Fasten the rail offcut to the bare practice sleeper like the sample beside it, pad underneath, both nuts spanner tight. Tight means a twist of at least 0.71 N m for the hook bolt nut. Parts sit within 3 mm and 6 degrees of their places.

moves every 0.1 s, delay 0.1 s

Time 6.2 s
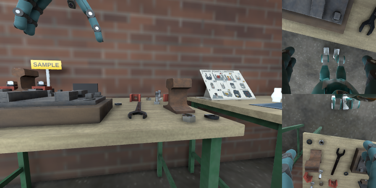C505 R535439292500600500405499470126t500425646i512574647m488574647e599413269 L457470307500600500595500531126t500575645i512426647m488426647e402427258 E482505

hold
R500498500e500496496 L500498500
R500493499e499488488 L500492499e498502505
R500486498e497479482 L500485499e498502507
R500480498501500500500e497475483 L500479499501500500500e500495506
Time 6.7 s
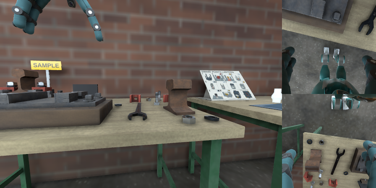C505 R535439292499600500405499470126t500425646i512574647m488574647e599413266 L457470306500600500595500531126t500575645i512426647m488426647e402429259 E482505

R500474498e497475489 L500474499e502489504
R501474499e498477494 L501475500e503487503
R501478500e500478496 L500478500e503485501
R500479500501500500500e500478496 L500478500e503483499
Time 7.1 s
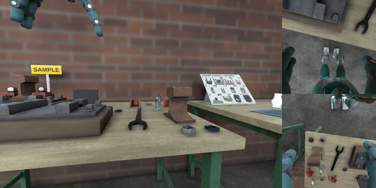C505 R536437290499600501405500470126t500425646i512574647m488574647e598411260 L457468305500600501595500531126t500575645i512426647m488426647e403434259 E482505

R500480499e501478496 L500479499501500500500e503483498
R500480498e501478496 L501480499e503483498
R500479499e501477496 L501479499e504481497
R500478499e500476495 L500477500e505480496
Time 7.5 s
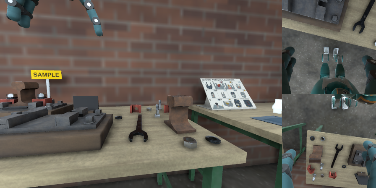C505 R536438288499600502405500470126t500425646i512574647m488574647e598410257 L458468304500600501595500531126t500575645i512426647m488426647e404435258 E482505

R500479499e501477495 L500478500e505480495
R500480499e501478496 L500481499501500501500e505480494
R500481500e501479497 L500481500e506481493
R500482501e501481499 L500482500500500500500e508482492
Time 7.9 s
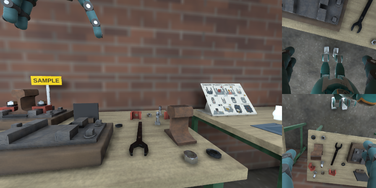C505 R537440287499600502405500470126t500425646i512574647m488574647e598411254 L458470302499600502595500531126t500575645i512426647m488426647e407438254 E482505

R500486503e501484502 L500487502499500499500e508485492
R499491505499500500500e500487503 L499494503498500499500e509489492
R498499506498500500500e499495506 L499502504e506499497
R499503505e499501506 L499505503499500500500
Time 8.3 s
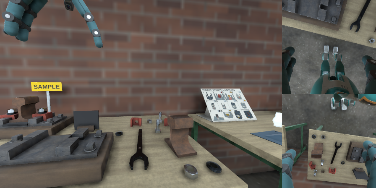C505 R537446287499600501405500469126t500425646i512574647m488574647e598416253 L458476302500600501595500531126t500575645i512426647m488426647e411443250 E482505

Re500503505
R500498499 L500497500
hold
hold
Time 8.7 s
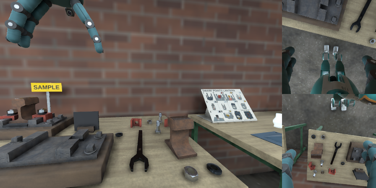C505 R537448288499600500405499469126t500425646i512574647m488574647e598418255 L458479302500600500595500531126t500575645i512426647m488426647e412446250 E482505

E512505
E538516
E571530
E598541
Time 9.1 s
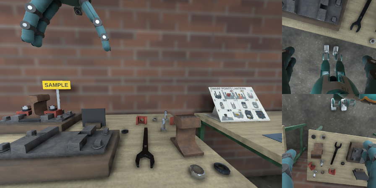C507 R542447284499600500402499478126t500425646i512574647m488574647e601417246 L465478306500600500597500523126t500575645i512426647m488426647e415445257 E487507

E609545
E600541
R500499500 E572530
hold
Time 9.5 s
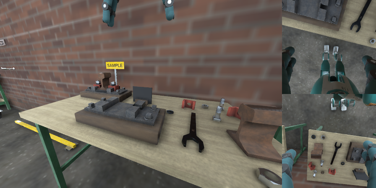C518 R564442261499600500402499522126t500425646i512574647m488574647e601412201 L504473313500600500598500479126t500575645i512426647m488426647e438440291 E513518

hold
hold
hold
hold
hold
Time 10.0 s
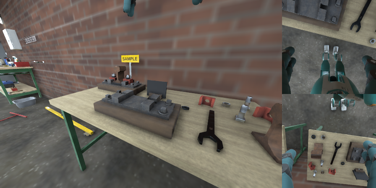C520 R568441255499600500405499531126t500425646i512574647m488574647e598411192 L513472313500600500595500470126t500575645i512426647m488426647e444439297 E518520

hold
Lt500502499i500498499m500498499
Lt500509495i500491496m500491496
Lt500518488i500481489m500481489
Lt500524483i500476485m500476485
Lt500520484i500480485m500480485
Lt500511490
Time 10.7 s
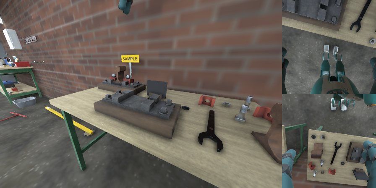C520 R568441255499600500405499531126t500425646i512574647m488574647e598411192 L513472313500600500595500470126t500591635i512410638m488410638e444439297 E518520

Li500494495m500494495
hold
hold
E492501
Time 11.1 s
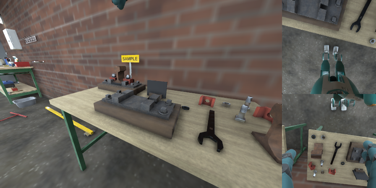C520 R568441255499600500405499531126t500425646i512574647m488574647e598411192 L513472313500600500595500470126t500602626i512398629m488398629e444439297 E518520

E470503
E445506
E432508
E440507
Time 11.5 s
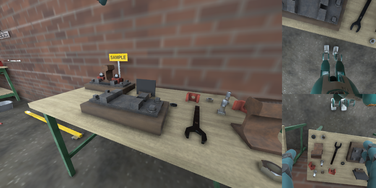C521 R562441264499600500401499517126t500425646i512574647m488574647e602410206 L500472313500600500599500484126t500602626i512397628m488397628e434439288 E510521

hold
hold
hold
hold
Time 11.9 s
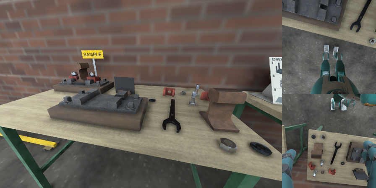C522 R555440273499600500400499500126t500425646i512574647m488574647e603410223 L485471311500600500600500500126t500602626i512397628m488397628e424438276 E500522

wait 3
B501499497
B504493486
B509486469
B514479454
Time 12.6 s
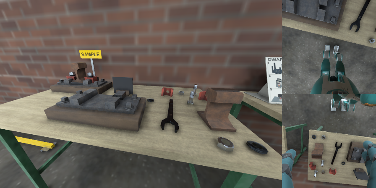C522 R554440273500600500400500500126t500425646i512574647m488574647e604410223 L484471311500600500600500501126t500602626i512397628m488397628e425438276 E500522

B517473443
B519469436
B519468433
B518470435
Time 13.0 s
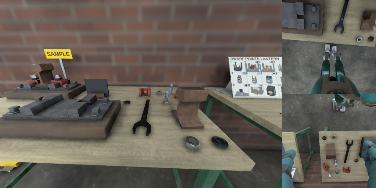C522 R555440273499600500400499500126t500425646i512574647m488574647e603410223 L484471311500600500600500501126t500602626i512397628m488397628e424438275 E500522

B516473443
B513479455
B509486470
B504494486
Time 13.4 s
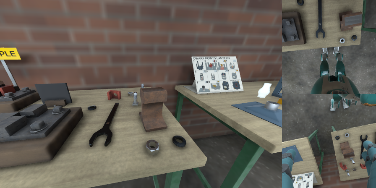C522 R555440273499600500400499500126t500425646i512574647m488574647e604410222 L485471311499600500600501501126t500602626i512397628m488397628e426438277 E500522

hold
hold
hold
hold
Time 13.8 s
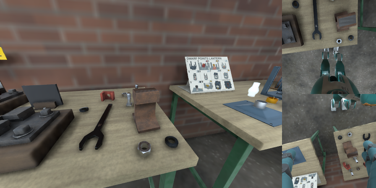C522 R554440273499600500400499500126t500425646i512574647m488574647e603410223 L484471311500600500600500501126t500602626i512397628m488397628e425438275 E500522

hold
hold
hold
L488506503504499500500t500497502i500503502m500503502e486495494
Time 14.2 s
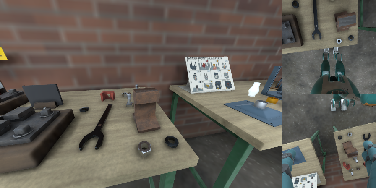C522 R555440273499600500400499500126t500425646i512574647m488574647e603410223 L484471311500600500600500501126t500602626i512397628m488397628e424438275 E500522

L475513508509499501500i500502502m500502502e471496488
L462519511512499501500t500492506i500507505m500507505e460504486
L455523513515498501500t500498502i500502502m500502502
L451526514516498501500t500493506i500507505m500507505
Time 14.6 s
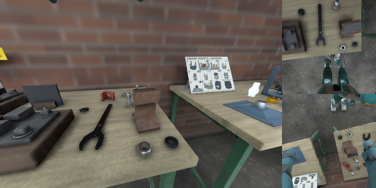C522 R555440273499600500400499500126t500425646i512574647m488574647e603410223 L477475314499600509600501502126t500600627i512399630m488399630e413438271 E500522

L451524515517498502500t500503498i500499499m500499499
L451526515517498502500t500503498
L450527515517498502500
L449526515517497502500
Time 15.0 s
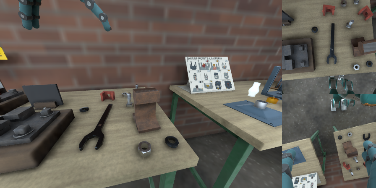C522 R555440273499600500400499500126t500425646i512574647m488574647e603410223 L456486321496594533600503505126t500596631i512403633m488403633e393445261 E500522

L450526515517497501500
L450526515517498501500
L450526515517498502500
L450527515518498502500
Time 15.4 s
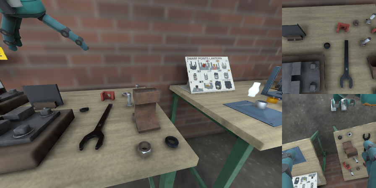C522 R555440273499600500400499500126t500425646i512574647m488574647e603410223 L430499329492581559599503510126t500599628i512401631m488401631e378452246 E500522

L450527516518498502500
L450526516517498502500
L453525515516498502500
L467518510512498501500
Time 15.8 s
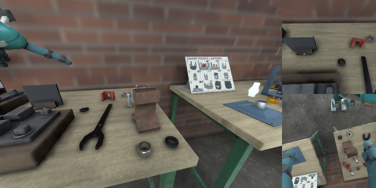C522 R555440273499600500400499500126t500425646i512574647m488574647e603410223 L411509335488565575599503513126t500599628i512401631m488401631e370458234 E500522

L483508506507499500500
L490504504504499501500
L492504503503499501500
L492505503503500500500
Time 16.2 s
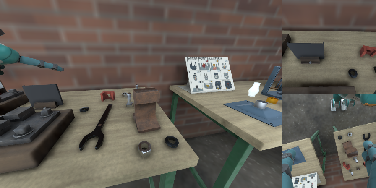C522 R555440273499600500400499500126t500425646i512574647m488574647e603410223 L398516339486553584599502515126t500599628i512401631m488401631e368461230 E500522

L491505503503500500500
L490505503503499500500
L491505503504499500500
L493505503503500501500
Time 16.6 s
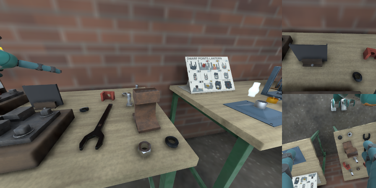C522 R555440273499600500400499500126t500425646i512574647m488574647e603410223 L393518341485548586599502516126t500599628i512401631m488401631e367463230 E500522

L494505504503501501500e497517496
L492505504503500500500e495532492
L492506504503500500500e495542489
L488505503504499501500e497548487
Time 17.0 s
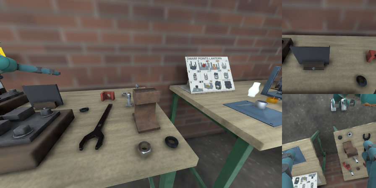C522 R555440273499600500400499500126t500425646i512574647m488574647e603410223 L390520342485544588599502516126t500599628i512401631m488401631e366471228 E500522

L487504503505499501500e500550486
L487505503505499500500e504550486
L487504503505499500500e508549489
L487505503504499501500e511547490
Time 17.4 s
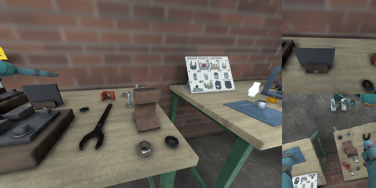C522 R555440273499600500400499500126t500425646i512574647m488574647e603410223 L385523344484539591599501517126t500599628i512401631m488401631e366492222 E500522

L488507503504499501500e514543493
L489504504504499500500e515538494
L484510505505499500500e523545495
L476519507508499501500e532554496
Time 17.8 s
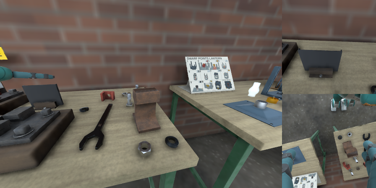C522 R555440273499600500400499500126t500425646i512574647m488574647e603410223 L380525345483534593598501518126t500599628i512401631m488401631e371510219 E500522

L478524506508499501500e532546498
L488528503504499501500e525531499
L497518501502499501500
L500509500
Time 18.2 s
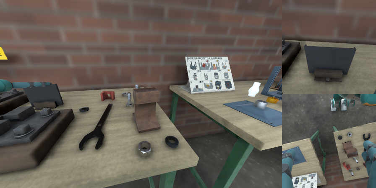C522 R555440273499600500400499500126t500425646i512574647m488574647e603410223 L372534347482525595598500519126t500599628i512401631m488401631e384528218 E500522

L500503500
hold
hold
hold
hold
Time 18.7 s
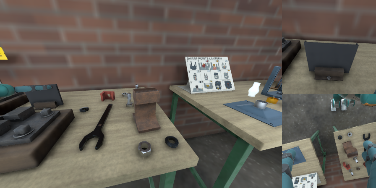C522 R555440273499600500400499500126t500425646i512574647m488574647e603410223 L372537347481525595598500520126t500599628i512401631m488401631e385530218 E500522

L500499500
hold
L500499500
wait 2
L497505511t500495504i500504502m500504502e508504511
L495510522t500494505i500505503m500505503e515507523
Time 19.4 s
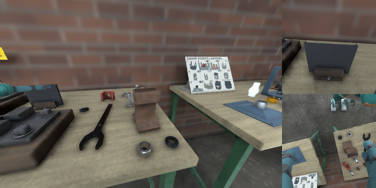C522 R555440273499600500400499500126t500425646i512574647m488574647e603410223 L372537347481525595598500520126t500599628i512401631m488401631e385530218 E500522

L495512527i500505503m500505503e517505528
L495511527t500495504i500505503m500505503e516501528
L496507524501500500500t500499501i500501500m500501500e510497525
L497506518t500491506i500507504m500507504e505494518
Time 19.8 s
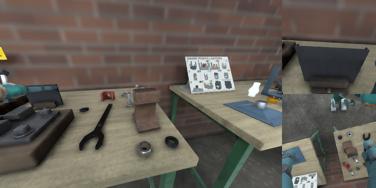C522 R555440273499600500400499500126t500425646i512574647m488574647e603410223 L369541360481524595598500519126t500592634i512408635m488408635e392532229 E500522

L498504509t500498501i500501500m500501500e502496510
L499498503500500500500t500489506i500508504m500508504e500498503
Lt500503498i500499500m500499500
hold
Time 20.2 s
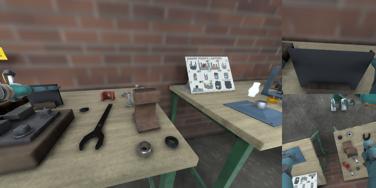C522 R555440273499600500400499500126t500425646i512574647m488574647e603410223 L369543363481524595598500519126t500588637i512411637m488411637e393530234 E500522

Lt500506497
hold
L500501500t500501500
hold
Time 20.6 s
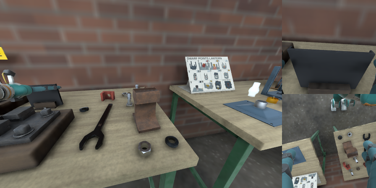C522 R555440273499600500400499500126t500425646i512574647m488574647e603410223 L369542363481524595598500519126t500592635i512410636m488410636e393530234 E500522

L500501500t500499500
hold
hold
hold
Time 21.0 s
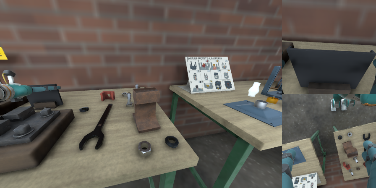C522 R555440273499600500400499500126t500425646i512574647m488574647e603410223 L369543363481524595598500519126t500591635i512410636m488410636e393530234 E500522

hold
hold
hold
L500500499t500508493i500492494m500492494
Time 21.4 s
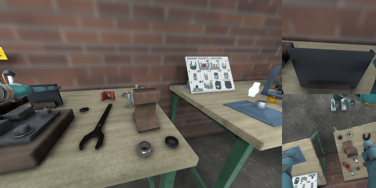C522 R555440273499600500400499500126t500425646i512574647m488574647e603410223 L369543363481524595598500519126t500591635i512410636m488410636e393530234 E500522

hold
L501499498i500493495m500493495
L501499496i500496498m500496498
L502497486
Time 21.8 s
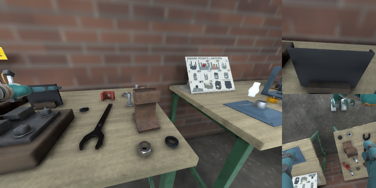C522 R555440273499600500400499500126t500425646i512574647m488574647e603410223 L369543363481524595598500519126t500598629i512405633m488405633e393530234 E500522

L505493476
L506492470
L506492469
L506493472
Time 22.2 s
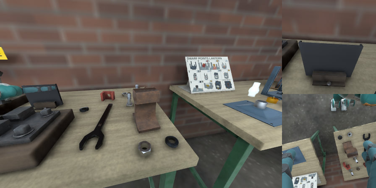C522 R555440273499600500400499500126t500425646i512574647m488574647e603410223 L371540352481524595598500519126t500599628i512401631m488401631e392534225 E500522

L505494479
L502497488
hold
hold
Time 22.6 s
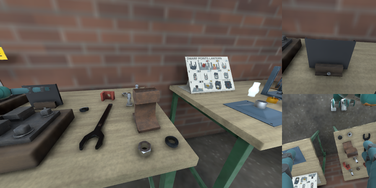C522 R555440273499600500400499500126t500425646i512574647m488574647e603410223 L372538344481524595598500519126t500599628i512401631m488401631e391537215 E500522

hold
hold
hold
L503504511t500496504i500504502m500504502
L505508522i500505503m500505503
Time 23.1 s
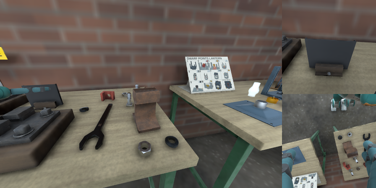C522 R555440273499600500400499500126t500425646i512574647m488574647e603410223 L372538344481524595598500519126t500599628i512401631m488401631e391537215 E500522

L504510527t500496504i500505503m500505503
L502510527t500495504i500505503m500505503e516501527
L500507522
L499504517i500501500m500501500
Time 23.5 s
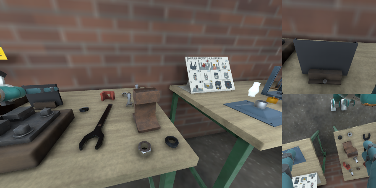C522 R555440273499600500400499500126t500425646i512574647m488574647e603410223 L374542355481524595598500519126t500594633i512406634m488406634e396537226 E500522

L498503509t500490506i500506504m500506504
Lt500499501i500502501m500502501
Li500501501m500501501
hold
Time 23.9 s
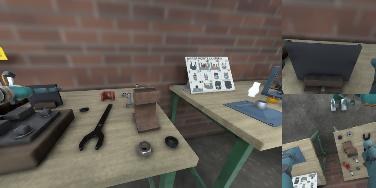C522 R555440273499600500400499500126t500425646i512574647m488574647e603410223 L373543359481524595598500519126t500587637i512411637m488411637e397536231 E500522

Lt500506496i500495497m500495497
Lt500509492i500491494m500491494
L501500499t500508493
L501499498
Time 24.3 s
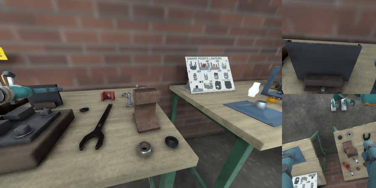C522 R555440273499600500400499500126t500425646i512574647m488574647e603410223 L373543359481524595598500519126t500594633i512407634m488407634e397536231 E500522

L501499496
L502496486
L504494476
L506492470500499500500
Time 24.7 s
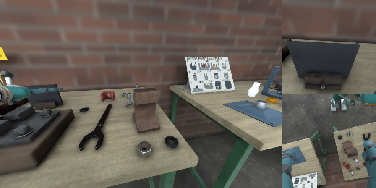C522 R555440273499600500400499500126t500425646i512574647m488574647e603410223 L374542356481524595598500519126t500599628i512403632m488403632e397537227 E500522

L507492469
L506493472
L504494479
L502497489
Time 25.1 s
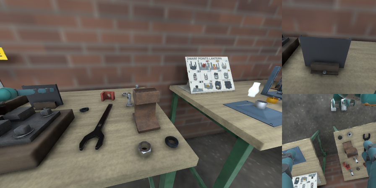C522 R555440273499600500400499500126t500425646i512574647m488574647e603410223 L377539343480524595598500520126t500599628i512403632m488403632e398541216 E500522

L501499497
hold
hold
L498504510t500496504i500505503m500505503
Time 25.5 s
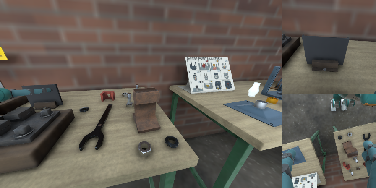C522 R555440273499600500400499500126t500425646i512574647m488574647e603410223 L377538340480524595598500520126t500599628i512403632m488403632e398542213 E500522

L495508520t500495504i500506503m500506503
L495509525t500495504i500506503m500506503
L495509526t500499501i500501500m500501500
L495508526t500493505i500504503m500504503
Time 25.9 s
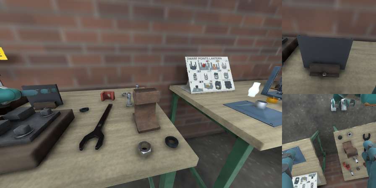C522 R555440273499600500400499500126t500425646i512574647m488574647e603410223 L376541349481524595598500520126t500594632i512409635m488409635e398540219 E500522

L495507524t500498502i500501501m500501501
L496506520t500494503i500505503m500505503
L497504515t500487507i500512506m500512506
L498502508t500501500i500499500m500499500
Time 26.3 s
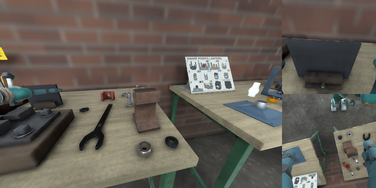C522 R555440273499600500400499500126t500425646i512574647m488574647e603410223 L374544358481524595598500520126t500591635i512410636m488410636e398537229 E500522

Lt500504498i500496498m500496498
Li500494497m500494497
hold
Lt500504497i500495497m500495497
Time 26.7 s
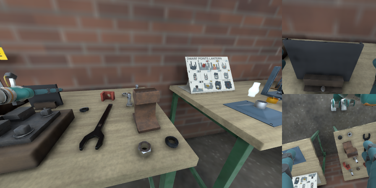C522 R555440273499600500400499500126t500425646i512574647m488574647e603410223 L373545360481524595598500520126t500591635i512411637m488411637e398536231 E500522

Lt500508493i500490494m500490494
L500500499
L501500498
L501499496
L502496487
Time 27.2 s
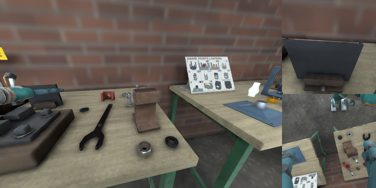C522 R555440273499600500400499500126t500425646i512574647m488574647e603410223 L373544360481524595598500520126t500598629i512401631m488401631e398536231 E500522

L505493476
L506492469
L506492469500501500500
L505493473
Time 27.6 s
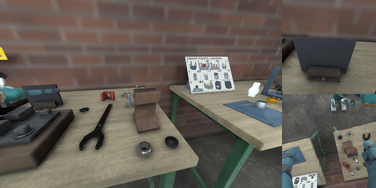C522 R555440273499600500400499500126t500425646i512574647m488574647e603410223 L375542352480524595598500520126t500599628i512401631m488401631e398540222 E500522

L505494479
L503497488
hold
hold
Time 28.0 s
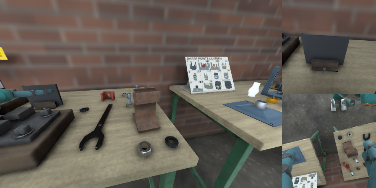C522 R555440273499600500400499500126t500425646i512574647m488574647e603410223 L377539341481524595598500519126t500599628i512401631m488401631e397541213 E500522

hold
L501499501
L505495504500501500500
L513489509501503499500
L522481515503506498500
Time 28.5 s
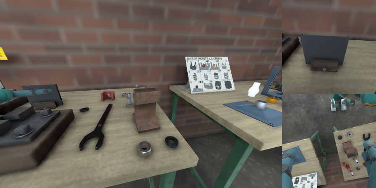C522 R555440273499600500400499500126t500425646i512574647m488574647e603410223 L378539342482524595598500519126t500599628i512401631m488401631e397541214 E500522

L531473520504508498500
L540466523504510498500
L549459524504513497500e491484527
L556453522503515497500e488479530
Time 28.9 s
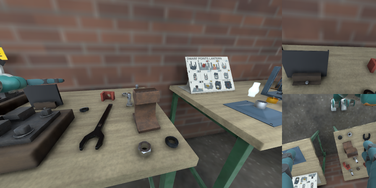C522 R555440273499600500400499500126t500425646i512574647m488574647e603410223 L392527350494519598600496507126t500599628i512401631m488401631e396538222 E500522

L562449519503516498500e490475533
L567447515503517499500e491471534
L570446508503519500500e491466534
L571449501501519501500e490463533
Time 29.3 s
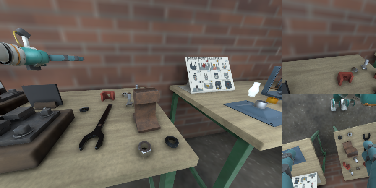C522 R555440273499600500400499500126t500425646i512574647m488574647e603410223 L420505359518514597598493483126t500599628i512401631m488401631e392528236 E500522

L570450494500519502500e491458533
L567456487498519504500e492455530
L562460481497518505500e492451526
L555467477496516506500e493448522
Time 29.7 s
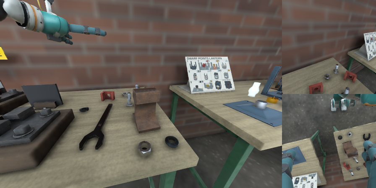C522 R555440273499600500400499500126t500425646i512574647m488574647e603410223 L451483357544516589590496456126t500599628i512401631m488401631e389510251 E500522

L546473474495514508500e494448517
L538478472494512509500e494448512
L529484471493509509500e495449507
L521489471492507509500e495452502
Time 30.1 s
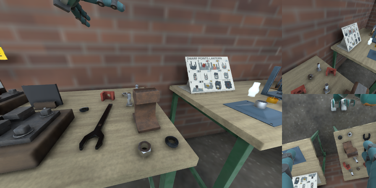C522 R555440273499600500400499500126t500425646i512574647m488574647e603410223 L473471345559528576579502439126t500599628i512401631m488401631e386487259 E500522

L514491472492506509500e496454498
L507494475492504509500e496458495
L502495477492502508500e496462492
L498497478492500507500e495467490
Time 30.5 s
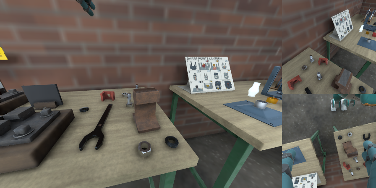C522 R555440273499600500400499500126t500425646i512574647m488574647e603410223 L479467334560542568573504432126t500599628i512401631m488401631e384467258 E500522

L495497480493499506500e496471489
L494499483494499505500e497477490
L494497485495499504500e497480490
L494499488495499503500e498484491
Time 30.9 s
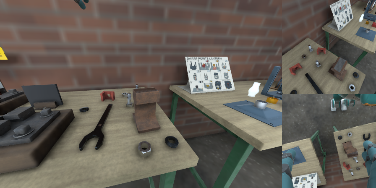C522 R555440273499600500400499500126t500425646i512574647m488574647e603410223 L477466324554556563574504432126t500599628i512401631m488401631e382454254 E500522

L495499491496499502500e498487492
L496499493497499502500e498491494
L497501496498499501500e499496497
hold
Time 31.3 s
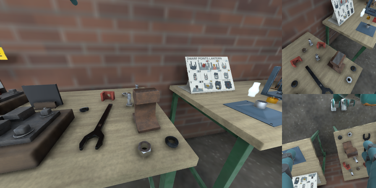C522 R555440273499600500400499500126t500425646i512574647m488574647e603410223 L475466320551562560575503434126t500599628i512401631m488401631e381448250 E500522

hold
hold
L488508503502497500500
L475517507503493499500
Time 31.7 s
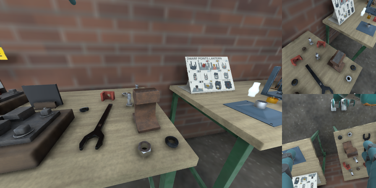C522 R555440273499600500400499500126t500425646i512574647m488574647e603410223 L474466319550562560575503434126t500599628i512401631m488401631e381448250 E500522

L463526510504490498500
L456531512505489498500
L452534512506488498500
L451534513506487498500
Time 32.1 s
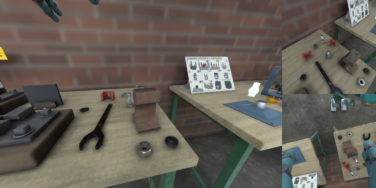C522 R555440273499600500400499500126t500425646i512574647m488574647e603410223 L457478324542556571585505447126t500599628i512401631m488401631e374452240 E500522

L451534513506487498500
L452534513506487498500
L451535513506487498500
L451535514506487498500
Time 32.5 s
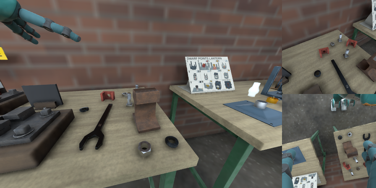C522 R555440273499600500400499500126t500425646i512574647m488574647e603410223 L435493330528548583593506465126t500599628i512401631m488401631e368456228 E500522

L451534514506487498500e496510492
L453532514506488498500e497514496
L464525511505490499500e496523497
L475519507503493499500e495532495
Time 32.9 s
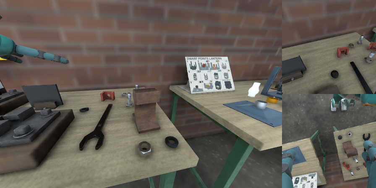C522 R555440273499600500400499500126t500425646i512574647m488574647e603410223 L415506335515541590598505481126t500599628i512401631m488401631e366462224 E500522

L479513506503494499500e496537493
L479514506503494500500e497541492
L476516507504493500500e500550491
L466525510504491499500e507572488
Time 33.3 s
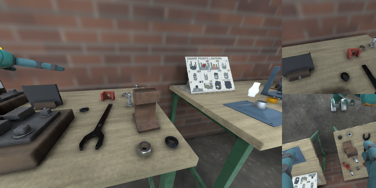C522 R555440273499600500400499500126t500425646i512574647m488574647e603410223 L404514339506536593600505492126t500599628i512401631m488401631e364477221 E500522

L456529513506489498500e518589486
L451533512506487498500e532593488
L453533512506487498500e543583495
L461530511505489498500e545565502
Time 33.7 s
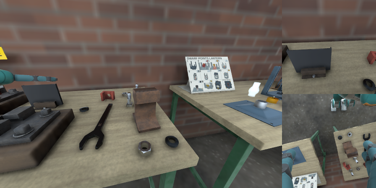C522 R555440273499600500400499500126t500425646i512574647m488574647e603410223 L384527344491529595600502509126t500599628i512401631m488401631e371511216 E500522

L471530508504492499500e541548506
L484530506503495500500e532533505
L495524504e521519503
L500512501
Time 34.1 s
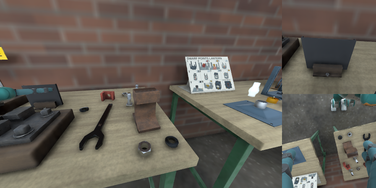C522 R555440273499600500400499500126t500425646i512574647m488574647e603410223 L373541347482525595598500519126t500599628i512401631m488401631e388533217 E500522

L501502500
hold
hold
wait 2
L500499501
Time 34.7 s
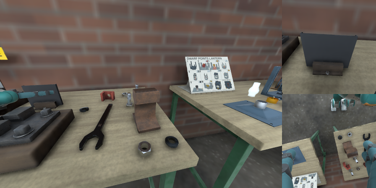C522 R555440273499600500400499500126t500425646i512574647m488574647e603410223 L373543347481524595598500519126t500599628i512401631m488401631e390535217 E500522

hold
hold
L499500502t500500501
L497502510t500495505i500505503m500505503e505501511
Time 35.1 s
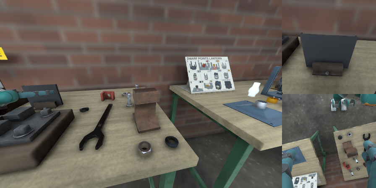C522 R555440273499600500400499500126t500425646i512574647m488574647e603410223 L373543347481524595598500519126t500599628i512401631m488401631e390535217 E500522

L496504518500499500500e510502520
L495506523t500494505i500505503m500505503e511500524
L495507524t500495503i500505502m500505502e510498526
L495507524t500497502i500504502m500504502e510496526
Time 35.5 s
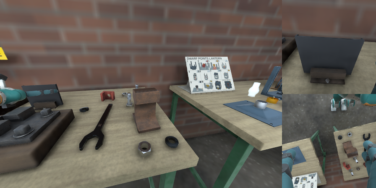C522 R555440273499600500400499500126t500425646i512574647m488574647e603410223 L372544354481524595598500520126t500594633i512405634m488405634e393535225 E500522

L495506523t500497502i500501500m500501500e509494525
L496504519t500491506i500505503m500505503e506493521
L497504513t500499501i500502501m500502501
L499502507t500494503i500507504m500507504
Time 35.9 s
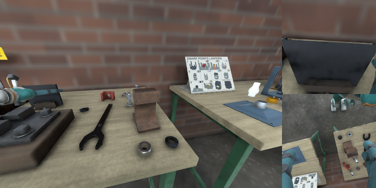C522 R555440273499600500400499500126t500425646i512574647m488574647e603410223 L369547364481524595598500520126t500587637i512410636m488410636e397532235 E500522

Lt500504497i500499500m500499500
hold
hold
hold
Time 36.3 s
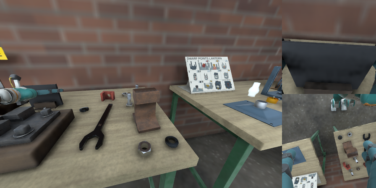C522 R555440273499600500400499500126t500425646i512574647m488574647e603410223 L369547366481524595598500520126t500589636i512411637m488411637e397531237 E500522

Lt500501500
L500501500
hold
L500501500
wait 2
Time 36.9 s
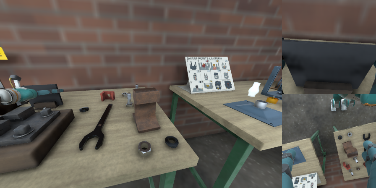C522 R555440273499600500400499500126t500425646i512574647m488574647e603410223 L369548366480524595598500520126t500591635i512410637m488410637e397532237 E500522

hold
Lt500495504i500505504m500505504
hold
L499499500t500494504i500506504m500506504
Lt500493504i500507504m500507504
Lt500499501i500502501m500506504
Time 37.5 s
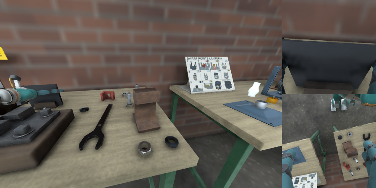C522 R555440273499600500400499500126t500425646i512574647m488574647e603410223 L369548366480524595598500520126t500587639i512414640m488414640e397531237 E500522

Lt500499500m500501500
Lt500493503i500505502m500504501
Lt500486506i500510504m500508503
Lt500483508i500513506m500512505
Lt500484507m500512505
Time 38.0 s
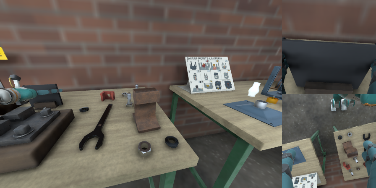C522 R555440273499600500400499500126t500425646i512574647m488574647e603410223 L369548366480524595598500520126t500583640i512418641m488418642e397531237 E500522

Lt500486506i500512505
hold
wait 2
L500486500
L500471499
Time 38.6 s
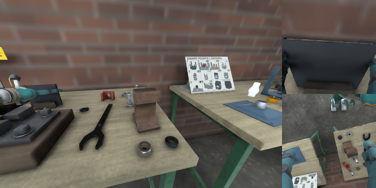C522 R555440273499600500400499500126t500425646i512574647m488574647e603410223 L369547366481524595598500520126t500581642i512419642m488420642e397531237 E500522

L500456499500500499500
L501452496498498497500
L501463485493492490500
L501480473488486483500
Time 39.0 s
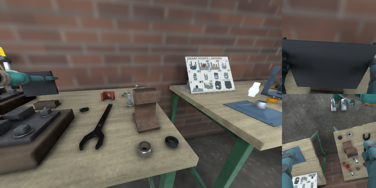C522 R555440273499600500400499500126t500425646i512574647m488574647e603410223 L369529364479527594597497523126t500581642i512419642m488420642e394529237 E500522

L501488467486482479500
L501491467485481478500e501495508
R500500500 L500493468485482478500e487484506
L500495468485482478500e477476503
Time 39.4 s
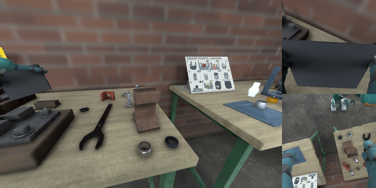C522 R555440273499600500400499500126t500425646i512574647m488574647e603410223 L369524349469554578583476550126t500581642i512419642m488420642e396530239 E500522

L500498468485482478500e474472502
L500499469485482478500e475470501
L500502468484482478500e476469500
L499504468484482478500e478470498
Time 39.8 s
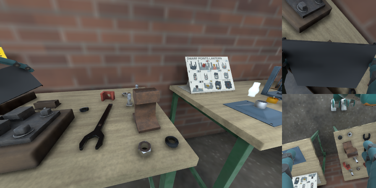C522 R555440273499600500400499500126t500425646i512574647m488574647e603410223 L369524335472579555555466576126t500581642i512419642m488420642e386519240 E500522

L499505468485482478500e480473495
L498506468485483478500e482474492
L498510468485483478500t500489505m500512505e484476490
L498511468485482478500e485479488
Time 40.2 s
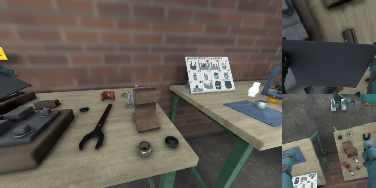C522 R555440273499600500400499500126t500425646i512574647m488574647e603410223 L369527320490595529521473594126t500581642i512419642m488420642e377507237 E500522

L498512470486483479500e487484488
L498513473487485481500e489487488
L499512476489487484500t500487505m500510504e490488487
L499511480491489487500e492489488
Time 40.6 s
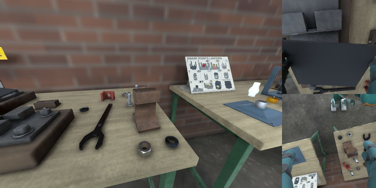C522 R555440273499600500400499500126t500425646i512574647m488574647e603410223 L369532308512599511493490599126t500582641i512420642m488421643e371499232 E500522

L499515488495494492500e494492490
L499518495498498496500e496496493
L500513499e499499497
hold
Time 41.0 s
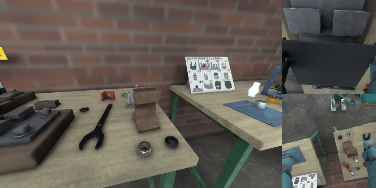C522 R555440274499600500400499500126t500425646i512574647m488574647e603410223 L369539301524597504482501598126t500581641i512420642m488420643e369496227 E500522

hold
hold
L504508497t500489504i500509504m500509503
L507517494500499499500t500492504i500508504m500507503
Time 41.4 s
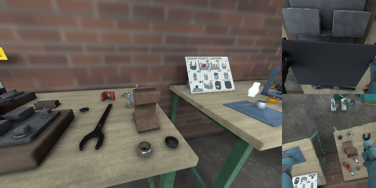C522 R555440273499600500400499500126t500425646i512574647m488574647e603410223 L369540301524597504482500598126t500581641i512420642m488420643e369496227 E500522

L505522496t500493503i500506503m500506502
L502521499t500494503m500505502
L500521500t500494503i500505502m500504502
L499519500m500503502
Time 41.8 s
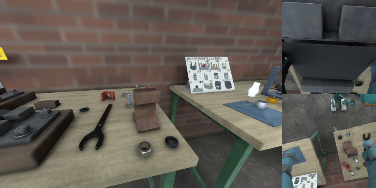C522 R555440273499600500400499500126t500425646i512574647m488574647e603410223 L371549300525597504481500598126t500583641i512419642m488421643e369500224 E500522

L500511499t500495502i500505502
L501504497i500504502m500504502
L501502495
L501502496
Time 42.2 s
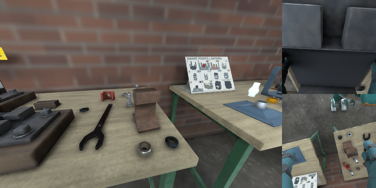C522 R555440273499600500400499500126t500425646i512574647m488574647e603410223 L371553299525597504481501598126t500584640i512419642m488419643e370502224 E500522

L500501499
L499501502m500503501
hold
L500501501
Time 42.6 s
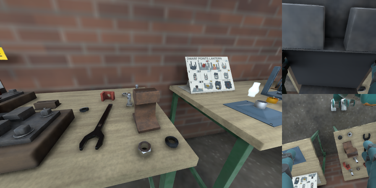C522 R555440273499600500400499500126t500425646i512574647m488574647e603410223 L371553299525597505481500598126t500583640i512418642m488419642e369502223 E500522

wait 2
L499501503
L499501504499500500500
L500502503497500500500
L500502502496500500500
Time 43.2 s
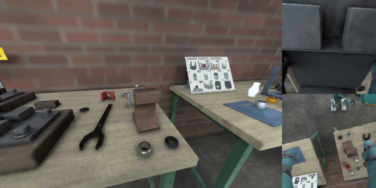C522 R555440273499600500400499500126t500425646i512574647m488574647e603410223 L371554300525597505481500598126t500583640i512418642m488419642e370502224 E500522

L500501501
L500500501499500500500
L500500500
hold
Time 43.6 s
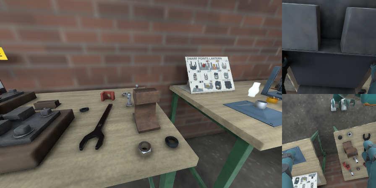C522 R555440273499600500400499500126t500425646i512574647m488574647e603410223 L371554300525597501481504598126t500583640i512418641m488419642e370502226 E500522

hold
hold
R502500501501500500500
R506499502502501501500
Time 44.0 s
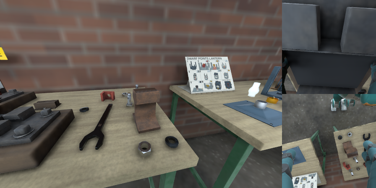C522 R555440273499600500400499500126t500425646i512574647m488574647e603410223 L371554300525597501481504598126t500583640i512418641m488419642e370502226 E500522

R510498503503502501500
R514498504505502502500e509502490
R518498506506503503500e511503486
R522497507507503503500e514505485
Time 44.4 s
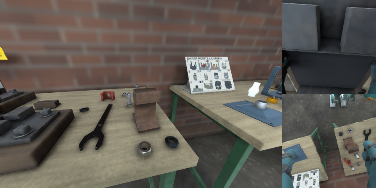C522 R560439275497600506400497503126t500425646i512574647m488574647e606411220 L371554300525597501481504598126t500583640i512418641m488419642e370502226 E500522

R526498507509503503500e517507484
R529498508510503504500e520510482
R531501509509503505500e521514484
R533503510510503505500e523517484
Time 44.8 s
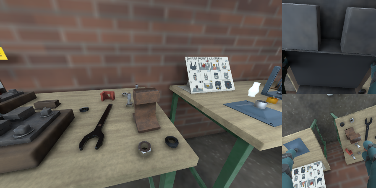C522 R572438279492598520401490507126t500425646i512574647m488574647e614414213 L371554300525597501481504598126t500583640i512418641m488419642e370502226 E500522

R534505511511502505500e524520485
R533508513511501506500e524523487
R530513515510500506500e524527491
R527516517510498506500e524530495
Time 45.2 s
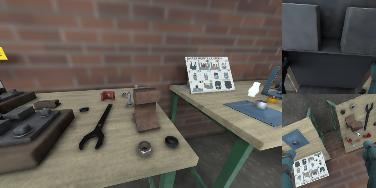C522 R586441285484592535402480507126t500425646i512574647m488574647e624423207 L371554300525597501481504598126t500583640i512418641m488419642e370502226 E500522

R521519519510496506500e522531499
R514522522510495506500e520533504
R505525525509493505500
R496527527509491504500e515535517
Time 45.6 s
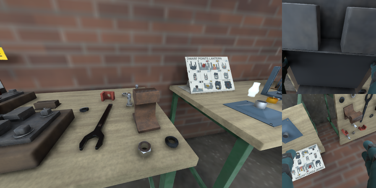C522 R594450294473584547405470497126t500425646i512574647m488574647e634437206 L371554300525597501481504598126t500583640i512418641m488419642e370502226 E500522

R487529529509489503500e512536524
R477531530508486502500e508535530
R468534529508484500500e503530533
R461538527507484498500e499528535 Le500499501
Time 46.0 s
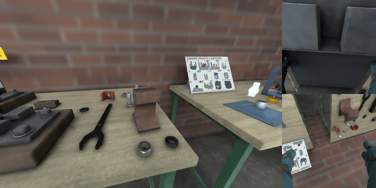C522 R587463307460576551408468475126t500425646i512574647m488574647e639452216 L371554300525597501481504598126t500583640i512418641m488419642e370502226 E500522

R455537523506482497500e495525536
R449536519507481496500e491521537
R445534514507480495500e488516536
R442530508507480494500e485514537
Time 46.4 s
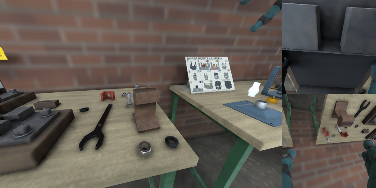C522 R566480316450574545418477448126t500425646i512574647m488574647e637464233 L371554300525597501481504598126t500583640i512418641m488419642e370502226 E500522

R441526503508480494500e482510535
R443525499508480494500e482509532
R446520494508480495500e481504529
R450520491507481495500e481502527
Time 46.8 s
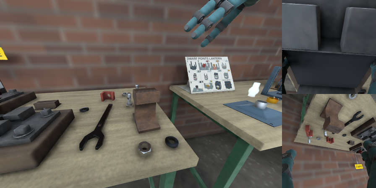C522 R540492317444574537437492423126t500425646i512574647m488574647e629469249 L371554300525597501481504598126t500583640i512418641m488419642e370502226 E500522

R455515489508483495500e481499523
R461514488507485495500e482499520
R467512488506487496500e484498517
R473511489505489497500e486498514
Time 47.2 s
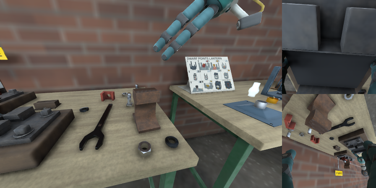C522 R522498313442575532456504410126t500425646i512574647m488574647e621469259 L371554300525597501481504598126t500583640i512418641m488419642e370502226 E500522

R479508490504491498500e489498510
R485506493503493498500e491498507
R491504495501496498500e494499505
R496502498500498500500e497500503
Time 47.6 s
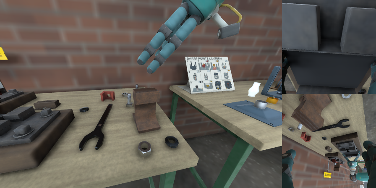C522 R512502308441576528471512405126t500425646i512574647m488574647e616468264 L371554300525597501481504598126t500583640i512418641m488419642e370502226 E500522

R499501500500499500500
hold
hold
hold
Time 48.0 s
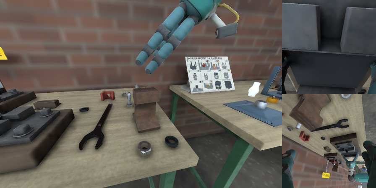C522 R511502308441576527472512405126t500425646i512574647m488574647e615467265 L371554300525597501481504598126t500583640i512418641m488419642e370502226 E500522

Lt500497501i500502501m500502501
Lt500499500i500500501m500500501
L500499500t500502499i500498499m500498499
L499496500t500503498i500498498m500497498
L499484500t500504497i500497497m500497497
L500471500t500503498e498491502
L500461500t500503499i500496498m500496498e495481502
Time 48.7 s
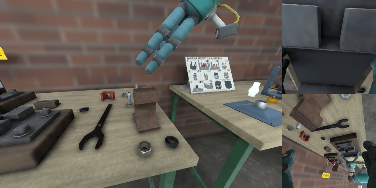C522 R511502308441576527472512405126t500425646i512574647m488574647e615468265 L371551300525597501481504598126t500586638i512415640m488416640e370500226 E500522

L500457500t500502499m500497498e492471501
L500460499t500502499i500498499m500497498e492468500
L501468500e495474500
L500481500e498486501
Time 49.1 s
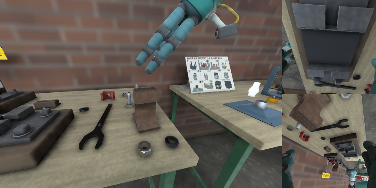C522 R511502308441576527472512405126t500425646i512574647m488574647e615468265 L371533300524597501481504598126t500589637i512411638m488412638e367489227 E500522

hold
hold
hold
L500500500 B500501498
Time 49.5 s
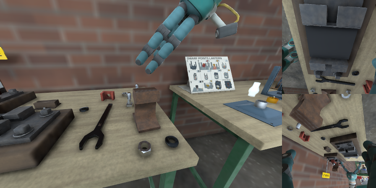C522 R511502308441576527472512405126t500425646i512574647m488574647e615467265 L371529300525597501481504598126t500589636i512411637m488411637e366486227 E500522

B501504493
B502509486
B503514478
B504519471
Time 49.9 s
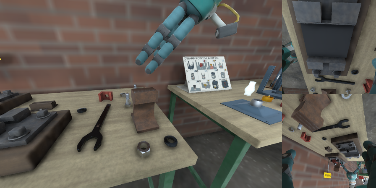C522 R511502308440576527472512405126t500425646i512574647m488574647e614467265 L371528300525597501481504598126t500589636i512411637m488411637e366486227 E500522

R499500500 B505522464
B506526458
B507529453
B508531449
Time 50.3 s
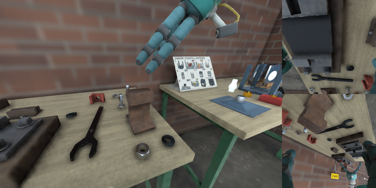C522 R511502308440576527472512405126t500425646i512574647m488574647e615467267 L371528300525597501481504598126t500589636i512411637m488411637e367486224 E500522

B509533445
B509535443
B509536441
B509536441
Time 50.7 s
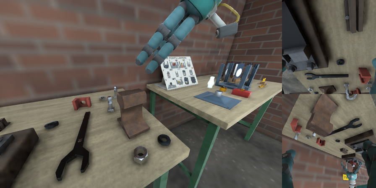C522 R511502308440576527472512405126t500425646i512574647m488574647e615467267 L371529300525597501481504598126t500589636i512411637m488411637e368486224 E500522

B509535442
B509534444
B509533446
B508531450
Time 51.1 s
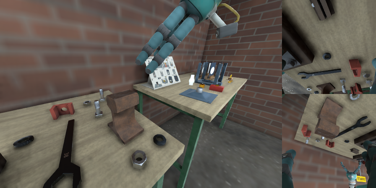C522 R511502308440576527472512405126t500425646i512574647m488574647e615467265 L371529300525597501481504598126t500589636i512411637m488411637e366486227 E500522

B507528454
B506525459
B505521465
B504517472
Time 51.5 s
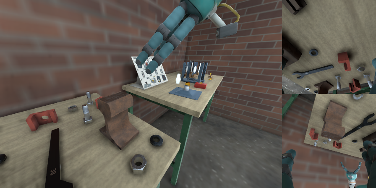C522 R511502308441576527472512405126t500425646i512574647m488574647e615467267 L371529300525597501481504598126t500589636i512411637m488411637e367486225 E500522

B503513479
B502509487
B500504494
hold
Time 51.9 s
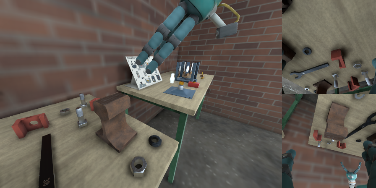C522 R511502308441576527472512405126t500425646i512574647m488574647e615467265 L371529300525597501481504598126t500589636i512411637m488411637e367486227 E500522

hold
hold
hold
hold
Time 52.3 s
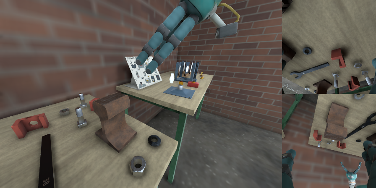C522 R511502308440576527472512405126t500425646i512574647m488574647e615467265 L371529300525597501481504598126t500589636i512411637m488411637e366486227 E500522

hold
hold
R494504499499502498500t500505500i500495500m500495500 L515498504500504499500t500495504i500509505m500506504e501496503
R487509497497504496500 L531497508500508498500t500489508i500514509m500511508e502495508
R482513496496506494500 L544495511501512497500t500489508i500513508m500511508
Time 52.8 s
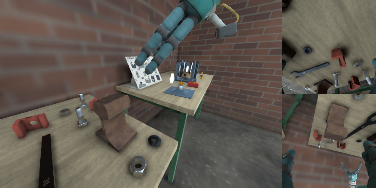C522 R510503307442577527471512405126t500426646i512573647m488573647e614467266 L373528301525597500483504598126t500589637i512412638m488412638e366485228 E500522

R480516495495507492500t500504500i500496500m500496500 L553495512501515497500t500487506i500512505m500512506e508501519
R477516495495507492500 L557493514501516496500t500488503i500513503m500514504e511501525
R476517494494508492500t500501500i500499500m500499500 L559493514501516496500t500490501i500510501m500513502e514502528
R478519494494508492500t500511503i500492502m500492502 L560496514500516496500t500496500i500505500m500506501e516503531
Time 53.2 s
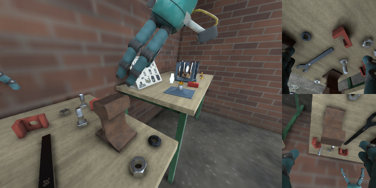C522 R502509305453584527463509407117t500432646i512566647m488566647e602467274 L395526306529596496504503600126t500573645i512429647m488427646e370485236 E500522

R481515496496506493500t500502501i500498501m500498501 L560491515501516496500t500499500i500502500m500503500e520501533
R487519497497504495500t500512502i500490502m500490502 L560494514501516496500t500499500m500501500e522500534
R493517498499502498500t500499499i500501499m500501499 L560492515502516495500t500497500e526499534
R498518499t500508501i500494501m500494501 L560495514501516495500t500498501i500503501m500502501e530500535
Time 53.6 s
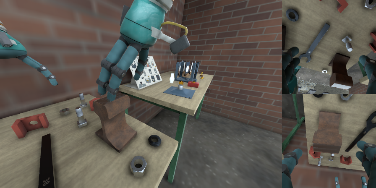C522 R494517303464590524456506411108t500438648i512562648m488562648e588467281 L419523311532594489526502597117t500569646i512434647m488434647e379485251 E500522

R499513500t500493498i500506498m500506498 L559493514501516496500t500499500i500501500m500501500e533495534
R500509500 L558494514501516496500t500498500i500502500m500502500e537496534
L556494514501515496500t500494501i500504501m500504501
L550498512501513497500t500501499i500499499m500498499
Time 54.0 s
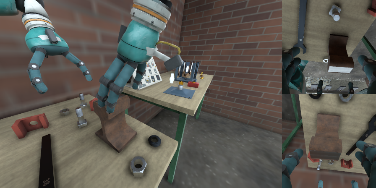C522 R493524303465590524455506411108t500437647i512562648m488562648e587471281 L449520319535592481552498585113t500566646i512436647m488436647e393485266 E500522

L541502510501511497500t500502499m500498499
L525512506501507498500i500497499
L510521502t500501500
L501515501
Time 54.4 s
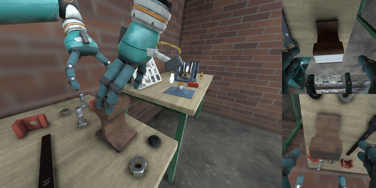C522 R493524303465590524455506411113t500434646i512565647m488565647e587471281 L467522323535591476565495576113t500566645i512436647m488435647e407485275 E500522

L499505500
L500501500500500500500
hold
L500500500
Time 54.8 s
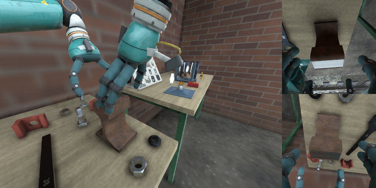C522 R493524303465590524455506411113t500434646i512565647m488565647e587471281 L467526323535591476566494575114t500567646i512435647m488435646e408487275 E500522

hold
hold
L500499500
hold
hold
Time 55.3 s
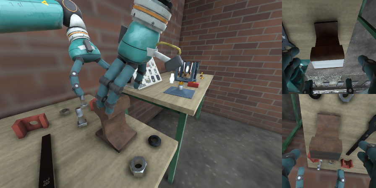C522 R493524303465590524455506411113t500434646i512565647m488565647e587471281 L467526323535591476566494575114t500567646i512435647m488435646e408487275 E500522

hold
R499512504499501500500t500501500i500499500m500499500 L502510496t500498500i500501500m500502500
R497523508499502500500t500509501i500494501m500494501 L504521492t500494501i500504501m500505501
R495528509t500503500i500497500m500497500 L506527491t500498500i500501500m500501500
R493528508t500507501i500495501m500495501 L508526492t500496501i500503501m500503501
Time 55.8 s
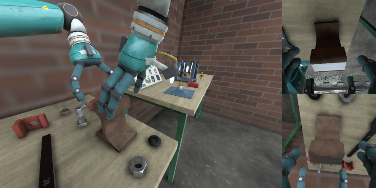C522 R493529305465591524453505412110t500436646i512563647m488563647e586474281 L468530321535591476566495575111t500565646i512436647m488437647e407490274 E500522

R491528508t500517501i500487502m500487502 L510526493t500499500i500502500m500502500
R490526507t500501500i500498500m500498500 L510525494i500501500
R492522506t500508500i500491500m500491500 L508521494t500496500i500504500m500504500
R493517504t500490498i500506498m500506498 L506516496t500501500i500499500m500500499
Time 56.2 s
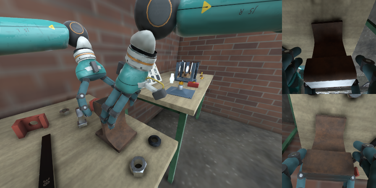C522 R489541308466591524453505412089t500448647i512554648m488554648e582482282 L472542318535591476566495575105t500562646i512439647m488440647e407496272 E500522

R496509502 L503509498t500497500i500503500m500503500
Lt500502499i500499499m500498499
Rt500497499 Lt500501499m500498500
R500500500i500502500m500502500 Li500499500
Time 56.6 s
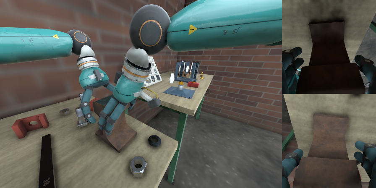C522 R487546309466591524453505412101t500440646i512558647m488558647e580485282 L474546317535591476566495575102t500560646i512440647m488442647e408498272 E500522

hold
Rt500508500i500495500m500495500 Lt500495500i500505500m500505500
R501500500t500513500i500488500m500488500 Lt500487500i500512500m500512500
Ri500488500m500488500 Lm500512500
Rt500507500i500488500m500488500 Li500512500m500512500
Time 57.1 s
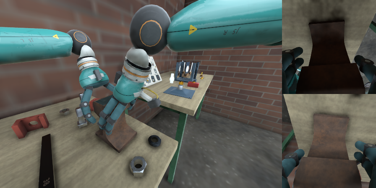C522 R487546309465591524453505412093t500445645i512556647m488556647e580485282 L474546317535591476566494575095t500557646i512444647m488444646e408498272 E500522

Rt500503500i500488500m500488500 Lt500496500i500512500m500512500
Rt500491500i500488500m500488500 Lt500509500i500512500m500512500
Ri500488500m500493500 Li500512500m500512500
Rt500504501i500498500m500498500 Lt500496500i500502500m500502500
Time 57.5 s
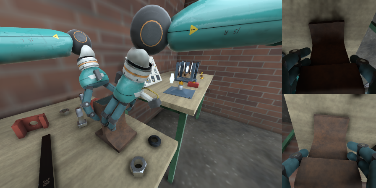C522 R487546309465591524453505412076t500449645i512541647m488543647e580485282 L474546317535591476566495575076t500551646i512459647m488457646e408498272 E500522

Rt500520500i500493499m500489499 Lt500480500i500508499m500510499
Rt500531497i500486497m500481497 Lt500469497i500514497m500518497
Rt500528496i500484497m500477496 Lt500471497i500516497m500523496
Rt500529495i500483496m500469494 Lt500472496i500517496m500530494
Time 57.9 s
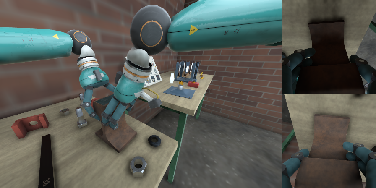C522 R488546310466591524453506412066t500454646i512531646m488542646e580485282 L474546317535591476566494575066t500547646i512469646m488459646e408498271 E500522

Rt500528495i500487497m500466493 Lt500472495i500512497m500532493
hold
Ri500496500 Lm500531494
Ri500499500m500469495
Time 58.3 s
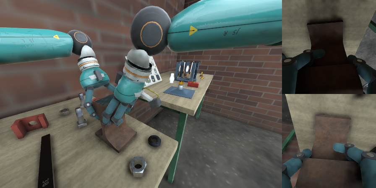C522 R488546310466591524454506412054t500457645i512514642m488541645e580485282 L474546317535591477566494575054t500544645i512485642m488460645e408498271 E500522

hold
R499497497 L498497497
R499491497 L498491497
R499482497m500471496e501488502 L498482498i500500501m500529495
R499469498e502480502 L499469499t500471495m500527496
R501457499t500528494 L500455500
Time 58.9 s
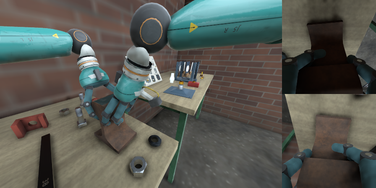C522 R488545309466591523454505411053t500458645i512513642m488543646e580483282 L474545316534591476566495575054t500544645i512486642m488459646e408498271 E500522

R505444496 L501443499
R508445493 L504445496500499499500
R513451490500500501500 L509450492500498499500
R519459485500499501500 L514457487499498500500
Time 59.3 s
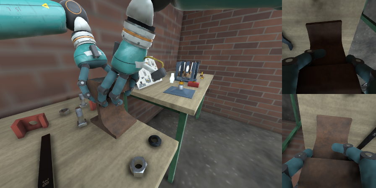C522 R489527308466591524454506412052t500459645i512513642m488544646e582473282 L475528315535591477565494575053t500542645i512486643m488457646e407490273 E500522

R526464481500499501500 L521463482500498500500
R530469478501498501500 L526468479500497500500
R532477476501498501500e533488485 L527475477499497499500
R531482476500498501500e533490483 L527480477499497499500
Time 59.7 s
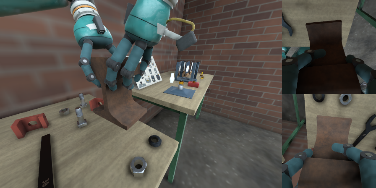C522 R497516302466591522456505411052t500459645i512513642m488544646e592466279 L483516309535591478564494577053t500542645i512486643m488457646e409485275 E500522

R528485478500498501500e530492483 L524484479e511502505
R525487481500498501500e527492484 L520485482500498499500e511502504
R521489484e522493486 L516486485500498499500e508499504
R516488488501499501500e518493487 L512486489500498500500e506495503
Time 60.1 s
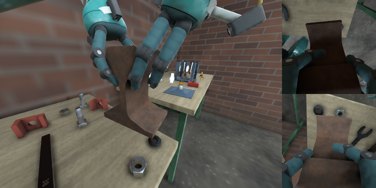C522 R510512292464591521459505409052t500459645i512513642m488544646e604464272 L496512299536591479561495579053t500542645i512486643m488457646e414486277 E500522

R510490493e511495492 L506488494e503495502
Re505496496 Le500496500
Re502497498
R501491499e502496498
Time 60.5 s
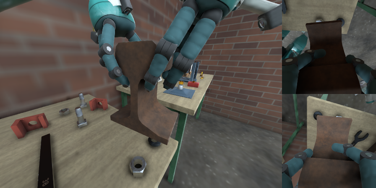C522 R514511289464591520460505408052t500459645i512513642m488544646e608463270 L500512296536591479559495580053t500542645i512486643m488457646e416486278 E500522

Re502496497
Re502496497
Re502495497
B500500504
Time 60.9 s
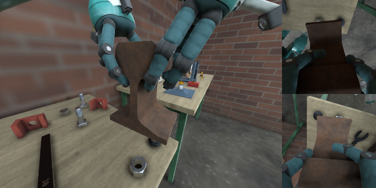C522 R514511289464591520460505408052t500459645i512513642m488544646e608463269 L500511296536591479560495580053t500542645i512486643m488457646e416486278 E500522

B500501510
B500501518
B499502525
B499502533
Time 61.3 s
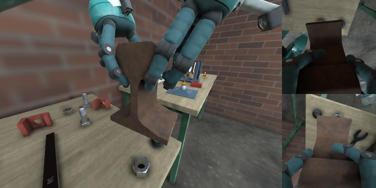C522 R514512289464591520460505408052t500459645i512513642m488544646e608463269 L500512296536591479559495580053t500542645i512486643m488457646e416486278 E500522

B499503539
B500503545
B499504551
B499504558
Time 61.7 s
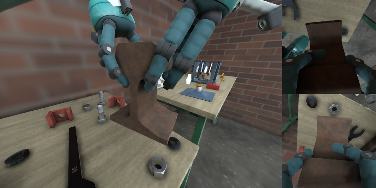C522 R514512289464591520460505408052t500459645i512513642m488544646e608463270 L500512296536591479559495580053t500542645i512486643m488457646e416486278 E500522

B499504562
B499504567
B498505571
B498505574
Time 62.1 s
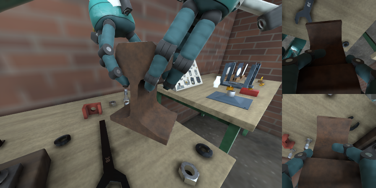C522 R514512289464591520460505408052t500459645i512513642m488544646e608463270 L500512296536591479559495580053t500542645i512486643m488457646e416486278 E500522

B499506577
B499506579
B498506581
B498505582
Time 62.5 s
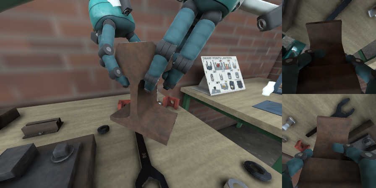C522 R514512289464591520460505408052t500459645i512513642m488544646e608463270 L500512296536591479559495580053t500542645i512486643m488457646e416486278 E500522

L498488500500500499500 B498505582
L498488500 B499506581
B499506580
B498505578
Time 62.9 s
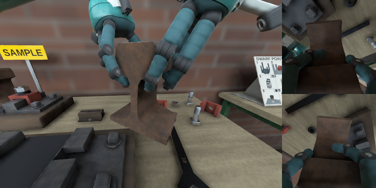C522 R514512289464591520460505408052t500459645i512513642m488544646e606463273 L500512296536591479560495580053t500542645i512486643m488457646e413486275 E500522

B498505576
B499505573
B499505570
B499505565
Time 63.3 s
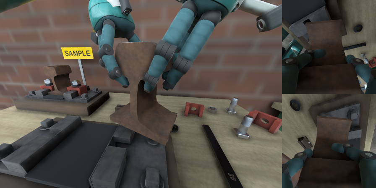C522 R514512289464591520460505408052t500459645i512513642m488544646e608463270 L500512296536591479559495580053t500542645i512486643m488457646e416486278 E500522

B499504560
B499503555
B499503549
B499503543
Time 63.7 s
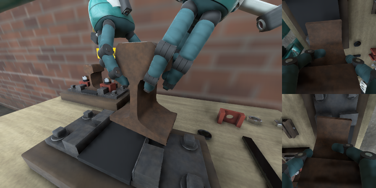C522 R514512289464591520460505408052t500459645i512513642m488544646e608463270 L500512296536591479559495580053t500542645i512486643m488457646e416486278 E500522

B499503536
B499502530
B500502523
B500501515
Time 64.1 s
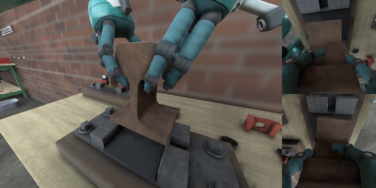C522 R514512289464591520460505408052t500459645i512513642m488544646e609463270 L500512296536591479559495580053t500542645i512486643m488457646e416486278 E500522

B500501508
hold
hold
hold
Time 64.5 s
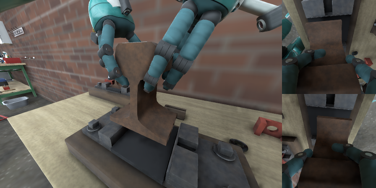C522 R514512289464591520460505408052t500459645i512513642m488544646e608463270 L500512296536591479560495580053t500542645i512486643m488457646e416486278 E500522

R503499499500500499500 L501499501
R505506501 L503506503
R506508503501501499500 L504509504500500498500
R506506504 L504506505501501497500
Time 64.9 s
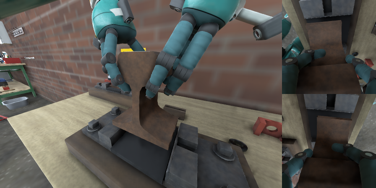C522 R515515289466592519461504408052t500459645i512513642m488544646e608465270 L501516296536591479560495580053t500541645i512486643m488456646e416488278 E500522

R504506502 L503506503
R503507501 L501507502
R502506500 L500506501
R502504499501500500500 L499504501
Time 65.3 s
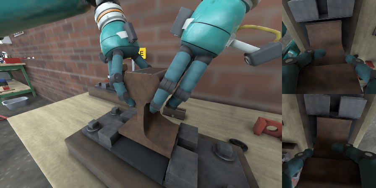C522 R516523291467592520460506409052t500460645i512513642m488544646e609469269 L502523298537590479560494580053t500541645i512486643m488456646e417492277 E500522

R501498499 L499499500
R501492499
L499490500
L499490500500500499500
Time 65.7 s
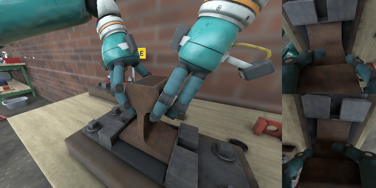C522 R517527291468593520460506409052t500460645i512513642m488544646e609471270 L502527298537590479560493580053t500541645i512486643m488456646e417495276 E500522

hold
R501489500 L499489501
R501488501 L499489502
R501489501
R501490500 L499490501
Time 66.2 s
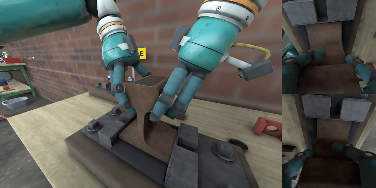C522 R517527291468593520460506408052t500460645i512513642m488544646e609471270 L502527298538590479560493580053t500541645i512486643m488456646e417495276 E500522

R501492499 L499492500
R501493499 L499493500
R501493499 L499494500
R500493499 L499494500
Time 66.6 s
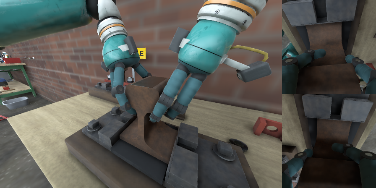C522 R517528291468593520460506408052t500460645i512513642m488544646e609472270 L502528298538590479560493580053t500541645i512486643m488456646e417495276 E500522

R500494499 L498494500
R500495500 L498496501500500499500
L499496501
hold
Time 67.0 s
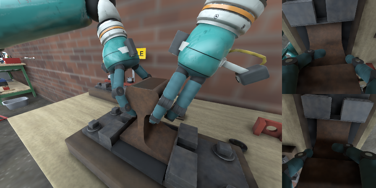C522 R517528292468592520460506409052t500460645i512513642m488545646e609473270 L502529298538590479560493580053t500541645i512486643m488456646e416496276 E500522

hold
R500501500t500513498m500483499 L499502500t500487498m500517499
Rt500499500m500499501 Lt500501500m500501501
R501501499t500498500i500502500m500500501 L498502501t500502500i500498500m500500501
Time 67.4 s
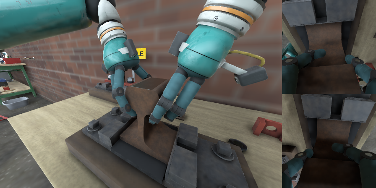C522 R517529292467592521460506409053t500460645i512513642m488546646e609473270 L503529299539590479560492580053t500541645i512486643m488455646e416496276 E500522

R502500499t500498500i500503500m500501500 Lt500503500i500497500m500499500
Rt500498500i500505500m500502500 L498500502t500503500i500495500m500498500
R503499498t500493500i500514502m500506500 L496498502t500507500i500486502m500494500
R510498494t500483500i500533504m500515500 L490497505t500515500i500468504m500484500
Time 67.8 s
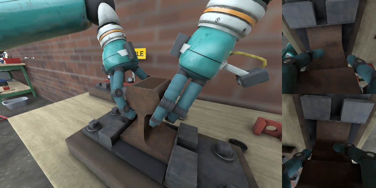C522 R517529291467592520460506409060t500456645i512517642m488549646e610473269 L502530299539590479560493580061t500545645i512482643m488452646e416496276 E500522

R517496490i500533504m500515500e517491487 L484496509t500512500i500467503
R521491488t500493500i500527502m500507500 L480491512t500506500i500474502m500493500
R521487488m500499500 L479486512m500502500
R518484490t500502500m500494500 L482482510i500494500m500506500
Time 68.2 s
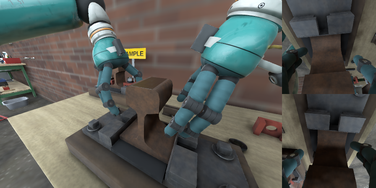C522 R525526287467592521460506409098t500442645i512551647m488562647e616470264 L494527303539590479560493580096t500557645i512449647m488438647e412495275 E500522

R514483492i500503500m500494500 L486482508
R507488496 L493488504
R502496499 Li500499500
Lm500501500
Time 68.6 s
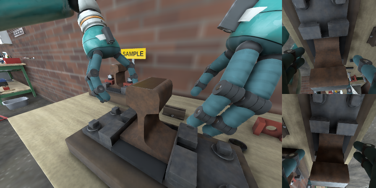C522 R530521284467592521460506409095t500443645i512555647m488556646e622466258 L489522306539590479560493580095t500556645i512445647m488444646e410491275 E500522

hold
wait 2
R500498500
R500498501
hold
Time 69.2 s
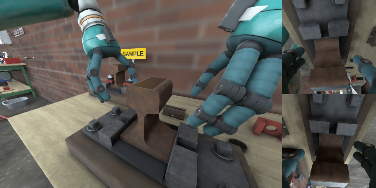C522 R530521284467592521460506409095t500443645i512555647m488556646e622466258 L490522306539590479560493580095t500556645i512445647m488444646e410491275 E500522

hold
hold
R514500498500501499500t500507500i500492500m500491500
R530502496498502497500t500511500i500488500m500488500
R543503495497504496500t500510500i500488500m500488500
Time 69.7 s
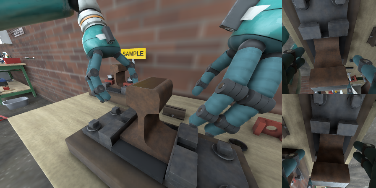C522 R532521284468592521460506409093t500445645i512554647m488555647e624465256 L490522306539590479560493580095t500556645i512445647m488444646e410491275 E500522

R552504494496505496500t500507500i500488500m500488500
R557505494496505495500t500505500i500488500m500488500e525482450
R558505494496505495500t500505500i500488500m500488500e518478450
R558505494496505495500t500506500i500494500m500490500
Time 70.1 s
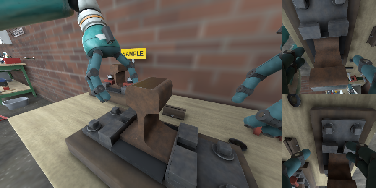C522 R554523282475595518454504411067t500455645i512539647m488539647e635459238 L490522306539590479560493580095t500556645i512445647m488444646e410491275 E500522

R559504494496505495500t500510500i500495500m500495500
R559506493495505495500t500512500i500496500m500496500
R558505494495505495500t500506499i500493499m500495499
R558505494495505495500t500502500i500498500m500498500
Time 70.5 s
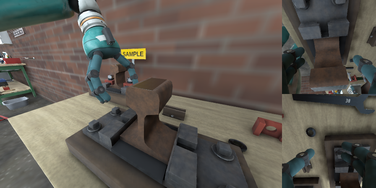C522 R581526278483598513447502415049t500465645i512531647m488531647e639451217 L490522306539590479560493580095t500556645i512445647m488444646e410491275 E500522

R559505494496505495500t500505499i500496499m500496499
R559505494496505495500t500514497i500491498m500491498
R558505494496505494500t500502500i500499500m500499500
R556505494496505494500i500503501m500503501
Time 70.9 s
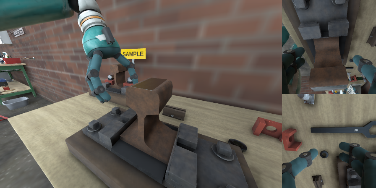C522 R607528275490599508441501419036t500472644i512526646m488526646e639446206 L490522306539590479560492580095t500556645i512445647m488444646e410491275 E500522

R554505494496505495500t500494502
R547507495496505496500m500504501
R538511496497504496500i500502500
R523518499
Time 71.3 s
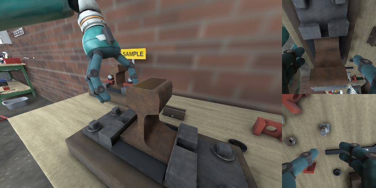C522 R629530273497600503436500423040t500471645i512528647m488528646e638444203 L490522306539590479560492580095t500556645i512445647m488444646e410491275 E500522

R509522500
R501515500
hold
R499500500
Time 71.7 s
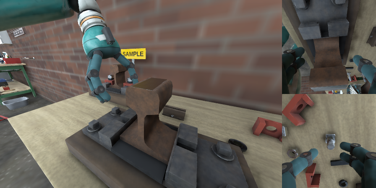C522 R637538272500600501434500425042t500470645i512529647m488529647e639446205 L490522306539590479560493580095t500556645i512445647m488444646e410491275 E500522

hold
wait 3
R500500501
hold
R500501500
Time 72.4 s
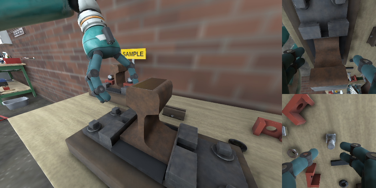C522 R637538272500600501434501425042t500470645i512529647m488529647e639446205 L490522306539590479560492580095t500556645i512445647m488444646e410491275 E500522

hold
hold
R498509501499502500500t500501500i500499500m500499500
R496518502499504500500t500508498i500494499m500494499
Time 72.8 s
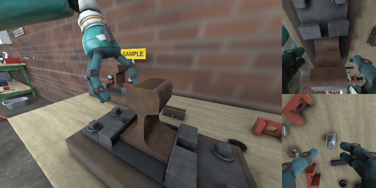C522 R637538272500600501434501425042t500470645i512529647m488529647e639446205 L490522306539590479560493580095t500556645i512445647m488444646e410491275 E500522

R496523501499504501500t500503500i500497500m500496500
R498524501t500507499i500495499m500494499
R499524500500501500500t500515496i500488497m500487497
R499521500t500503500i500497500m500497500
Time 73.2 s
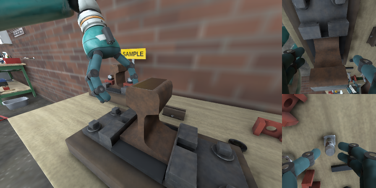C522 R636549272499600499430499428031t500476645i512524646m488523646e640451209 L490522306539590479560493580095t500556645i512445647m488444646e410491275 E500522

R500517500t500495501i500502501m500503501
R500514500t500490503
R500508500t500494502
hold
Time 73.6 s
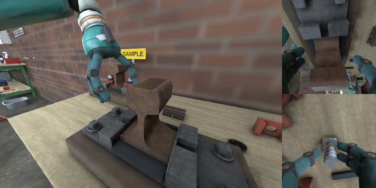C522 R636556272500600499430499428031t500475645i512523646m488523646e641454212 L490522306539590479560492580095t500556645i512445647m488444646e410491275 E500522

hold
Rt500505499i500496500m500496500
R501499500t500506499m500495500
Rt500506500i500496500m500495500
Rt500505500i500496500m500495500
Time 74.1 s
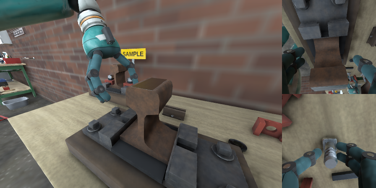C522 R636556272500600499430499428026t500478645i512521646m488521647e641455212 L490522306539590479560492580095t500556645i512445647m488444646e410491275 E500522

Rt500504500i500496500m500495500
Rt500505500i500496500m500495500
Rt500505500i500496500m500495500
Rt500505500i500496500m500500499
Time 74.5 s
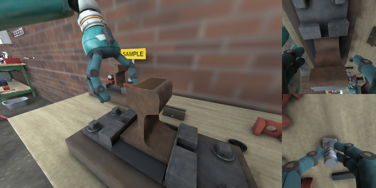C522 R636556272500600499430499428016t500483645i512517646m488516647e641455212 L490522306539590479560492580095t500556645i512445647m488444646e410491275 E500522

Rt500499500i500496501m500501500
Ri500498500
Rt500508497i500495498m500491498
Rt500516494i500490496m500487496
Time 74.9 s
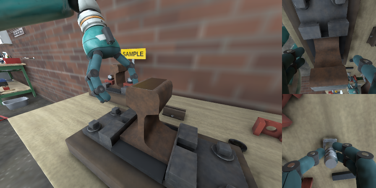C522 R636556272500600499430499428015t500483646i512515647m488517647e641455212 L490522306539590479560492580095t500556645i512445647m488444646e410491275 E500522

R500500500t500515494i500491496
Rt500515493i500491496m500487495
hold
R499498500
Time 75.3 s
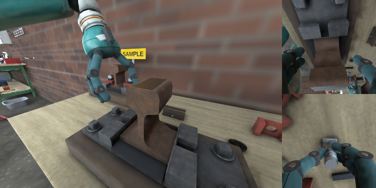C522 R636556272500600499430499428011t500486645i512512646m488515647e641454212 L490522306539590479560493580095t500556645i512445647m488444646e410491275 E500522

R496486500t500514494
R491473500
R473473500501498500500t500516493i500490496m500485494
R454479501500496500500t500517492m500484494
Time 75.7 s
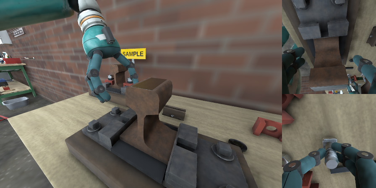C522 R632549272500600500430500428010t500486645i512512646m488515647e640452210 L490522306539590479560492580095t500556645i512445647m488444646e410491275 E500522

R444483501500496500500t500519491i500488495m500483493
R442484502500496500500t500520490m500482492
R441485501500495500500
R441485502500495500500e499510526
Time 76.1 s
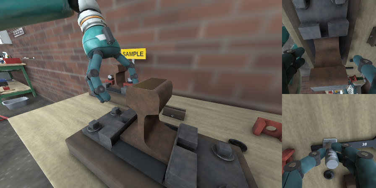C522 R607542273500600500435500424010t500487645i512512646m488516647e640452213 L490522306539590479560493580095t500556645i512445647m488444646e410491275 E500522

R441485502500496500500e496511534
R440485502500496500500e493513540
R441486501500496501500
R442485502501496501500
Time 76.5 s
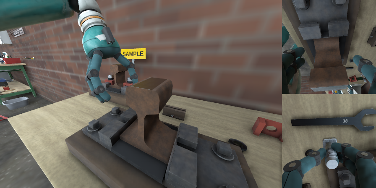C522 R581536274500600500441500419010t500487645i512512646m488516647e638458227 L490522306539590479560492580095t500556645i512445647m488444646e410491275 E500522

R441486501500496500500
R441485501500496500500
R443486502500496501500
R449489501500496501500e462504546
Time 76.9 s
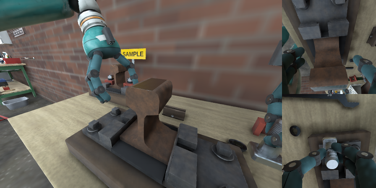C522 R555530275500600501446501416010t500487645i512512646m488516647e628465250 L490522306539590479560493580095t500556645i512445647m488444646e410491275 E500522

R459499500500497500500e466505536
R470510501500498500500e473511525
R483516501e486512512
R495520499e496513504
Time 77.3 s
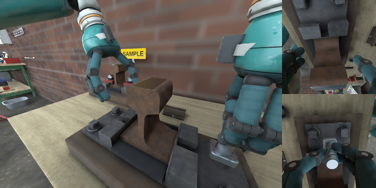C522 R538531275500600501450501414010t500487645i512512646m488516647e613468267 L490521306539590480560492580095t500556645i512445647m488444646e410491275 E500522

R500512500e501508500
Re502502499
R500499500m500481491
hold
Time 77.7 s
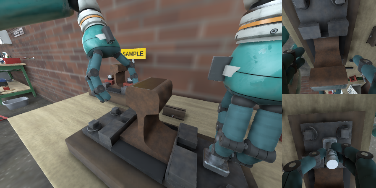C522 R538535275500600501449501414010t500487645i512512646m488516647e611471268 L490522306539590479560492580095t500556645i512445647m488444646e410491275 E500522

hold
hold
R500504504498499501500
R499509507497498502500
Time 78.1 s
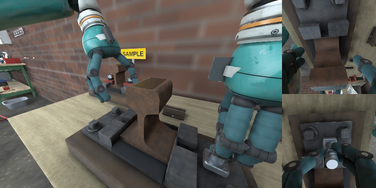C522 R538535275500600501449501414010t500487645i512512646m488515647e611471268 L490522306539590479560493580095t500556645i512445647m488444646e410491275 E500522

R499511507497499502500
R499509506497499502500
R498505505
R497501503
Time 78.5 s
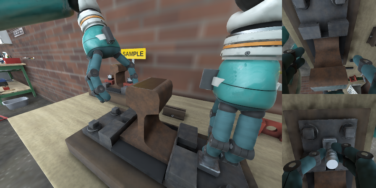C522 R537540278497600495452494413010t500487645i512512646m488515647e612475268 L490522306539590479560493580095t500556645i512445647m488444646e410491275 E500522

R494500504
R491500505
R489500506
R488500507
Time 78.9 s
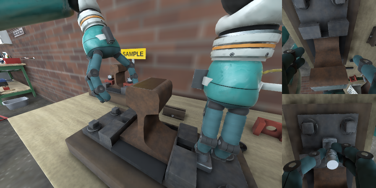C522 R535540280497600495452495413010t500487645i512512646m488516647e609475270 L490522306539590479560492580095t500556645i512445647m488444646e410491275 E500522

R487500507
R488500507
R491500505
R494500504
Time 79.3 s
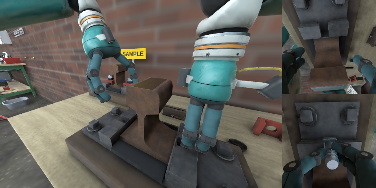C522 R530540283497600495452495413010t500487645i512512646m488516647e604476273 L490522306539590479560493580095t500556645i512445647m488444646e410491275 E500522

R496500502
R497500502
hold
hold
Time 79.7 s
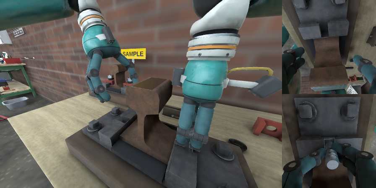C522 R528540284497600495452495413010t500487645i512512646m488516647e602477274 L490522306539590479560492580095t500556645i512445647m488444646e410491275 E500522

Rt500514494i500492497m500485494 L492499499501500501500
R499499501t500505498i500497499m500495498 L484499496502500502500
Rt500499500i500501500m500501500 L479499494502501503500
R499496501t500498500i500502500m500502500 L475498493502501504500
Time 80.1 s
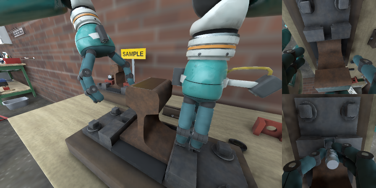C522 R528540284497600495452495413011t500487645i512513646m488516647e602477274 L486521305537591481560492580095t500556645i512445647m488444646e407490274 E500522

R500484501t500497500i500503500m500503500 L471498492502501505500
R503472501500498500500t500496500i500503500m500504500 L467498491502501505500
R518472502500490500500t500487500i500512500m500511500 L466498490503502505500
R535478504500481500500t500487501i500515500 L465498490503502505500
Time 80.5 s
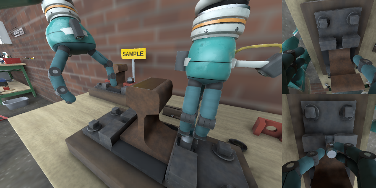C522 R528534284497600496453495412018t500483645i512517646m488520647e603473274 L473521302531594484562493579095t500556645i512445647m488444646e398488269 E500522

R549488505500474500500t500490500i500511500m500508499 L466497490503502505500
R555497506501470500500i500505500m500503499 L466497490503502505500
R556502506501468500500t500498500m500501500e537490464 L465498490503501506500
R556502507500467500500 L465498490502501506500
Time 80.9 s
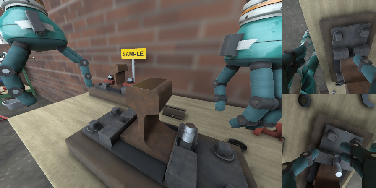C522 R551528287498600496493496400042t500471645i512529646m488530646e618468262 L456519297522597488565494576095t500556645i512445647m488444646e387484261 E500522

R557501507500467500500 L465498490502502505500
R557500507501468500500m500499500 L465496490503502505500
R557502507501468500500 L465497490503501506500
R556502507500467500500 L466498491503501505500
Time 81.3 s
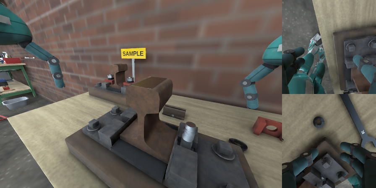C522 R573528289499600496535496407042t500470646i512529646m488530647e631463245 L442518293515598491566496575095t500556645i512445647m488444646e378479251 E500522

R556502507500467500500 L467498491503502505500
R556502507501467500500 L469498491503502505500
R557501507501467500500 L471498492502501505500
R557501507501467500500 L474498493502501504500
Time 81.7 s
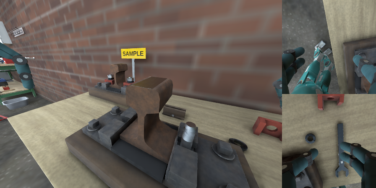C522 R602528293500600497579498439042t500470646i512529646m488529647e637460232 L425517288507600497569498573095t500556645i512445647m488444646e370473239 E500522

R557502507501467500500 L477499493502501504500
R556502507501468500500 L479499494502501503500
R557501507501467500500 L481499495501501503500
R557501507501467500500 L485499496501500502500
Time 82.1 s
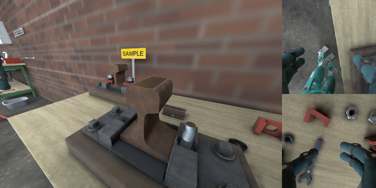C522 R627529295501600498599499484042t500470646i512529646m488529647e639458225 L415516285502600500570499572095t500556645i512445647m488444646e367467230 E500522

R557502507500467500500e499501504 L492499498501500501500
R556502507500467500500e498504509
R554501508501468500500 L500500500
R552503507501470500500
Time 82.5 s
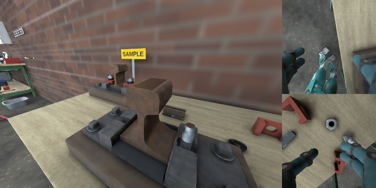C522 R653530298500600499595500533042t500470646i512529646m488529647e639460226 L412517285500600501570499571095t500556645i512445647m488444646e366465226 E500522

R545508505500474500500
R537509505501479500500
R522516503501487500500
R508521501
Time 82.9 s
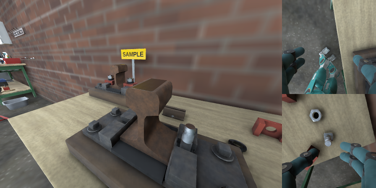C522 R671534300499600500577501563042t500470646i512529646m488529647e637467234 L412517284500600500570500572095t500556645i512445647m488444646e366465226 E500522

R501514500500499499500
R500504500
hold
hold
R498509497t500504500i500496500m500496500
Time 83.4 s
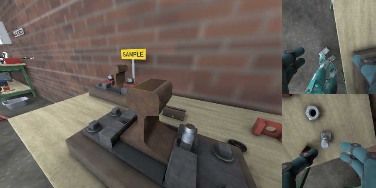C522 R672539300500600500576500565042t500470646i512529646m488529647e636470236 L412517284500600500570500572095t500556645i512445647m488444646e366465226 E500522

R496518494500501500500t500504499i500498499m500497499
R496523494t500510497i500492498m500492498
R497524496500501500500t500502500i500499500m500498500
R498524498t500508498i500494499m500494499
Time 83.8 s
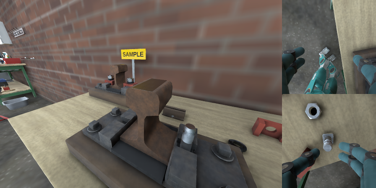C522 R671545298500600500577500564034t500475645i512526646m488525646e637471234 L412517284500600500570500572095t500556645i512445647m488444646e366465226 E500522

R499523499t500497501i500500501m500501501
R500519500t500497501i500500501
R500514500
R500507500
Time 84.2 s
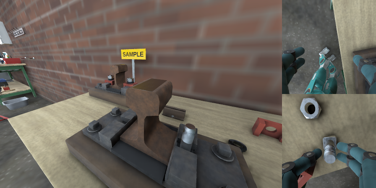C522 R670555298500600500577500564030t500476645i512524646m488523646e637476235 L412517284500600500570500572095t500556645i512445647m488444646e366465226 E500522

hold
R500500500
hold
Rt500504500i500496500m500496500
Ri500495500
Rt500504500i500495500m500495500
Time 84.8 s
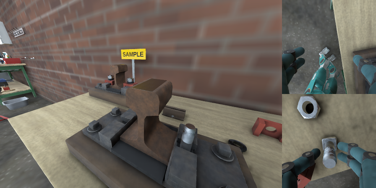C522 R670557298500600500577500564032t500475645i512524647m488524646e637477235 L412517284500600500570500572095t500556645i512445647m488444646e366465226 E500522

Rt500504500i500495500m500495500
Rt500504500i500495500m500495500
Rt500504500i500495500m500495500
Rt500504500i500495500m500495500
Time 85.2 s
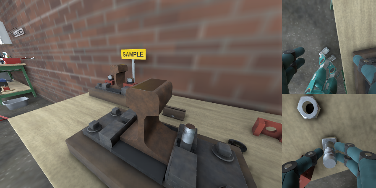C522 R670557298500600500577500564020t500480645i512518647m488518646e637477235 L412517284500600500570500572095t500556645i512445647m488444646e366465226 E500522

Rt500504500i500495500m500495500
Rt500499500i500499500m500495500
Rt500507498i500495498m500495498
Rt500515493i500489495m500490495
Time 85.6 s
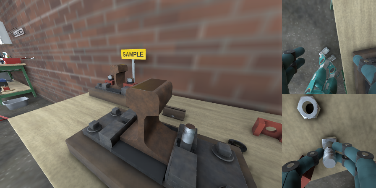C522 R670557298500600500577500564014t500483646i512514647m488514647e637477235 L412517284500600500570500572095t500556645i512445647m488444646e366465226 E500522

Rt500519491i500487494m500488494
Rt500514494i500490496m500491496
R500499501i500489496
Rt500514495i500488496m500491497
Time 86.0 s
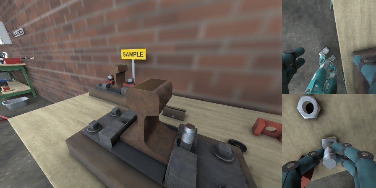C522 R670557298500600500577500564011t500485645i512513646m488512646e637477235 L412517284500600500570500572095t500556645i512445647m488444646e366465226 E500522

Rt500515494m500490496
hold
Ri500487495
Rt500516493m500489496
R500497500i500486494
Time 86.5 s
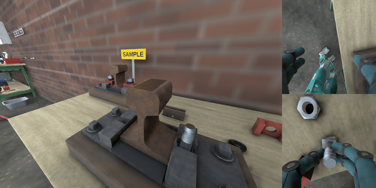C522 R670557298500600500577500564011t500485645i512513647m488512646e637477235 L412517284500600500570500572095t500556645i512445647m488444646e366465226 E500522

R500484500t500517492m500488495
R500468500i500485494
R498452500t500519491i500484493m500486494
R497443500i500483493
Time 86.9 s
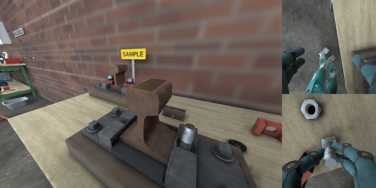C522 R670550298500600500577500564011t500485645i512513647m488512646e637473234 L412517284500600500570500572095t500556645i512445647m488444646e366465226 E500522

R497439500
R496438500t500519491
R496437500
R494437500500499500500
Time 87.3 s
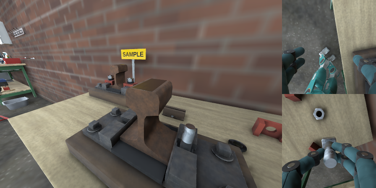C522 R669524298500600500577500564010t500485645i512513647m488512646e638463230 L412517284500600500570500572095t500556645i512445647m488444646e366465226 E500522

R486441501
R475447502500499500500
R460460502499498500500
R448474502499497499500
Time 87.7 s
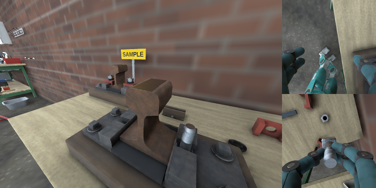C522 R662499299500600501576500565010t500485645i512513647m488512646e636455230 L412517284500600500570500572095t500556645i512445647m488444646e366465226 E500522

R441487503500497500500
R439495504500497500500
R438500504500496501500
R437500504500496501500e497499508
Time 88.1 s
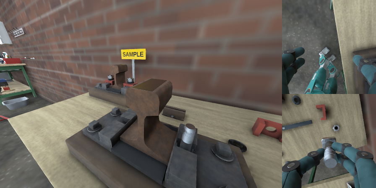C522 R637491300501600500573499568010t500485645i512513647m488512646e636453229 L412517284500600500570500572095t500556645i512445647m488444646e366465226 E500522

R437499504500497501500e495499513
R438499504500497501500e493502519
R439497504500497501500e490502524
R438500503500497501500e486502530
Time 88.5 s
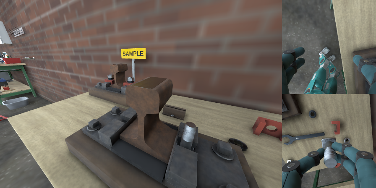C522 R609490302500600500569499572010t500485645i512513647m488512646e634452235 L412516284500600500570500572095t500556645i512445647m488444646e366464226 E500522

R438501504500497500500e484503531
R439499504500496500500e480502534
R439499504500496501500e476501535
R438499504500497501500e472499535
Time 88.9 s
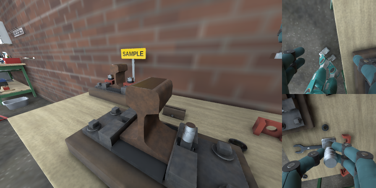C522 R585491304501600500566499575010t500485645i512513647m488512646e627453249 L412516284500600500570500572095t500556645i512445647m488444646e366464226 E500522

R438497503500497501500e468491532
R439500503500497500500e464491531
R439499504500497500500e461495531
R438499504500496501500e457497530
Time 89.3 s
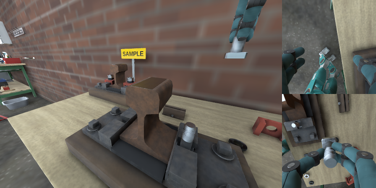C522 R555491306500600500562500579010t500485645i512513647m488512646e613451264 L412516284500600500570500572095t500556645i512445647m488444646e366465226 E500522

R438500504500496501500e454498528
R438498504501497500500e451496524
R439499503500497500500e448497520
R439499503500497501500e447497516
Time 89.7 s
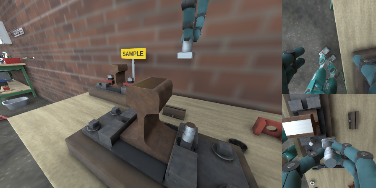C522 R530491308500600500558500582010t500485645i512513647m488512646e591449276 L412516284500600500570500572095t500556645i512445647m488444646e366464226 E500522

R438500504501497501500
R439503504500497500500
R442510503500496500500
R447523502501497501500
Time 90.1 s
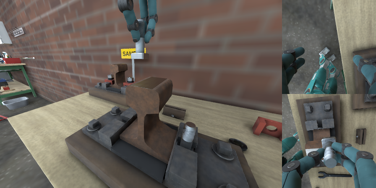C522 R499491310500600499553500585010t500485645i512513647m488512646e566448282 L412516284500600500570500572095t500556645i512445647m488444646e366464226 E500522

R460539502501498501500
R475551502 L500500500
R487556502500499501500
R493553501
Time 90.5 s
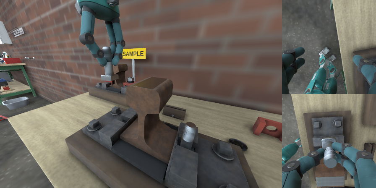C522 R481507311500600500551500586010t500485645i512513647m488512646e550456283 L412516284500600500570500572095t500556645i512445647m488444646e366464226 E500522

R496546500
R497539500
R499532500
R500524500
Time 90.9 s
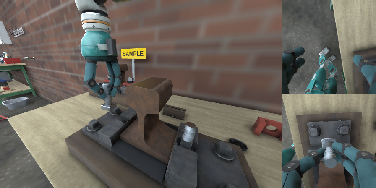C522 R479529311500600500550500587010t500485645i512513647m488512646e548468284 L412516284500600500570500572095t500556645i512445647m488444646e366464226 E500522

R500512500
hold
hold
hold
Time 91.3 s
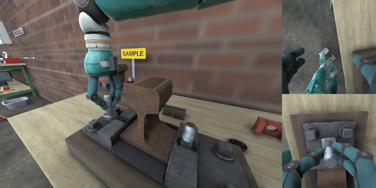C522 R479535311500600500550500587010t500485645i512513647m488512646e548472284 L412516284500600500570500572095t500556645i512445647m488444646e366464226 E500522

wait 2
R502504498501501500500
R504509497502503500500
R505511498502504500500
R504508498501503500500
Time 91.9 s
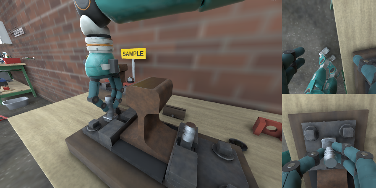C522 R479537311500600501551499586010t500485645i512513647m488512646e549473284 L412516284500600500570500572095t500556645i512445647m488444646e366464226 E500522

R504504498i500482492
R504501498
R506499497
R509499495
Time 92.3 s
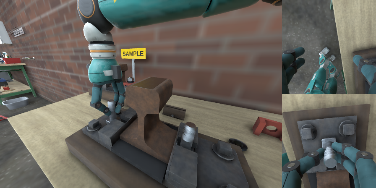C522 R481540310500600502554498584010t500485645i512513647m488512646e551474285 L412516284500600500570500572095t500556645i512445647m488444646e366464226 E500522

R511499494
R512499493
R512499493
R511499494
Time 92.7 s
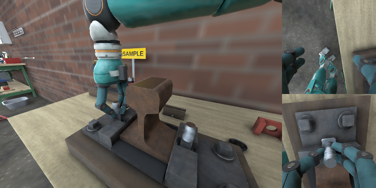C522 R486540307500600502554498584010t500485645i512513647m488512646e557473285 L412516284500600500570500572095t500556645i512445647m488444646e366464226 E500522

R509499495
R507499496
R504499497
R502499499
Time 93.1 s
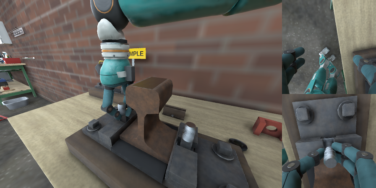C522 R490540305500600502554498584010t500485645i512513647m488512646e562473285 L412516284500600500570500572095t500556645i512445647m488444646e366464226 E500522

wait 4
R500499499
hold
R501499499
hold
hold
Rt500510496i500491496m500494497
Rt500500501i500499500m500500501
R501498499t500498500i500501500m500502500
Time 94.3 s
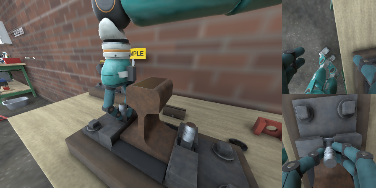C522 R491540304500600502554498584010t500485645i512513647m488512646e562473285 L412516284500600500570500572095t500556645i512445647m488444646e366464226 E500522

R501495499t500497500i500502500m500503500
R500484499t500497499i500503499m500503499
R500470499500501500500t500492500i500508499m500509500
R502457499501502499500t500484500i500518499m500517500
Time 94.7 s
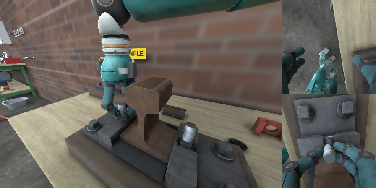C522 R491537304500600502554498584017t500482645i512517647m488514646e562471285 L412516284500600500570500572095t500556645i512445647m488444646e366464226 E500522

R505448499500504499500t500478500i500525499m500524500
R510443499500508500500t500474500i500526500m500528500
R515445498500513500500t500474500i500525500m500527500
R523459495500522501500t500483500m500519500
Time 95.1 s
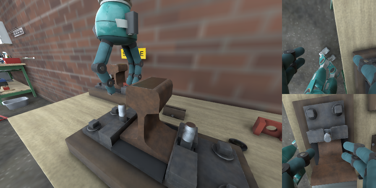C522 R493515304500600503560498580061t500460646i512540646m488537647e565459284 L412516284500600500570500572095t500556645i512445647m488444646e366464226 E500522

R531475494500529501500i500509500
R536489494499532501500
R536497494499533501500
R535500494500533500500e533493489
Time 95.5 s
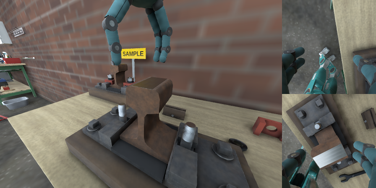C522 R505502301500600503587499550095t500444646i512555647m488555647e577452282 L412516284500600500570500572095t500556645i512445647m488444646e366464226 E500522

R535500494500533500500
R535500494500532501500
R536502494499533501500
R535500494500533500500
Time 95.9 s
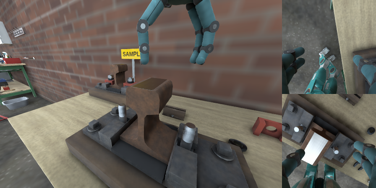C522 R521502298500600503600500502095t500443646i512556647m488556647e592450276 L412517284500600500570500572095t500556645i512445647m488444646e366465226 E500522

R535500493500533500500
R535500493500532501500
R536499494500532501500
R535499494500533501500e528494476
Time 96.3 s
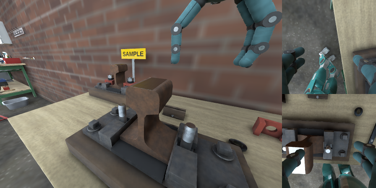C522 R535502296500600502591501459095t500443646i512556647m488556647e606449268 L412517284500600500570500572095t500556645i512445647m488444646e366465226 E500522

R535500494499533500500e525494476
R535500494499533500500e524496475
R535500494500533501500
R535500493500532501500
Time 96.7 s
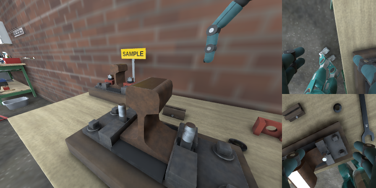C522 R551502293500600502560501420095t500443646i512556647m488556647e618447257 L412516284500600500570500572095t500556645i512445647m488444646e366464226 E500522

R535500493500532500500
R535500494500533500500
R535500494500533500500
R535500494500532500500
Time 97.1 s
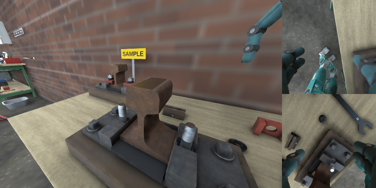C522 R568502290500600502507502400095t500443646i512556647m488556647e628446244 L412516284500600500570500572095t500556645i512445647m488444646e366465226 E500522

R535500494500532501500
R535500494500533501500
R536500494500533500500
R535500494500532500500
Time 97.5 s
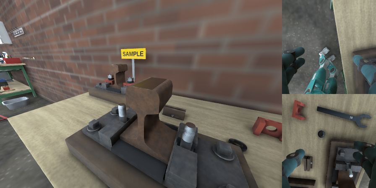C522 R584502287500600502458501409095t500443646i512556647m488556647e634446231 L412516284500600500570500572095t500556645i512445647m488444646e366465226 E500522

R535499494500532500500
R535499494500532500500
R535500494500533500500
R535500494500533500500
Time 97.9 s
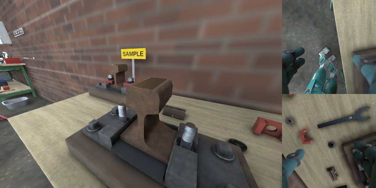C522 R600502284500600501420501441095t500443646i512556647m488556647e637446219 L412516284500600500570500572095t500556645i512445647m488444646e366465226 E500522

R535500494500532500500
R535500494500532500500
R535500493500532501500
R535500493500533500500
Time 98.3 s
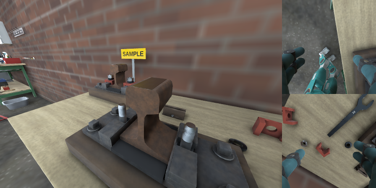C522 R616502281500600501401501487095t500443646i512556647m488556647e639446210 L412516284500600500570500572095t500556645i512445647m488444646e366465226 E500522

R535500494500533500500
R535500494500532500500
R535500494500532500500e501503491
R535500494500532500500
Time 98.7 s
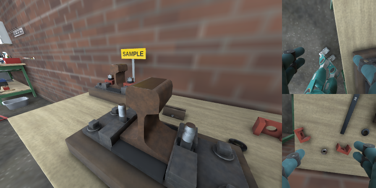C522 R631502278500600501407500537095t500443646i512556647m488556647e639446203 L412516284500600500570500572095t500556645i512445647m488444646e366465226 E500522

R534500494500532500500
R535501494500533500500
R535500494500533500500
R535500494500532500500
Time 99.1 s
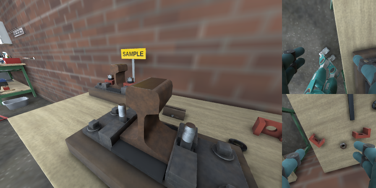C522 R647502275500600501437499577095t500443646i512556647m488556647e639446201 L412516284500600500570500572095t500556645i512445647m488444646e366465226 E500522

R534504494500532500500
R532520495500529499500
R528538496500526499500
R519549497500518500500
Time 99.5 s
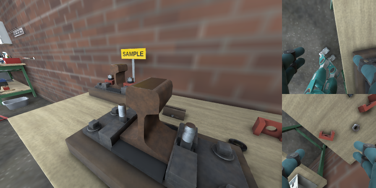C522 R662506272500600500480500598095t500443646i512556647m488556647e639446201 L412516284500600500570500572095t500556645i512445647m488444646e366465226 E500522

R510553498500510500500
R506550499500505500500
R503543500500503500500
R502535500501502500500
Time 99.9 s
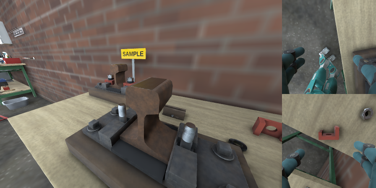C522 R668528271500600500500500600095t500443646i512556647m488556647e640449206 L412516284500600500570500572095t500556645i512445647m488444646e366465226 E500522

R500528500501501500500
R500516499
hold
hold
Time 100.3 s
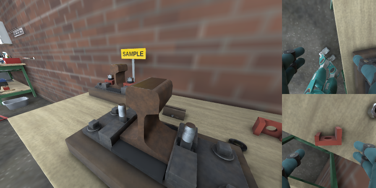C522 R669540271500600500502500600095t500443646i512556647m488556647e640451209 L412516284500600500570500572095t500556645i512445647m488444646e366465226 E500522

hold
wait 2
R500500501
R500500502
hold
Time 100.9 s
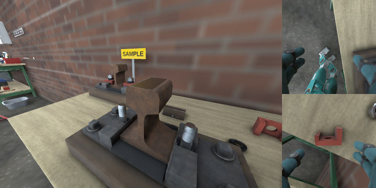C522 R669540271500600501502499600095t500443646i512556647m488556647e640451209 L412516284500600500570500572095t500556645i512445647m488444646e366465226 E500522

hold
hold
R499510499t500503500i500499500m500499500
R498521498499501500500t500509500i500495500m500495500
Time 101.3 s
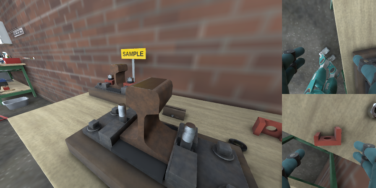C522 R669540271500600501502499600095t500443646i512556647m488556647e640451210 L412516284500600500570500572095t500556645i512445647m488444646e366465226 E500522

R497526497t500504500i500497500m500497500
R497526498t500505500i500496500m500496500
R498526499t500512500i500490501m500490501
R499525499t500499500i500497500m500497500
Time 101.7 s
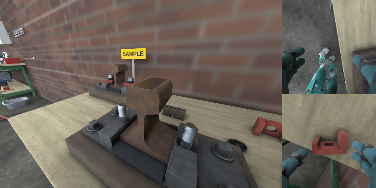C522 R668552270500600499503501600085t500450646i512552647m488552647e640454213 L412516284500600500570500572095t500556645i512445647m488444646e366465226 E500522

R500520500t500507500i500492500m500492500
R500515500t500493500i500504500m500504500
R500508500i500504500m500504500
R500503500
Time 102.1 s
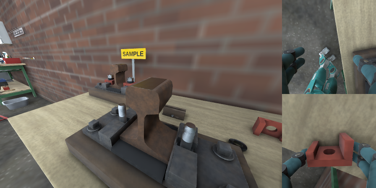C522 R668560270500600499503501600078t500452646i512547647m488547647e641457217 L412516284500600500570500572095t500556645i512445647m488444646e366465226 E500522

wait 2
R500499500t500506500i500497500m500497500
Ri500496500m500496500
R500499500
Ri500496500m500496500
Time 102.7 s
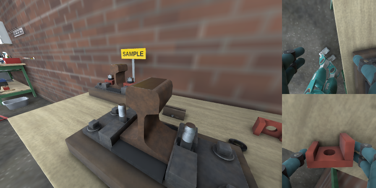C522 R668560270500600500503500600079t500452646i512549647m488548647e641457217 L412516284500600500570500572095t500556645i512445647m488444646e366465226 E500522

Ri500496500m500496500
Ri500496500m500496500
Rt500501500i500501500m500501500
Rt500503500m500501500
hold
Rt500504500
Rt500507499i500493499m500493499
Rt500517498i500486499m500486499
Rt500524495i500480498m500479498
Rt500524495
Rt500526494i500479497m500478497
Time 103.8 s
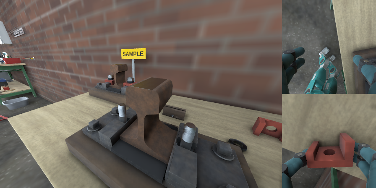C522 R668560270500600500502500600069t500458645i512544647m488544647e641457217 L412516284500600500570500572095t500556645i512445647m488444646e366465226 E500522

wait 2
R500485500 L511498503497496500500t500492500i500507500m500509500
R498470501501499500500 L522495506495491500500t500497501i500501500m500503501
R486462504504492499500 L531493508493487500500t500488501i500508501m500509501e515515540
R470462506506484498500 L537492509491484499500t500496500i500504500m500505500e520504543
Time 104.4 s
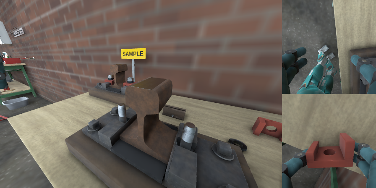C522 R667552270501600501500499600069t500458645i512544647m488544647e640455214 L418515286500600495563503578086t500552646i512448647m488449647e367468232 E500522

R458468508509477497500 L543491510491483499500t500494499m500504499e524494543
R450475511512473496500e497490472 L546490511490482499500t500502499i500503499m500504499e527490541
R447480511512471496500e497495476 L546490511490481498500t500501500i500504500e529489538
R447480512512471497500 L546490511490481498500t500499500i500503500m500502500e530493534
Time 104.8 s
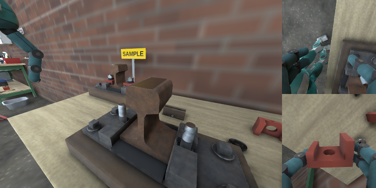C522 R647540275503599517464486592069t500458645i512544647m488544647e639448201 L438510291505598481540516590076t500547645i512453647m488455646e378467251 E500522

R447481511512471497500 L546490510490481499500t500496500i500504500m500505500
R447480511513471497500 L546490511490480499500t500484499i500512499m500513500
R447481510512470497500 L546491511489480498500t500498500i500502500m500503500
R447480511512470497500 L546490511490481498500t500503500i500498500m500496500
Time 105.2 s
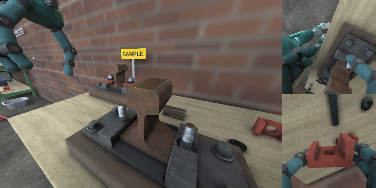C522 R624532281497594534427474564069t500458645i512544647m488544647e638446195 L459506295514594468513530595060t500539645i512461646m488462646e392466266 E500522

R447480512512471497500 L546490511490481499500i500494500
R448481512512471497500 L546490510490481499500
R448481512512471497500 L546490510490481498500t500501500
R448481511512471497500 L546491510490481498500
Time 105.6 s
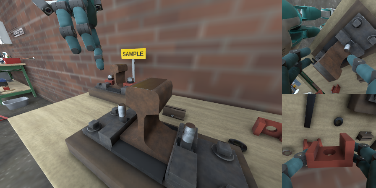C522 R600524287483587547406472520069t500458645i512544646m488544647e638446196 L480501300525588460486545588071t500545645i512456647m488456646e407466276 E500522

R448481511512471496500 L546491511490481499500
R448480512513471496500 L545490510490481499500
R448480513512471497500 L545490510491481499500
R449481512512471497500 L544490510491481499500
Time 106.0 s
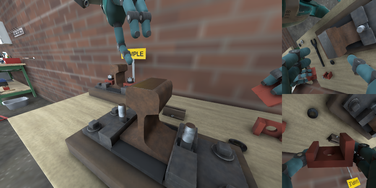C522 R576515293467579551406479472069t500458645i512544646m488544647e639447205 L501497304539581456463558573071t500545645i512456646m488456646e421466281 E500522

R451482512511472497500 L541491509491483498500
R454483511511474497500e494502535 L537492508492485498500
R459484510510477498500e493499532 L532493507493486499500
R465486508508481498500 L527494506494488499500
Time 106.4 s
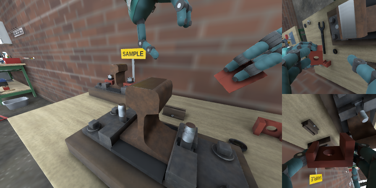C522 R554508298450573546426491433069t500458645i512544646m488544647e638448220 L519493309551574457448567553071t500545645i512456646m488456646e434464284 E500522

R472488506507484498500 L523494504495490499500
R479492505505487499500 L518498503496492499500
R488495503 L510498502498496500500
R496497501501499500500
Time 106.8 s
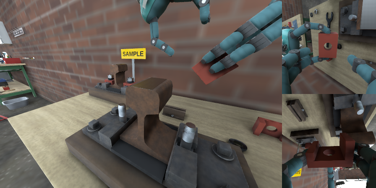C522 R543504301442571540442500418069t500458645i512544646m488544647e635449232 L528491311558571459442571540071t500545645i512456646m488456646e440464284 E500522

hold
hold
R501499499500500501500
hold
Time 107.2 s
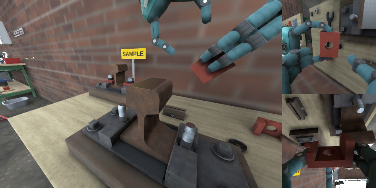C522 R542503301442571541442500418069t500458645i512544646m488544647e634449233 L528491311557571459442570540071t500545645i512456646m488456646e441464284 E500522

L503505497500500499500t500497500i500502500m500502500
L509514492500499499500t500488499i500509500m500509500
L513520488t500497500i500503500m500503500
L515522487499499499500t500486498i500511499m500511499
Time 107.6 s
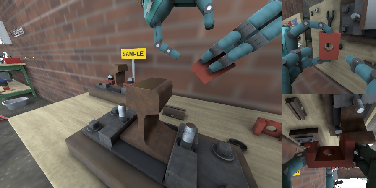C522 R543504301442570541442500418069t500458645i512544646m488544647e634449232 L531495308558570460442571540061t500539645i512460647m488460646e441466285 E500522

L515519488t500503500i500499500m500499500
L513516490
L509510494t500507501
L503505497
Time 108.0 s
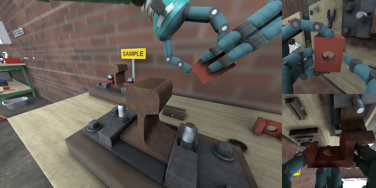C522 R543504301442570541442500418069t500458645i512544646m488544647e634449232 L537502304559570459442572539058t500538645i512462646m488462646e441471285 E500522

L500501499
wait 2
Lt500495500i500505500m500505500
hold
Lt500495500i500505500m500505500
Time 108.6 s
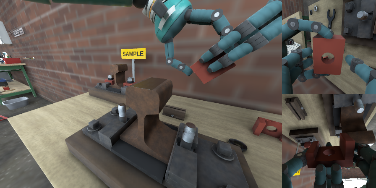C522 R543504301442570541442500418069t500458645i512544646m488544647e634449232 L537503303559570459442572539062t500540645i512461647m488461646e442472285 E500522

Lt500495500i500505500m500505500
Lt500495500i500499500m500499500
Lt500495500i500499500m500499500
Lt500492498i500507499m500507499
Lt500484496i500516497m500516497
Lt500477493i500522495m500522495
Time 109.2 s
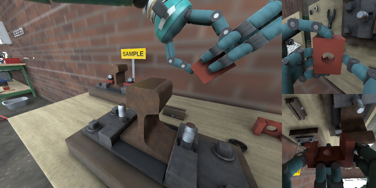C522 R543504301442570541442500418069t500458645i512544646m488544647e634449232 L537503303559570459442572539052t500533646i512463647m488463647e442472285 E500522

hold
Lt500476492i500521495
Lm500520496
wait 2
Rt500513498i500490499m500489499
R501499499t500500501i500500501m500500501
R501498499t500499500i500501500m500502500
R502497498t500498500i500503500m500503500
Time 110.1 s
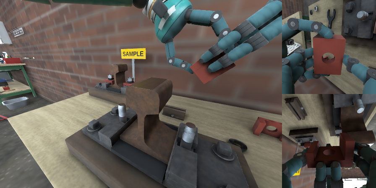C522 R543504301442570541442500418071t500457645i512545647m488545647e634449232 L537503303559570459442572539049t500532645i512466646m488466646e442472285 E500522

R506494496t500497500i500503500m500503500
R510489492t500491500i500507500m500507500
R514484489
R517481488499500499500i500503500m500503500 L500495500
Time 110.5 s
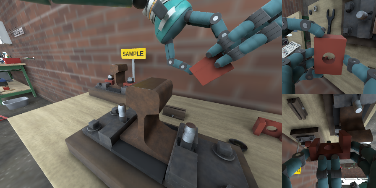C522 R545500299442570541442500418079t500453646i512549647m488549647e636448228 L537504303559570459442572539049t500533645i512467646m488467646e442472285 E500522

R520480487499499498500 L499483500501501500500
R522483488498499496500 L496469500502503501500
R520498495494499490500 L486462500507511502500
R515515503490498485500 L477466500512520502500
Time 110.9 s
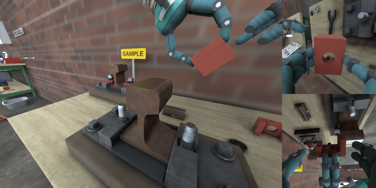C522 R554492294444572540443500418088t500447646i512552647m488552647e638446217 L537497303558571459442571541049t500533645i512467646m488467646e442467285 E500522

R512522507489498482500 L471480501514525503500
R512523507489498482500 L467492500516527504500
R512522506490498482500 L467497499517528504500
R512521505490498483500e487499532 L467497498517529504500
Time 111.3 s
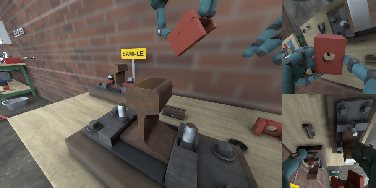C522 R560499295460588527445501416088t500447646i512552647m488552647e635446228 L526488303542580458457559568049t500533645i512467646m488467646e443458284 E500522

R511520505491498485500e486498529 L467498498517528504500
R509519505492498486500 L467498499517528504500
R508517504492499487500 L467498499517528505500e480485495
R508514504493499489500 L467498498517528505500e476481492
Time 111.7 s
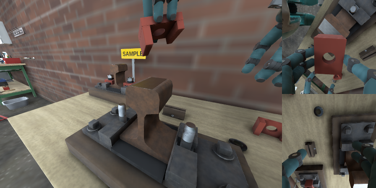C522 R566510297484598510449500414088t500447646i512552647m488552647e629446241 L509488303518593469495532594049t500533645i512467646m488467646e437453283 E500522

R507512503495499490500 L467499497517529504500e473486492
R505511503496499492500 L468504497517528504500e471494492
R502507502497500495500 L474525499513522503500e472509495
L481544500509515502500e476520498
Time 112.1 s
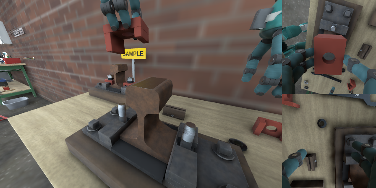C522 R569516299499600501451500413088t500447646i512552647m488552647e625447249 L494489303503600491535508593049t500533645i512467646m488467646e425448280 E500522

L490554500505509502500e484526501
L496552499502504501500e492526503
R501499499 L500545499e496523503
L500539500e498520502
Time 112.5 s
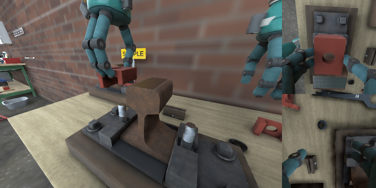C522 R569516299501600500450500413088t500447646i512552647m488552647e624447250 L489511303500600500550500587049t500533645i512467646m488467646e418458280 E500522

L500530500
L500522500
L500511500
hold
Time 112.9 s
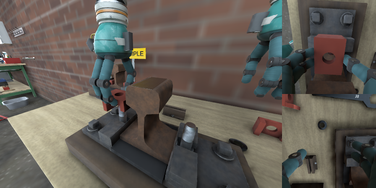C522 R570516299501600500450500413088t500447646i512552647m488552647e624447250 L489526302500600499550501587049t500533645i512467646m488467646e417466280 E500522

hold
L500498499
hold
hold
L502502503500500502500
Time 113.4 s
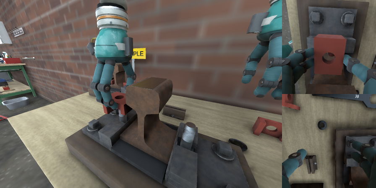C522 R570516299501600500450500413088t500447646i512552647m488552647e624447250 L489527302500600499550500587049t500533645i512467646m488467646e417467280 E500522

L504507506499499503500
L504510504
R500500500 L501512501500500501500
L500513500
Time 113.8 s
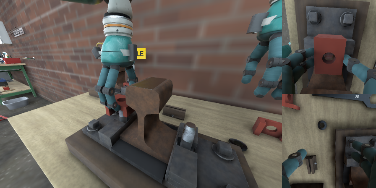C522 R570516299501600500450500413088t500447646i512552647m488552647e624447250 L490530304497600498549503587049t500533645i512467646m488467646e420468281 E500522

L500512500
L500512500
L500512500
L500512500
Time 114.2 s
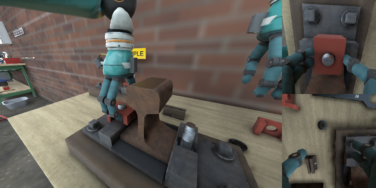C522 R569516299501600500450500413088t500447646i512552647m488552647e624447250 L490537304497600499549503587049t500533645i512467646m488467646e421472282 E500522

L500511500
L500506500
hold
hold
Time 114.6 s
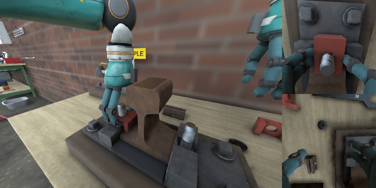C522 R569516299501600500450500413088t500447646i512552647m488552647e624447250 L490542304497600499549502587049t500533645i512467646m488467646e421474282 E500522

R508503502500508500500t500497500i500503500m500503500 L500500499t500481495i500514497m500515497
R516505505500516500500t500496500i500504500m500504500 Lt500494499i500505499m500505499
R524507507500523500500 L500499500t500501500i500499500m500499500
R529509508501529500500 L500496500t500502500i500498500m500498500
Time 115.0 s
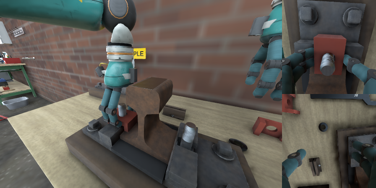C522 R573517300501600500440500420092t500445646i512554647m488554647e625448249 L490542304497600499549502587049t500533645i512467647m488467646e421474281 E500522

R531510509501532500500 L500485500t500503500i500497500m500497500
R532509509500532501500 L498473500t500504500i500496500m500496500
R532510509500532501500 L489465499t500505500i500496500m500496500
R532510509500533500500 L478463497
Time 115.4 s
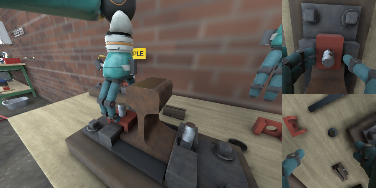C522 R586522303500600500410500456096t500443646i512556647m488556647e629450244 L489535304497600499549502587056t500537645i512464647m488464646e420471281 E500522

R531510509500533499500e503501495 L463472496
R532510510501533500500e503501495 L450485495500499499500
R532510510501532500500e503502496 L445490494
R531510509500532500500 L445491494
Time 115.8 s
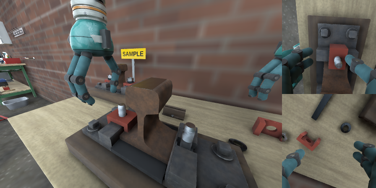C522 R601526307500600500400500505096t500443646i512556647m488556647e631451241 L474523302498600499549502587062t500540645i512461647m488461646e406464275 E500522

R530509509500532500500 L448491495500500500500
R530509508500530500500 L450491495
R526511507500526500500 L455492495500500499500e470490468
R521514506501521499500 L461493496e476490471
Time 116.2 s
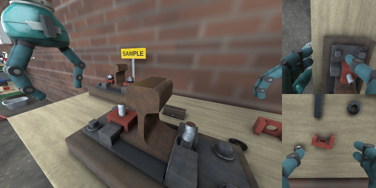C522 R615530311499600500414500551096t500443646i512556647m488556647e631453241 L450519300499600500548501588062t500540645i512461647m488461646e387461261 E500522

R512520504501513499500 L467494497
R505523502500505500500 L474496497500499500500
R501515501 L486498499
L496499500
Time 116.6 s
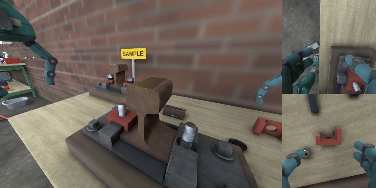C522 R621539313500600500427500569096t500443646i512556647m488556647e631456243 L435517298500600500548500588062t500540645i512461647m488461646e378458250 E500522

R500500500
hold
R500501500t500505500i500497500m500497500
R499510499500501500500i500496500m500496500
R499520498
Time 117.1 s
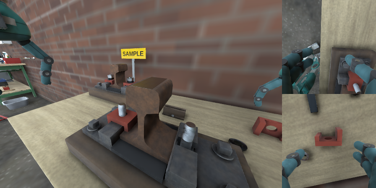C522 R621540313500600500427500569096t500443646i512556647m488556647e631457244 L434516298500600500548500588062t500540645i512461647m488461646e378458249 E500522

R500525498500501500500i500499500m500499500
R500526499500502500500t500509500i500494500m500494500
R500526499t500499500i500498500m500499500
R500524499t500509500i500491500m500491500
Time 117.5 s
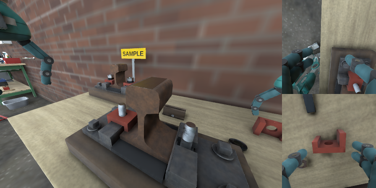C522 R621550312500600500429500570085t500449646i512552647m488552647e631460246 L434516298500600500548500588062t500540645i512461647m488461646e378458249 E500522

R500520499t500496500i500501500m500501500
R500516500
R500508500
hold
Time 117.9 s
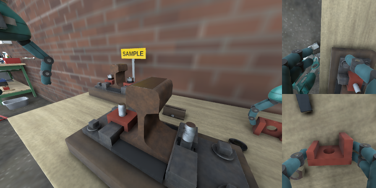C522 R621559312500600500429500570081t500450646i512549647m488549647e630465248 L434516298500600500548500588062t500540645i512461647m488461646e378458249 E500522

hold
R500500500
Rt500505500i500497500m500497500
Rt500506500i500496500m500496500
R501499500i500496500
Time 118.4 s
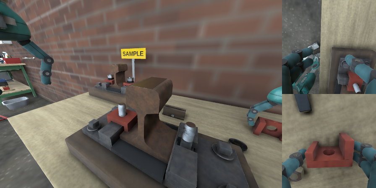C522 R621560312500600500429500570082t500450646i512549647m488549647e630465248 L434516298500600500548500588062t500540645i512461647m488461646e378458249 E500522

Ri500496500m500496500
Ri500495500m500496500
Rt500501500m500496500
Rt500502500i500501500m500501500
Rt500503500i500501500
R500500499
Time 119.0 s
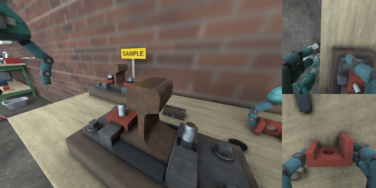C522 R621560312500600500429500570074t500454646i512546647m488546647e630465248 L434516298500600500548500588062t500540645i512461647m488461646e378458249 E500522

Rt500499500
Rt500508499i500493499m500493499
Rt500518498i500485499m500486499
Rt500526495i500480498m500480498
hold
Rt500526494i500478497m500479497
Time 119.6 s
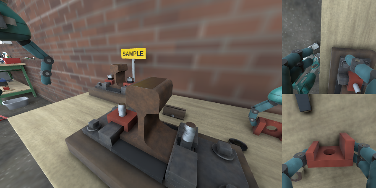C522 R621560312500600500429500570069t500458645i512544646m488544647e630465248 L434516298500600500548500588062t500540645i512461647m488461646e378458249 E500522

hold
R500498500 L500498500
R500490500 L500488500
R500479500 L499477500
R500470501 L499469499
R500466500 L500467499
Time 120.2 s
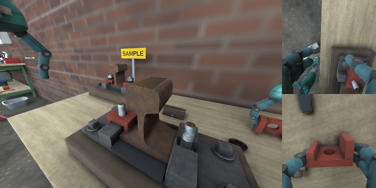C522 R621556312500600500429500570069t500458645i512544646m488544647e631463246 L434511298500600500547500588062t500540645i512461647m488461646e378456249 E500522

R500468500 L500469500
R500473500e500487496 L500474500
R500485500500500500500 L500485500
hold
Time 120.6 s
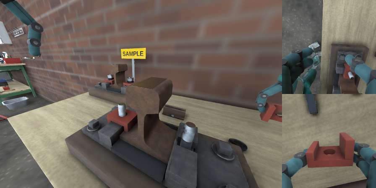C522 R621543312500600500429500570069t500458645i512544646m488544647e631457243 L434498298500600500547500588062t500540645i512461647m488461646e379451249 E500522

hold
hold
hold
hold
L499500499
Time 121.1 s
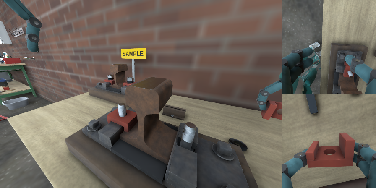C522 R621542312500600500429500570069t500458645i512544646m488544647e631457243 L434496298500600500547500588062t500540645i512461647m488461646e379451249 E500522

hold
hold
hold
B500500498
B498498489
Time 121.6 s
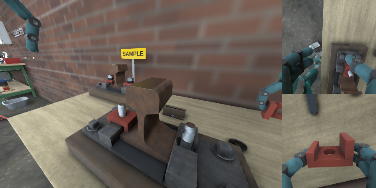C522 R621542312500600500429500570069t500458645i512544646m488544647e631457243 L434496298500600500547500588062t500540645i512461647m488461646e379451249 E500522

B496497477
R501498498 L501500499 B495495464
B493493453
B492492444
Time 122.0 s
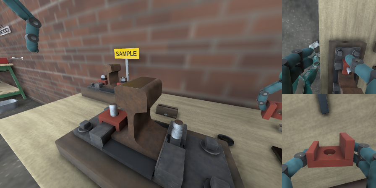C522 R621542312500600500429500570069t500458645i512544646m488544647e631457243 L434497298500600500548500588062t500540645i512461647m488461646e380451249 E500522

B491492437
B490491431
B489490427
B488490424
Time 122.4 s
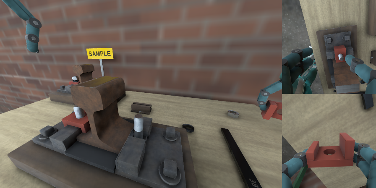C522 R621542312500600500429500570069t500458645i512544646m488544647e631457243 L434497298500600499547500588062t500540645i512461647m488461646e379451249 E500522

B488490425
B489490427
B490491432
B491492438
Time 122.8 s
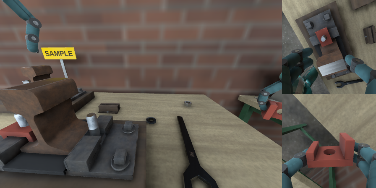C522 R621542312500600500429500570069t500458645i512544646m488544647e631457243 L434497298500600500547500588062t500540645i512461647m488461646e379451249 E500522

B492493446
B494494456
B495495466
B497497478
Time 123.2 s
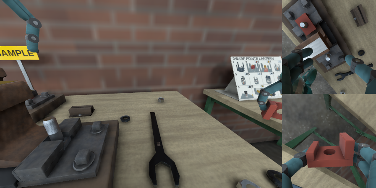C522 R621543312500600500429500570069t500458645i512544646m488544647e632457241 L434497298500600500547501588062t500540645i512461647m488461646e380451251 E500522

B499499490
hold
hold
hold
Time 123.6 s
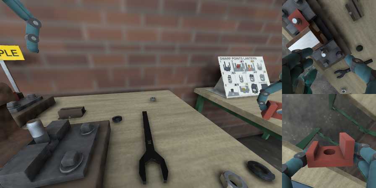C522 R621543312500600500429500570069t500458645i512544646m488544647e631457243 L434497298500600500547500588062t500540645i512461647m488461646e379451249 E500522

hold
R488492500504493500500 L514499504497494499500t500502500i500497500m500497500
R475486500508485501500 L528498509493488498500t500505500i500495500m500495500
R465481501511479501500 L540497513489483497500
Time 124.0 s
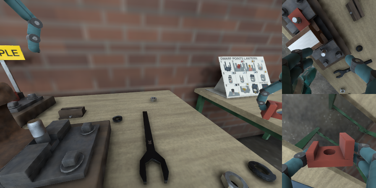C522 R619542312500600502426498567069t500458645i512544646m488544647e632456242 L436496299501600498544502590063t500541645i512460647m488460646e381451251 E500522

R459478501514476502500 L548497516487479497500
R454476500515473502500 L553496517486477497500
R453475500515472502500 L555496517486477497500
R453475501515472502500 L555496517486476496500
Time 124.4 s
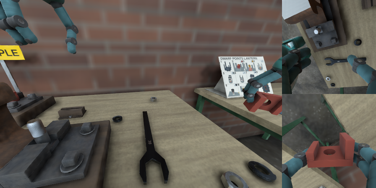C522 R601533313494598521407487535069t500458645i512544646m488544647e634453236 L457495305508598480516519597071t500545645i512456647m488456646e398453268 E500522

R453475501515471502500 L555497517486476496500
R453475501515471502500 L554497517486476496500
R453476501515471502500e498495501 L555496517486476496500
R453476501515472502500e497495504 L554496517486476496500
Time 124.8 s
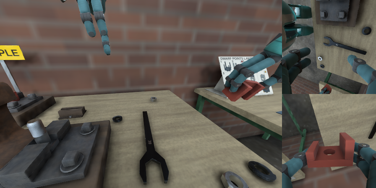C522 R580522314479590537402482488069t500458645i512544646m488544647e634451234 L482493312523591465482540590071t500545645i512456647m488456646e419455279 E500522

R453476501515472502500e496497507 L554497517486476496500
R455478501515472502500e496501509 L552498516487477496500
R458476502515474503500e495499509 L549495515488478497500
R463481501512477502500 L542497513489480497500
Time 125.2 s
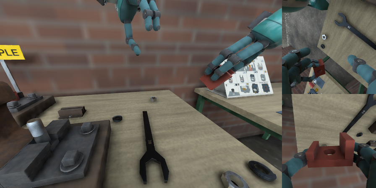C522 R561514315462582543415487450069t500458645i512544646m488544647e633450237 L504492319540581458459557571071t500545645i512456647m488456646e440457284 E500522

R469484501510481501500 L536498511491483497500
R474487501508484501500 L529499510493487498500
R480488501507488501500 L523499508494490498500
R490493500504494501500 L513499504497494499500
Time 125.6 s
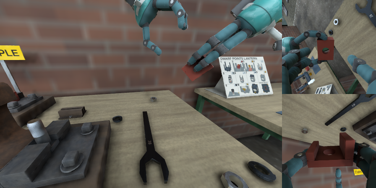C522 R544505316445572541439498421069t500458645i512544646m488544647e630451242 L523491325556572459443569545071t500545645i512456647m488456646e458459283 E500522

R497497500501498501500 L504499501
hold
hold
hold
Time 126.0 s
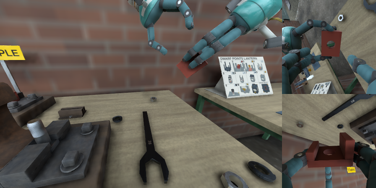C522 R541504316442571540443500418069t500458645i512544646m488544647e630451244 L527490326558571460442571540071t500545645i512456647m488456646e463459282 E500522

hold
R501499498
hold
hold
hold
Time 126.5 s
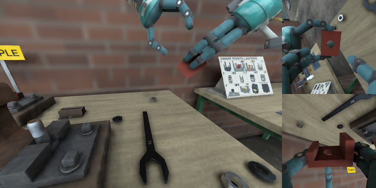C522 R541504316442571540443500418069t500458645i512544646m488544647e630451243 L527490326558571460442571540071t500545645i512456647m488456646e462459282 E500522

L504507495t500497500i500502500m500502500
L507515491499499500500t500489500i500508500m500508500
L508518489t500497500i500502500m500502500
L509517489499499499500t500488499i500510499m500510499
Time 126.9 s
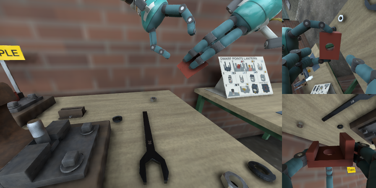C522 R541504316442571540443500418069t500458645i512544646m488544647e630451243 L529495324558570460441571539062t500540645i512460647m488460646e457461283 E500522

L511517489t500502500i500499500m500499500
L511516490m500499500
L510513492
L508509494
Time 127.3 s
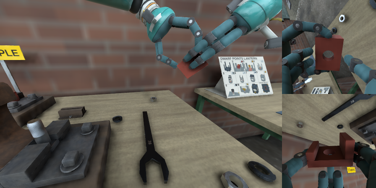C522 R541504316442571540443500418069t500458645i512544646m488544647e630451243 L534502319559570460442572538061t500539645i512461647m488461646e452466284 E500522

L505505496
hold
L500500500
hold
Lt500496500i500504500m500504500
Lt500495500i500505500m500505500
Li500505500
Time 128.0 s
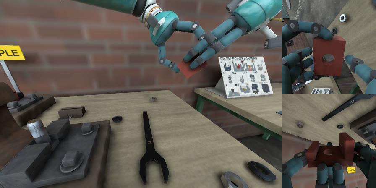C522 R541504316442571540443500418069t500458645i512544646m488544647e630451243 L535504318559570460442572538062t500540645i512460647m488461646e453468284 E500522

Lt500495500i500505500m500505500
Lt500495500i500505500m500505500
Li500501500m500499500
Lt500492499i500506499m500506499
Lt500483496i500513497m500513497
Lt500476493i500520496m500520496
Li500519496
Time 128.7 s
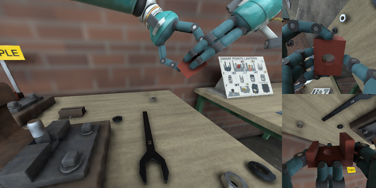C522 R541504316442571540443500418069t500458645i512544646m488544647e630451243 L535504318559570460442572538049t500533645i512466646m488466646e453468284 E500522

Lt500476493i500520496m500521496
Lm500520496
hold
R500499499t500519497i500484499m500484499
Rt500507500i500494500m500495500
R501498499t500499500i500501500m500501500
Rt500498500i500502500m500502500
R502497498t500497500i500503500m500503500
R506494495t500496500i500504500m500504500
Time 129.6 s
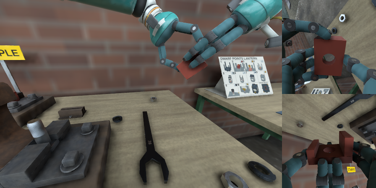C522 R541503316442570540443500418074t500456645i512546647m488546647e630451243 L535504318559570460442571538049t500533645i512467647m488467646e453468284 E500522

R510489492t500490500i500507500m500507500
R514484490t500492500i500504500m500504500
R517481488t500495500 L499497499501501500500
R520479486499499498500 L493499498505506498500
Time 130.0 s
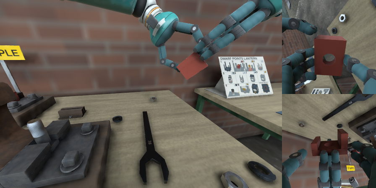C522 R546498312442570541443500418088t500447646i512552647m488552647e632449238 L535504318559570460442571539049t500533645i512467647m488467646e453468284 E500522

R522481485497499496500 L487500496510512496500
R520498488494499490500 L481501493515517495500
R517514491491498485500 L477501492518521494500
R515522493489498482500 L475502492519524494500
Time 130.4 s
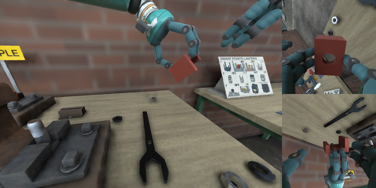C522 R555494307449579535444501417088t500447646i512552647m488552647e635447230 L529505315555574461456565562049t500533645i512467647m488467646e446468285 E500522

R515523493489498482500 L475501492520525494500
R514523493489499482500 L475501490521525493500
R513522493490499483500 L474502490520525493500
R512520493491498485500e490496517 L474502491519526494500
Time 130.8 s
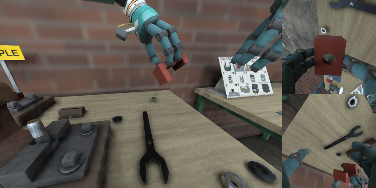C522 R562505303471594519447501415088t500447646i512552647m488552647e631447238 L518507311549580466491544590049t500533645i512467647m488467646e434468284 E500522

R511518494492498486500e489496517 L474501491518527495500
R510516495493499487500e490501517 L474501491517527496500
R509514495493499489500 L475501491516528496500
R507512496494499491500 L475501491516529496500
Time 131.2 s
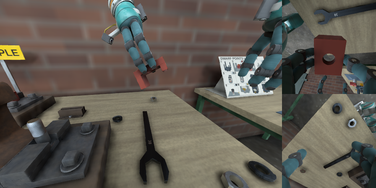C522 R568513300491599506449501414088t500447646i512552647m488552647e627446245 L506508308541586470533517593049t500533645i512467647m488467647e423469282 E500522

R506511497495499492500 L475504490516529497500
R503506498497499495500 L475502491516528497500
L475501491515529496500
R500500499 L474501490514530497500
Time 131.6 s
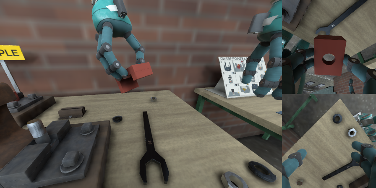C522 R570516299500600500451500413088t500447646i512552647m488552647e625447249 L495510304534591475570493571049t500533645i512467647m488467647e414469279 E500522

L474501490514530498500
L475502491513530499500e482497491
L475502491511531500500e483497491
L475502491511531500500
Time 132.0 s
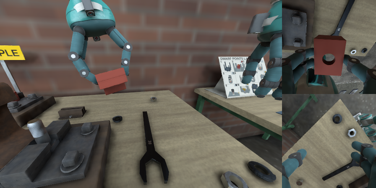C522 R570516299500600500451500413088t500447646i512552647m488552647e625447250 L485511300527594480592481535049t500533645i512467647m488467647e405470275 E500522

L475502491511531499500
L474501490511531500500
L474502491511531500500
L475502491509532501500
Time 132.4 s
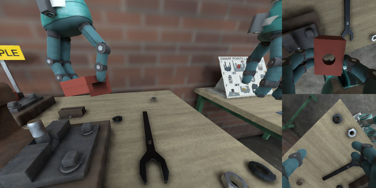C522 R570516299500600500451500413088t500447646i512552647m488552647e625447250 L472513295518597486596479480049t500533645i512467647m488467647e397470270 E500522

L475502491508532502500
L475501491507532502500
L475502490507532503500
L475502490506532503500
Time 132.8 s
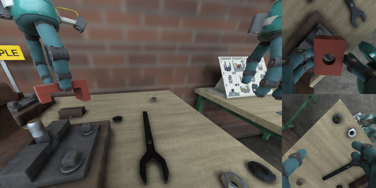C522 R570516299500600500451500413088t500447646i512552647m488552647e625447249 L460515291510599491575486435049t500533645i512467647m488467647e390470264 E500522

L475502491506532504500
L477501492506531504500e485493484
L479503492505528503500
L484512494503521502500
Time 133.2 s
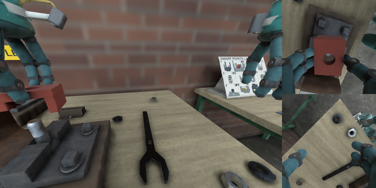C522 R570516299500600500451500413088t500447646i512552647m488552647e625447249 L450516288502600497536497407049t500533645i512467647m488467647e383469258 E500522

L489522496502514501500
L494524498501507501500
L498521499
L501511500
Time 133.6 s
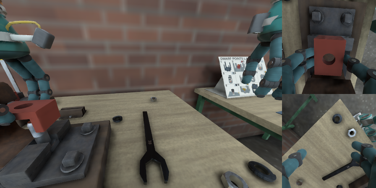C522 R570516299500600500451500413088t500447646i512552647m488552647e625447250 L445526286500600500519500402049t500533645i512467647m488467647e379472253 E500522

L501502500
hold
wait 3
L500497500
L501496500
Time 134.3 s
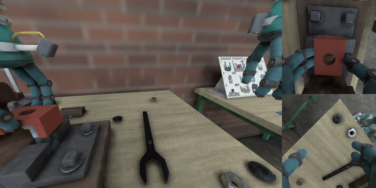C522 R570516299500600500451500413088t500447646i512552647m488552647e625447250 L445528286500600500519500402049t500533645i512467647m488467647e379473253 E500522

hold
hold
hold
L501503498501501498500
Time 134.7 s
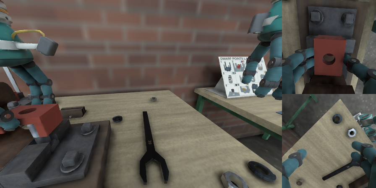C522 R570516299500600500451500413088t500447646i512552647m488552647e625447250 L446528286500600500519500402049t500533645i512467647m488467647e379473253 E500522

L502508497502501497500
L502511498
L501511499
L501512500
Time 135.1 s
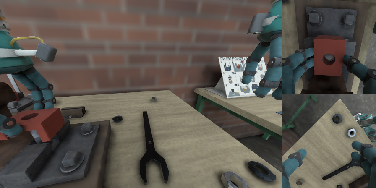C522 R570516299500600500451500413088t500447646i512552647m488552647e625447250 L446531286502600501518501402049t500533645i512467647m488467647e378475252 E500522

L500512500
L500512500
L500511500
L500511500
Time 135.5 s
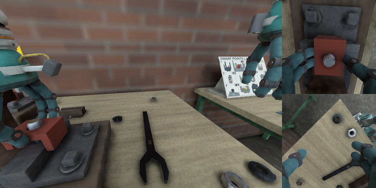C522 R570516299500600500451500413088t500447646i512552647m488552647e625447250 L446537285502600501518501402049t500533645i512467647m488467647e378478252 E500522

L500510499
L500505500
hold
hold
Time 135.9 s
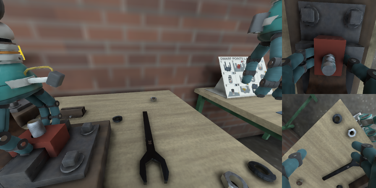C522 R570516299500600500451500413088t500447646i512552647m488552647e625447250 L446542285502600501518501402049t500533645i512467647m488467647e378480251 E500522

hold
hold
L500500500
L500501500
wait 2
R503507496t500511500i500492500m500492500 Lt500487497i500510498m500510498
R505515492t500514500i500488500m500489500 L500500500t500500499i500501500m500501500
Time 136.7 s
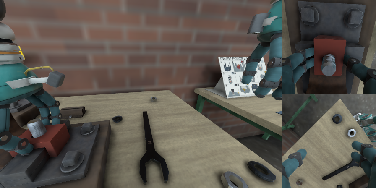C522 R570517298500600500451500413087t500447646i512551647m488551647e625447250 L446542285502600501518501402049t500533645i512467647m488467647e378480251 E500522

R508521488i500488500m500488500 L500499500t500502500i500498500m500498500
R509525485i500495500m500495500 L500496500t500502500i500497500m500497500
R510529484i500495500m500495500 L500483500t500503500i500496500m500496500
R511530483t500495500i500496500m500496500 L501471502500498500500t500505500i500495500m500495500
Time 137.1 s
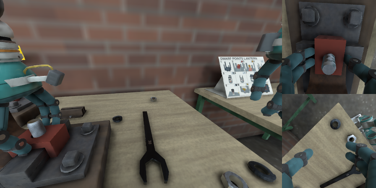C522 R573527293500600500451500413063t500460646i512540647m488540647e628450246 L446540285502600501518501402054t500536645i512465647m488465647e378480251 E500522

R510528484t500502499i500492499m500491499 L508470512500490500500
R509526487t500502500i500499500m500498500 L515477524499480500500
R506525491t500510499i500496499m500496499e503505497 L521492534499472500500t500501500m500499500
R503523495t500502500i500502500m500503500 L524506539499468500500
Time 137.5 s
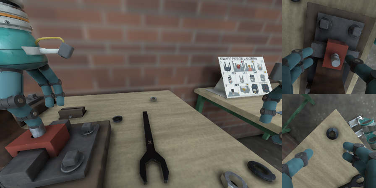C522 R578539286500600500451500413057t500461645i512535646m488535646e631454243 L451529293502600501539500408063t500541645i512461647m488461647e382476257 E500522

R501519498 L525512541499467500500
R500516499 L524513541500466500500
R500509500 L525511541500466500500
R500503500 L525512541500467500500
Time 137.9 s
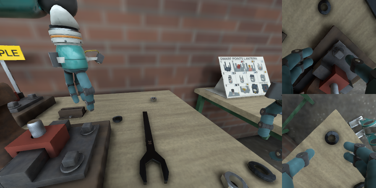C522 R578548285500600500451500413057t500463645i512536646m488537646e631457244 L462534311501600500579499439063t500541645i512461647m488461647e397481269 E500522

L524512540501467500500
R500500500 L523512538501468500500
L521513534500472500500
L517515528500477500500
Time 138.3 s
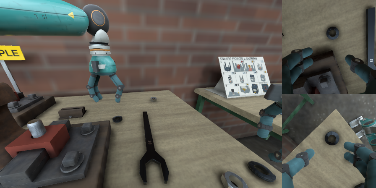C522 R578548285501600500451500413057t500463645i512536646m488537646e631458244 L472539328500600500599500483063t500541645i512460647m488461647e414484278 E500522

L510520517501486500500
L503523507
L500516502501499500500
hold
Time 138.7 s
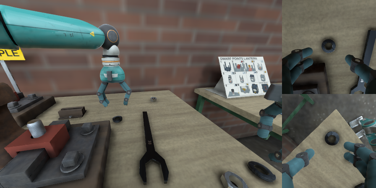C522 R578548285500600500451500413057t500463645i512536646m488537646e631458244 L476548334500600500600500501063t500541645i512460647m488461647e424488281 E500522

L500500500
hold
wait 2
R500509499t500502500i500499500m500499500 L500509499t500499500i500501500m500501500
R500519497500501501500t500507500i500495500m500495500 L500518499t500493499i500506499m500505499
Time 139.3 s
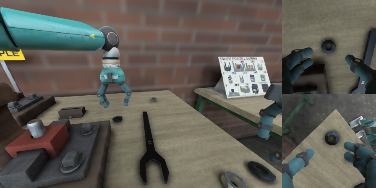C522 R578548285500600500451500413057t500463645i512536646m488537646e631458244 L476549335500600500600500501063t500541645i512460647m488461647e424488281 E500522

R500524496t500503500i500498500m500498500 L501523499t500497500i500503500m500503500
R500523497t500499500 L501522499t500494500i500505500m500505500
R499522498501500500500t500497500i500501500 L500522499t500485498i500512499m500512499
R499521499 L500520500t500496500i500504500m500503500
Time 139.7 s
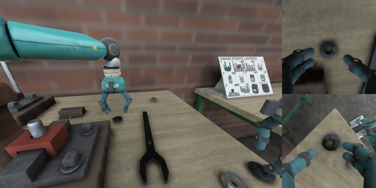C522 R578557284500600500450500413051t500466645i512534646m488535646e631462246 L476558334500600500600500501055t500536645i512464647m488464646e425493280 E500522

R500518499e497506506 L500517500t500504500i500498500m500498500
R500514499 L500513500
L500507500
R500502500
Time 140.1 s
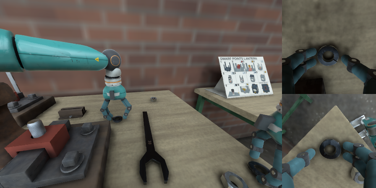C522 R578565283500600500450500413053t500464645i512534646m488535646e630466248 L476565334500600500600500501050t500534645i512467647m488467646e426496279 E500522

hold
hold
R501500500t500504500i500496500m500496500 Lt500496500i500504500m500504500
Rt500505500m500495500 L500499501i500505500
Ri500495500 Lt500496500i500505500m500505500
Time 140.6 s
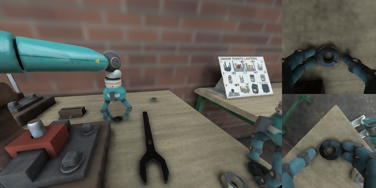C522 R578566283500600500450500413051t500466645i512533646m488533646e630466248 L476566334500600500600500501050t500535645i512467647m488467646e426497279 E500522

Rt500505500i500496500m500495500 Lt500496500i500505500m500504500
Rt500505500i500496500m500495500 Lt500496500i500505500m500504500
Rt500505500i500496500m500495500 Lt500496500i500505500m500504500
Rt500505500i500496500m500495500 Lt500496500i500505500m500504500
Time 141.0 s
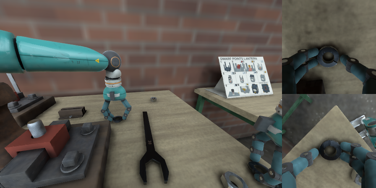C522 R578566283500600500450500413041t500471645i512529646m488529646e630466248 L476566334500600500600500501042t500530645i512472647m488471646e426496279 E500522

Rt500500501i500496500m500500501 Lt500496500i500505500m500504500
Rt500502500i500499500m500498500 Lt500501500i500501500m500504500
Rt500508498i500496499m500495499 Lt500498500i500502499m500502500
Rt500513495i500493498m500491497 Lt500492498i500506498m500505499
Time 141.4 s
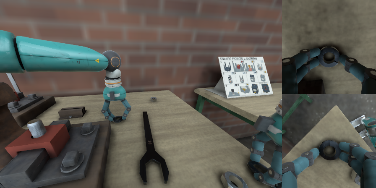C522 R578566283500600500450500413038t500472646i512527647m488527647e630466248 L476566334500600500600500501037t500529645i512475647m488474647e426496279 E500522

Rt500514495i500491497m500490497 Lt500486496i500509497m500508498
Rt500513496i500490498m500488497
Lt500487496i500510497m500510497
Ri500490498 Lt500488497
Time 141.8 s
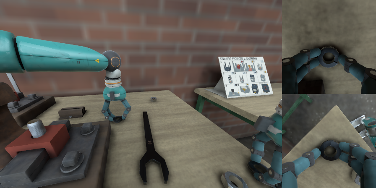C522 R578566283500600500450500413035t500475645i512527646m488526646e630466248 L476566334500600500600500501034t500526645i512476646m488474646e426496279 E500522

R500498500 L500498500i500510498
R500491500 L500486500
R500483500 L500471500
R500476500 L500457500
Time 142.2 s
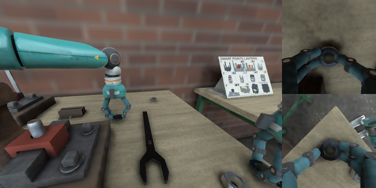C522 R578563283500600501450500413035t500475645i512526646m488526646e630465247 L476561334500600500600500501033t500527645i512477646m488475646e426495279 E500522

R501473499 L500451500499501500500
R501472500 L500450500
R501474500 L500455500
R500477500 L499461500
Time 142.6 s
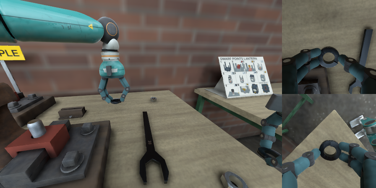C522 R579551283500600501450500413035t500475645i512526646m488526646e632460243 L476540334500600500600500500033t500527645i512477647m488475646e423485281 E500522

R500480500 L499468500
R500488499 L500482500
L500494500
hold
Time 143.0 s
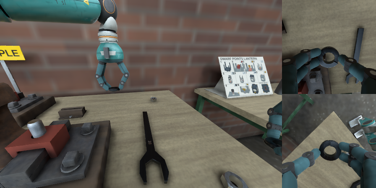C522 R579544283499600501450500413035t500475645i512526646m488526646e632456241 L476529334500600500600500500033t500527645i512477647m488475646e423478282 E500522

hold
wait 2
B500501503
B502502511
B503503523
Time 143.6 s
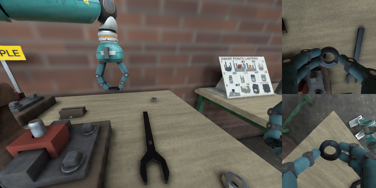C522 R578544283499600500450500413035t500475645i512526646m488526646e633456240 L476529334500600500600500500033t500527645i512477647m488475646e423478282 E500522

R499500501 B505505536
B506507547
B507509555
B508510563
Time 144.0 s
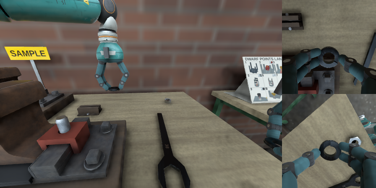C522 R578544283499600500450500413035t500475645i512526646m488526646e634456238 L476529334500600500600500500033t500527645i512477647m488475646e425478283 E500522

B509510569
B509511573
B509512575
B509512575
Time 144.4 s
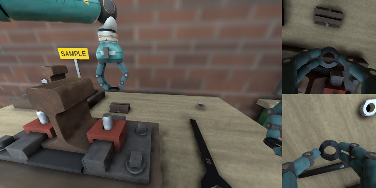C522 R578544283499600500450500413035t500475645i512526646m488526646e634456236 L476529334500600500600500500033t500527645i512477647m488475646e426478283 E500522

B509511573
B509510569
B508509562
B507508554
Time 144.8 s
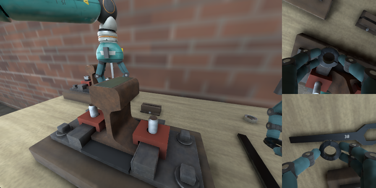C522 R578544283500600500450500413034t500475645i512526646m488526646e634456237 L476529334500600500600500500033t500527645i512477647m488475646e426478283 E500522

B505507545
B504506535
B503504524
B502501511
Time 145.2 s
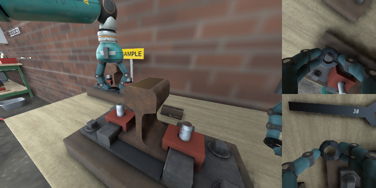C522 R578544283500600500450500413034t500475645i512526646m488526646e633456239 L476529334500600500600500500033t500527645i512477647m488475646e424478282 E500522

hold
hold
hold
hold
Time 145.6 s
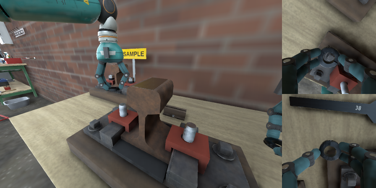C522 R578544283499600500450500413034t500475645i512526646m488526646e632456241 L476529334500600500600500500033t500527645i512477647m488475646e423478282 E500522

hold
hold
hold
R487493499 L504497492500492500500
R472486499 L508495483500483500500
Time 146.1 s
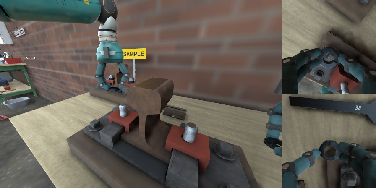C522 R578544283499600500450500413034t500475645i512526646m488526646e632456241 L476529334500600500600500500033t500527645i512477647m488475646e423478282 E500522

R459481500 L510493475500476500500
R451477500 L513492470500471500500
R448475498e470491536 L515491468500469500500
R447474498e465488536 L515491467499468500500e496495499
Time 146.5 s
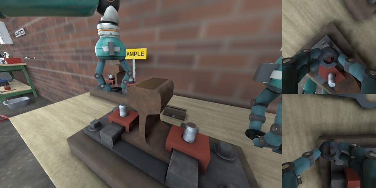C522 R562536283499600500450500413034t500475645i512526646m488526646e625455251 L480526324500600500594500534033t500527645i512477647m488475646e420478281 E500522

R449475499 L514491469499468500500e497489499
R452477499500500500500 L513491471500470500500e499491500
R458481499 L512494474499474500500
R465486500 L510496479499479499500
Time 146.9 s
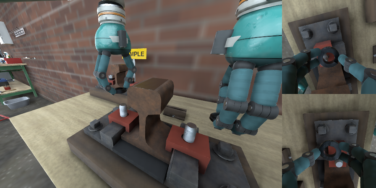C522 R539525282500600500450500413034t500475645i512526646m488526646e609450266 L487523310500600501568500573033t500527645i512477647m488475646e419475281 E500522

R477498500 L507505487500487499500
R488511499 L503515494500493500500
R496511500 L501512498
hold
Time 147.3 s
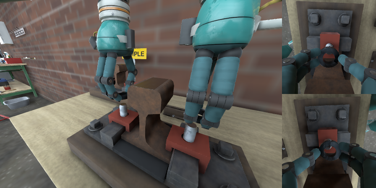C522 R528524282500600500450500413034t500475645i512526646m488526646e600450273 L490525304500600500550500586033t500527645i512477647m488475646e420477281 E500522

hold
hold
hold
hold
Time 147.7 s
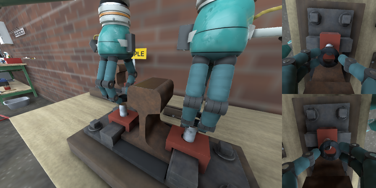C522 R528525282500600500450500413034t500475645i512526646m488526646e600451273 L490526304500600500550500587033t500527645i512477647m488475646e419478281 E500522

hold
L500500500
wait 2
R501505503499501500500 L501507501499499500500
R502510506499502500500 L501513502499498501500
R502513505 L500515502499499501500
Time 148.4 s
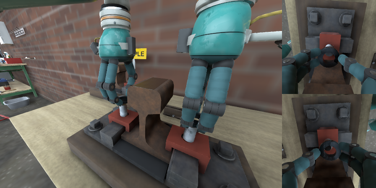C522 R528527283500600499449499414034t500475645i512526646m488526646e600451273 L490528304500600499549501587033t500527645i512477647m488475646e420478281 E500522

R501514502 L500514501
R500515500 L500515499
R499515500 L500514499
R499514500 L500513500
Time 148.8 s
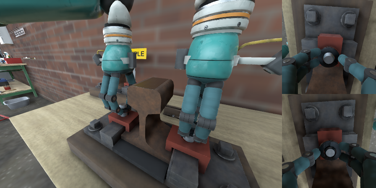C522 R528533284500600499449499414034t500475645i512526646m488526646e600455274 L490535304499600499549502587033t500527645i512477647m488475646e420482281 E500522

R500512500 L501512500
R500507500 L501507500
L500503499
hold
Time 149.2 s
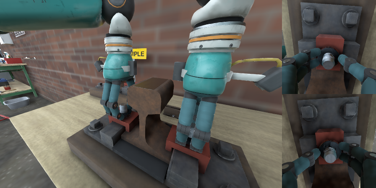C522 R528538284500600499449499414034t500475645i512526646m488526646e599458275 L490538304499600499549501587033t500526645i512477646m488475646e420484280 E500522

hold
hold
hold
L500503500
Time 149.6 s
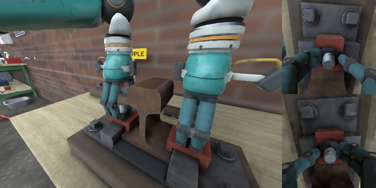C522 R528538284500600499449499414034t500475645i512526646m488526646e599458275 L490538304499600499549501587033t500526645i512477646m488475646e420484280 E500522

hold
hold
R500499500t500509498i500493498m500492498 Lt500491498i500506499m500507499
Rt500503500i500498500m500498500 L500502499t500497500i500502500m500502500
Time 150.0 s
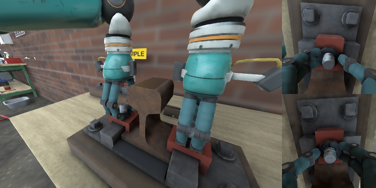C522 R528538284500600499449499414035t500475645i512526646m488526646e599458275 L490538304499600499549501587033t500526645i512477646m488475646e420484280 E500522

R500498500t500499500i500501500m500501500 L500501499t500501500i500499500m500499500
R501495501t500498500i500503500m500502500 L500499500t500502500i500498500m500498500
R502484501t500497500i500504500m500503500 L500492500t500503500i500496500m500497500
R506474501t500495500i500504500m500504500e507482492 L499483500t500504500i500495500m500495500
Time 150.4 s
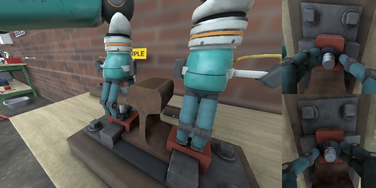C522 R528536284500600499449499414039t500472646i512528646m488528647e599457275 L490537304499600499549502587037t500529645i512475647m488473646e420484280 E500522

R524479504500498500500t500493500i500506500m500507500e521485483 L494476499t500505500i500492500m500495500
R543491509499496500500t500494500e536494474 L486476498i500494500m500496500
R553500511499496500500t500496500e541500469 L475482497
R557505512500496500500e538502467 L465488496
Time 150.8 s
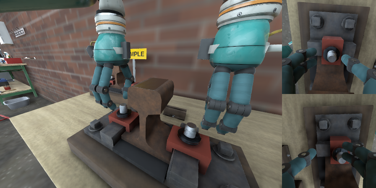C522 R542529287499600499452499412051t500466646i512534646m488534647e608453268 L485528304499600499549501587048t500533645i512468647m488468646e417479280 E500522

R557507512500495500500e535502466 L460492495
R557506512500495499500t500499500 L459492496
R557506512500496499500 L460492496500499500500
R558506512500496500500 L460492496
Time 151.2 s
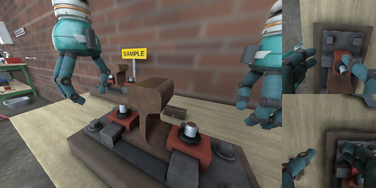C522 R567531292500600499458499409053t500464646i512534646m488535647e624453252 L468523302500600499549501587049t500534645i512467647m488468646e403476274 E500522

R558507512500495500500 L461493495500500500500
R557507513501495500500 L463494496
R556507513501495499500 L465494496
R557507512500495499500e506499486 L468494497
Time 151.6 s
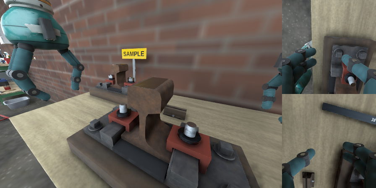C522 R593534297499600499464499407053t500464646i512534646m488535647e633454240 L451520300500600500548500588049t500534645i512467647m488468646e389473264 E500522

R558507512500496500500 L472495497
R557506513500496500500 L476495497
R557508512500495499500 L479497498
R557507512501495499500 L482497499
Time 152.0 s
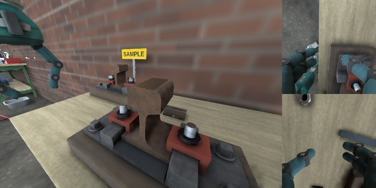C522 R619537303499600499470499404053t500464646i512534646m488535647e635455234 L439518298500600499548501588049t500534645i512467647m488468646e381470255 E500522

R555506512500495500500 L490498499
R552506512500496500500
R546509510500496500500
R537513508501497499500
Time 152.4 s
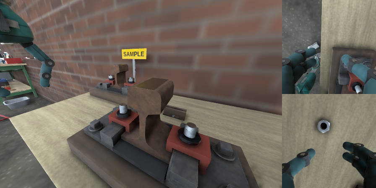C522 R643540307499600499477499403053t500464646i512534646m488535647e635459237 L435518298500600499548501588049t500534645i512467647m488468646e378469251 E500522

R521519505501498499500
R508522502
R502514500
R500505500
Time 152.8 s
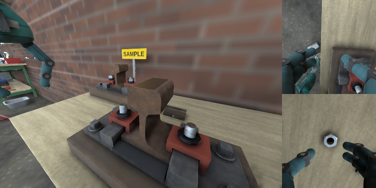C522 R651548309499600500480499402053t500464646i512534646m488535647e634465241 L435518298500600499548501588049t500534645i512467647m488468646e378469252 E500522

R500500500
hold
R500502500500501500500t500501500m500499500
R500512499500506500500t500505500i500497500m500497500e499501503
R499523498500510500500t500501500i500500501m500499500
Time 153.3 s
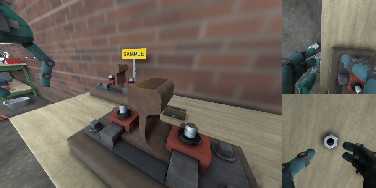C522 R651549309500600500479500402053t500464646i512534646m488535647e634466241 L435518298500600499548501588049t500534645i512467647m488468646e378469252 E500522

R499527498500509500500t500505499i500495500m500496500
R500527498500508500500t500499500i500499500m500499500
R500524499m500501500
R500518500i500501500m500501500
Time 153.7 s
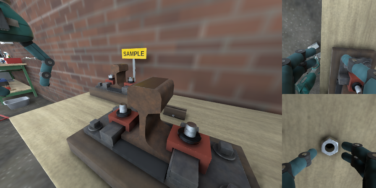C522 R651558308500600500467500405047t500468645i512532647m488532647e633469243 L435517298500600499548501588049t500534645i512467647m488468646e378469252 E500522

R499510500i500501500
hold
hold
hold
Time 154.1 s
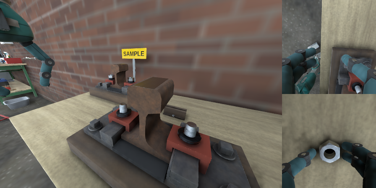C522 R651564308500600500465500406050t500466646i512532647m488533647e632472245 L435517298500600499548501588049t500534645i512467647m488468646e378469252 E500522

Rt500505500i500495500m500495500
R501500500
Rt500505500i500495500m500495500
Rt500505500i500495500m500495500
Rt500505500i500495500m500495500
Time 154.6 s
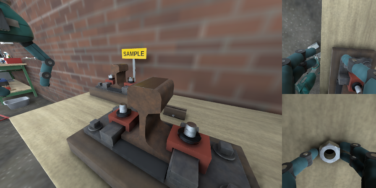C522 R651564308500600500465500406041t500470646i512528647m488529647e632472245 L435517298500600499548501588049t500534645i512467647m488468646e378469252 E500522

Rt500505500i500495500m500495500
Rt500501500i500499500m500499500
Rt500505498i500497499m500497499
Rt500510497i500493498m500493498
Rt500513496i500491497m500491497
hold
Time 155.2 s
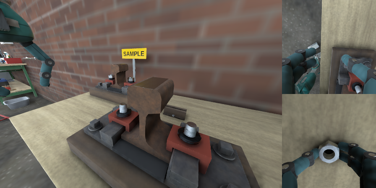C522 R651564308500600500465500406034t500474645i512525647m488525647e632472245 L435517298500600499548501588049t500534645i512467647m488468646e378469252 E500522

Rt500512496i500490497m500490497
Rm500491498
Ri500491498
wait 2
R500490499
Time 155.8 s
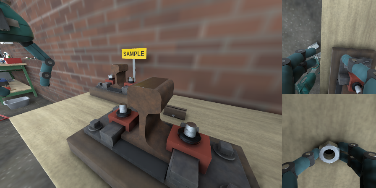C522 R651564308500600500465500406033t500475645i512525646m488525646e632472245 L435517298500600499548501588049t500534645i512467647m488468646e378469252 E500522

R500480499
R501473500
R500472500
R500473500
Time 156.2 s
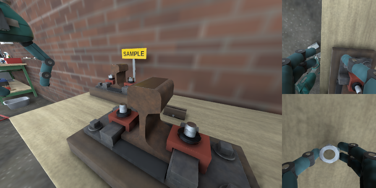C522 R651555308500600500465500406033t500475645i512525646m488525647e633468242 L435517298500600499548501588049t500534645i512467647m488468646e378469252 E500522

R500478501
R501487500
R500496500
hold
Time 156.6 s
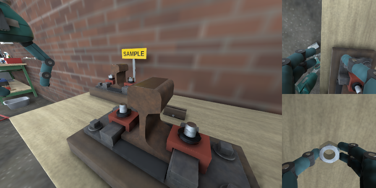C522 R651548308500600500465500406033t500475645i512525647m488525647e634464240 L435517298500600499548501588049t500534645i512467647m488468646e378469252 E500522

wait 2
B500503498
B500507496
B500510495
B500513493
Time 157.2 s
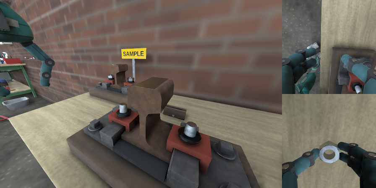C522 R651548308500600500465500406033t500475645i512525647m488525647e634464240 L435517298500600499548501588049t500534645i512467647m488468646e378469252 E500522

L499500500 B501517491
B501520489
R499499500 B501522488
B500525487
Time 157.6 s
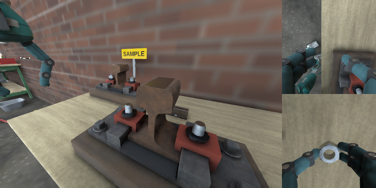C522 R651548308500600500465500406033t500475645i512525647m488525647e634464240 L435517298500600499548501588049t500534645i512467647m488468646e378469252 E500522

B500528486
B501530484
B502532483
B501533482
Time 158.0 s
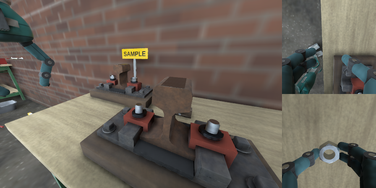C522 R651548308500600500465500406033t500475645i512525647m488525647e634464240 L435517298500600499548501588049t500534645i512467647m488468646e378469252 E500522

B501535481
B501536480
B502537480
B502538480
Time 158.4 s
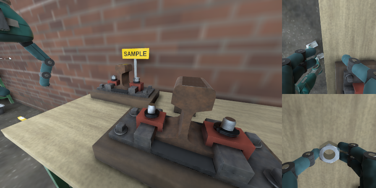C522 R651548308500600500465500406033t500475645i512525647m488525647e634464240 L435517298500600499548501588049t500534645i512467647m488468646e378469252 E500522

B501538480
B501538480
B501538480
B501537480
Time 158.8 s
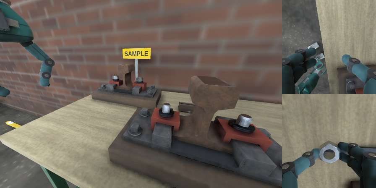C522 R651548308500600500465500406033t500475645i512525647m488525647e632464239 L435517298500600499548501588049t500534645i512467647m488468646e376469253 E500522

B502536480
B502536481
B501534482
B501532483
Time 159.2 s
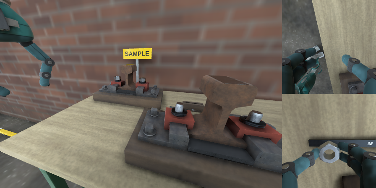C522 R651548308500600500465500406033t500475645i512525647m488525647e634464240 L435517298500600499548501588049t500534645i512467647m488468646e378469252 E500522

B501530484
B501528485
B501526486
B501523487
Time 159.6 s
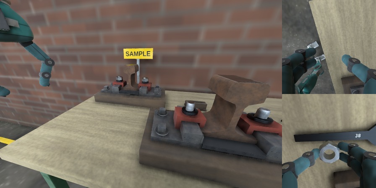C522 R651548308500600500465500406033t500475645i512525647m488525647e634464240 L435517298500600499548501588049t500534645i512467647m488468646e378469252 E500522

B500520489
B500517491
B500514493
B500510494
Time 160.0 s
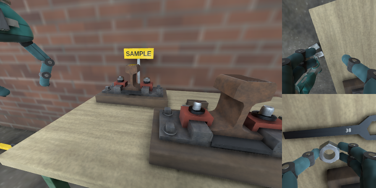C522 R651548308500600500465500406033t500475645i512525647m488525647e634464240 L435517298500600499548501588049t500534645i512467647m488468646e378469252 E500522

B500507496
B500504498
hold
hold
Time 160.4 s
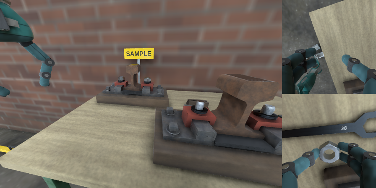C522 R651548308500600500465500406033t500475645i512525647m488525647e634464240 L435517298500600499548501588049t500534645i512467647m488468646e378469252 E500522

R487494499500497500500
R473487497500494500500
R461480496500491500500
R453477495500488500500
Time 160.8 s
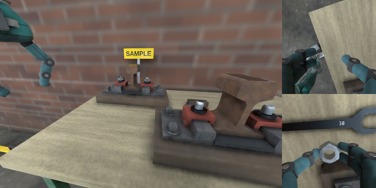C522 R645545307500600500469500405033t500475645i512525647m488525647e635461238 L435517298500600499548501588049t500534645i512467647m488468646e378469252 E500522

R449476496500487500500
R447475495500488500500
R446475495500488500500
R447475495500487500500
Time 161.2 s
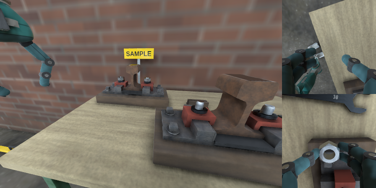C522 R623535305500600500487500401033t500475645i512525647m488525647e635456235 L435517298500600499548501588049t500534645i512467647m488468646e378469252 E500522

R450477495500488500500
R454479496500489500500e493490510
R459482496500490500500
R466486497499492501500
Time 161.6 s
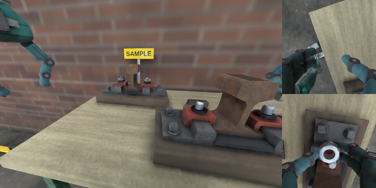C522 R601525304501600501506500400033t500475645i512525647m488525647e633452238 L435517298500600499548501588049t500534645i512467647m488468646e378469252 E500522

R478499498499495501500
R490512499
R497511499500499500500
R499503500
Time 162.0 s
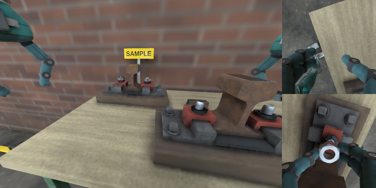C522 R591523303500600500514500401033t500475645i512525647m488525647e631452242 L435517298500600499548501588049t500534645i512467647m488468646e378469252 E500522

hold
hold
R502506499499501501500
R503513498497501501500
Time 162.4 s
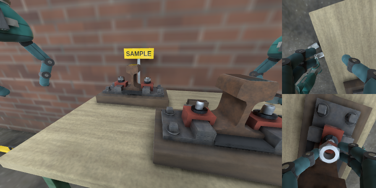C522 R590525303500600500514500401033t500475645i512525647m488525647e631452242 L435517298500600499548501588049t500534645i512467647m488468646e378469252 E500522

R502515498
R500513499500502500500
R499508500500511500500
R500503500500522500500t500511497i500490497m500490497
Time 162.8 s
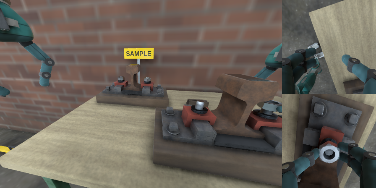C522 R591531302499600498512498401033t500475645i512525647m488525647e631454243 L435517298500600499548501588049t500534645i512467647m488468646e378469252 E500522

R500500500500527500500
R500501500500527500500
R500501500500527500500
R499500500500525500500
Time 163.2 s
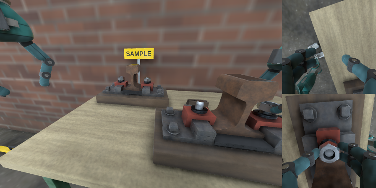C522 R591531302499600498476497403033t500475645i512525646m488525646e631455243 L435517298500600499548501588049t500534645i512467647m488468646e378469252 E500522

R499500501500516500500
R500501501
hold
hold
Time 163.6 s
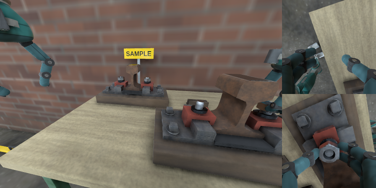C522 R591531302498600498453498412033t500475645i512525646m488525646e631455243 L435517298500600499548501588049t500534645i512467647m488468646e378469252 E500522

R500500499500494500500t500506499i500495499m500495499
R502499496500488500500t500501500i500499500m500500501
R508499485500486500500t500499500i500502500m500502500
R514500474501486500500t500497500i500503500m500503500
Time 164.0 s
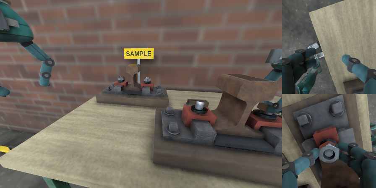C522 R591531301498600498460498408034t500474646i512525646m488525647e632455242 L435517298500600499548501588049t500534645i512467647m488468646e378469252 E500522

R513501470500486499500t500498499i500505500m500505499
R508500473500487499500t500496499i500508500m500508500
R501500481500491500500t500495499i500508500m500507500
R497500488
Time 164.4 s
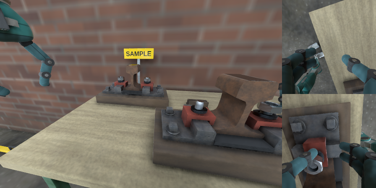C522 R596531290500600499480499402044t500469645i512529646m488530646e636453232 L435517298500600499548501588049t500534645i512467647m488468646e378469252 E500522

R493500493
R488500498e497498507
R484500503m500501500e494498514
R482500509
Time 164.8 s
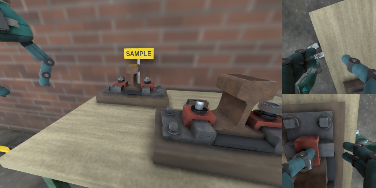C522 R593531287499600499483499402054t500464645i512534646m488534646e636452230 L435517298500600499548501588049t500534645i512467647m488468646e378469252 E500522

R480500515t500497501
R481500520t500492502
R487501523t500486503
R493502523t500482503
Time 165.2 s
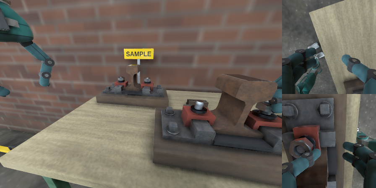C522 R586531290499600499482498402042t500475643i512535646m488535646e633453239 L435517298500600500548501588049t500534645i512467647m488468646e378469252 E500522

R502502520t500481503
R506501514t500487501
R508500507t500498500
R511499502t500505499
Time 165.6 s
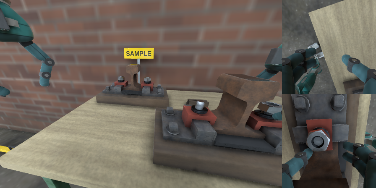C522 R584531298499600499483499401060t500457646i512535646m488535646e630454244 L435517298500600499548501588049t500534645i512467647m488468646e378469252 E500522

R515500496t500507499
R518501492t500506499
R518501487t500504500
R517501482t500506500
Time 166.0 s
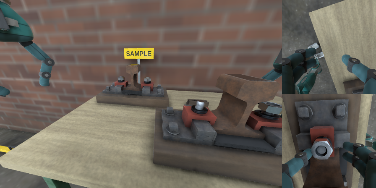C522 R590531298499600499483499401058t500459646i512535646m488535646e633454240 L435517298500600499548501588049t500534645i512467647m488468646e378469252 E500522

R512500480t500508500
R507500481t500509499
R501500485t500508499
R496500489t500506499
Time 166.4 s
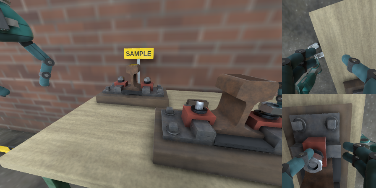C522 R596531290499600499483499402055t500463646i512535646m488535646e636452231 L435517298500600499548501588049t500534645i512467647m488468646e378469252 E500522

R491500494t500499500
R488501498
R485500503t500497500
R483500508t500497500
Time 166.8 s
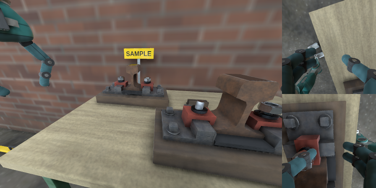C522 R593532287499600499483499402051t500467645i512535646m488535646e636452231 L435517298500600499548501588049t500534645i512467647m488468646e378469252 E500522

R480500513t500494501
R482500517t500489502
R487501519t500485503e491500519
R494502519t500483503
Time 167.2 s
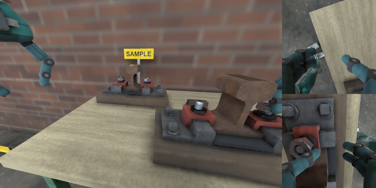C522 R585531290499600499483499402043t500475643i512535646m488535646e634454238 L435517298500600500548501588049t500534645i512467647m488468646e378469252 E500522

R501502516t500482502
R506502511t500487501
R509500507
R511500503t500499500
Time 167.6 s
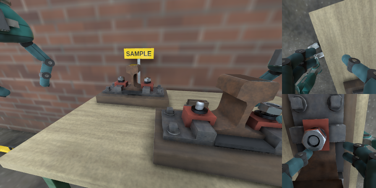C522 R584532296499600499483499401061t500457646i512535646m488535646e631454243 L435517298500600499548501588049t500534645i512467647m488468646e378469252 E500522

R514500499t500507499
R516500496t500508499
R516501492t500509499
R515501488t500511499
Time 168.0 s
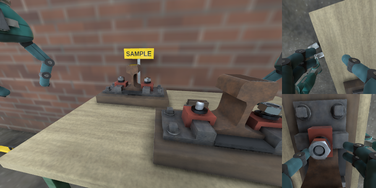C522 R590532297499600499483499401062t500456646i512535646m488535646e633454239 L435517298500600499548501588049t500534645i512467647m488468646e378469251 E500522

R511501486t500511499
R507501485t500512499
R501500486t500512499
R496500489
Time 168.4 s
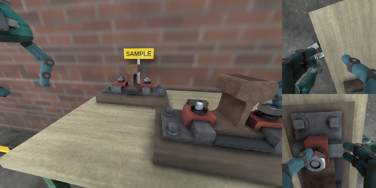C522 R595532292499600499482499402056t500462645i512535646m488535646e635453233 L435517298500600499548501588049t500534645i512467647m488468646e378469252 E500522

R491500492t500506499
R487500496
R484500501t500499500
R483500505t500496501
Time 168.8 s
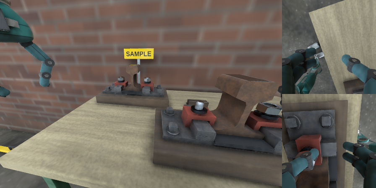C522 R593532288500600499482499402045t500472644i512535646m488535646e636453232 L435517298500600499548501588049t500534645i512467647m488468646e378469252 E500522

R482500509t500492502
R483500513t500487502
R487501516t500484503
R493502517t500482503
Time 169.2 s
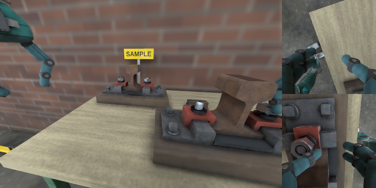C522 R586532291499600499483499402041t500477643i512535646m488535646e633454238 L435517298500600499548501588049t500534645i512467647m488468646e378469252 E500522

R500502515t500481503
R506502512t500484501
R509501507t500490500
R512500503t500496500
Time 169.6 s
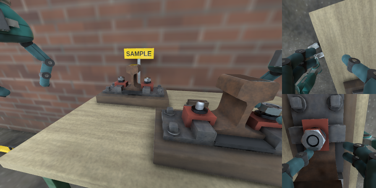C522 R584532296499600499483499401059t500458646i512535646m488535646e631455242 L435517298500600499548501588049t500534645i512467647m488468646e378469252 E500522

R514500500t500505500
R515500497t500509499
R515501493t500510499
R515501488t500511499
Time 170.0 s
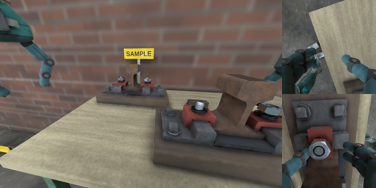C522 R590532297499600499483499401062t500455646i512535646m488535646e633455239 L435517298500600499548501588049t500534645i512467647m488468646e378469252 E500522

R512500486t500511499
R507500485t500512499
R500501486t500512499
R495501489
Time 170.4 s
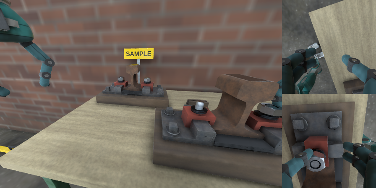C522 R595532292500600499482499402056t500462645i512535646m488535646e635454233 L435517298500600499548501588049t500534645i512467647m488468646e378469252 E500522

R491500493
R488499496e498495503
R484499500t500501500e496497509
R482500505t500497500
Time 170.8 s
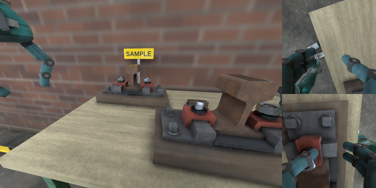C522 R593533288500600499482499402047t500471645i512535646m488535646e635453232 L435517298500600499548501588049t500534645i512467647m488468646e378469252 E500522

R481500509t500493501
R483500513t500488502
R488501516t500486503
R493501516t500483503
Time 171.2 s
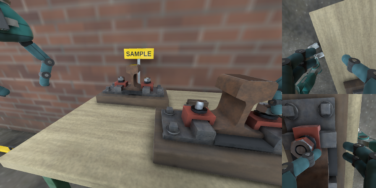C522 R586532291499600499483499402041t500476643i512535646m488535646e633453238 L435517298500600500548501588049t500534645i512467647m488468646e378469252 E500522

R500502515t500481503
R506502512t500483502
R509501508t500489500
R510500504t500495500
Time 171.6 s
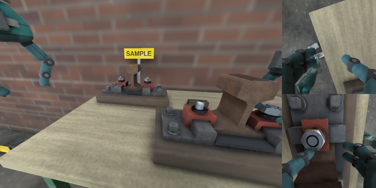C522 R584533296499600499483499401058t500460646i512535646m488535646e631454242 L435517298500600499548501588049t500534645i512467647m488468646e378469252 E500522

R507500502t500499500
Rt500507500
Rt500508499
Rt500508499
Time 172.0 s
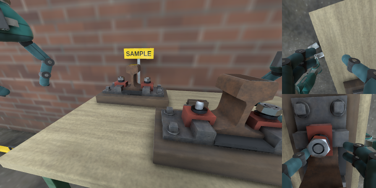C522 R587533297499600499483499401062t500456646i512535646m488535646e632454242 L435517298500600499548501588049t500534645i512467647m488468646e378469252 E500522

Rt500507499
Rt500506500
R502499504t500507500
R506499507
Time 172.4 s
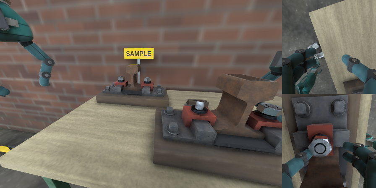C522 R587533298499600499483499401057t500460645i512535646m488535646e632454242 L435517298500600499548501588049t500534645i512467647m488468646e378469252 E500522

R517499501t500506499
R527500492500501500500
R524501483t500503499
R513501478
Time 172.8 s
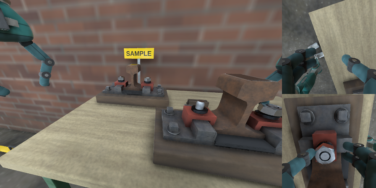C522 R594532298499600499482499402053t500465645i512535646m488535646e633454238 L435517298500600499548501588049t500534645i512467647m488468646e378469251 E500522

R500500481501500500500t500498500
R491500486
R489500491t500497501
R490500494t500497501
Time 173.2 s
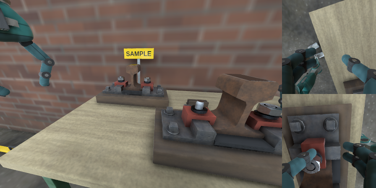C522 R596533290499600500482500402051t500466645i512535646m488535646e636453231 L435517298500600499548501588049t500534645i512467647m488468646e378469252 E500522

R488500498
R484500502
R481500506500499500500t500496500
R480500511t500492501
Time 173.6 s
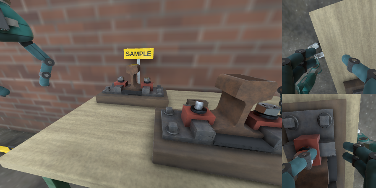C522 R591533288500600499481499402048t500470645i512535646m488535646e635453233 L435517298500600499548501588049t500534645i512467647m488468646e378469252 E500522

R483500515t500487502e492501519
R488501517t500484502e492499517
R494502517t500482502
R499502515t500482502
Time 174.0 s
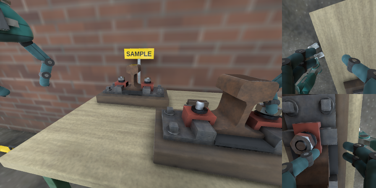C522 R584532291500600500482500402045t500472644i512535646m488535646e633454239 L435517298500600499548501588049t500534645i512467647m488468646e378469252 E500522

R504502512t500485501
R506501509
R509500505t500498500
R511500502t500507500
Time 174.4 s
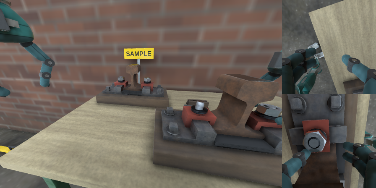C522 R584533296500600500482500402064t500454646i512535646m488535646e631454242 L435517298500600499548501588049t500534645i512467647m488468646e378469252 E500522

R514500499t500510499
R515500496t500509499
R515501492t500509499
R514501488t500511499
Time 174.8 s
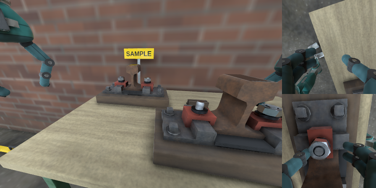C522 R590533297500600500482500402061t500456646i512535646m488535646e633454239 L435517298500600499548501588049t500534645i512467647m488468646e378469251 E500522

R509501486t500512499
R504500486t500513499
R505499487t500513499
R507496490t500512499
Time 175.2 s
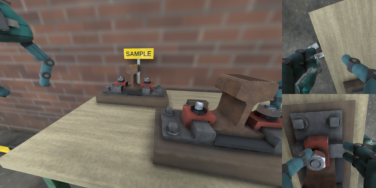C522 R595533292500600500481500402057t500460646i512535646m488535646e635453234 L435517298500600499548501588049t500534645i512467647m488468646e378469251 E500522

R506490495
R502483500t500499500
R495478509t500494500
R490477517t500493501
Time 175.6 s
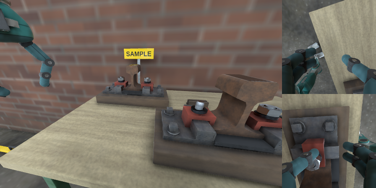C522 R597530290500600500482500402046t500471645i512535646m488535646e636452230 L435517298500600499548501588049t500534645i512467647m488468646e378469252 E500522

R489482518
R491490515
R495495509
Rt500499500
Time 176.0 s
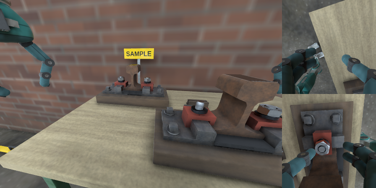C522 R593521297500600500482499402053t500465646i512535646m488535646e634451236 L435517298500600499548501588049t500534645i512467647m488468646e378469252 E500522

hold
hold
R493516507
R488530513
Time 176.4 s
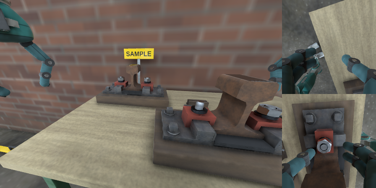C522 R592521298500600500482500402054t500464646i512535646m488535646e633451237 L435517298500600499548501588049t500534645i512467647m488468646e378469252 E500522

R491530510e494508516
R497522503
R500512496
R501505490
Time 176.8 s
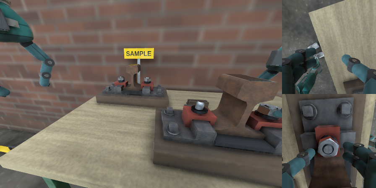C522 R589533301500600499482499402054t500464646i512535646m488535646e631455243 L435517298500600499548501588049t500534645i512467647m488468646e378469252 E500522

R506500487
R511500485
R512501486
R510501487t500506499
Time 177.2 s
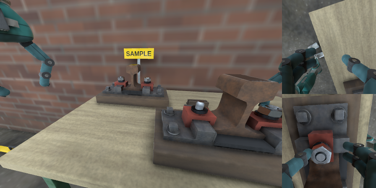C522 R592533296500600500482500402059t500458646i512535646m488535646e633454238 L435517298500600499548501588049t500534645i512467647m488468646e378469251 E500522

R506500487t500508499
R502500488t500510499
R504499489t500511499
R508496490t500511499
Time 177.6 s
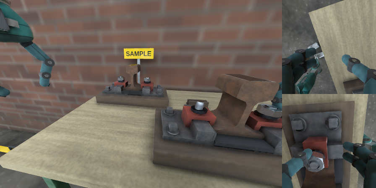C522 R595533292500600500481500402058t500459646i512535646m488535646e635453233 L435517298500600499548501588049t500534645i512467647m488468646e378469251 E500522

R506489494t500510499
R501483500t500501500
R495479509t500496500
R490477517
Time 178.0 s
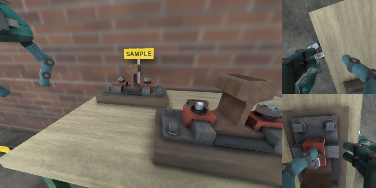C522 R597528290500600500482500402049t500469645i512535646m488535646e636452230 L435517298500600499548501588049t500534645i512467647m488468646e378469252 E500522

R489482519
R491489515
R495495508
hold
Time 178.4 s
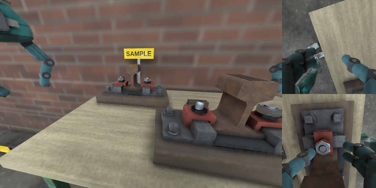C522 R593521297500600500482500402053t500465645i512535646m488535646e634451236 L435517298500600499548501588049t500534645i512467647m488468646e378469252 E500522

R500500500
hold
R502501499500498500500
R512503495500492500500
R523504490500484500500
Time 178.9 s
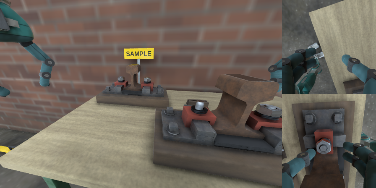C522 R593521297500600500485500401053t500465645i512535646m488535646e634451236 L435517298500600499548501588049t500534645i512467647m488468646e378469252 E500522

R534506485500477500500
R542508482500472500500
R546509480500469500500
R547509480500468500500
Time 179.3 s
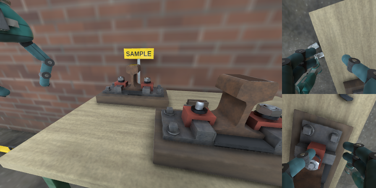C522 R610524290500600500522500402053t500465645i512535646m488535646e637451225 L435517298500600499548501588049t500534645i512467647m488468646e378469252 E500522

R547509480499467500500
R547509480500466500500
R548510479500467500500
R548510479500467500500
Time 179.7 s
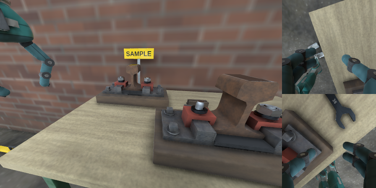C522 R631528281500600500566500425053t500465645i512535646m488535646e639449212 L435517298500600499548501588049t500534645i512467647m488468646e378469252 E500522

R547509480500467500500
R547509480500467500500
R547509480500467500500
R547510480500467500500e500501492
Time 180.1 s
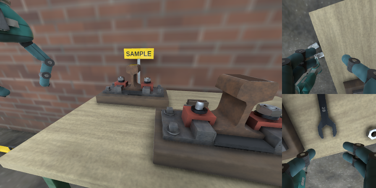C522 R652532271500600499594500465053t500465645i512535646m488535646e639447204 L435517298500600499548501588049t500534645i512467647m488468646e378469252 E500522

R547509480501467500500e501504495
R547509480501466500500
R546510480500467499500
R543510482500469499500
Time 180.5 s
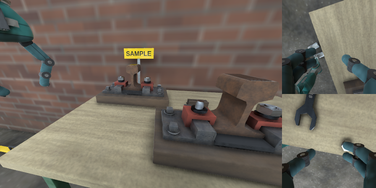C522 R670536263499600500600501508053t500465645i512535646m488535646e639448202 L435517298500600499548501588049t500534645i512467647m488468646e378469252 E500522

R537511484500473500500
R531513487500478500500
R518519492500487500500
R506523497500495500500
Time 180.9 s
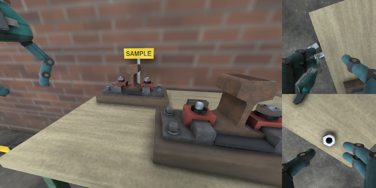C522 R688541255500600500587500549053t500465645i512535646m488535646e640451207 L435517298500600499548501588049t500534645i512467647m488468646e378469252 E500522

R501516500
hold
R500500499
hold
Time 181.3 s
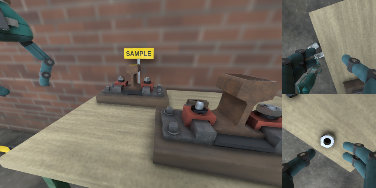C522 R689547255500600500586500551053t500465645i512535646m488535646e641453211 L435517298500600499548501588049t500534645i512467647m488468646e378469252 E500522

R499502500
R498512500500501500500t500503500i500497500m500497500
R497523499500502500500t500501500i500498500m500498500
R497528498500502500500t500504500i500497500m500497500
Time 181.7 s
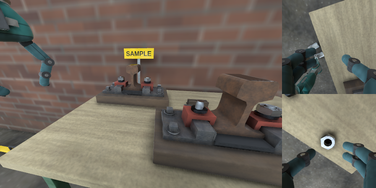C522 R689550255500600500587500550051t500466645i512534646m488534646e641454211 L435517298500600499548501588049t500534645i512467647m488468646e378469252 E500522

R498529499t500500501i500499500m500499500
R499525499500501500500i500501500m500501500
R499519500i500501500m500501500
R500510500t500499500
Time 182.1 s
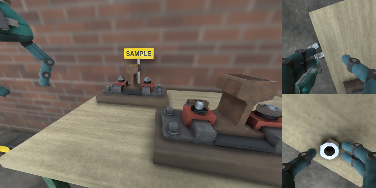C522 R688562254500600500588500548049t500466646i512533646m488533646e641459216 L435517298500600499548501588049t500534645i512467647m488468646e378469252 E500522

hold
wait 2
Rt500505500i500495500m500495500
R500499501
Rt500505500m500495500
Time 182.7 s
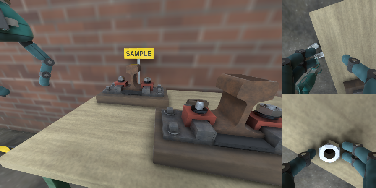C522 R688563254500600500588500548049t500466646i512532646m488532646e641460217 L435517298500600499548501588049t500534645i512467647m488468646e378469252 E500522

Rt500505500i500495500m500495500
Rt500505500i500495500m500495500
Rt500505500i500495500m500495500
Rt500501500i500499500m500499500
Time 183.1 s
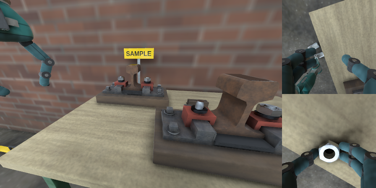C522 R688563255500600500588500548036t500473646i512526647m488526647e641460217 L435517298500600499548501588049t500534645i512467647m488468646e378469252 E500522

Rt500505498i500497499m500497499
Rt500510497i500494498m500494498
Rt500513496i500491498m500491498
Ri500491498m500491498
Rm500490498
Ri500491498
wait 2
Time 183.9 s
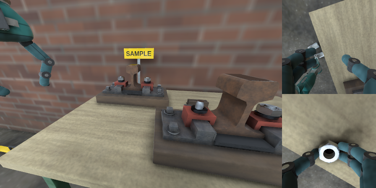C522 R688563255500600500588500548033t500475645i512525646m488525647e641460217 L435517298500600499548501588049t500534645i512467647m488468646e378469252 E500522

R500485500
R500469500
R500455500
R499446501500499500500
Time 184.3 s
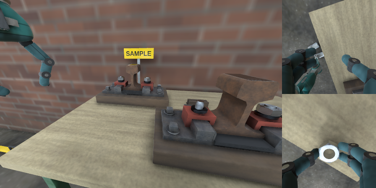C522 R688554255500600500588500548033t500475645i512525646m488525647e641457214 L435517298500600499548501588049t500534645i512467647m488468646e378469252 E500522

R498441501
R498440501500499500500
R498440500e497491478
R497440501500499500500
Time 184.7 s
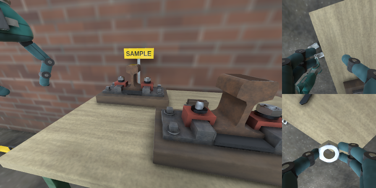C522 R687529255500600500587500549033t500475645i512525646m488525647e640448203 L435517298500600499548501588049t500534645i512467647m488468646e378469252 E500522

R494441502500498500500
R489444504499497500500
R476451509499494500500
R463462514500491500500
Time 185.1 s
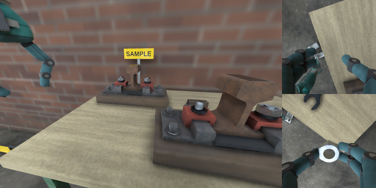C522 R683503256500600500585500552033t500475645i512525646m488525647e638446197 L435517298500600499548501588049t500534645i512467647m488468646e378469252 E500522

R453477518500489500500
R447490520500487500500
R444497522500486500500
R444500522500486500500
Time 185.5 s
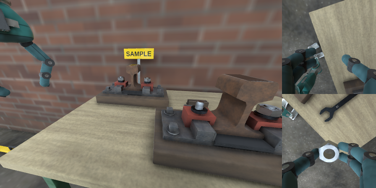C522 R661495265501600500574499567033t500475645i512525646m488525647e638444194 L435517298500600499548501588049t500534645i512467647m488468646e378469252 E500522

R444500522500486501500
R444500521500486501500
R444500521500486501500
R444500521500486501500
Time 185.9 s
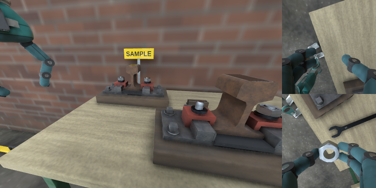C522 R639495273501600500560499580033t500475645i512525646m488525647e638445200 L435517298500600499548501588049t500534645i512467647m488468646e378469252 E500522

R444500521500486500500
R445499521500486500500
R445499522500486501500
R444500522500486501500e492501543 Le500499500
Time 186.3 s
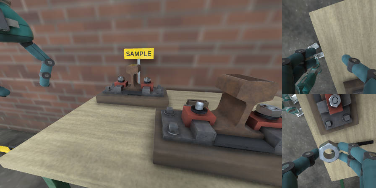C522 R611495284501600500539500592033t500475645i512525646m488525647e638446214 L435517298500600499548501588049t500534645i512467647m488468646e378469252 E500522

R445500521500486500500e488498544
R444499521501486500500
R444500521500487501500
R444500522500487501500
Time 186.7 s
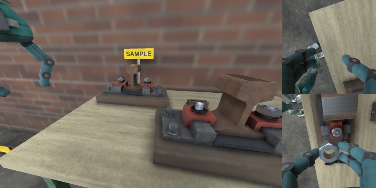C522 R586495294501600500518499598033t500475645i512525646m488525647e633447234 L435517298500600499548501588049t500534645i512467647m488468646e378469252 E500522

R445500522500486500500
R445502521500486500500e468500544
R447510520501487501500e467502539
R452522518501488501500e469509534
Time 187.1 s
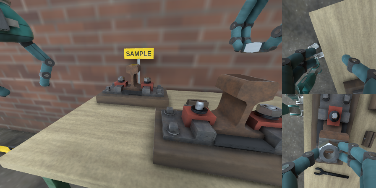C522 R562496304501600500497500600033t500475645i512525646m488525647e620447255 L435517298500600499548501588049t500534645i512467647m488468646e378469252 E500522

R467535513500491501500e479515524
R482544507500495500500
R492544503
R496537502501499501500
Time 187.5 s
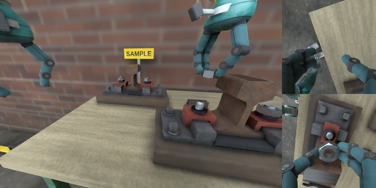C522 R549512309501600500486500599033t500475645i512525646m488525647e610453267 L435517298500600499548501588049t500534645i512467647m488468646e378469252 E500522

R498530501
R499523500
R500512500
hold
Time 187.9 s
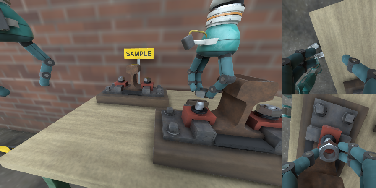C522 R548525309500600501485499599033t500475645i512525646m488525647e610460268 L435517298500600499548501588049t500534645i512467647m488468646e378469252 E500522

R500500500
hold
R500501500
R500506499499500500500
R499512498498500501500
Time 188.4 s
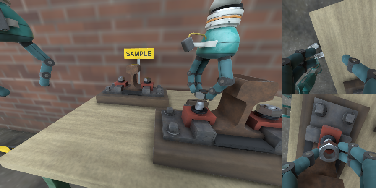C522 R548525309500600501486499599033t500475645i512525646m488525647e610461269 L435517298500600499548501588049t500534645i512467647m488468646e378469252 E500522

R499514499
R500513500499502500500
R500508500500512500500
R500502500500522500500
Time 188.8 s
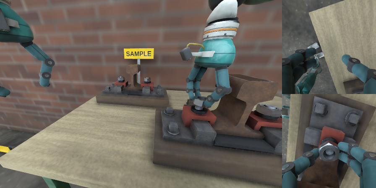C522 R548531309499600498487501599033t500475645i512525646m488525647e610464269 L435517298500600499548501588049t500534645i512467647m488468646e378469252 E500522

R500500500500526500500
R500500500500527500500e500496500
R500500500500528500500
R500500500500525500500
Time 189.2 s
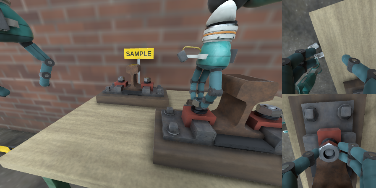C522 R548532309499600499518501598033t500475645i512525646m488525647e610464269 L435517298500600499548501588049t500534645i512467647m488468646e378469252 E500522

R500500500500515500500
hold
R500500500500501500500
hold
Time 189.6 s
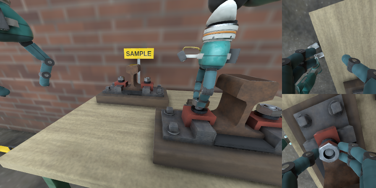C522 R548531309499600499546501589033t500475645i512525646m488525647e610463269 L435517298500600499548501588049t500534645i512467647m488468646e378469252 E500522

hold
R501500502499494500500t500509498i500493498m500492498
R500500506499488500500t500503499i500498499m500497499
R493500517500487500500t500499500i500501500m500501500
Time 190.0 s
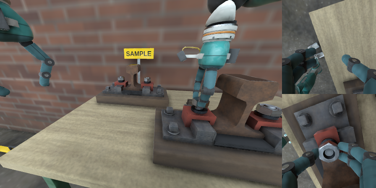C522 R548531309499600499541502591033t500475645i512525646m488525647e610463269 L435517298500600499548501588049t500534645i512467647m488468646e378469252 E500522

R486500526500487500500t500498500i500503500m500503500
R487500530501486500500t500500499i500505500m500505500
R492501527501487500500t500501499i500506500m500506500
R499500520500492500500t500495499i500508500m500509500
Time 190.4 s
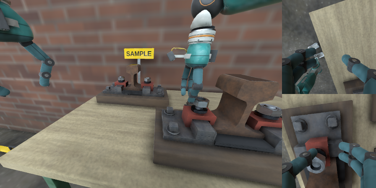C522 R543531319499600498521502598041t500469646i512528646m488527646e603465274 L435517298500600499548501588049t500534645i512467647m488468646e378469252 E500522

R503500513m500507500
R507500506
R512500502
R516500497
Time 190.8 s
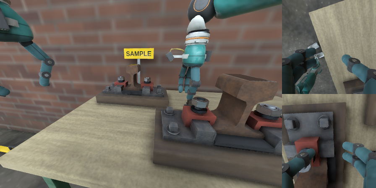C522 R545532324499600498517502599054t500464645i512534646m488535646e599466276 L435517298500600499548501588049t500534645i512467647m488468646e378469252 E500522

R518500492
R519501485
R518502480t500494501
R513503478t500489502
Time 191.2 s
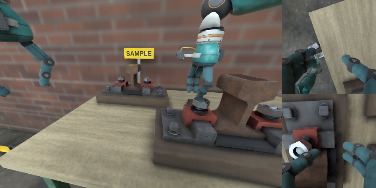C522 R552531321499600499517501598044t500474643i512535646m488535646e606465272 L435517298500600499548501588049t500534645i512467647m488468646e378469251 E500522

R507502478t500486503e513495490
R499501481t500485503
R494500487t500489501
R491500493t500495500
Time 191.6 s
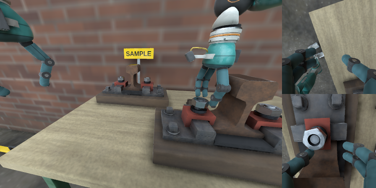C522 R555532313499600498517502599057t500461646i512535646m488535646e612463268 L435517298500600499548501588049t500534645i512467647m488468646e378469252 E500522

R488500498t500503499
R484500503t500506499
R482500508
R482500513t500505500
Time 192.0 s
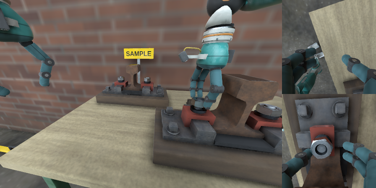C522 R549532313499600498517502599059t500459646i512535646m488535646e609464270 L435517298500600499548501588049t500534645i512467647m488468646e378469252 E500522

R483500518t500507500
R488500520t500509499
R494500519t500511499
R500500516t500510499
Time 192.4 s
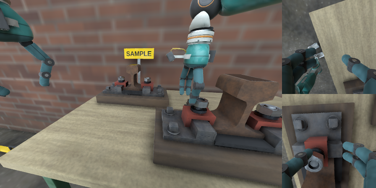C522 R543532320499600498517502599057t500461646i512535646m488535646e602465275 L435517298500600499548501588049t500534645i512467647m488468646e378469252 E500522

R505500512
R509500506t500499500
R512501501t500496500
R515501497
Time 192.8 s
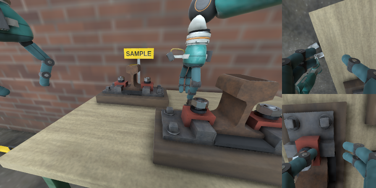C522 R545532324499600498517502599050t500467645i512535646m488535646e600466276 L435517298500600499548501588049t500534645i512467647m488468646e378469252 E500522

R517501493
R519501488t500495501
R518502484t500492502
R513503482t500488502
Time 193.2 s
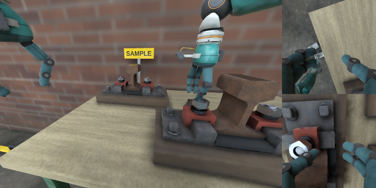C522 R552531321499600499517501598045t500473644i512535646m488535646e606465272 L435517298500600499548501588049t500534645i512467647m488468646e378469251 E500522

R506502483t500486502
R499501486t500486502
R495500489t500490501
R491500493
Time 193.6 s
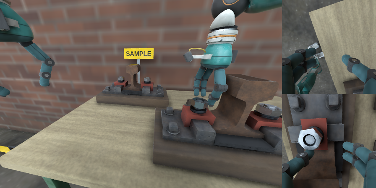C522 R555532316499600498517502599055t500462646i512535646m488535646e611465268 L435517298500600499548501588049t500534645i512467647m488468646e378469252 E500522

R487501496
R484501501t500500501
R484500504t500503500
R484500508t500506499
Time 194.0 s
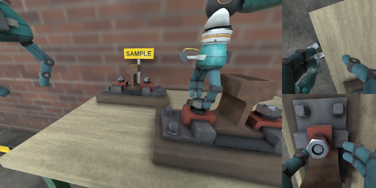C522 R549532314499600498516502599063t500454647i512535646m488535646e609465270 L435517298500600499548501588049t500534645i512467647m488468646e378469252 E500522

R485500511t500509499
R489500514t500511499e486498508
R493500515t500512499
R499500514t500513499
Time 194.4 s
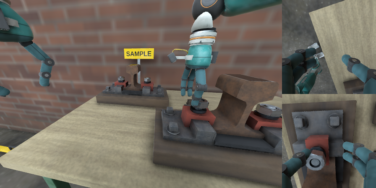C522 R544532318499600498517502599061t500456646i512535646m488535646e603465274 L435517298500600500548501588049t500534645i512467647m488468646e378469252 E500522

R505501511t500512499
R510500508t500509499
R513500504
R516500500
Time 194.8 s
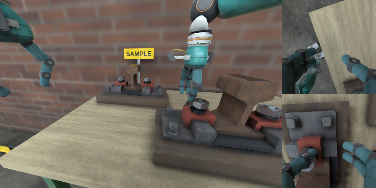C522 R545532322499600498517502599048t500469645i512535646m488535646e601466275 L435517298500600499548501588049t500534645i512467647m488468646e378469252 E500522

R518501496t500498500
R518501492t500494501
R516502488t500491501
R512502485t500489502
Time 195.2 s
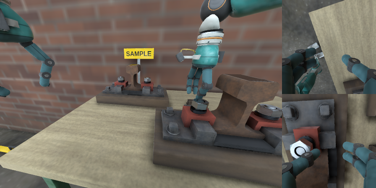C522 R552532321499600499517501598043t500474643i512535646m488535646e606465272 L435517298500600499548501588049t500534645i512467647m488468646e378469251 E500522

R508502484t500487502
R501501485t500485502
R495501488t500486502
R491501492t500490501
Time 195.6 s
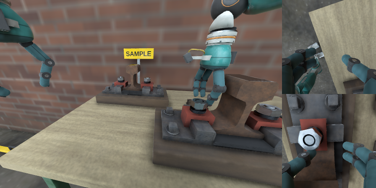C522 R555532316499600498517502599054t500464645i512535646m488535646e611465268 L435517298500600499548501588049t500534645i512467647m488468646e378469252 E500522

R488500495
R485500500t500498500
R483500504t500501500
R483500508t500505500
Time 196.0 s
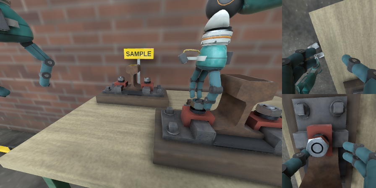C522 R550533314499600498516502599064t500454646i512535646m488535646e609465270 L435517298500600499548501588049t500534645i512467647m488468646e378469252 E500522

R484500511t500508500
R488500514t500511500
R493500515t500512499
R499500513t500513499
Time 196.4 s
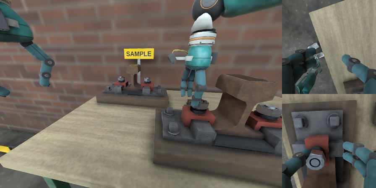C522 R543533318499600498517502599062t500456646i512535646m488535646e603466274 L435517298500600499548501588049t500534645i512467647m488468646e378469252 E500522

R504501511t500512499
R509501508t500509499
R513501504
R516501500
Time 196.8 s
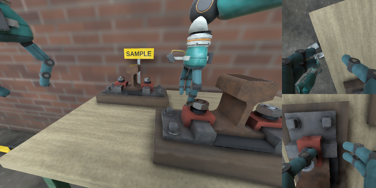C522 R545533322499600498517502599049t500469645i512535646m488535646e601466275 L435517298500600499548501588049t500534645i512467647m488468646e378469252 E500522

R518501496t500499500
R519501491t500495501
R517501488t500492501
R512502486t500489502
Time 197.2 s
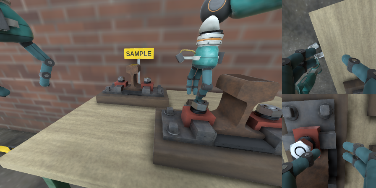C522 R552533321499600499517502598043t500475644i512535646m488535646e606466272 L435517298500600499548501588049t500534645i512467647m488468646e378469251 E500522

R507502485t500487502
R501501485t500486502
R496501487t500486502
R491500492t500489501e498496501
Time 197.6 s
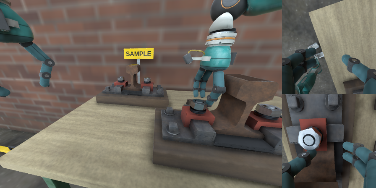C522 R555533315499600498517502599053t500465645i512535646m488535646e611466269 L435517298500600499548501588049t500534645i512467647m488468646e378469252 E500522

R489500496
R492500498t500497500
Rt500501500
Rt500504500
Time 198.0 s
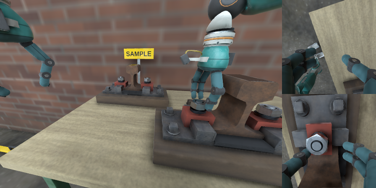C522 R552533314499600498517502599062t500456646i512535646m488535646e610465269 L435517298500600499548501588049t500534645i512467647m488468646e378469252 E500522

Rt500505500
Rt500506500
Rt500507499
Rt500508499
Rt500508499
Rt500509499
R503499499t500509499
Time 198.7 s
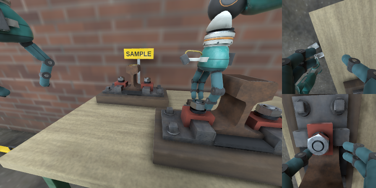C522 R552533313499600498516502599058t500459646i512535646m488535646e610465269 L435517298500600499548501588049t500534645i512467647m488468646e378469252 E500522

R506499498501501500500t500510499
R509500502t500508499
R511501506
R509500509
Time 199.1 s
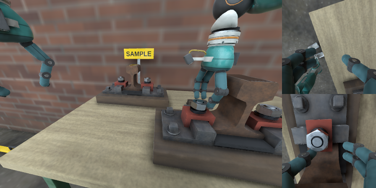C522 R555533314499600499517501599050t500468645i512535646m488535646e612464268 L435517298500600499548501588049t500534645i512467647m488468646e378469252 E500522

R506500510t500501500
R502500514t500499500
R499501516t500496500
R495500506t500495500
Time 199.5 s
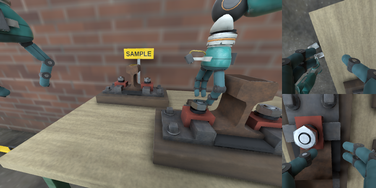C522 R557533319499600499517501599049t500469645i512535646m488535646e611465268 L435517298500600499548501588049t500534645i512467647m488468646e378469252 E500522

R492500493
R494500488t500498501
R497500488t500496501
R495500490500500500500t500495501
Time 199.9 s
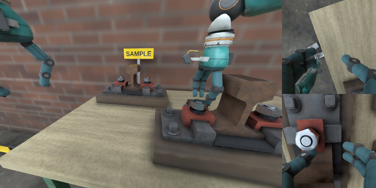C522 R555533317499600499517501599050t500467645i512535646m488535646e610465269 L435517298500600499548501588049t500534645i512467647m488468646e378469251 E500522

R493500492t500495501
R489500495t500495501
R486500498
R483500502
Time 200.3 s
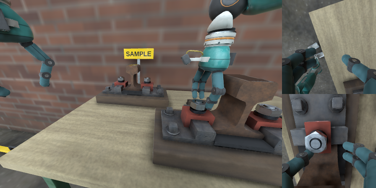C522 R552533314500600498517502599058t500460646i512535646m488535646e610465269 L435517298500600499548501588049t500534645i512467647m488468646e378469252 E500522

R483500506t500503500
R484500510t500506499
R486500512t500509499
R492500513t500511499
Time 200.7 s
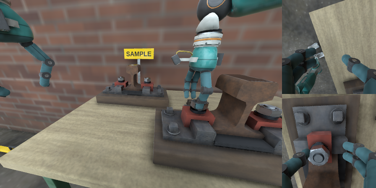C522 R545534316500600498517502599062t500455646i512535646m488535646e605466272 L435517298500600499548501588049t500534645i512467647m488468646e378469252 E500522

R496500513t500513499
R495499513t500513499
R493496512t500513499
R495490507t500511498
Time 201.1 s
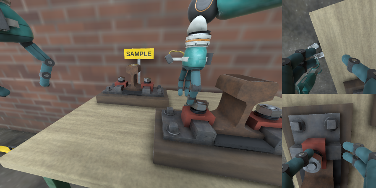C522 R542533321499600499517501598053t500465645i512535646m488535646e601467275 L435517298500600499548501588049t500534645i512467647m488468646e378469252 E500522

R499483500t500499500
R505478491t500495500
R510477483t500494501
R512482482
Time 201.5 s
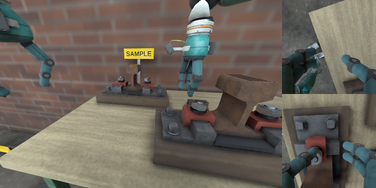C522 R543525319499600499517501599051t500467645i512535646m488535646e601463275 L435517298500600499548501588049t500534645i512467647m488468646e378469252 E500522

R510489486e513489491
R505495492
hold
hold
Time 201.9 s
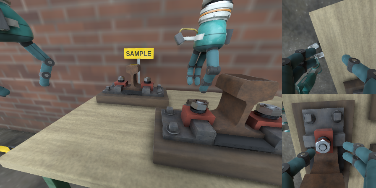C522 R546521314499600499517501599053t500464645i512535646m488535646e606459271 L435517298500600499548501588049t500534645i512467647m488468646e378469252 E500522

hold
Rt500499500
Rt500494502i500506502m500506502
Rt500484503i500519503m500517503
Rt500469502i500529502m500531502
Rt500469499i500529499m500531498
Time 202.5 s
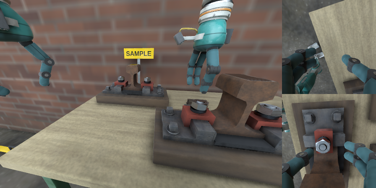C522 R546521314499600499517501599066t500458647i512541648m488541648e606459271 L435517298500600499548501588049t500534645i512467647m488468646e378469252 E500522

Rt500475497i500520498
Rt500488497i500513497m500512497
hold
hold
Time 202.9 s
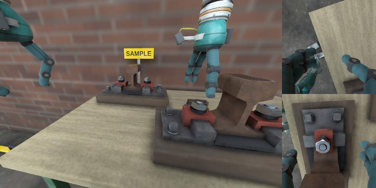C522 R546521314499600499517501599126t500426646i512570648m488571647e606459271 L435517298500600499548501588049t500534645i512467647m488468646e378469252 E500522

R503486499500501500500t500504500i500496500m500495500
R508471499500504500500t500512500i500488500m500487500
R524465498501510499500i500488500m500488500
R539470496500517499500t500510500i500489500m500489500
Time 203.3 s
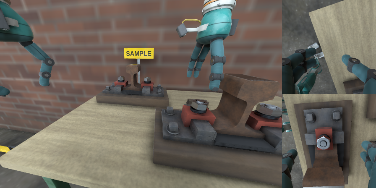C522 R547514314499600499520501598121t500430646i512568647m488568647e607456270 L435517298500600499548501588049t500534645i512467647m488468646e378468252 E500522

R552482495500523500500t500507500i500489500m500489500
R559494494500526500500t500506500i500489500m500488500
R561499494500527500500t500505499i500489500m500489500
R561500494500527500500t500506499i500489497m500488497e526495465
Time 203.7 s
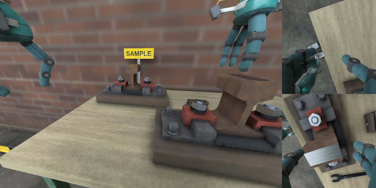C522 R569506311500600500550501586095t500442646i512554647m488554647e620452258 L435517298500600499548501588049t500534645i512467647m488468646e378469252 E500522

R561500494500526500500t500507499i500489493m500488492
R561499494500526500500t500508500i500487488m500487487
R561501494500527499500t500509499i500487487m500488487
R561501494500527499500t500510495i500489490m500490491
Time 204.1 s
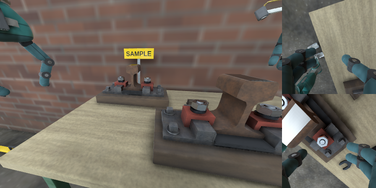C522 R596506309499600500581501559072t500449645i512538640m488537639e630451242 L435517298500600499548501588049t500534645i512467647m488468646e378469252 E500522

R561500495500527500500t500510492i500497495m500497496
R561499495500527500500t500510488i500498498m500498499
R561500494500527499500t500511489i500498500m500498500
R561502494500526499500t500509492
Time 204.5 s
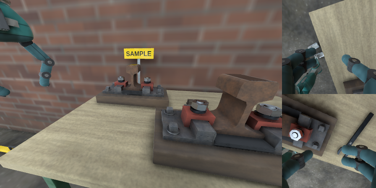C522 R623505306499600500598501521050t500462638i512529631m488529631e635451232 L435517298500600499548501588049t500534645i512467647m488468646e378469252 E500522

R558509495500525499500t500502501i500498499m500498499
R553519495500524499500t500495504i500499500m500499500e501502498
R539536497500518500500t500499499
R525550499501511500500t500502496
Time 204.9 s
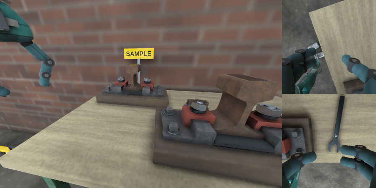C522 R649510303500600500598500482042t500468633i512527630m488527630e636452230 L435517298500600499548501588049t500534645i512467647m488468646e378469252 E500522

R513559500500505499500t500504496
R506557500500502499500
R502551500500501500500t500502500
R501544500501501500500t500502500
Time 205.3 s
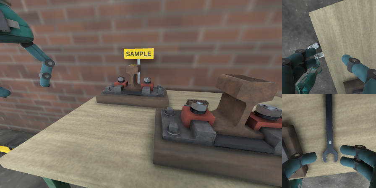C522 R657534302500600500596500471040t500470630i512527631m488527631e637459233 L435517298500600499548501588049t500534645i512467647m488468646e378469251 E500522

R501537500
R500529500
R499516500500500500500
hold
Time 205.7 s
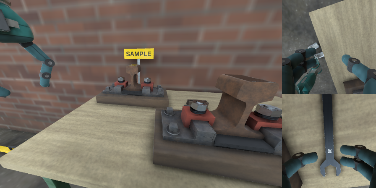C522 R657551302500600501595500470038t500472630i512527631m488527631e636466236 L435517298500600499548501588049t500534645i512467647m488468646e378469251 E500522

hold
hold
hold
R501512502t500501500i500499500m500499500
R501524503t500503499i500497499m500497499
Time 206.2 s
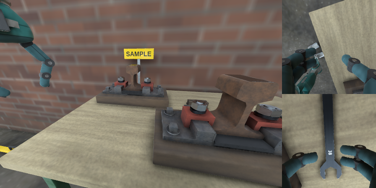C522 R658552302501600501595500470038t500472630i512527631m488527631e636467236 L435517298500600499548501588049t500534645i512467647m488468646e378469251 E500522

R500530502t500501499i500499499m500499499
R500528502500500501500t500503499i500497499m500497499e496513510
R500524500t500500501i500500501m500500501
R499518500m500500501
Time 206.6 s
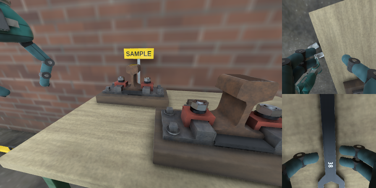C522 R658564303500600500595500470033t500474629i512525630m488525630e635472240 L435517298500600499548501588049t500534645i512467647m488468646e378468252 E500522

R500509500
hold
hold
hold
R501500500
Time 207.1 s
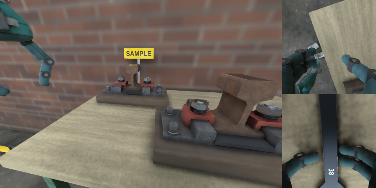C522 R658568303500600500595500470034t500474630i512525631m488525631e634475241 L435517298500600499548501588049t500534645i512467647m488468646e378468252 E500522

R501501501
R501502501
R500502501
R500501500
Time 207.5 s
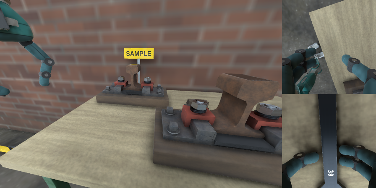C522 R658568304500600500595500470034t500474630i512525631m488525631e634476242 L435517298500600499548501588049t500534645i512467647m488468646e378468252 E500522

hold
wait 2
Rt500505500i500495500m500495500
hold
Ri500495500m500495500
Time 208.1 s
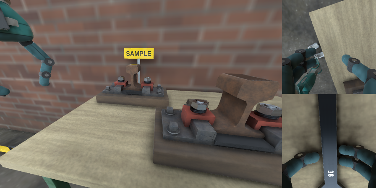C522 R658568304500600500595500470030t500476630i512523631m488523631e634476242 L435517298500600499548501588049t500534645i512467647m488468646e378468252 E500522

Rt500503500i500494500m500495500
Ri500494500m500495500
Rt500502500i500500499m500499500
Rt500503499i500501499
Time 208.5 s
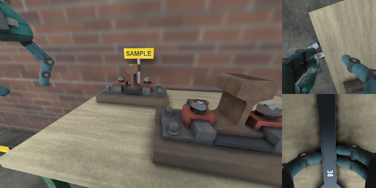C522 R658568303500600500595500470022t500479630i512518632m488518631e634476242 L435517298500600499548501588049t500534645i512467647m488468646e378468252 E500522

R499501501t500504497i500494497m500495497
Rt500510494i500488495m500489495
R500501500t500514491i500484492m500485492
R500501500i500486494
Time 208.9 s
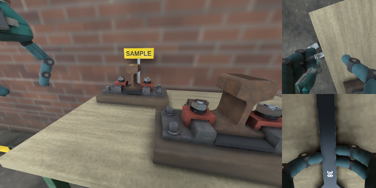C522 R658569304500600500595500470019t500481629i512517630m488517630e634476242 L435517298500600499548501588049t500534645i512467647m488468646e378468252 E500522

R500501500t500514492i500486494m500486494
R500502500
hold
hold
hold
R500501500
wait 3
R498486501500501500500
R494470503
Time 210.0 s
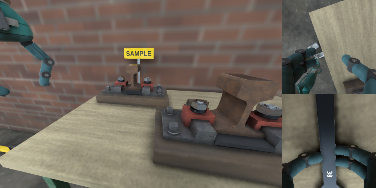C522 R658569304500600500595500470018t500481629i512516630m488516630e634476242 L435517298500600499548501588049t500534645i512467647m488468646e378468252 E500522

R485457512500504499500
R473452519500507500500
R464453525500508500500
R461456527500509500500
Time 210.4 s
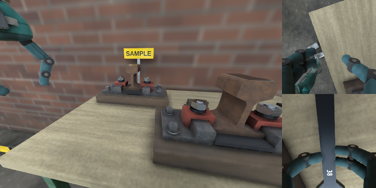C522 R651553308500600500594500465018t500481629i512516631m488516631e634468241 L435517298500600499548501588049t500534645i512467647m488468646e378468252 E500522

R459462529500509500500
R457466530500510500500
R456472530500510500500
R458479529500510500500
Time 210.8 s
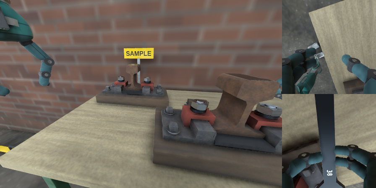C522 R633537321500600501587500452018t500481629i512516631m488516631e629463248 L435517298500600499548501588049t500534645i512467647m488468646e378468252 E500522

R463490526499509500500
R470500521499507500500e480501523
R482511511500504500500
R493517504
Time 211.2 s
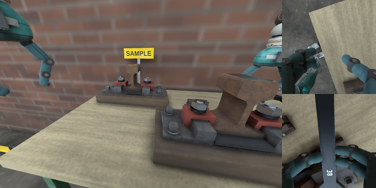C522 R617532333500600500580500440018t500481629i512516631m488516631e621462259 L435517298500600499548501588049t500534645i512467647m488468646e378468252 E500522

R500512500
hold
Rt500515491m500487492
hold
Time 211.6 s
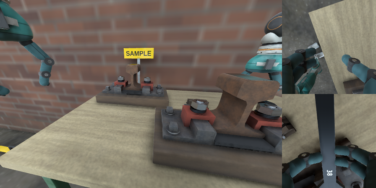C522 R615537334500600500579500439018t500481629i512516631m488516631e619465261 L435517298500600499548501588049t500534645i512467647m488468646e378468252 E500522

R499499498
R498498493
R496496489501501500500
R496496490
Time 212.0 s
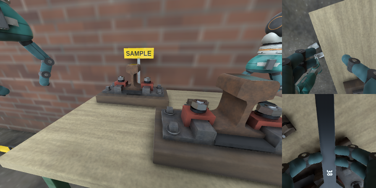C522 R614538333500600500580500439018t500481629i512516631m488516631e620464260 L435517298500600499548501588049t500534645i512467647m488468646e378468252 E500522

R496497493
R496498495
R496498496
R496498496
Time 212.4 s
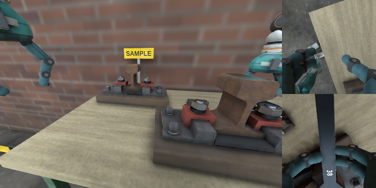C522 R613537329500600501579500439018t500481629i512516631m488516631e623463257 L435517298500600499548501588049t500534645i512467647m488468646e378468252 E500522

R497498495
hold
hold
hold
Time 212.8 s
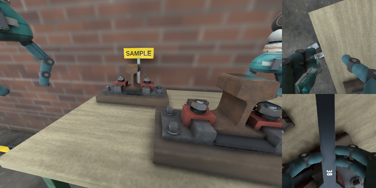C522 R612537328500600501579501438018t500481629i512516631m488516631e624462256 L435517298500600499548501588049t500534645i512467647m488468646e378468251 E500522

R501493506498498500500
R504487515497496500500i500487494m500486491
R503483517498495501500
R499487512497494503500
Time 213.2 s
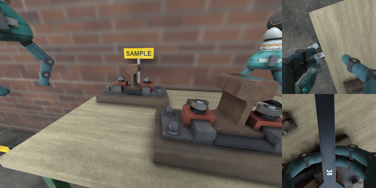C522 R613535332500600499580499441018t500481630i512516631m488516631e621463260 L435517298500600499548501588049t500534645i512467647m488468646e378468252 E500522

R498500506498495502500
R499511501
R500510499
hold
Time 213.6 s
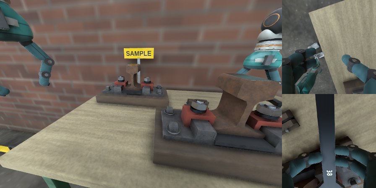C522 R613536335498600496584500446018t500481630i512516631m488516631e617465264 L435517298500600499548501588049t500534645i512467647m488468646e378468252 E500522

hold
hold
R501500498500503500500
R502501496500504500500
R501500495
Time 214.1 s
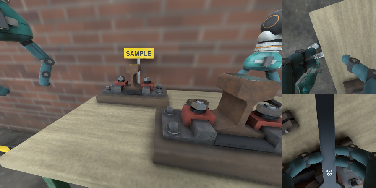C522 R613536335498600497584500445018t500481630i512516631m488516631e617465263 L435517298500600499548501588049t500534645i512467647m488468646e378468252 E500522

R498498495500501501500
R496497495
R496497495
R497498496
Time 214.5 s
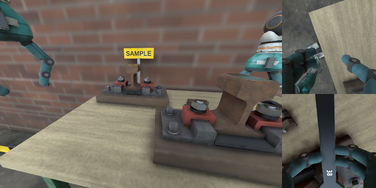C522 R613537333497600497582500442018t500481630i512516631m488516631e619465261 L435517298500600499548501588049t500534645i512467647m488468646e378468252 E500522

R497498496
hold
hold
hold
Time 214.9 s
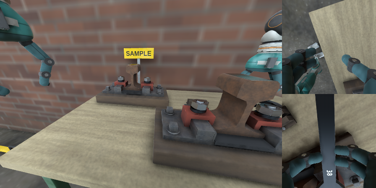C522 R612537331497600497582500443018t500481630i512516631m488516631e620464260 L435517298500600499548501588049t500534645i512467647m488468646e378468252 E500522

R497498496499500499500
R494497491
R492497488500499500500
R492497488
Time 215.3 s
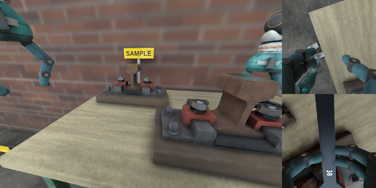C522 R610536329498600496582499443018t500481630i512516631m488516631e621464259 L435517298500600499548501588049t500534645i512467647m488468646e378468252 E500522

R493498489
R495498491500501500500
R501498492500507500500
R508498491500513500500
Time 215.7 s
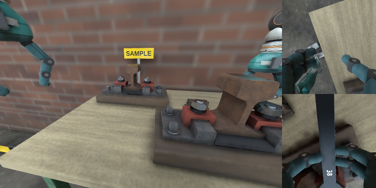C522 R607536325498600496582500443018t500481630i512516631m488516631e624462256 L435517298500600499548501588049t500534645i512467647m488468646e378468252 E500522

R511498488500517500500
R512498486500520500500e509492486
R512498483500523500500
R512497480500525500500
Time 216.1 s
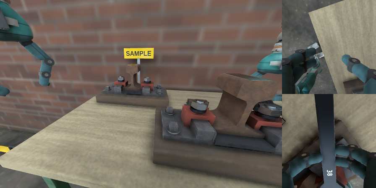C522 R612536320497600497565499424018t500481630i512516631m488516631e627460251 L435517298500600499548501588049t500534645i512467647m488468646e378468252 E500522

R512498477500526500500
R510498475500528500500
R507498473500529500500
R504497471499530500500
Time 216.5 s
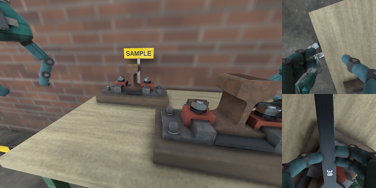C522 R617536310497600499531500405018t500481630i512516631m488516631e633457241 L435517298500600499548501588049t500534645i512467647m488468646e378468252 E500522

R501497471500530500500
R498498471500530500500
R494498471500531500500
R492498471500530500500
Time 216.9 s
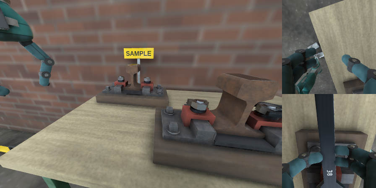C522 R618536299497600500491500400018t500481630i512516631m488516631e637454229 L435517298500600499548501588049t500534645i512467647m488468646e378468252 E500522

R490498473500529500500
R488498475500529500500
R486497477500527500500
R485497480500525500500
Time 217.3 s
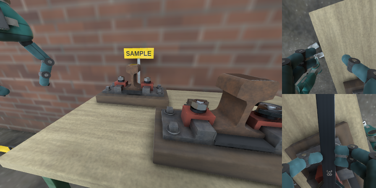C522 R613536285498600502444500417018t500481630i512516631m488516631e639451219 L435517298500600499548501588049t500534645i512467647m488468646e378468252 E500522

R484498483500524500500
R484498485500522501500
R485498488500518501500
R487498491500515500500
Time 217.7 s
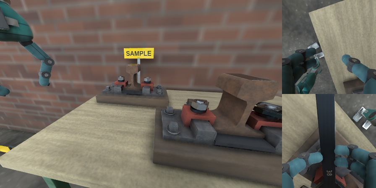C522 R606536278498600503418500443018t500481630i512516631m488516631e639450215 L435517298500600499548501588049t500534645i512467647m488468646e378468252 E500522

R492498494500509500500
hold
hold
hold
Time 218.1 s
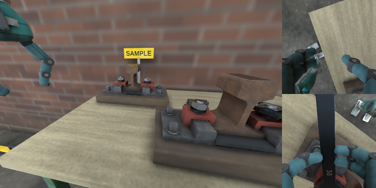C522 R603536276499600503410500456018t500481630i512516631m488516631e639450215 L435517298500600499548501588049t500534645i512467647m488468646e378468252 E500522

R505499500500496500500
R510500501500493501500
R509499503500493501500
R505498503500495500500
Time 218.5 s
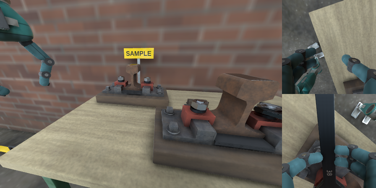C522 R605536276498600503413500451018t500481630i512516631m488516631e639450214 L435517298500600499548501588049t500534645i512467647m488468646e378468252 E500522

R502498501
R503498497
R509497486
R514493477
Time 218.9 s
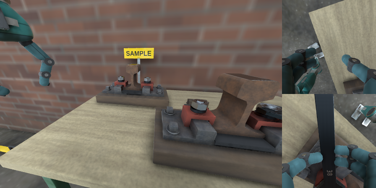C522 R607536275498600503415500447018t500481630i512516631m488516631e639450213 L435517298500600499548501588049t500534645i512467647m488468646e378468252 E500522

R512473481501499500500
R507452491e497494472
R503441500500497500500e499499481
R500441506499494500500
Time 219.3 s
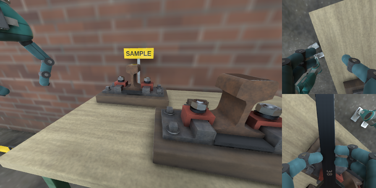C522 R611522269498600504416500446018t500481630i512516631m488516631e639446200 L435517298500600499548501588049t500534645i512467647m488468646e378468252 E500522

R500448518500485499500
R500462529500475500500
R500479536500469500500
R500492538500467500500
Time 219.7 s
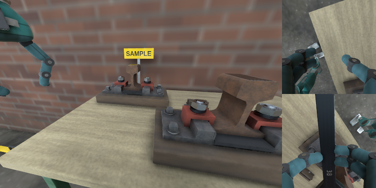C522 R612503278497600503434500425018t500481630i512516631m488516631e639446204 L435517298500600499548501588049t500534645i512467647m488468646e378469252 E500522

R499498538500467500500
R499499538501467500500
R500498538501467500500
R500498538501467500500
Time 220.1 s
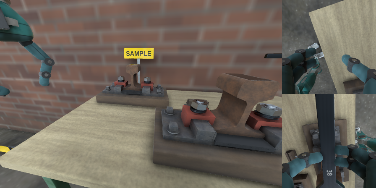C522 R612503295495600501479500402018t500481630i512516631m488516631e637447222 L435517298500600499548501588049t500534645i512467647m488468646e378468252 E500522

R500498538501467500500
R500498538501467500500e486503536
R500498538501466500500e483502537
R499498537501466500500
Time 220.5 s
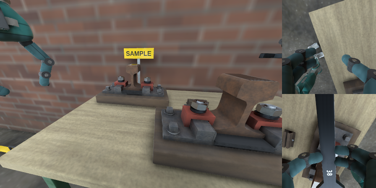C522 R612503312495600499529501404018t500481630i512516631m488516631e632450238 L435517298500600499548501588049t500534645i512467647m488468646e378469252 E500522

R499499537500467500500
R500500538501467500500
R500510537501468500500
R500524533501471500500
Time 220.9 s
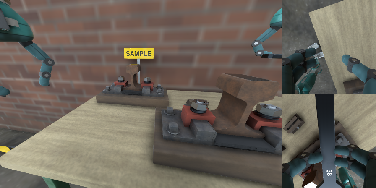C522 R612504329495600497572501431018t500481630i512516631m488516631e623453255 L435517298500600499548501588049t500534645i512467647m488468646e378469252 E500522

R500539521501481500500
R501547510501491500500
R501545503501496500500
R500538501
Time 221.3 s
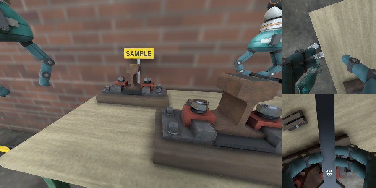C522 R612520337496600496587502450018t500481630i512516631m488516631e615461264 L435517298500600499548501588049t500534645i512467647m488468646e378468252 E500522

R499530500500499500500
R499523500
R500511500
hold
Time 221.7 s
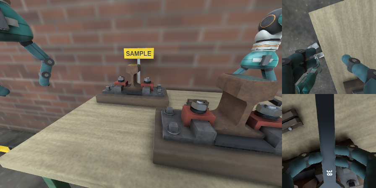C522 R612536337496600496588501452018t500481630i512516631m488516631e615468265 L435517298500600499548501588049t500534645i512467647m488468646e378468252 E500522

R500497499
hold
R499499499
R497500498500501499500
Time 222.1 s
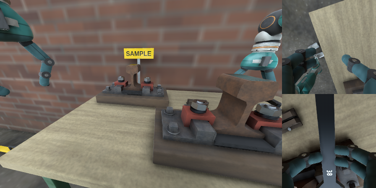C522 R612536337496600497588502452018t500481630i512516631m488516631e615469265 L435517298500600499548501588049t500534645i512467647m488468646e378469252 E500522

R494501496
R494500494500501499500
R496498494
R497497495
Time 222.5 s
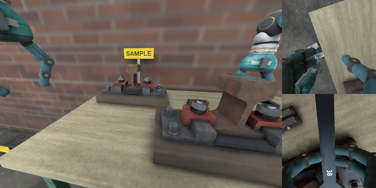C522 R610537335498600497587500451018t500481630i512516631m488516631e617468264 L435517298500600499548501588049t500534645i512467647m488468646e378469252 E500522

R497498495
R498498495
R498498496
hold
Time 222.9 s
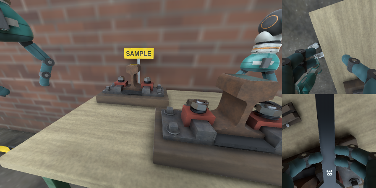C522 R609537333498600497587500451018t500481630i512516631m488516631e619468262 L435517298500600499548501588049t500534645i512467647m488468646e378469252 E500522

hold
hold
R497497495499500500500
R495497491e504493495
R494497489
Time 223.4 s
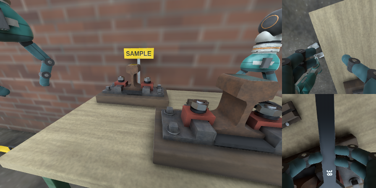C522 R608537332498600496587500451018t500481630i512516631m488516631e619468261 L435517298500600499548501588049t500534645i512467647m488468646e378469252 E500522

R494497489500499500500
R495498490
R497498492500501500500
R503498493500507500500
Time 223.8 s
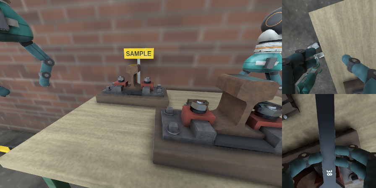C522 R606537328498600496587500452018t500481630i512516631m488516631e622465258 L435517298500600499548501588049t500534645i512467647m488468646e378469252 E500522

R510498492500513500500
R515498489500518500500
R516498485499522500500
R517497482499524500500
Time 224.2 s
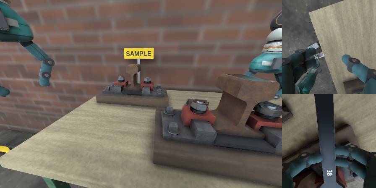C522 R609537324498600497577500437018t500481630i512516631m488516631e625464254 L435517298500600499548501588049t500534645i512467647m488468646e378469252 E500522

R516497481500525500500
R514498480500524500500
R512498479500523500500
R509498481500520500500
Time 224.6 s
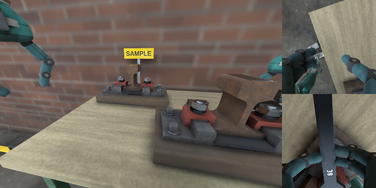C522 R616537316497600497549499413018t500481630i512516631m488516631e631462246 L435517298500600499548501588049t500534645i512467647m488468646e378469252 E500522

R507498484499516500500
R504498490499510500500
R502498495
hold
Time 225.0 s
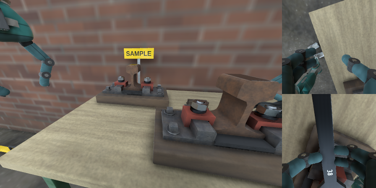C522 R619536310496600498528499404018t500480630i512515631m488516631e634460240 L435517298500600499548501588049t500534645i512467647m488468646e378469251 E500522

hold
R503499493500504500500
R504499488500508499500
R504499486500510499500
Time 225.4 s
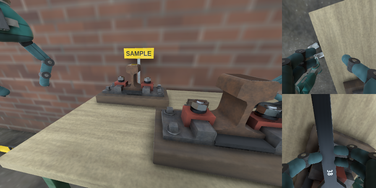C522 R619536309496600499525500403018t500480630i512515631m488516631e634460239 L435517298500600499548501588049t500534645i512467647m488468646e378469251 E500522

R504499487500510500500
R503499491500506500500
hold
R502499497499501500500t500516490i500490495m500487492
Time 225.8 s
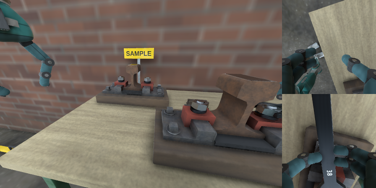C522 R620537305496600500513500401018t500480630i512515631m488515630e636459235 L435517298500600499548501588049t500534645i512467647m488468646e378469251 E500522

hold
hold
E498500
E481500
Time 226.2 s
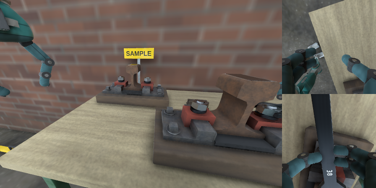C522 R620537305496600499512500401018t500480630i512515631m488515630e636459235 L435517298500600499548501588049t500534645i512467647m488468646e378469251 E500522

E452500
E420500
E401500
E401500
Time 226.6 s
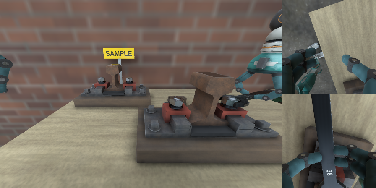C522 R598537329497600499534500406018t500480630i512515631m488515630e630459264 L420517281500600499528501596049t500534645i512467647m488468646e375469223 E487522

E422500
hold
hold
hold
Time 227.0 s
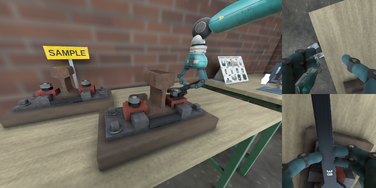C522 R560537354497600498562500421018t500480630i512515631m488515630e610459302 L406517252500600499496501600049t500534645i512467647m488468646e381469183 E469522

hold
hold
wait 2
R501499500500497500500
R499499502499493500500
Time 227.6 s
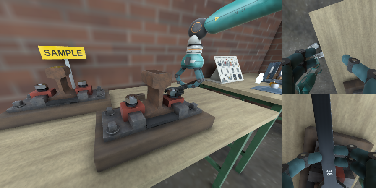C522 R559537355497600498563500422018t500480630i512515631m488515630e609459303 L406517251500600499495501600049t500534645i512467647m488468646e382469181 E468522

R497498504499492500500
R496498505500492500500
R497498505
R501498505
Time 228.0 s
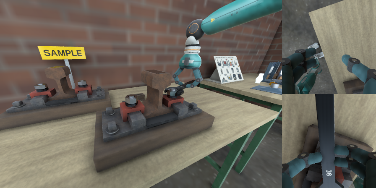C522 R557537356498600497571499430018t500480630i512515631m488515630e607460305 L406517251500600499495501600049t500534645i512467647m488468646e382469181 E468522

R511497512
R519492519
R515473515500499500500e499490499
R505452507501498500500
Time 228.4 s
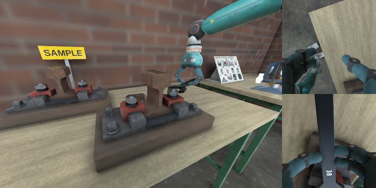C522 R563535362498600496571499430018t500480630i512515631m488515630e606460305 L406517251500600499495501600049t500534645i512467647m488468646e382468181 E468522

R497439500501496500500
R491439495500493500500
R478449488500485500500t500516490i500488494m500488493
R465463481500476500500
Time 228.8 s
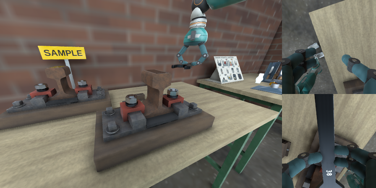C522 R560510362498600497578500437018t500480630i512515631m488515630e606453304 L406517251500600499495501600049t500534645i512467647m488468646e382468182 E468522

R456480477500470500500
R453492475500467500500
R453498475500466500500e479499511
R453499475500467500500e477498511
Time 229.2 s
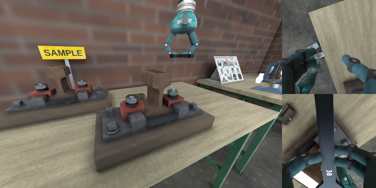C522 R541503352499600496598500479018t500480630i512515631m488515630e600451307 L406517251500600499495501600049t500534645i512467647m488468646e382469182 E468522

R452498475500467500500e473499512
R452499474499467500500e470502513
R453497475499467501500e469501511
R453499475500467501500e466501510
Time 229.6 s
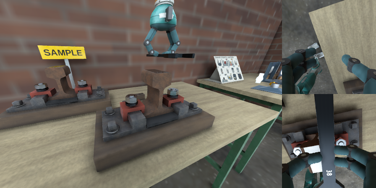C522 R522503342501600496597500523018t500480630i512515631m488515630e589451312 L406517251500600499495501600049t500534645i512467647m488468646e381468182 E468522

R453497474500467501500e463501509
R453498474500467500500e460502507
R453499475500467500500e458502505
R452497475500467501500e457501502
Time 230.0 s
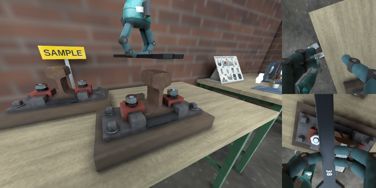C522 R501503331503600497573500568018t500480630i512515631m488515631e572452317 L406517251500600499495501600049t500534645i512467647m488468646e381468182 E468522

R453500475499467500500e455502501
R453498475500467500500e455501497
R453498474500467501500e454502494
R453498474500467501500e455501490
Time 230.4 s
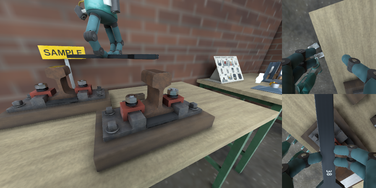C522 R477503319503600499524501597018t500480630i512515631m488515631e552453317 L406517251500600499495501600049t500534645i512467647m488468646e382469182 E468522

R456512476500469500500e456508490
R461525478500472500500e462514490
R474539486500481501500e476521494
R487546493500491501500e489524498
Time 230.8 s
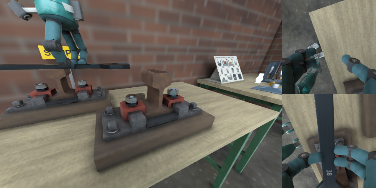C522 R459511309503600500479501598018t500480630i512515631m488515631e533457312 L406517251500600499495501600049t500534645i512467647m488468646e382469182 E468522

R496546497500496500500
R498539499500498501500
R498529500500499501500
R500522499
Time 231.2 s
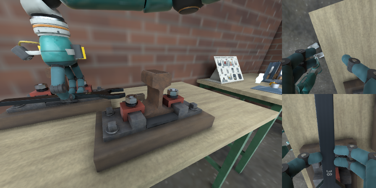C522 R456531308503600500473501596018t500480630i512515631m488515631e529467312 L406517251500600499495501600049t500534645i512467647m488468646e382469182 E468522

R501511499
hold
R500498500
R500498500
hold
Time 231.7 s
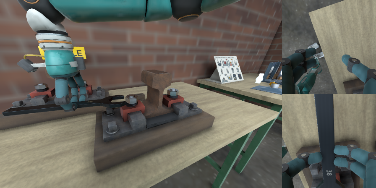C522 R456536307503600500473501596018t500480630i512515631m488515631e529471312 L406517251500600499495501600049t500534645i512467647m488468646e382468182 E468522

R501499501501498499500
R502499502502497499500
R504499501
R505498501500499500500
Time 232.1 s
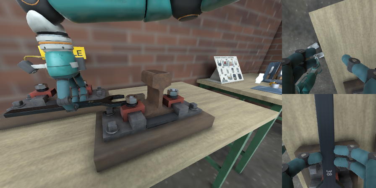C522 R457536308503600502471500596018t500480630i512515631m488515631e529471312 L406517251500600499495501600049t500534645i512467647m488468646e382469182 E468522

R506498502
R505498502
R505498501i500488493
R504498501
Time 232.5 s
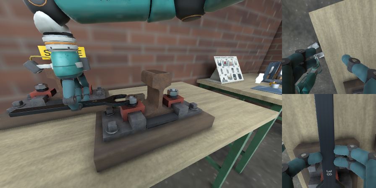C522 R459536309503600502470500595018t500480630i512515631m488515631e531471313 L406517251500600499495501600049t500534645i512467647m488468646e382469182 E468522

hold
R501498500
hold
hold
R505498501
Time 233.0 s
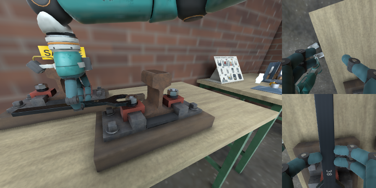C522 R460536309503600502470500595018t500480630i512515631m488515631e532471313 L406517251500600499495501600049t500534645i512467647m488468646e382469182 E468522

R509497503501500500500
R512497504
R512498503
R510498503
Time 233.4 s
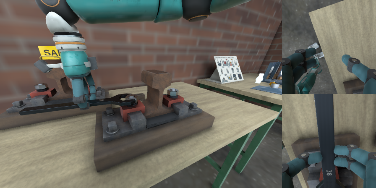C522 R464536310503600502470499595018t500480630i512515631m488515631e535470315 L406517251500600499495501600049t500534645i512467647m488468646e382469182 E468522

R507498503500501500500
R503498508500506500500
R499498513500512499500
R498498518500517499500
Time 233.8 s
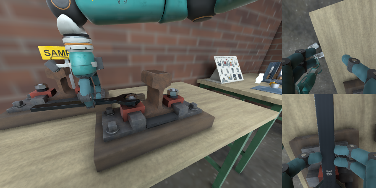C522 R467536313503600502476499597018t500480630i512515631m488515631e539470316 L406517251500600499495501600049t500534645i512467647m488468646e382469182 E468522

R498498521500520500500
R500498523500523500500
R501498525500524500500
R503498526500526500500
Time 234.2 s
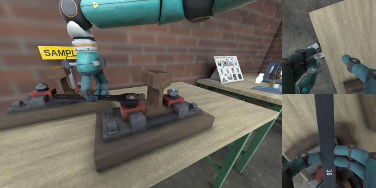C522 R466536323504600500508499600018t500480630i512515631m488515631e538471315 L406517251500600499495501600049t500534645i512467647m488468646e382469182 E468522

R506498526500527500500
R509498526500527501500
R512498526500527501500
R515498525500528500500
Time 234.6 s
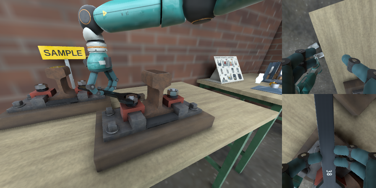C522 R470537334504600498548500588018t500480630i512515631m488515631e539471316 L406517251500600499495501600049t500534645i512467647m488468646e382469182 E468522

R516497523500527500500
R517497520500526500500
R518498517500525500500
R519499514500523500500
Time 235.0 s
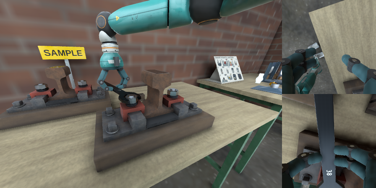C522 R477536344503600497579500561018t500480630i512515631m488515631e543471317 L406517251500600499495501600049t500534645i512467647m488468646e382468182 E468522

R519498511500521500500
R516498508500518500500
R513498506500514500500
R508498504500508499500
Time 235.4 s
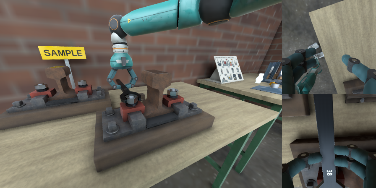C522 R485536348501600496594500535018t500480630i512515631m488516631e550471318 L406517251500600499495501600049t500534645i512467647m488468646e382468182 E468522

hold
R500498500500500500500
hold
hold
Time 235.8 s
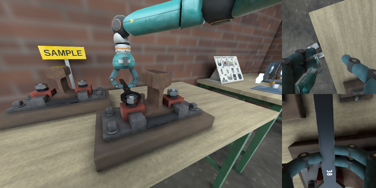C522 R486536349501600496595500530018t500480630i512515631m488516631e552471319 L406517251500600499495501600049t500534645i512467647m488468646e382469182 E468522

R497499498499496500500
R494500497499493499500i500488493m500489494
R494499496499494499500
R496498498500496500500
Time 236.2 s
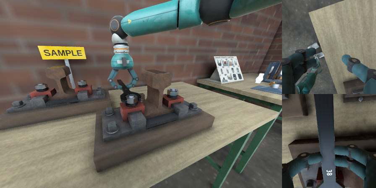C522 R485537348502600495594500535018t500480630i512515631m488515631e550471318 L406517251500600499495501600049t500534645i512467647m488468646e382469182 E468522

R498497500
R498498504
R493497515
R489493524
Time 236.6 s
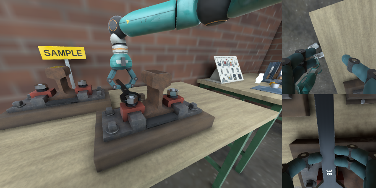C522 R483537349502600495592500539018t500480630i512515631m488516631e549472318 L406517251500600499495501600049t500534645i512467647m488468646e382469182 E468522

R490473519500499500500
R495453509500498500500
R498440501500497500500
R500440494500494500500
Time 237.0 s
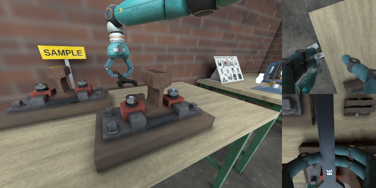C522 R480523356502600495592500540018t500480630i512516631m488516631e540467316 L406517251500600499495501600049t500534645i512467647m488468646e382468181 E468522

R498449482500485500500
R496463471500476500500
R495479464500470500500
R494491462500467500500
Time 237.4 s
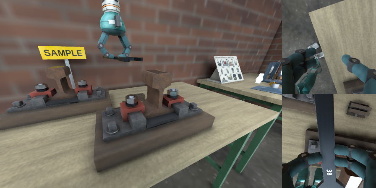C522 R479505349503600496581500559018t500481630i512516631m488516631e542456315 L406517251500600499495501600049t500534645i512467647m488468646e382469182 E468522

R494498462500467499500
R494499461500467500500
R494498461499468500500
R495498462499468500500e500496499
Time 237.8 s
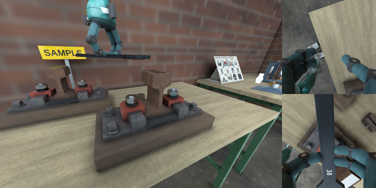C522 R476503330504600499536500593018t500480630i512516631m488516631e545455316 L406517251500600499495501600049t500534645i512467647m488468646e382469182 E468522

R494498462500467500500e498496499
R494498462500467500500e495498499
R494499461499468500500e493500499
R494497462500468500500e491499497
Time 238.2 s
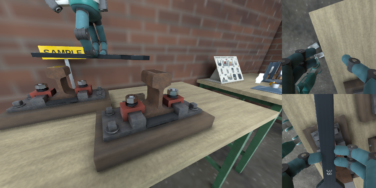C522 R473503313505600501486500599018t500480630i512516631m488516631e544454316 L406517251500600499495501600049t500534645i512467647m488468646e382468182 E468522

R494497462500467500500e489499497
R494500462500467499500e487500497
R495512463499469499500e487507498
R495524467499472500500e488514498
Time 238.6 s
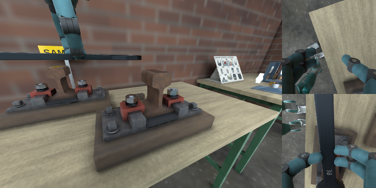C522 R470504296504600503440500580018t500480630i512516631m488516631e540454315 L406517251500600499495501600049t500534645i512467647m488468646e381468182 E468522

R497538479500482500500e492521500
R498547489500492500500e495526502
R499545496499497500500e498525502
R500538498
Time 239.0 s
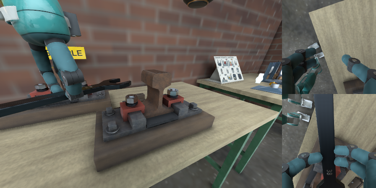C522 R469523288503600504422500563018t500480630i512516631m488516631e536463314 L406517251500600499495501600049t500534645i512467647m488468646e382468182 E468522

R500529499
R500522499500500500500
R500510500
hold
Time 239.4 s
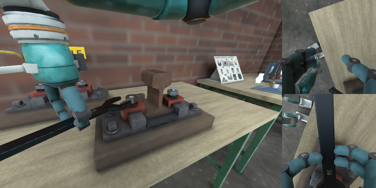C522 R469535288503600503422500563018t500480630i512516631m488516631e535472315 L406517251500600499495501600049t500534645i512467647m488468646e382468182 E468522

R500498500
R500498500
hold
R502499501502500500500
R505501502503499500500
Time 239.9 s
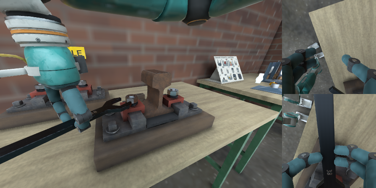C522 R469536288503600503422500563018t500481630i512516631m488516631e535472315 L406517251500600499495501600049t500534645i512467647m488468646e382468182 E468522

R505501503
R504499504501500500500
R504498504
R504498504
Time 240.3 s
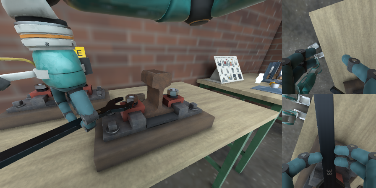C522 R471536289503600506422498562018t500480630i512516631m488516631e537472315 L406517251500600499495501600049t500534645i512467647m488468646e382468182 E468522

R503498504
R502498504
hold
hold
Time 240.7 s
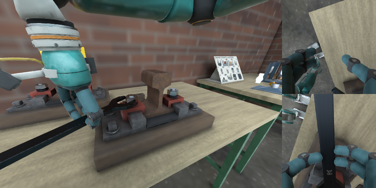C522 R472537291503600506422498562018t500480630i512516631m488516631e539472316 L406517251500600499495501600049t500534645i512467647m488468646e382468182 E468522

hold
R503498503500500499500
R507498507
R508498509
R508498509500501500500
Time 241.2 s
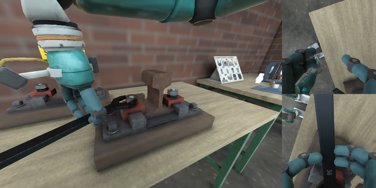C522 R473537292503600506422499562018t500481630i512516631m488516631e540472316 L406517251500600499495501600049t500534645i512467647m488468646e382468182 E468522

R507498508
R504498507500501500500
R498498508500506500500
R492498510500512500500
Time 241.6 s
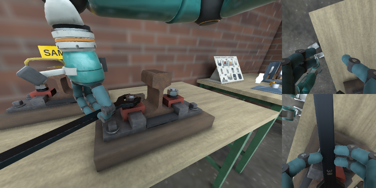C522 R477537296503600506422499563018t500480630i512516631m488516631e544472317 L406517251500600499495501600049t500534645i512467647m488468646e382468182 E468522

R489498513500517499500
R487498516500521499500
R487498519501523500500m500488493
R488498521501524500500
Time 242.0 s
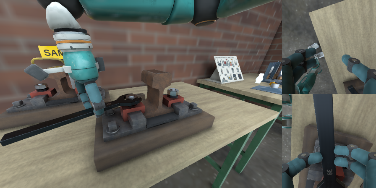C522 R472537302506600505440500580018t500480630i512515631m488516631e541472316 L406517251500600499495501600049t500534645i512467647m488468646e382468182 E468522

R489498523500525500500
R491498524500525500500
R494498523501523500500
R496498522501521500500
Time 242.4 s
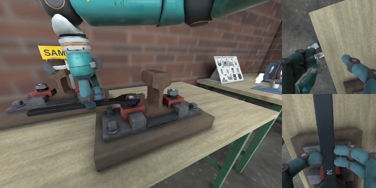C522 R467537312508600502474500596018t500480630i512515631m488516631e537473315 L406517251500600499495501600049t500534645i512467647m488468646e382468182 E468522

R498498520501519500500
R499497517501515500500
R499497510500508501500
R500498504500503501500
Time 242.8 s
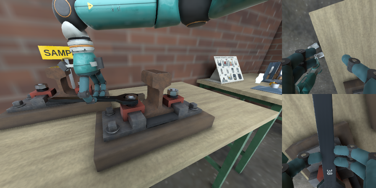C522 R466537320508600501502499600018t500480630i512515631m488516631e535473315 L406517251500600499495501600049t500534645i512467647m488468646e382468182 E468522

hold
hold
R499498506501504500500
R499498511501508500500
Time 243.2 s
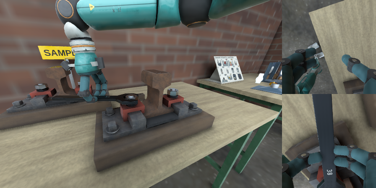C522 R466537321508600500504499600018t500480630i512515631m488516631e536473315 L406517251500600499495501600049t500534645i512467647m488468646e382468182 E468522

R500498514501510500500
R500498514501511500500
R501498514500511500500
R501498512500509500500
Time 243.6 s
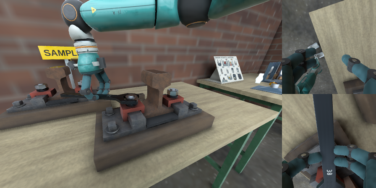C522 R467537325508600500519499598018t500480630i512515631m488516631e535473315 L406517251500600499495501600049t500534645i512467647m488468646e381468182 E468522

R500498509501506500500
hold
hold
hold
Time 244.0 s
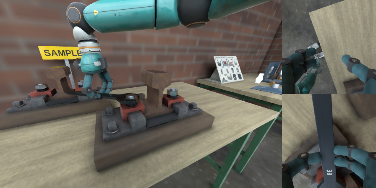C522 R467537328508600499528499596018t500480630i512515631m488516631e535474315 L406517251500600499495501600049t500534645i512467647m488468646e381468182 E468522

R499497501500496501500
R498497498500493501500
R498497495500493500500
R498498494500493500500
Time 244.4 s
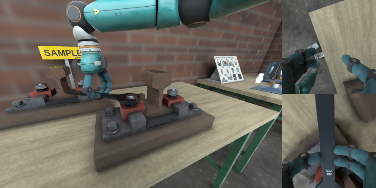C522 R467537327507600500522499598018t500480630i512516631m488515631e536473315 L406517251500600499495501600049t500534645i512467647m488468646e381468182 E468522

R497498496500495500500
R495498499
R484497502
R474493503
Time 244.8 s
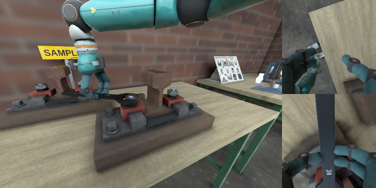C522 R465537326507600500517499598018t500480630i512516631m488515631e534473314 L406517251500600499495501600049t500534645i512467647m488468646e381468182 E468522

R479474503
R491453502
R503442503501501500500
R514443505500504500500
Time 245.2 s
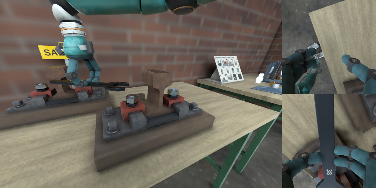C522 R458523327507600500517499599018t500480630i512516631m488516631e526468311 L406517251500600499495501600049t500534645i512467647m488468646e382468182 E468522

R530454510500508500500
R544468516500511500500
R553484520500513500500
R557494521500514500500
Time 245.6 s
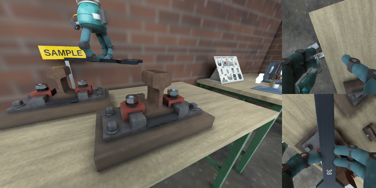C522 R473506333507600500530498595018t500480630i512516631m488516631e537458314 L406517251500600499495501600049t500534645i512467647m488468646e382468182 E468522

R557498521500514500500
R556498521500514500500
R557498521499514499500
R557498521499514499500
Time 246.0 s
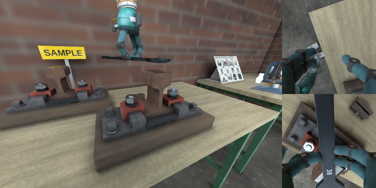C522 R498506342506600498550498586018t500480630i512516631m488516631e561458318 L406517251500600499495501600049t500534645i512467647m488468646e382468182 E468522

R556498521500514500500
R556499520500514500500
R556498520500515499500e538496490
R556498521500515499500e535494488
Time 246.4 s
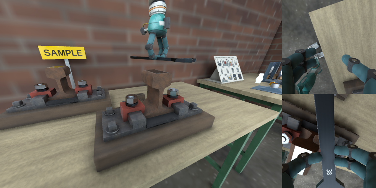C522 R524506351506600496568499573018t500480630i512516631m488516631e581458316 L406517251500600499495501600049t500534645i512467647m488468646e381468181 E468522

R556498521500514500500e532495488
R556498521500514500500e528497488
R556499521500514499500e524498488
R557498521500514499500e521498488
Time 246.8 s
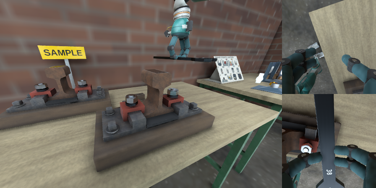C522 R549506361505600495583499556018t500480630i512516631m488516631e596456311 L406517251500600499495501600049t500534645i512467647m488468646e381468182 E468522

R557499521500514500500e517500491
R555499521500514500500e512500493
R553506520500514499500e508503495
R551515519500513499500e505505497
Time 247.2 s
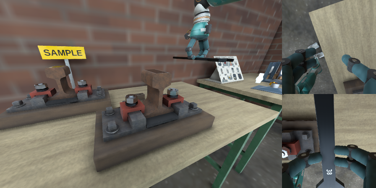C522 R571506369504600494592499540018t500480630i512516631m488516631e603456307 L406517251500600499495501600049t500534645i512467647m488468646e381468182 E468522

R540532514500510500500
R527547510500507500500i500488494m500488492
R513555506500504500500
R505557503
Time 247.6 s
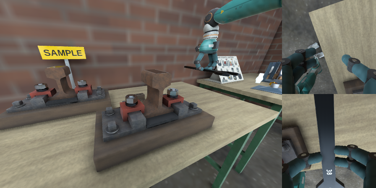C522 R590523376503600493597498524018t500480630i512516631m488516631e605461307 L406517251500600499495501600049t500534645i512467647m488468646e381468182 E468522

R502557501
R502556500501501500500
R501551500
R501545500
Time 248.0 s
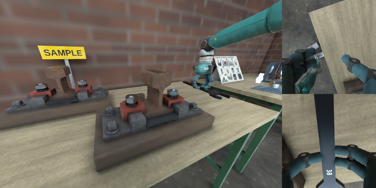C522 R592549376503600494597498522018t500480630i512516631m488516631e603472309 L406517251500600499495501600049t500534645i512467647m488468646e381468182 E468522

R500536500500500500500
R500529500
R499521500
R499514500
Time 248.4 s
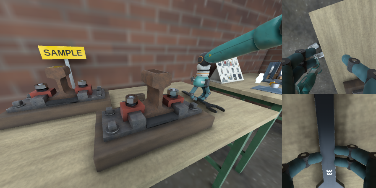C522 R592566376503600494597498522018t500480630i512516631m488516631e600481310 L406517251500600499495501600049t500534645i512467647m488468646e381468182 E468522

R500506500
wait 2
R500501499t500512493i500491496m500490495
R499500499t500504498i500497499m500496499
R499499500t500499500i500501500m500501500
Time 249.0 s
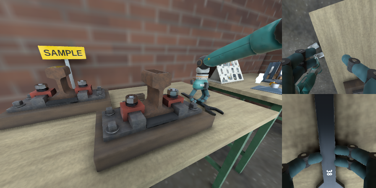C522 R592568377503600494597498522018t500480629i512516631m488516630e598484311 L406517251500600499495501600049t500534645i512467647m488468646e382468182 E468522

R500496500t500498500i500502500m500502500
R500483500t500497500i500503500m500503500
R500468500t500496500i500504500m500504500
R500456500t500489500i500512500m500512500
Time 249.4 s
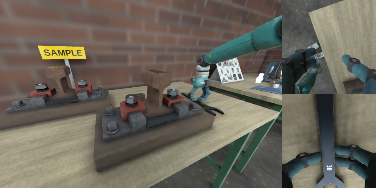C522 R592563377503600494597498522024t500478629i512518631m488518631e599482310 L406517251500600499495501600049t500534645i512467647m488468646e381468182 E468522

R501450500t500487505i500519508m500519508
R501451501t500484512i500521514m500521514
R500457500t500487513
R500464500t500492509
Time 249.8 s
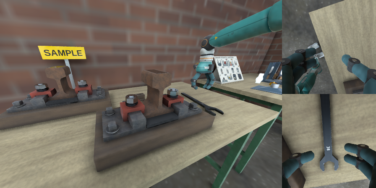C522 R592543377503600494597498522060t500462638i512539642m488539641e604471309 L406517251500600499495501600049t500534645i512467647m488468646e382468182 E468522

R501473500
R500485500t500500501
hold
Rt500499500
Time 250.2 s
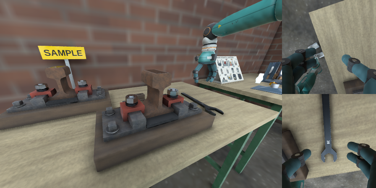C522 R592533377503600494597498522070t500456644i512543645m488543645e605466308 L406517251500600499495501600049t500534645i512467647m488468646e382468182 E468522

Rt500499500
hold
hold
hold
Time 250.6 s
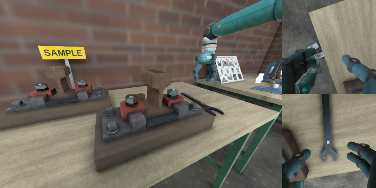C522 R592533377503600494598498522070t500456644i512543645m488543645e605466308 L406517251500600499495501600049t500534645i512467647m488468646e382468182 E468522

hold
hold
hold
hold
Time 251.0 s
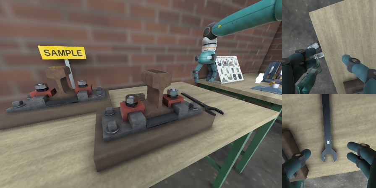C522 R592533377503600494598498522070t500456644i512543645m488543645e605466308 L406517251500600499495501600049t500534645i512467647m488468646e382468182 E468522

done
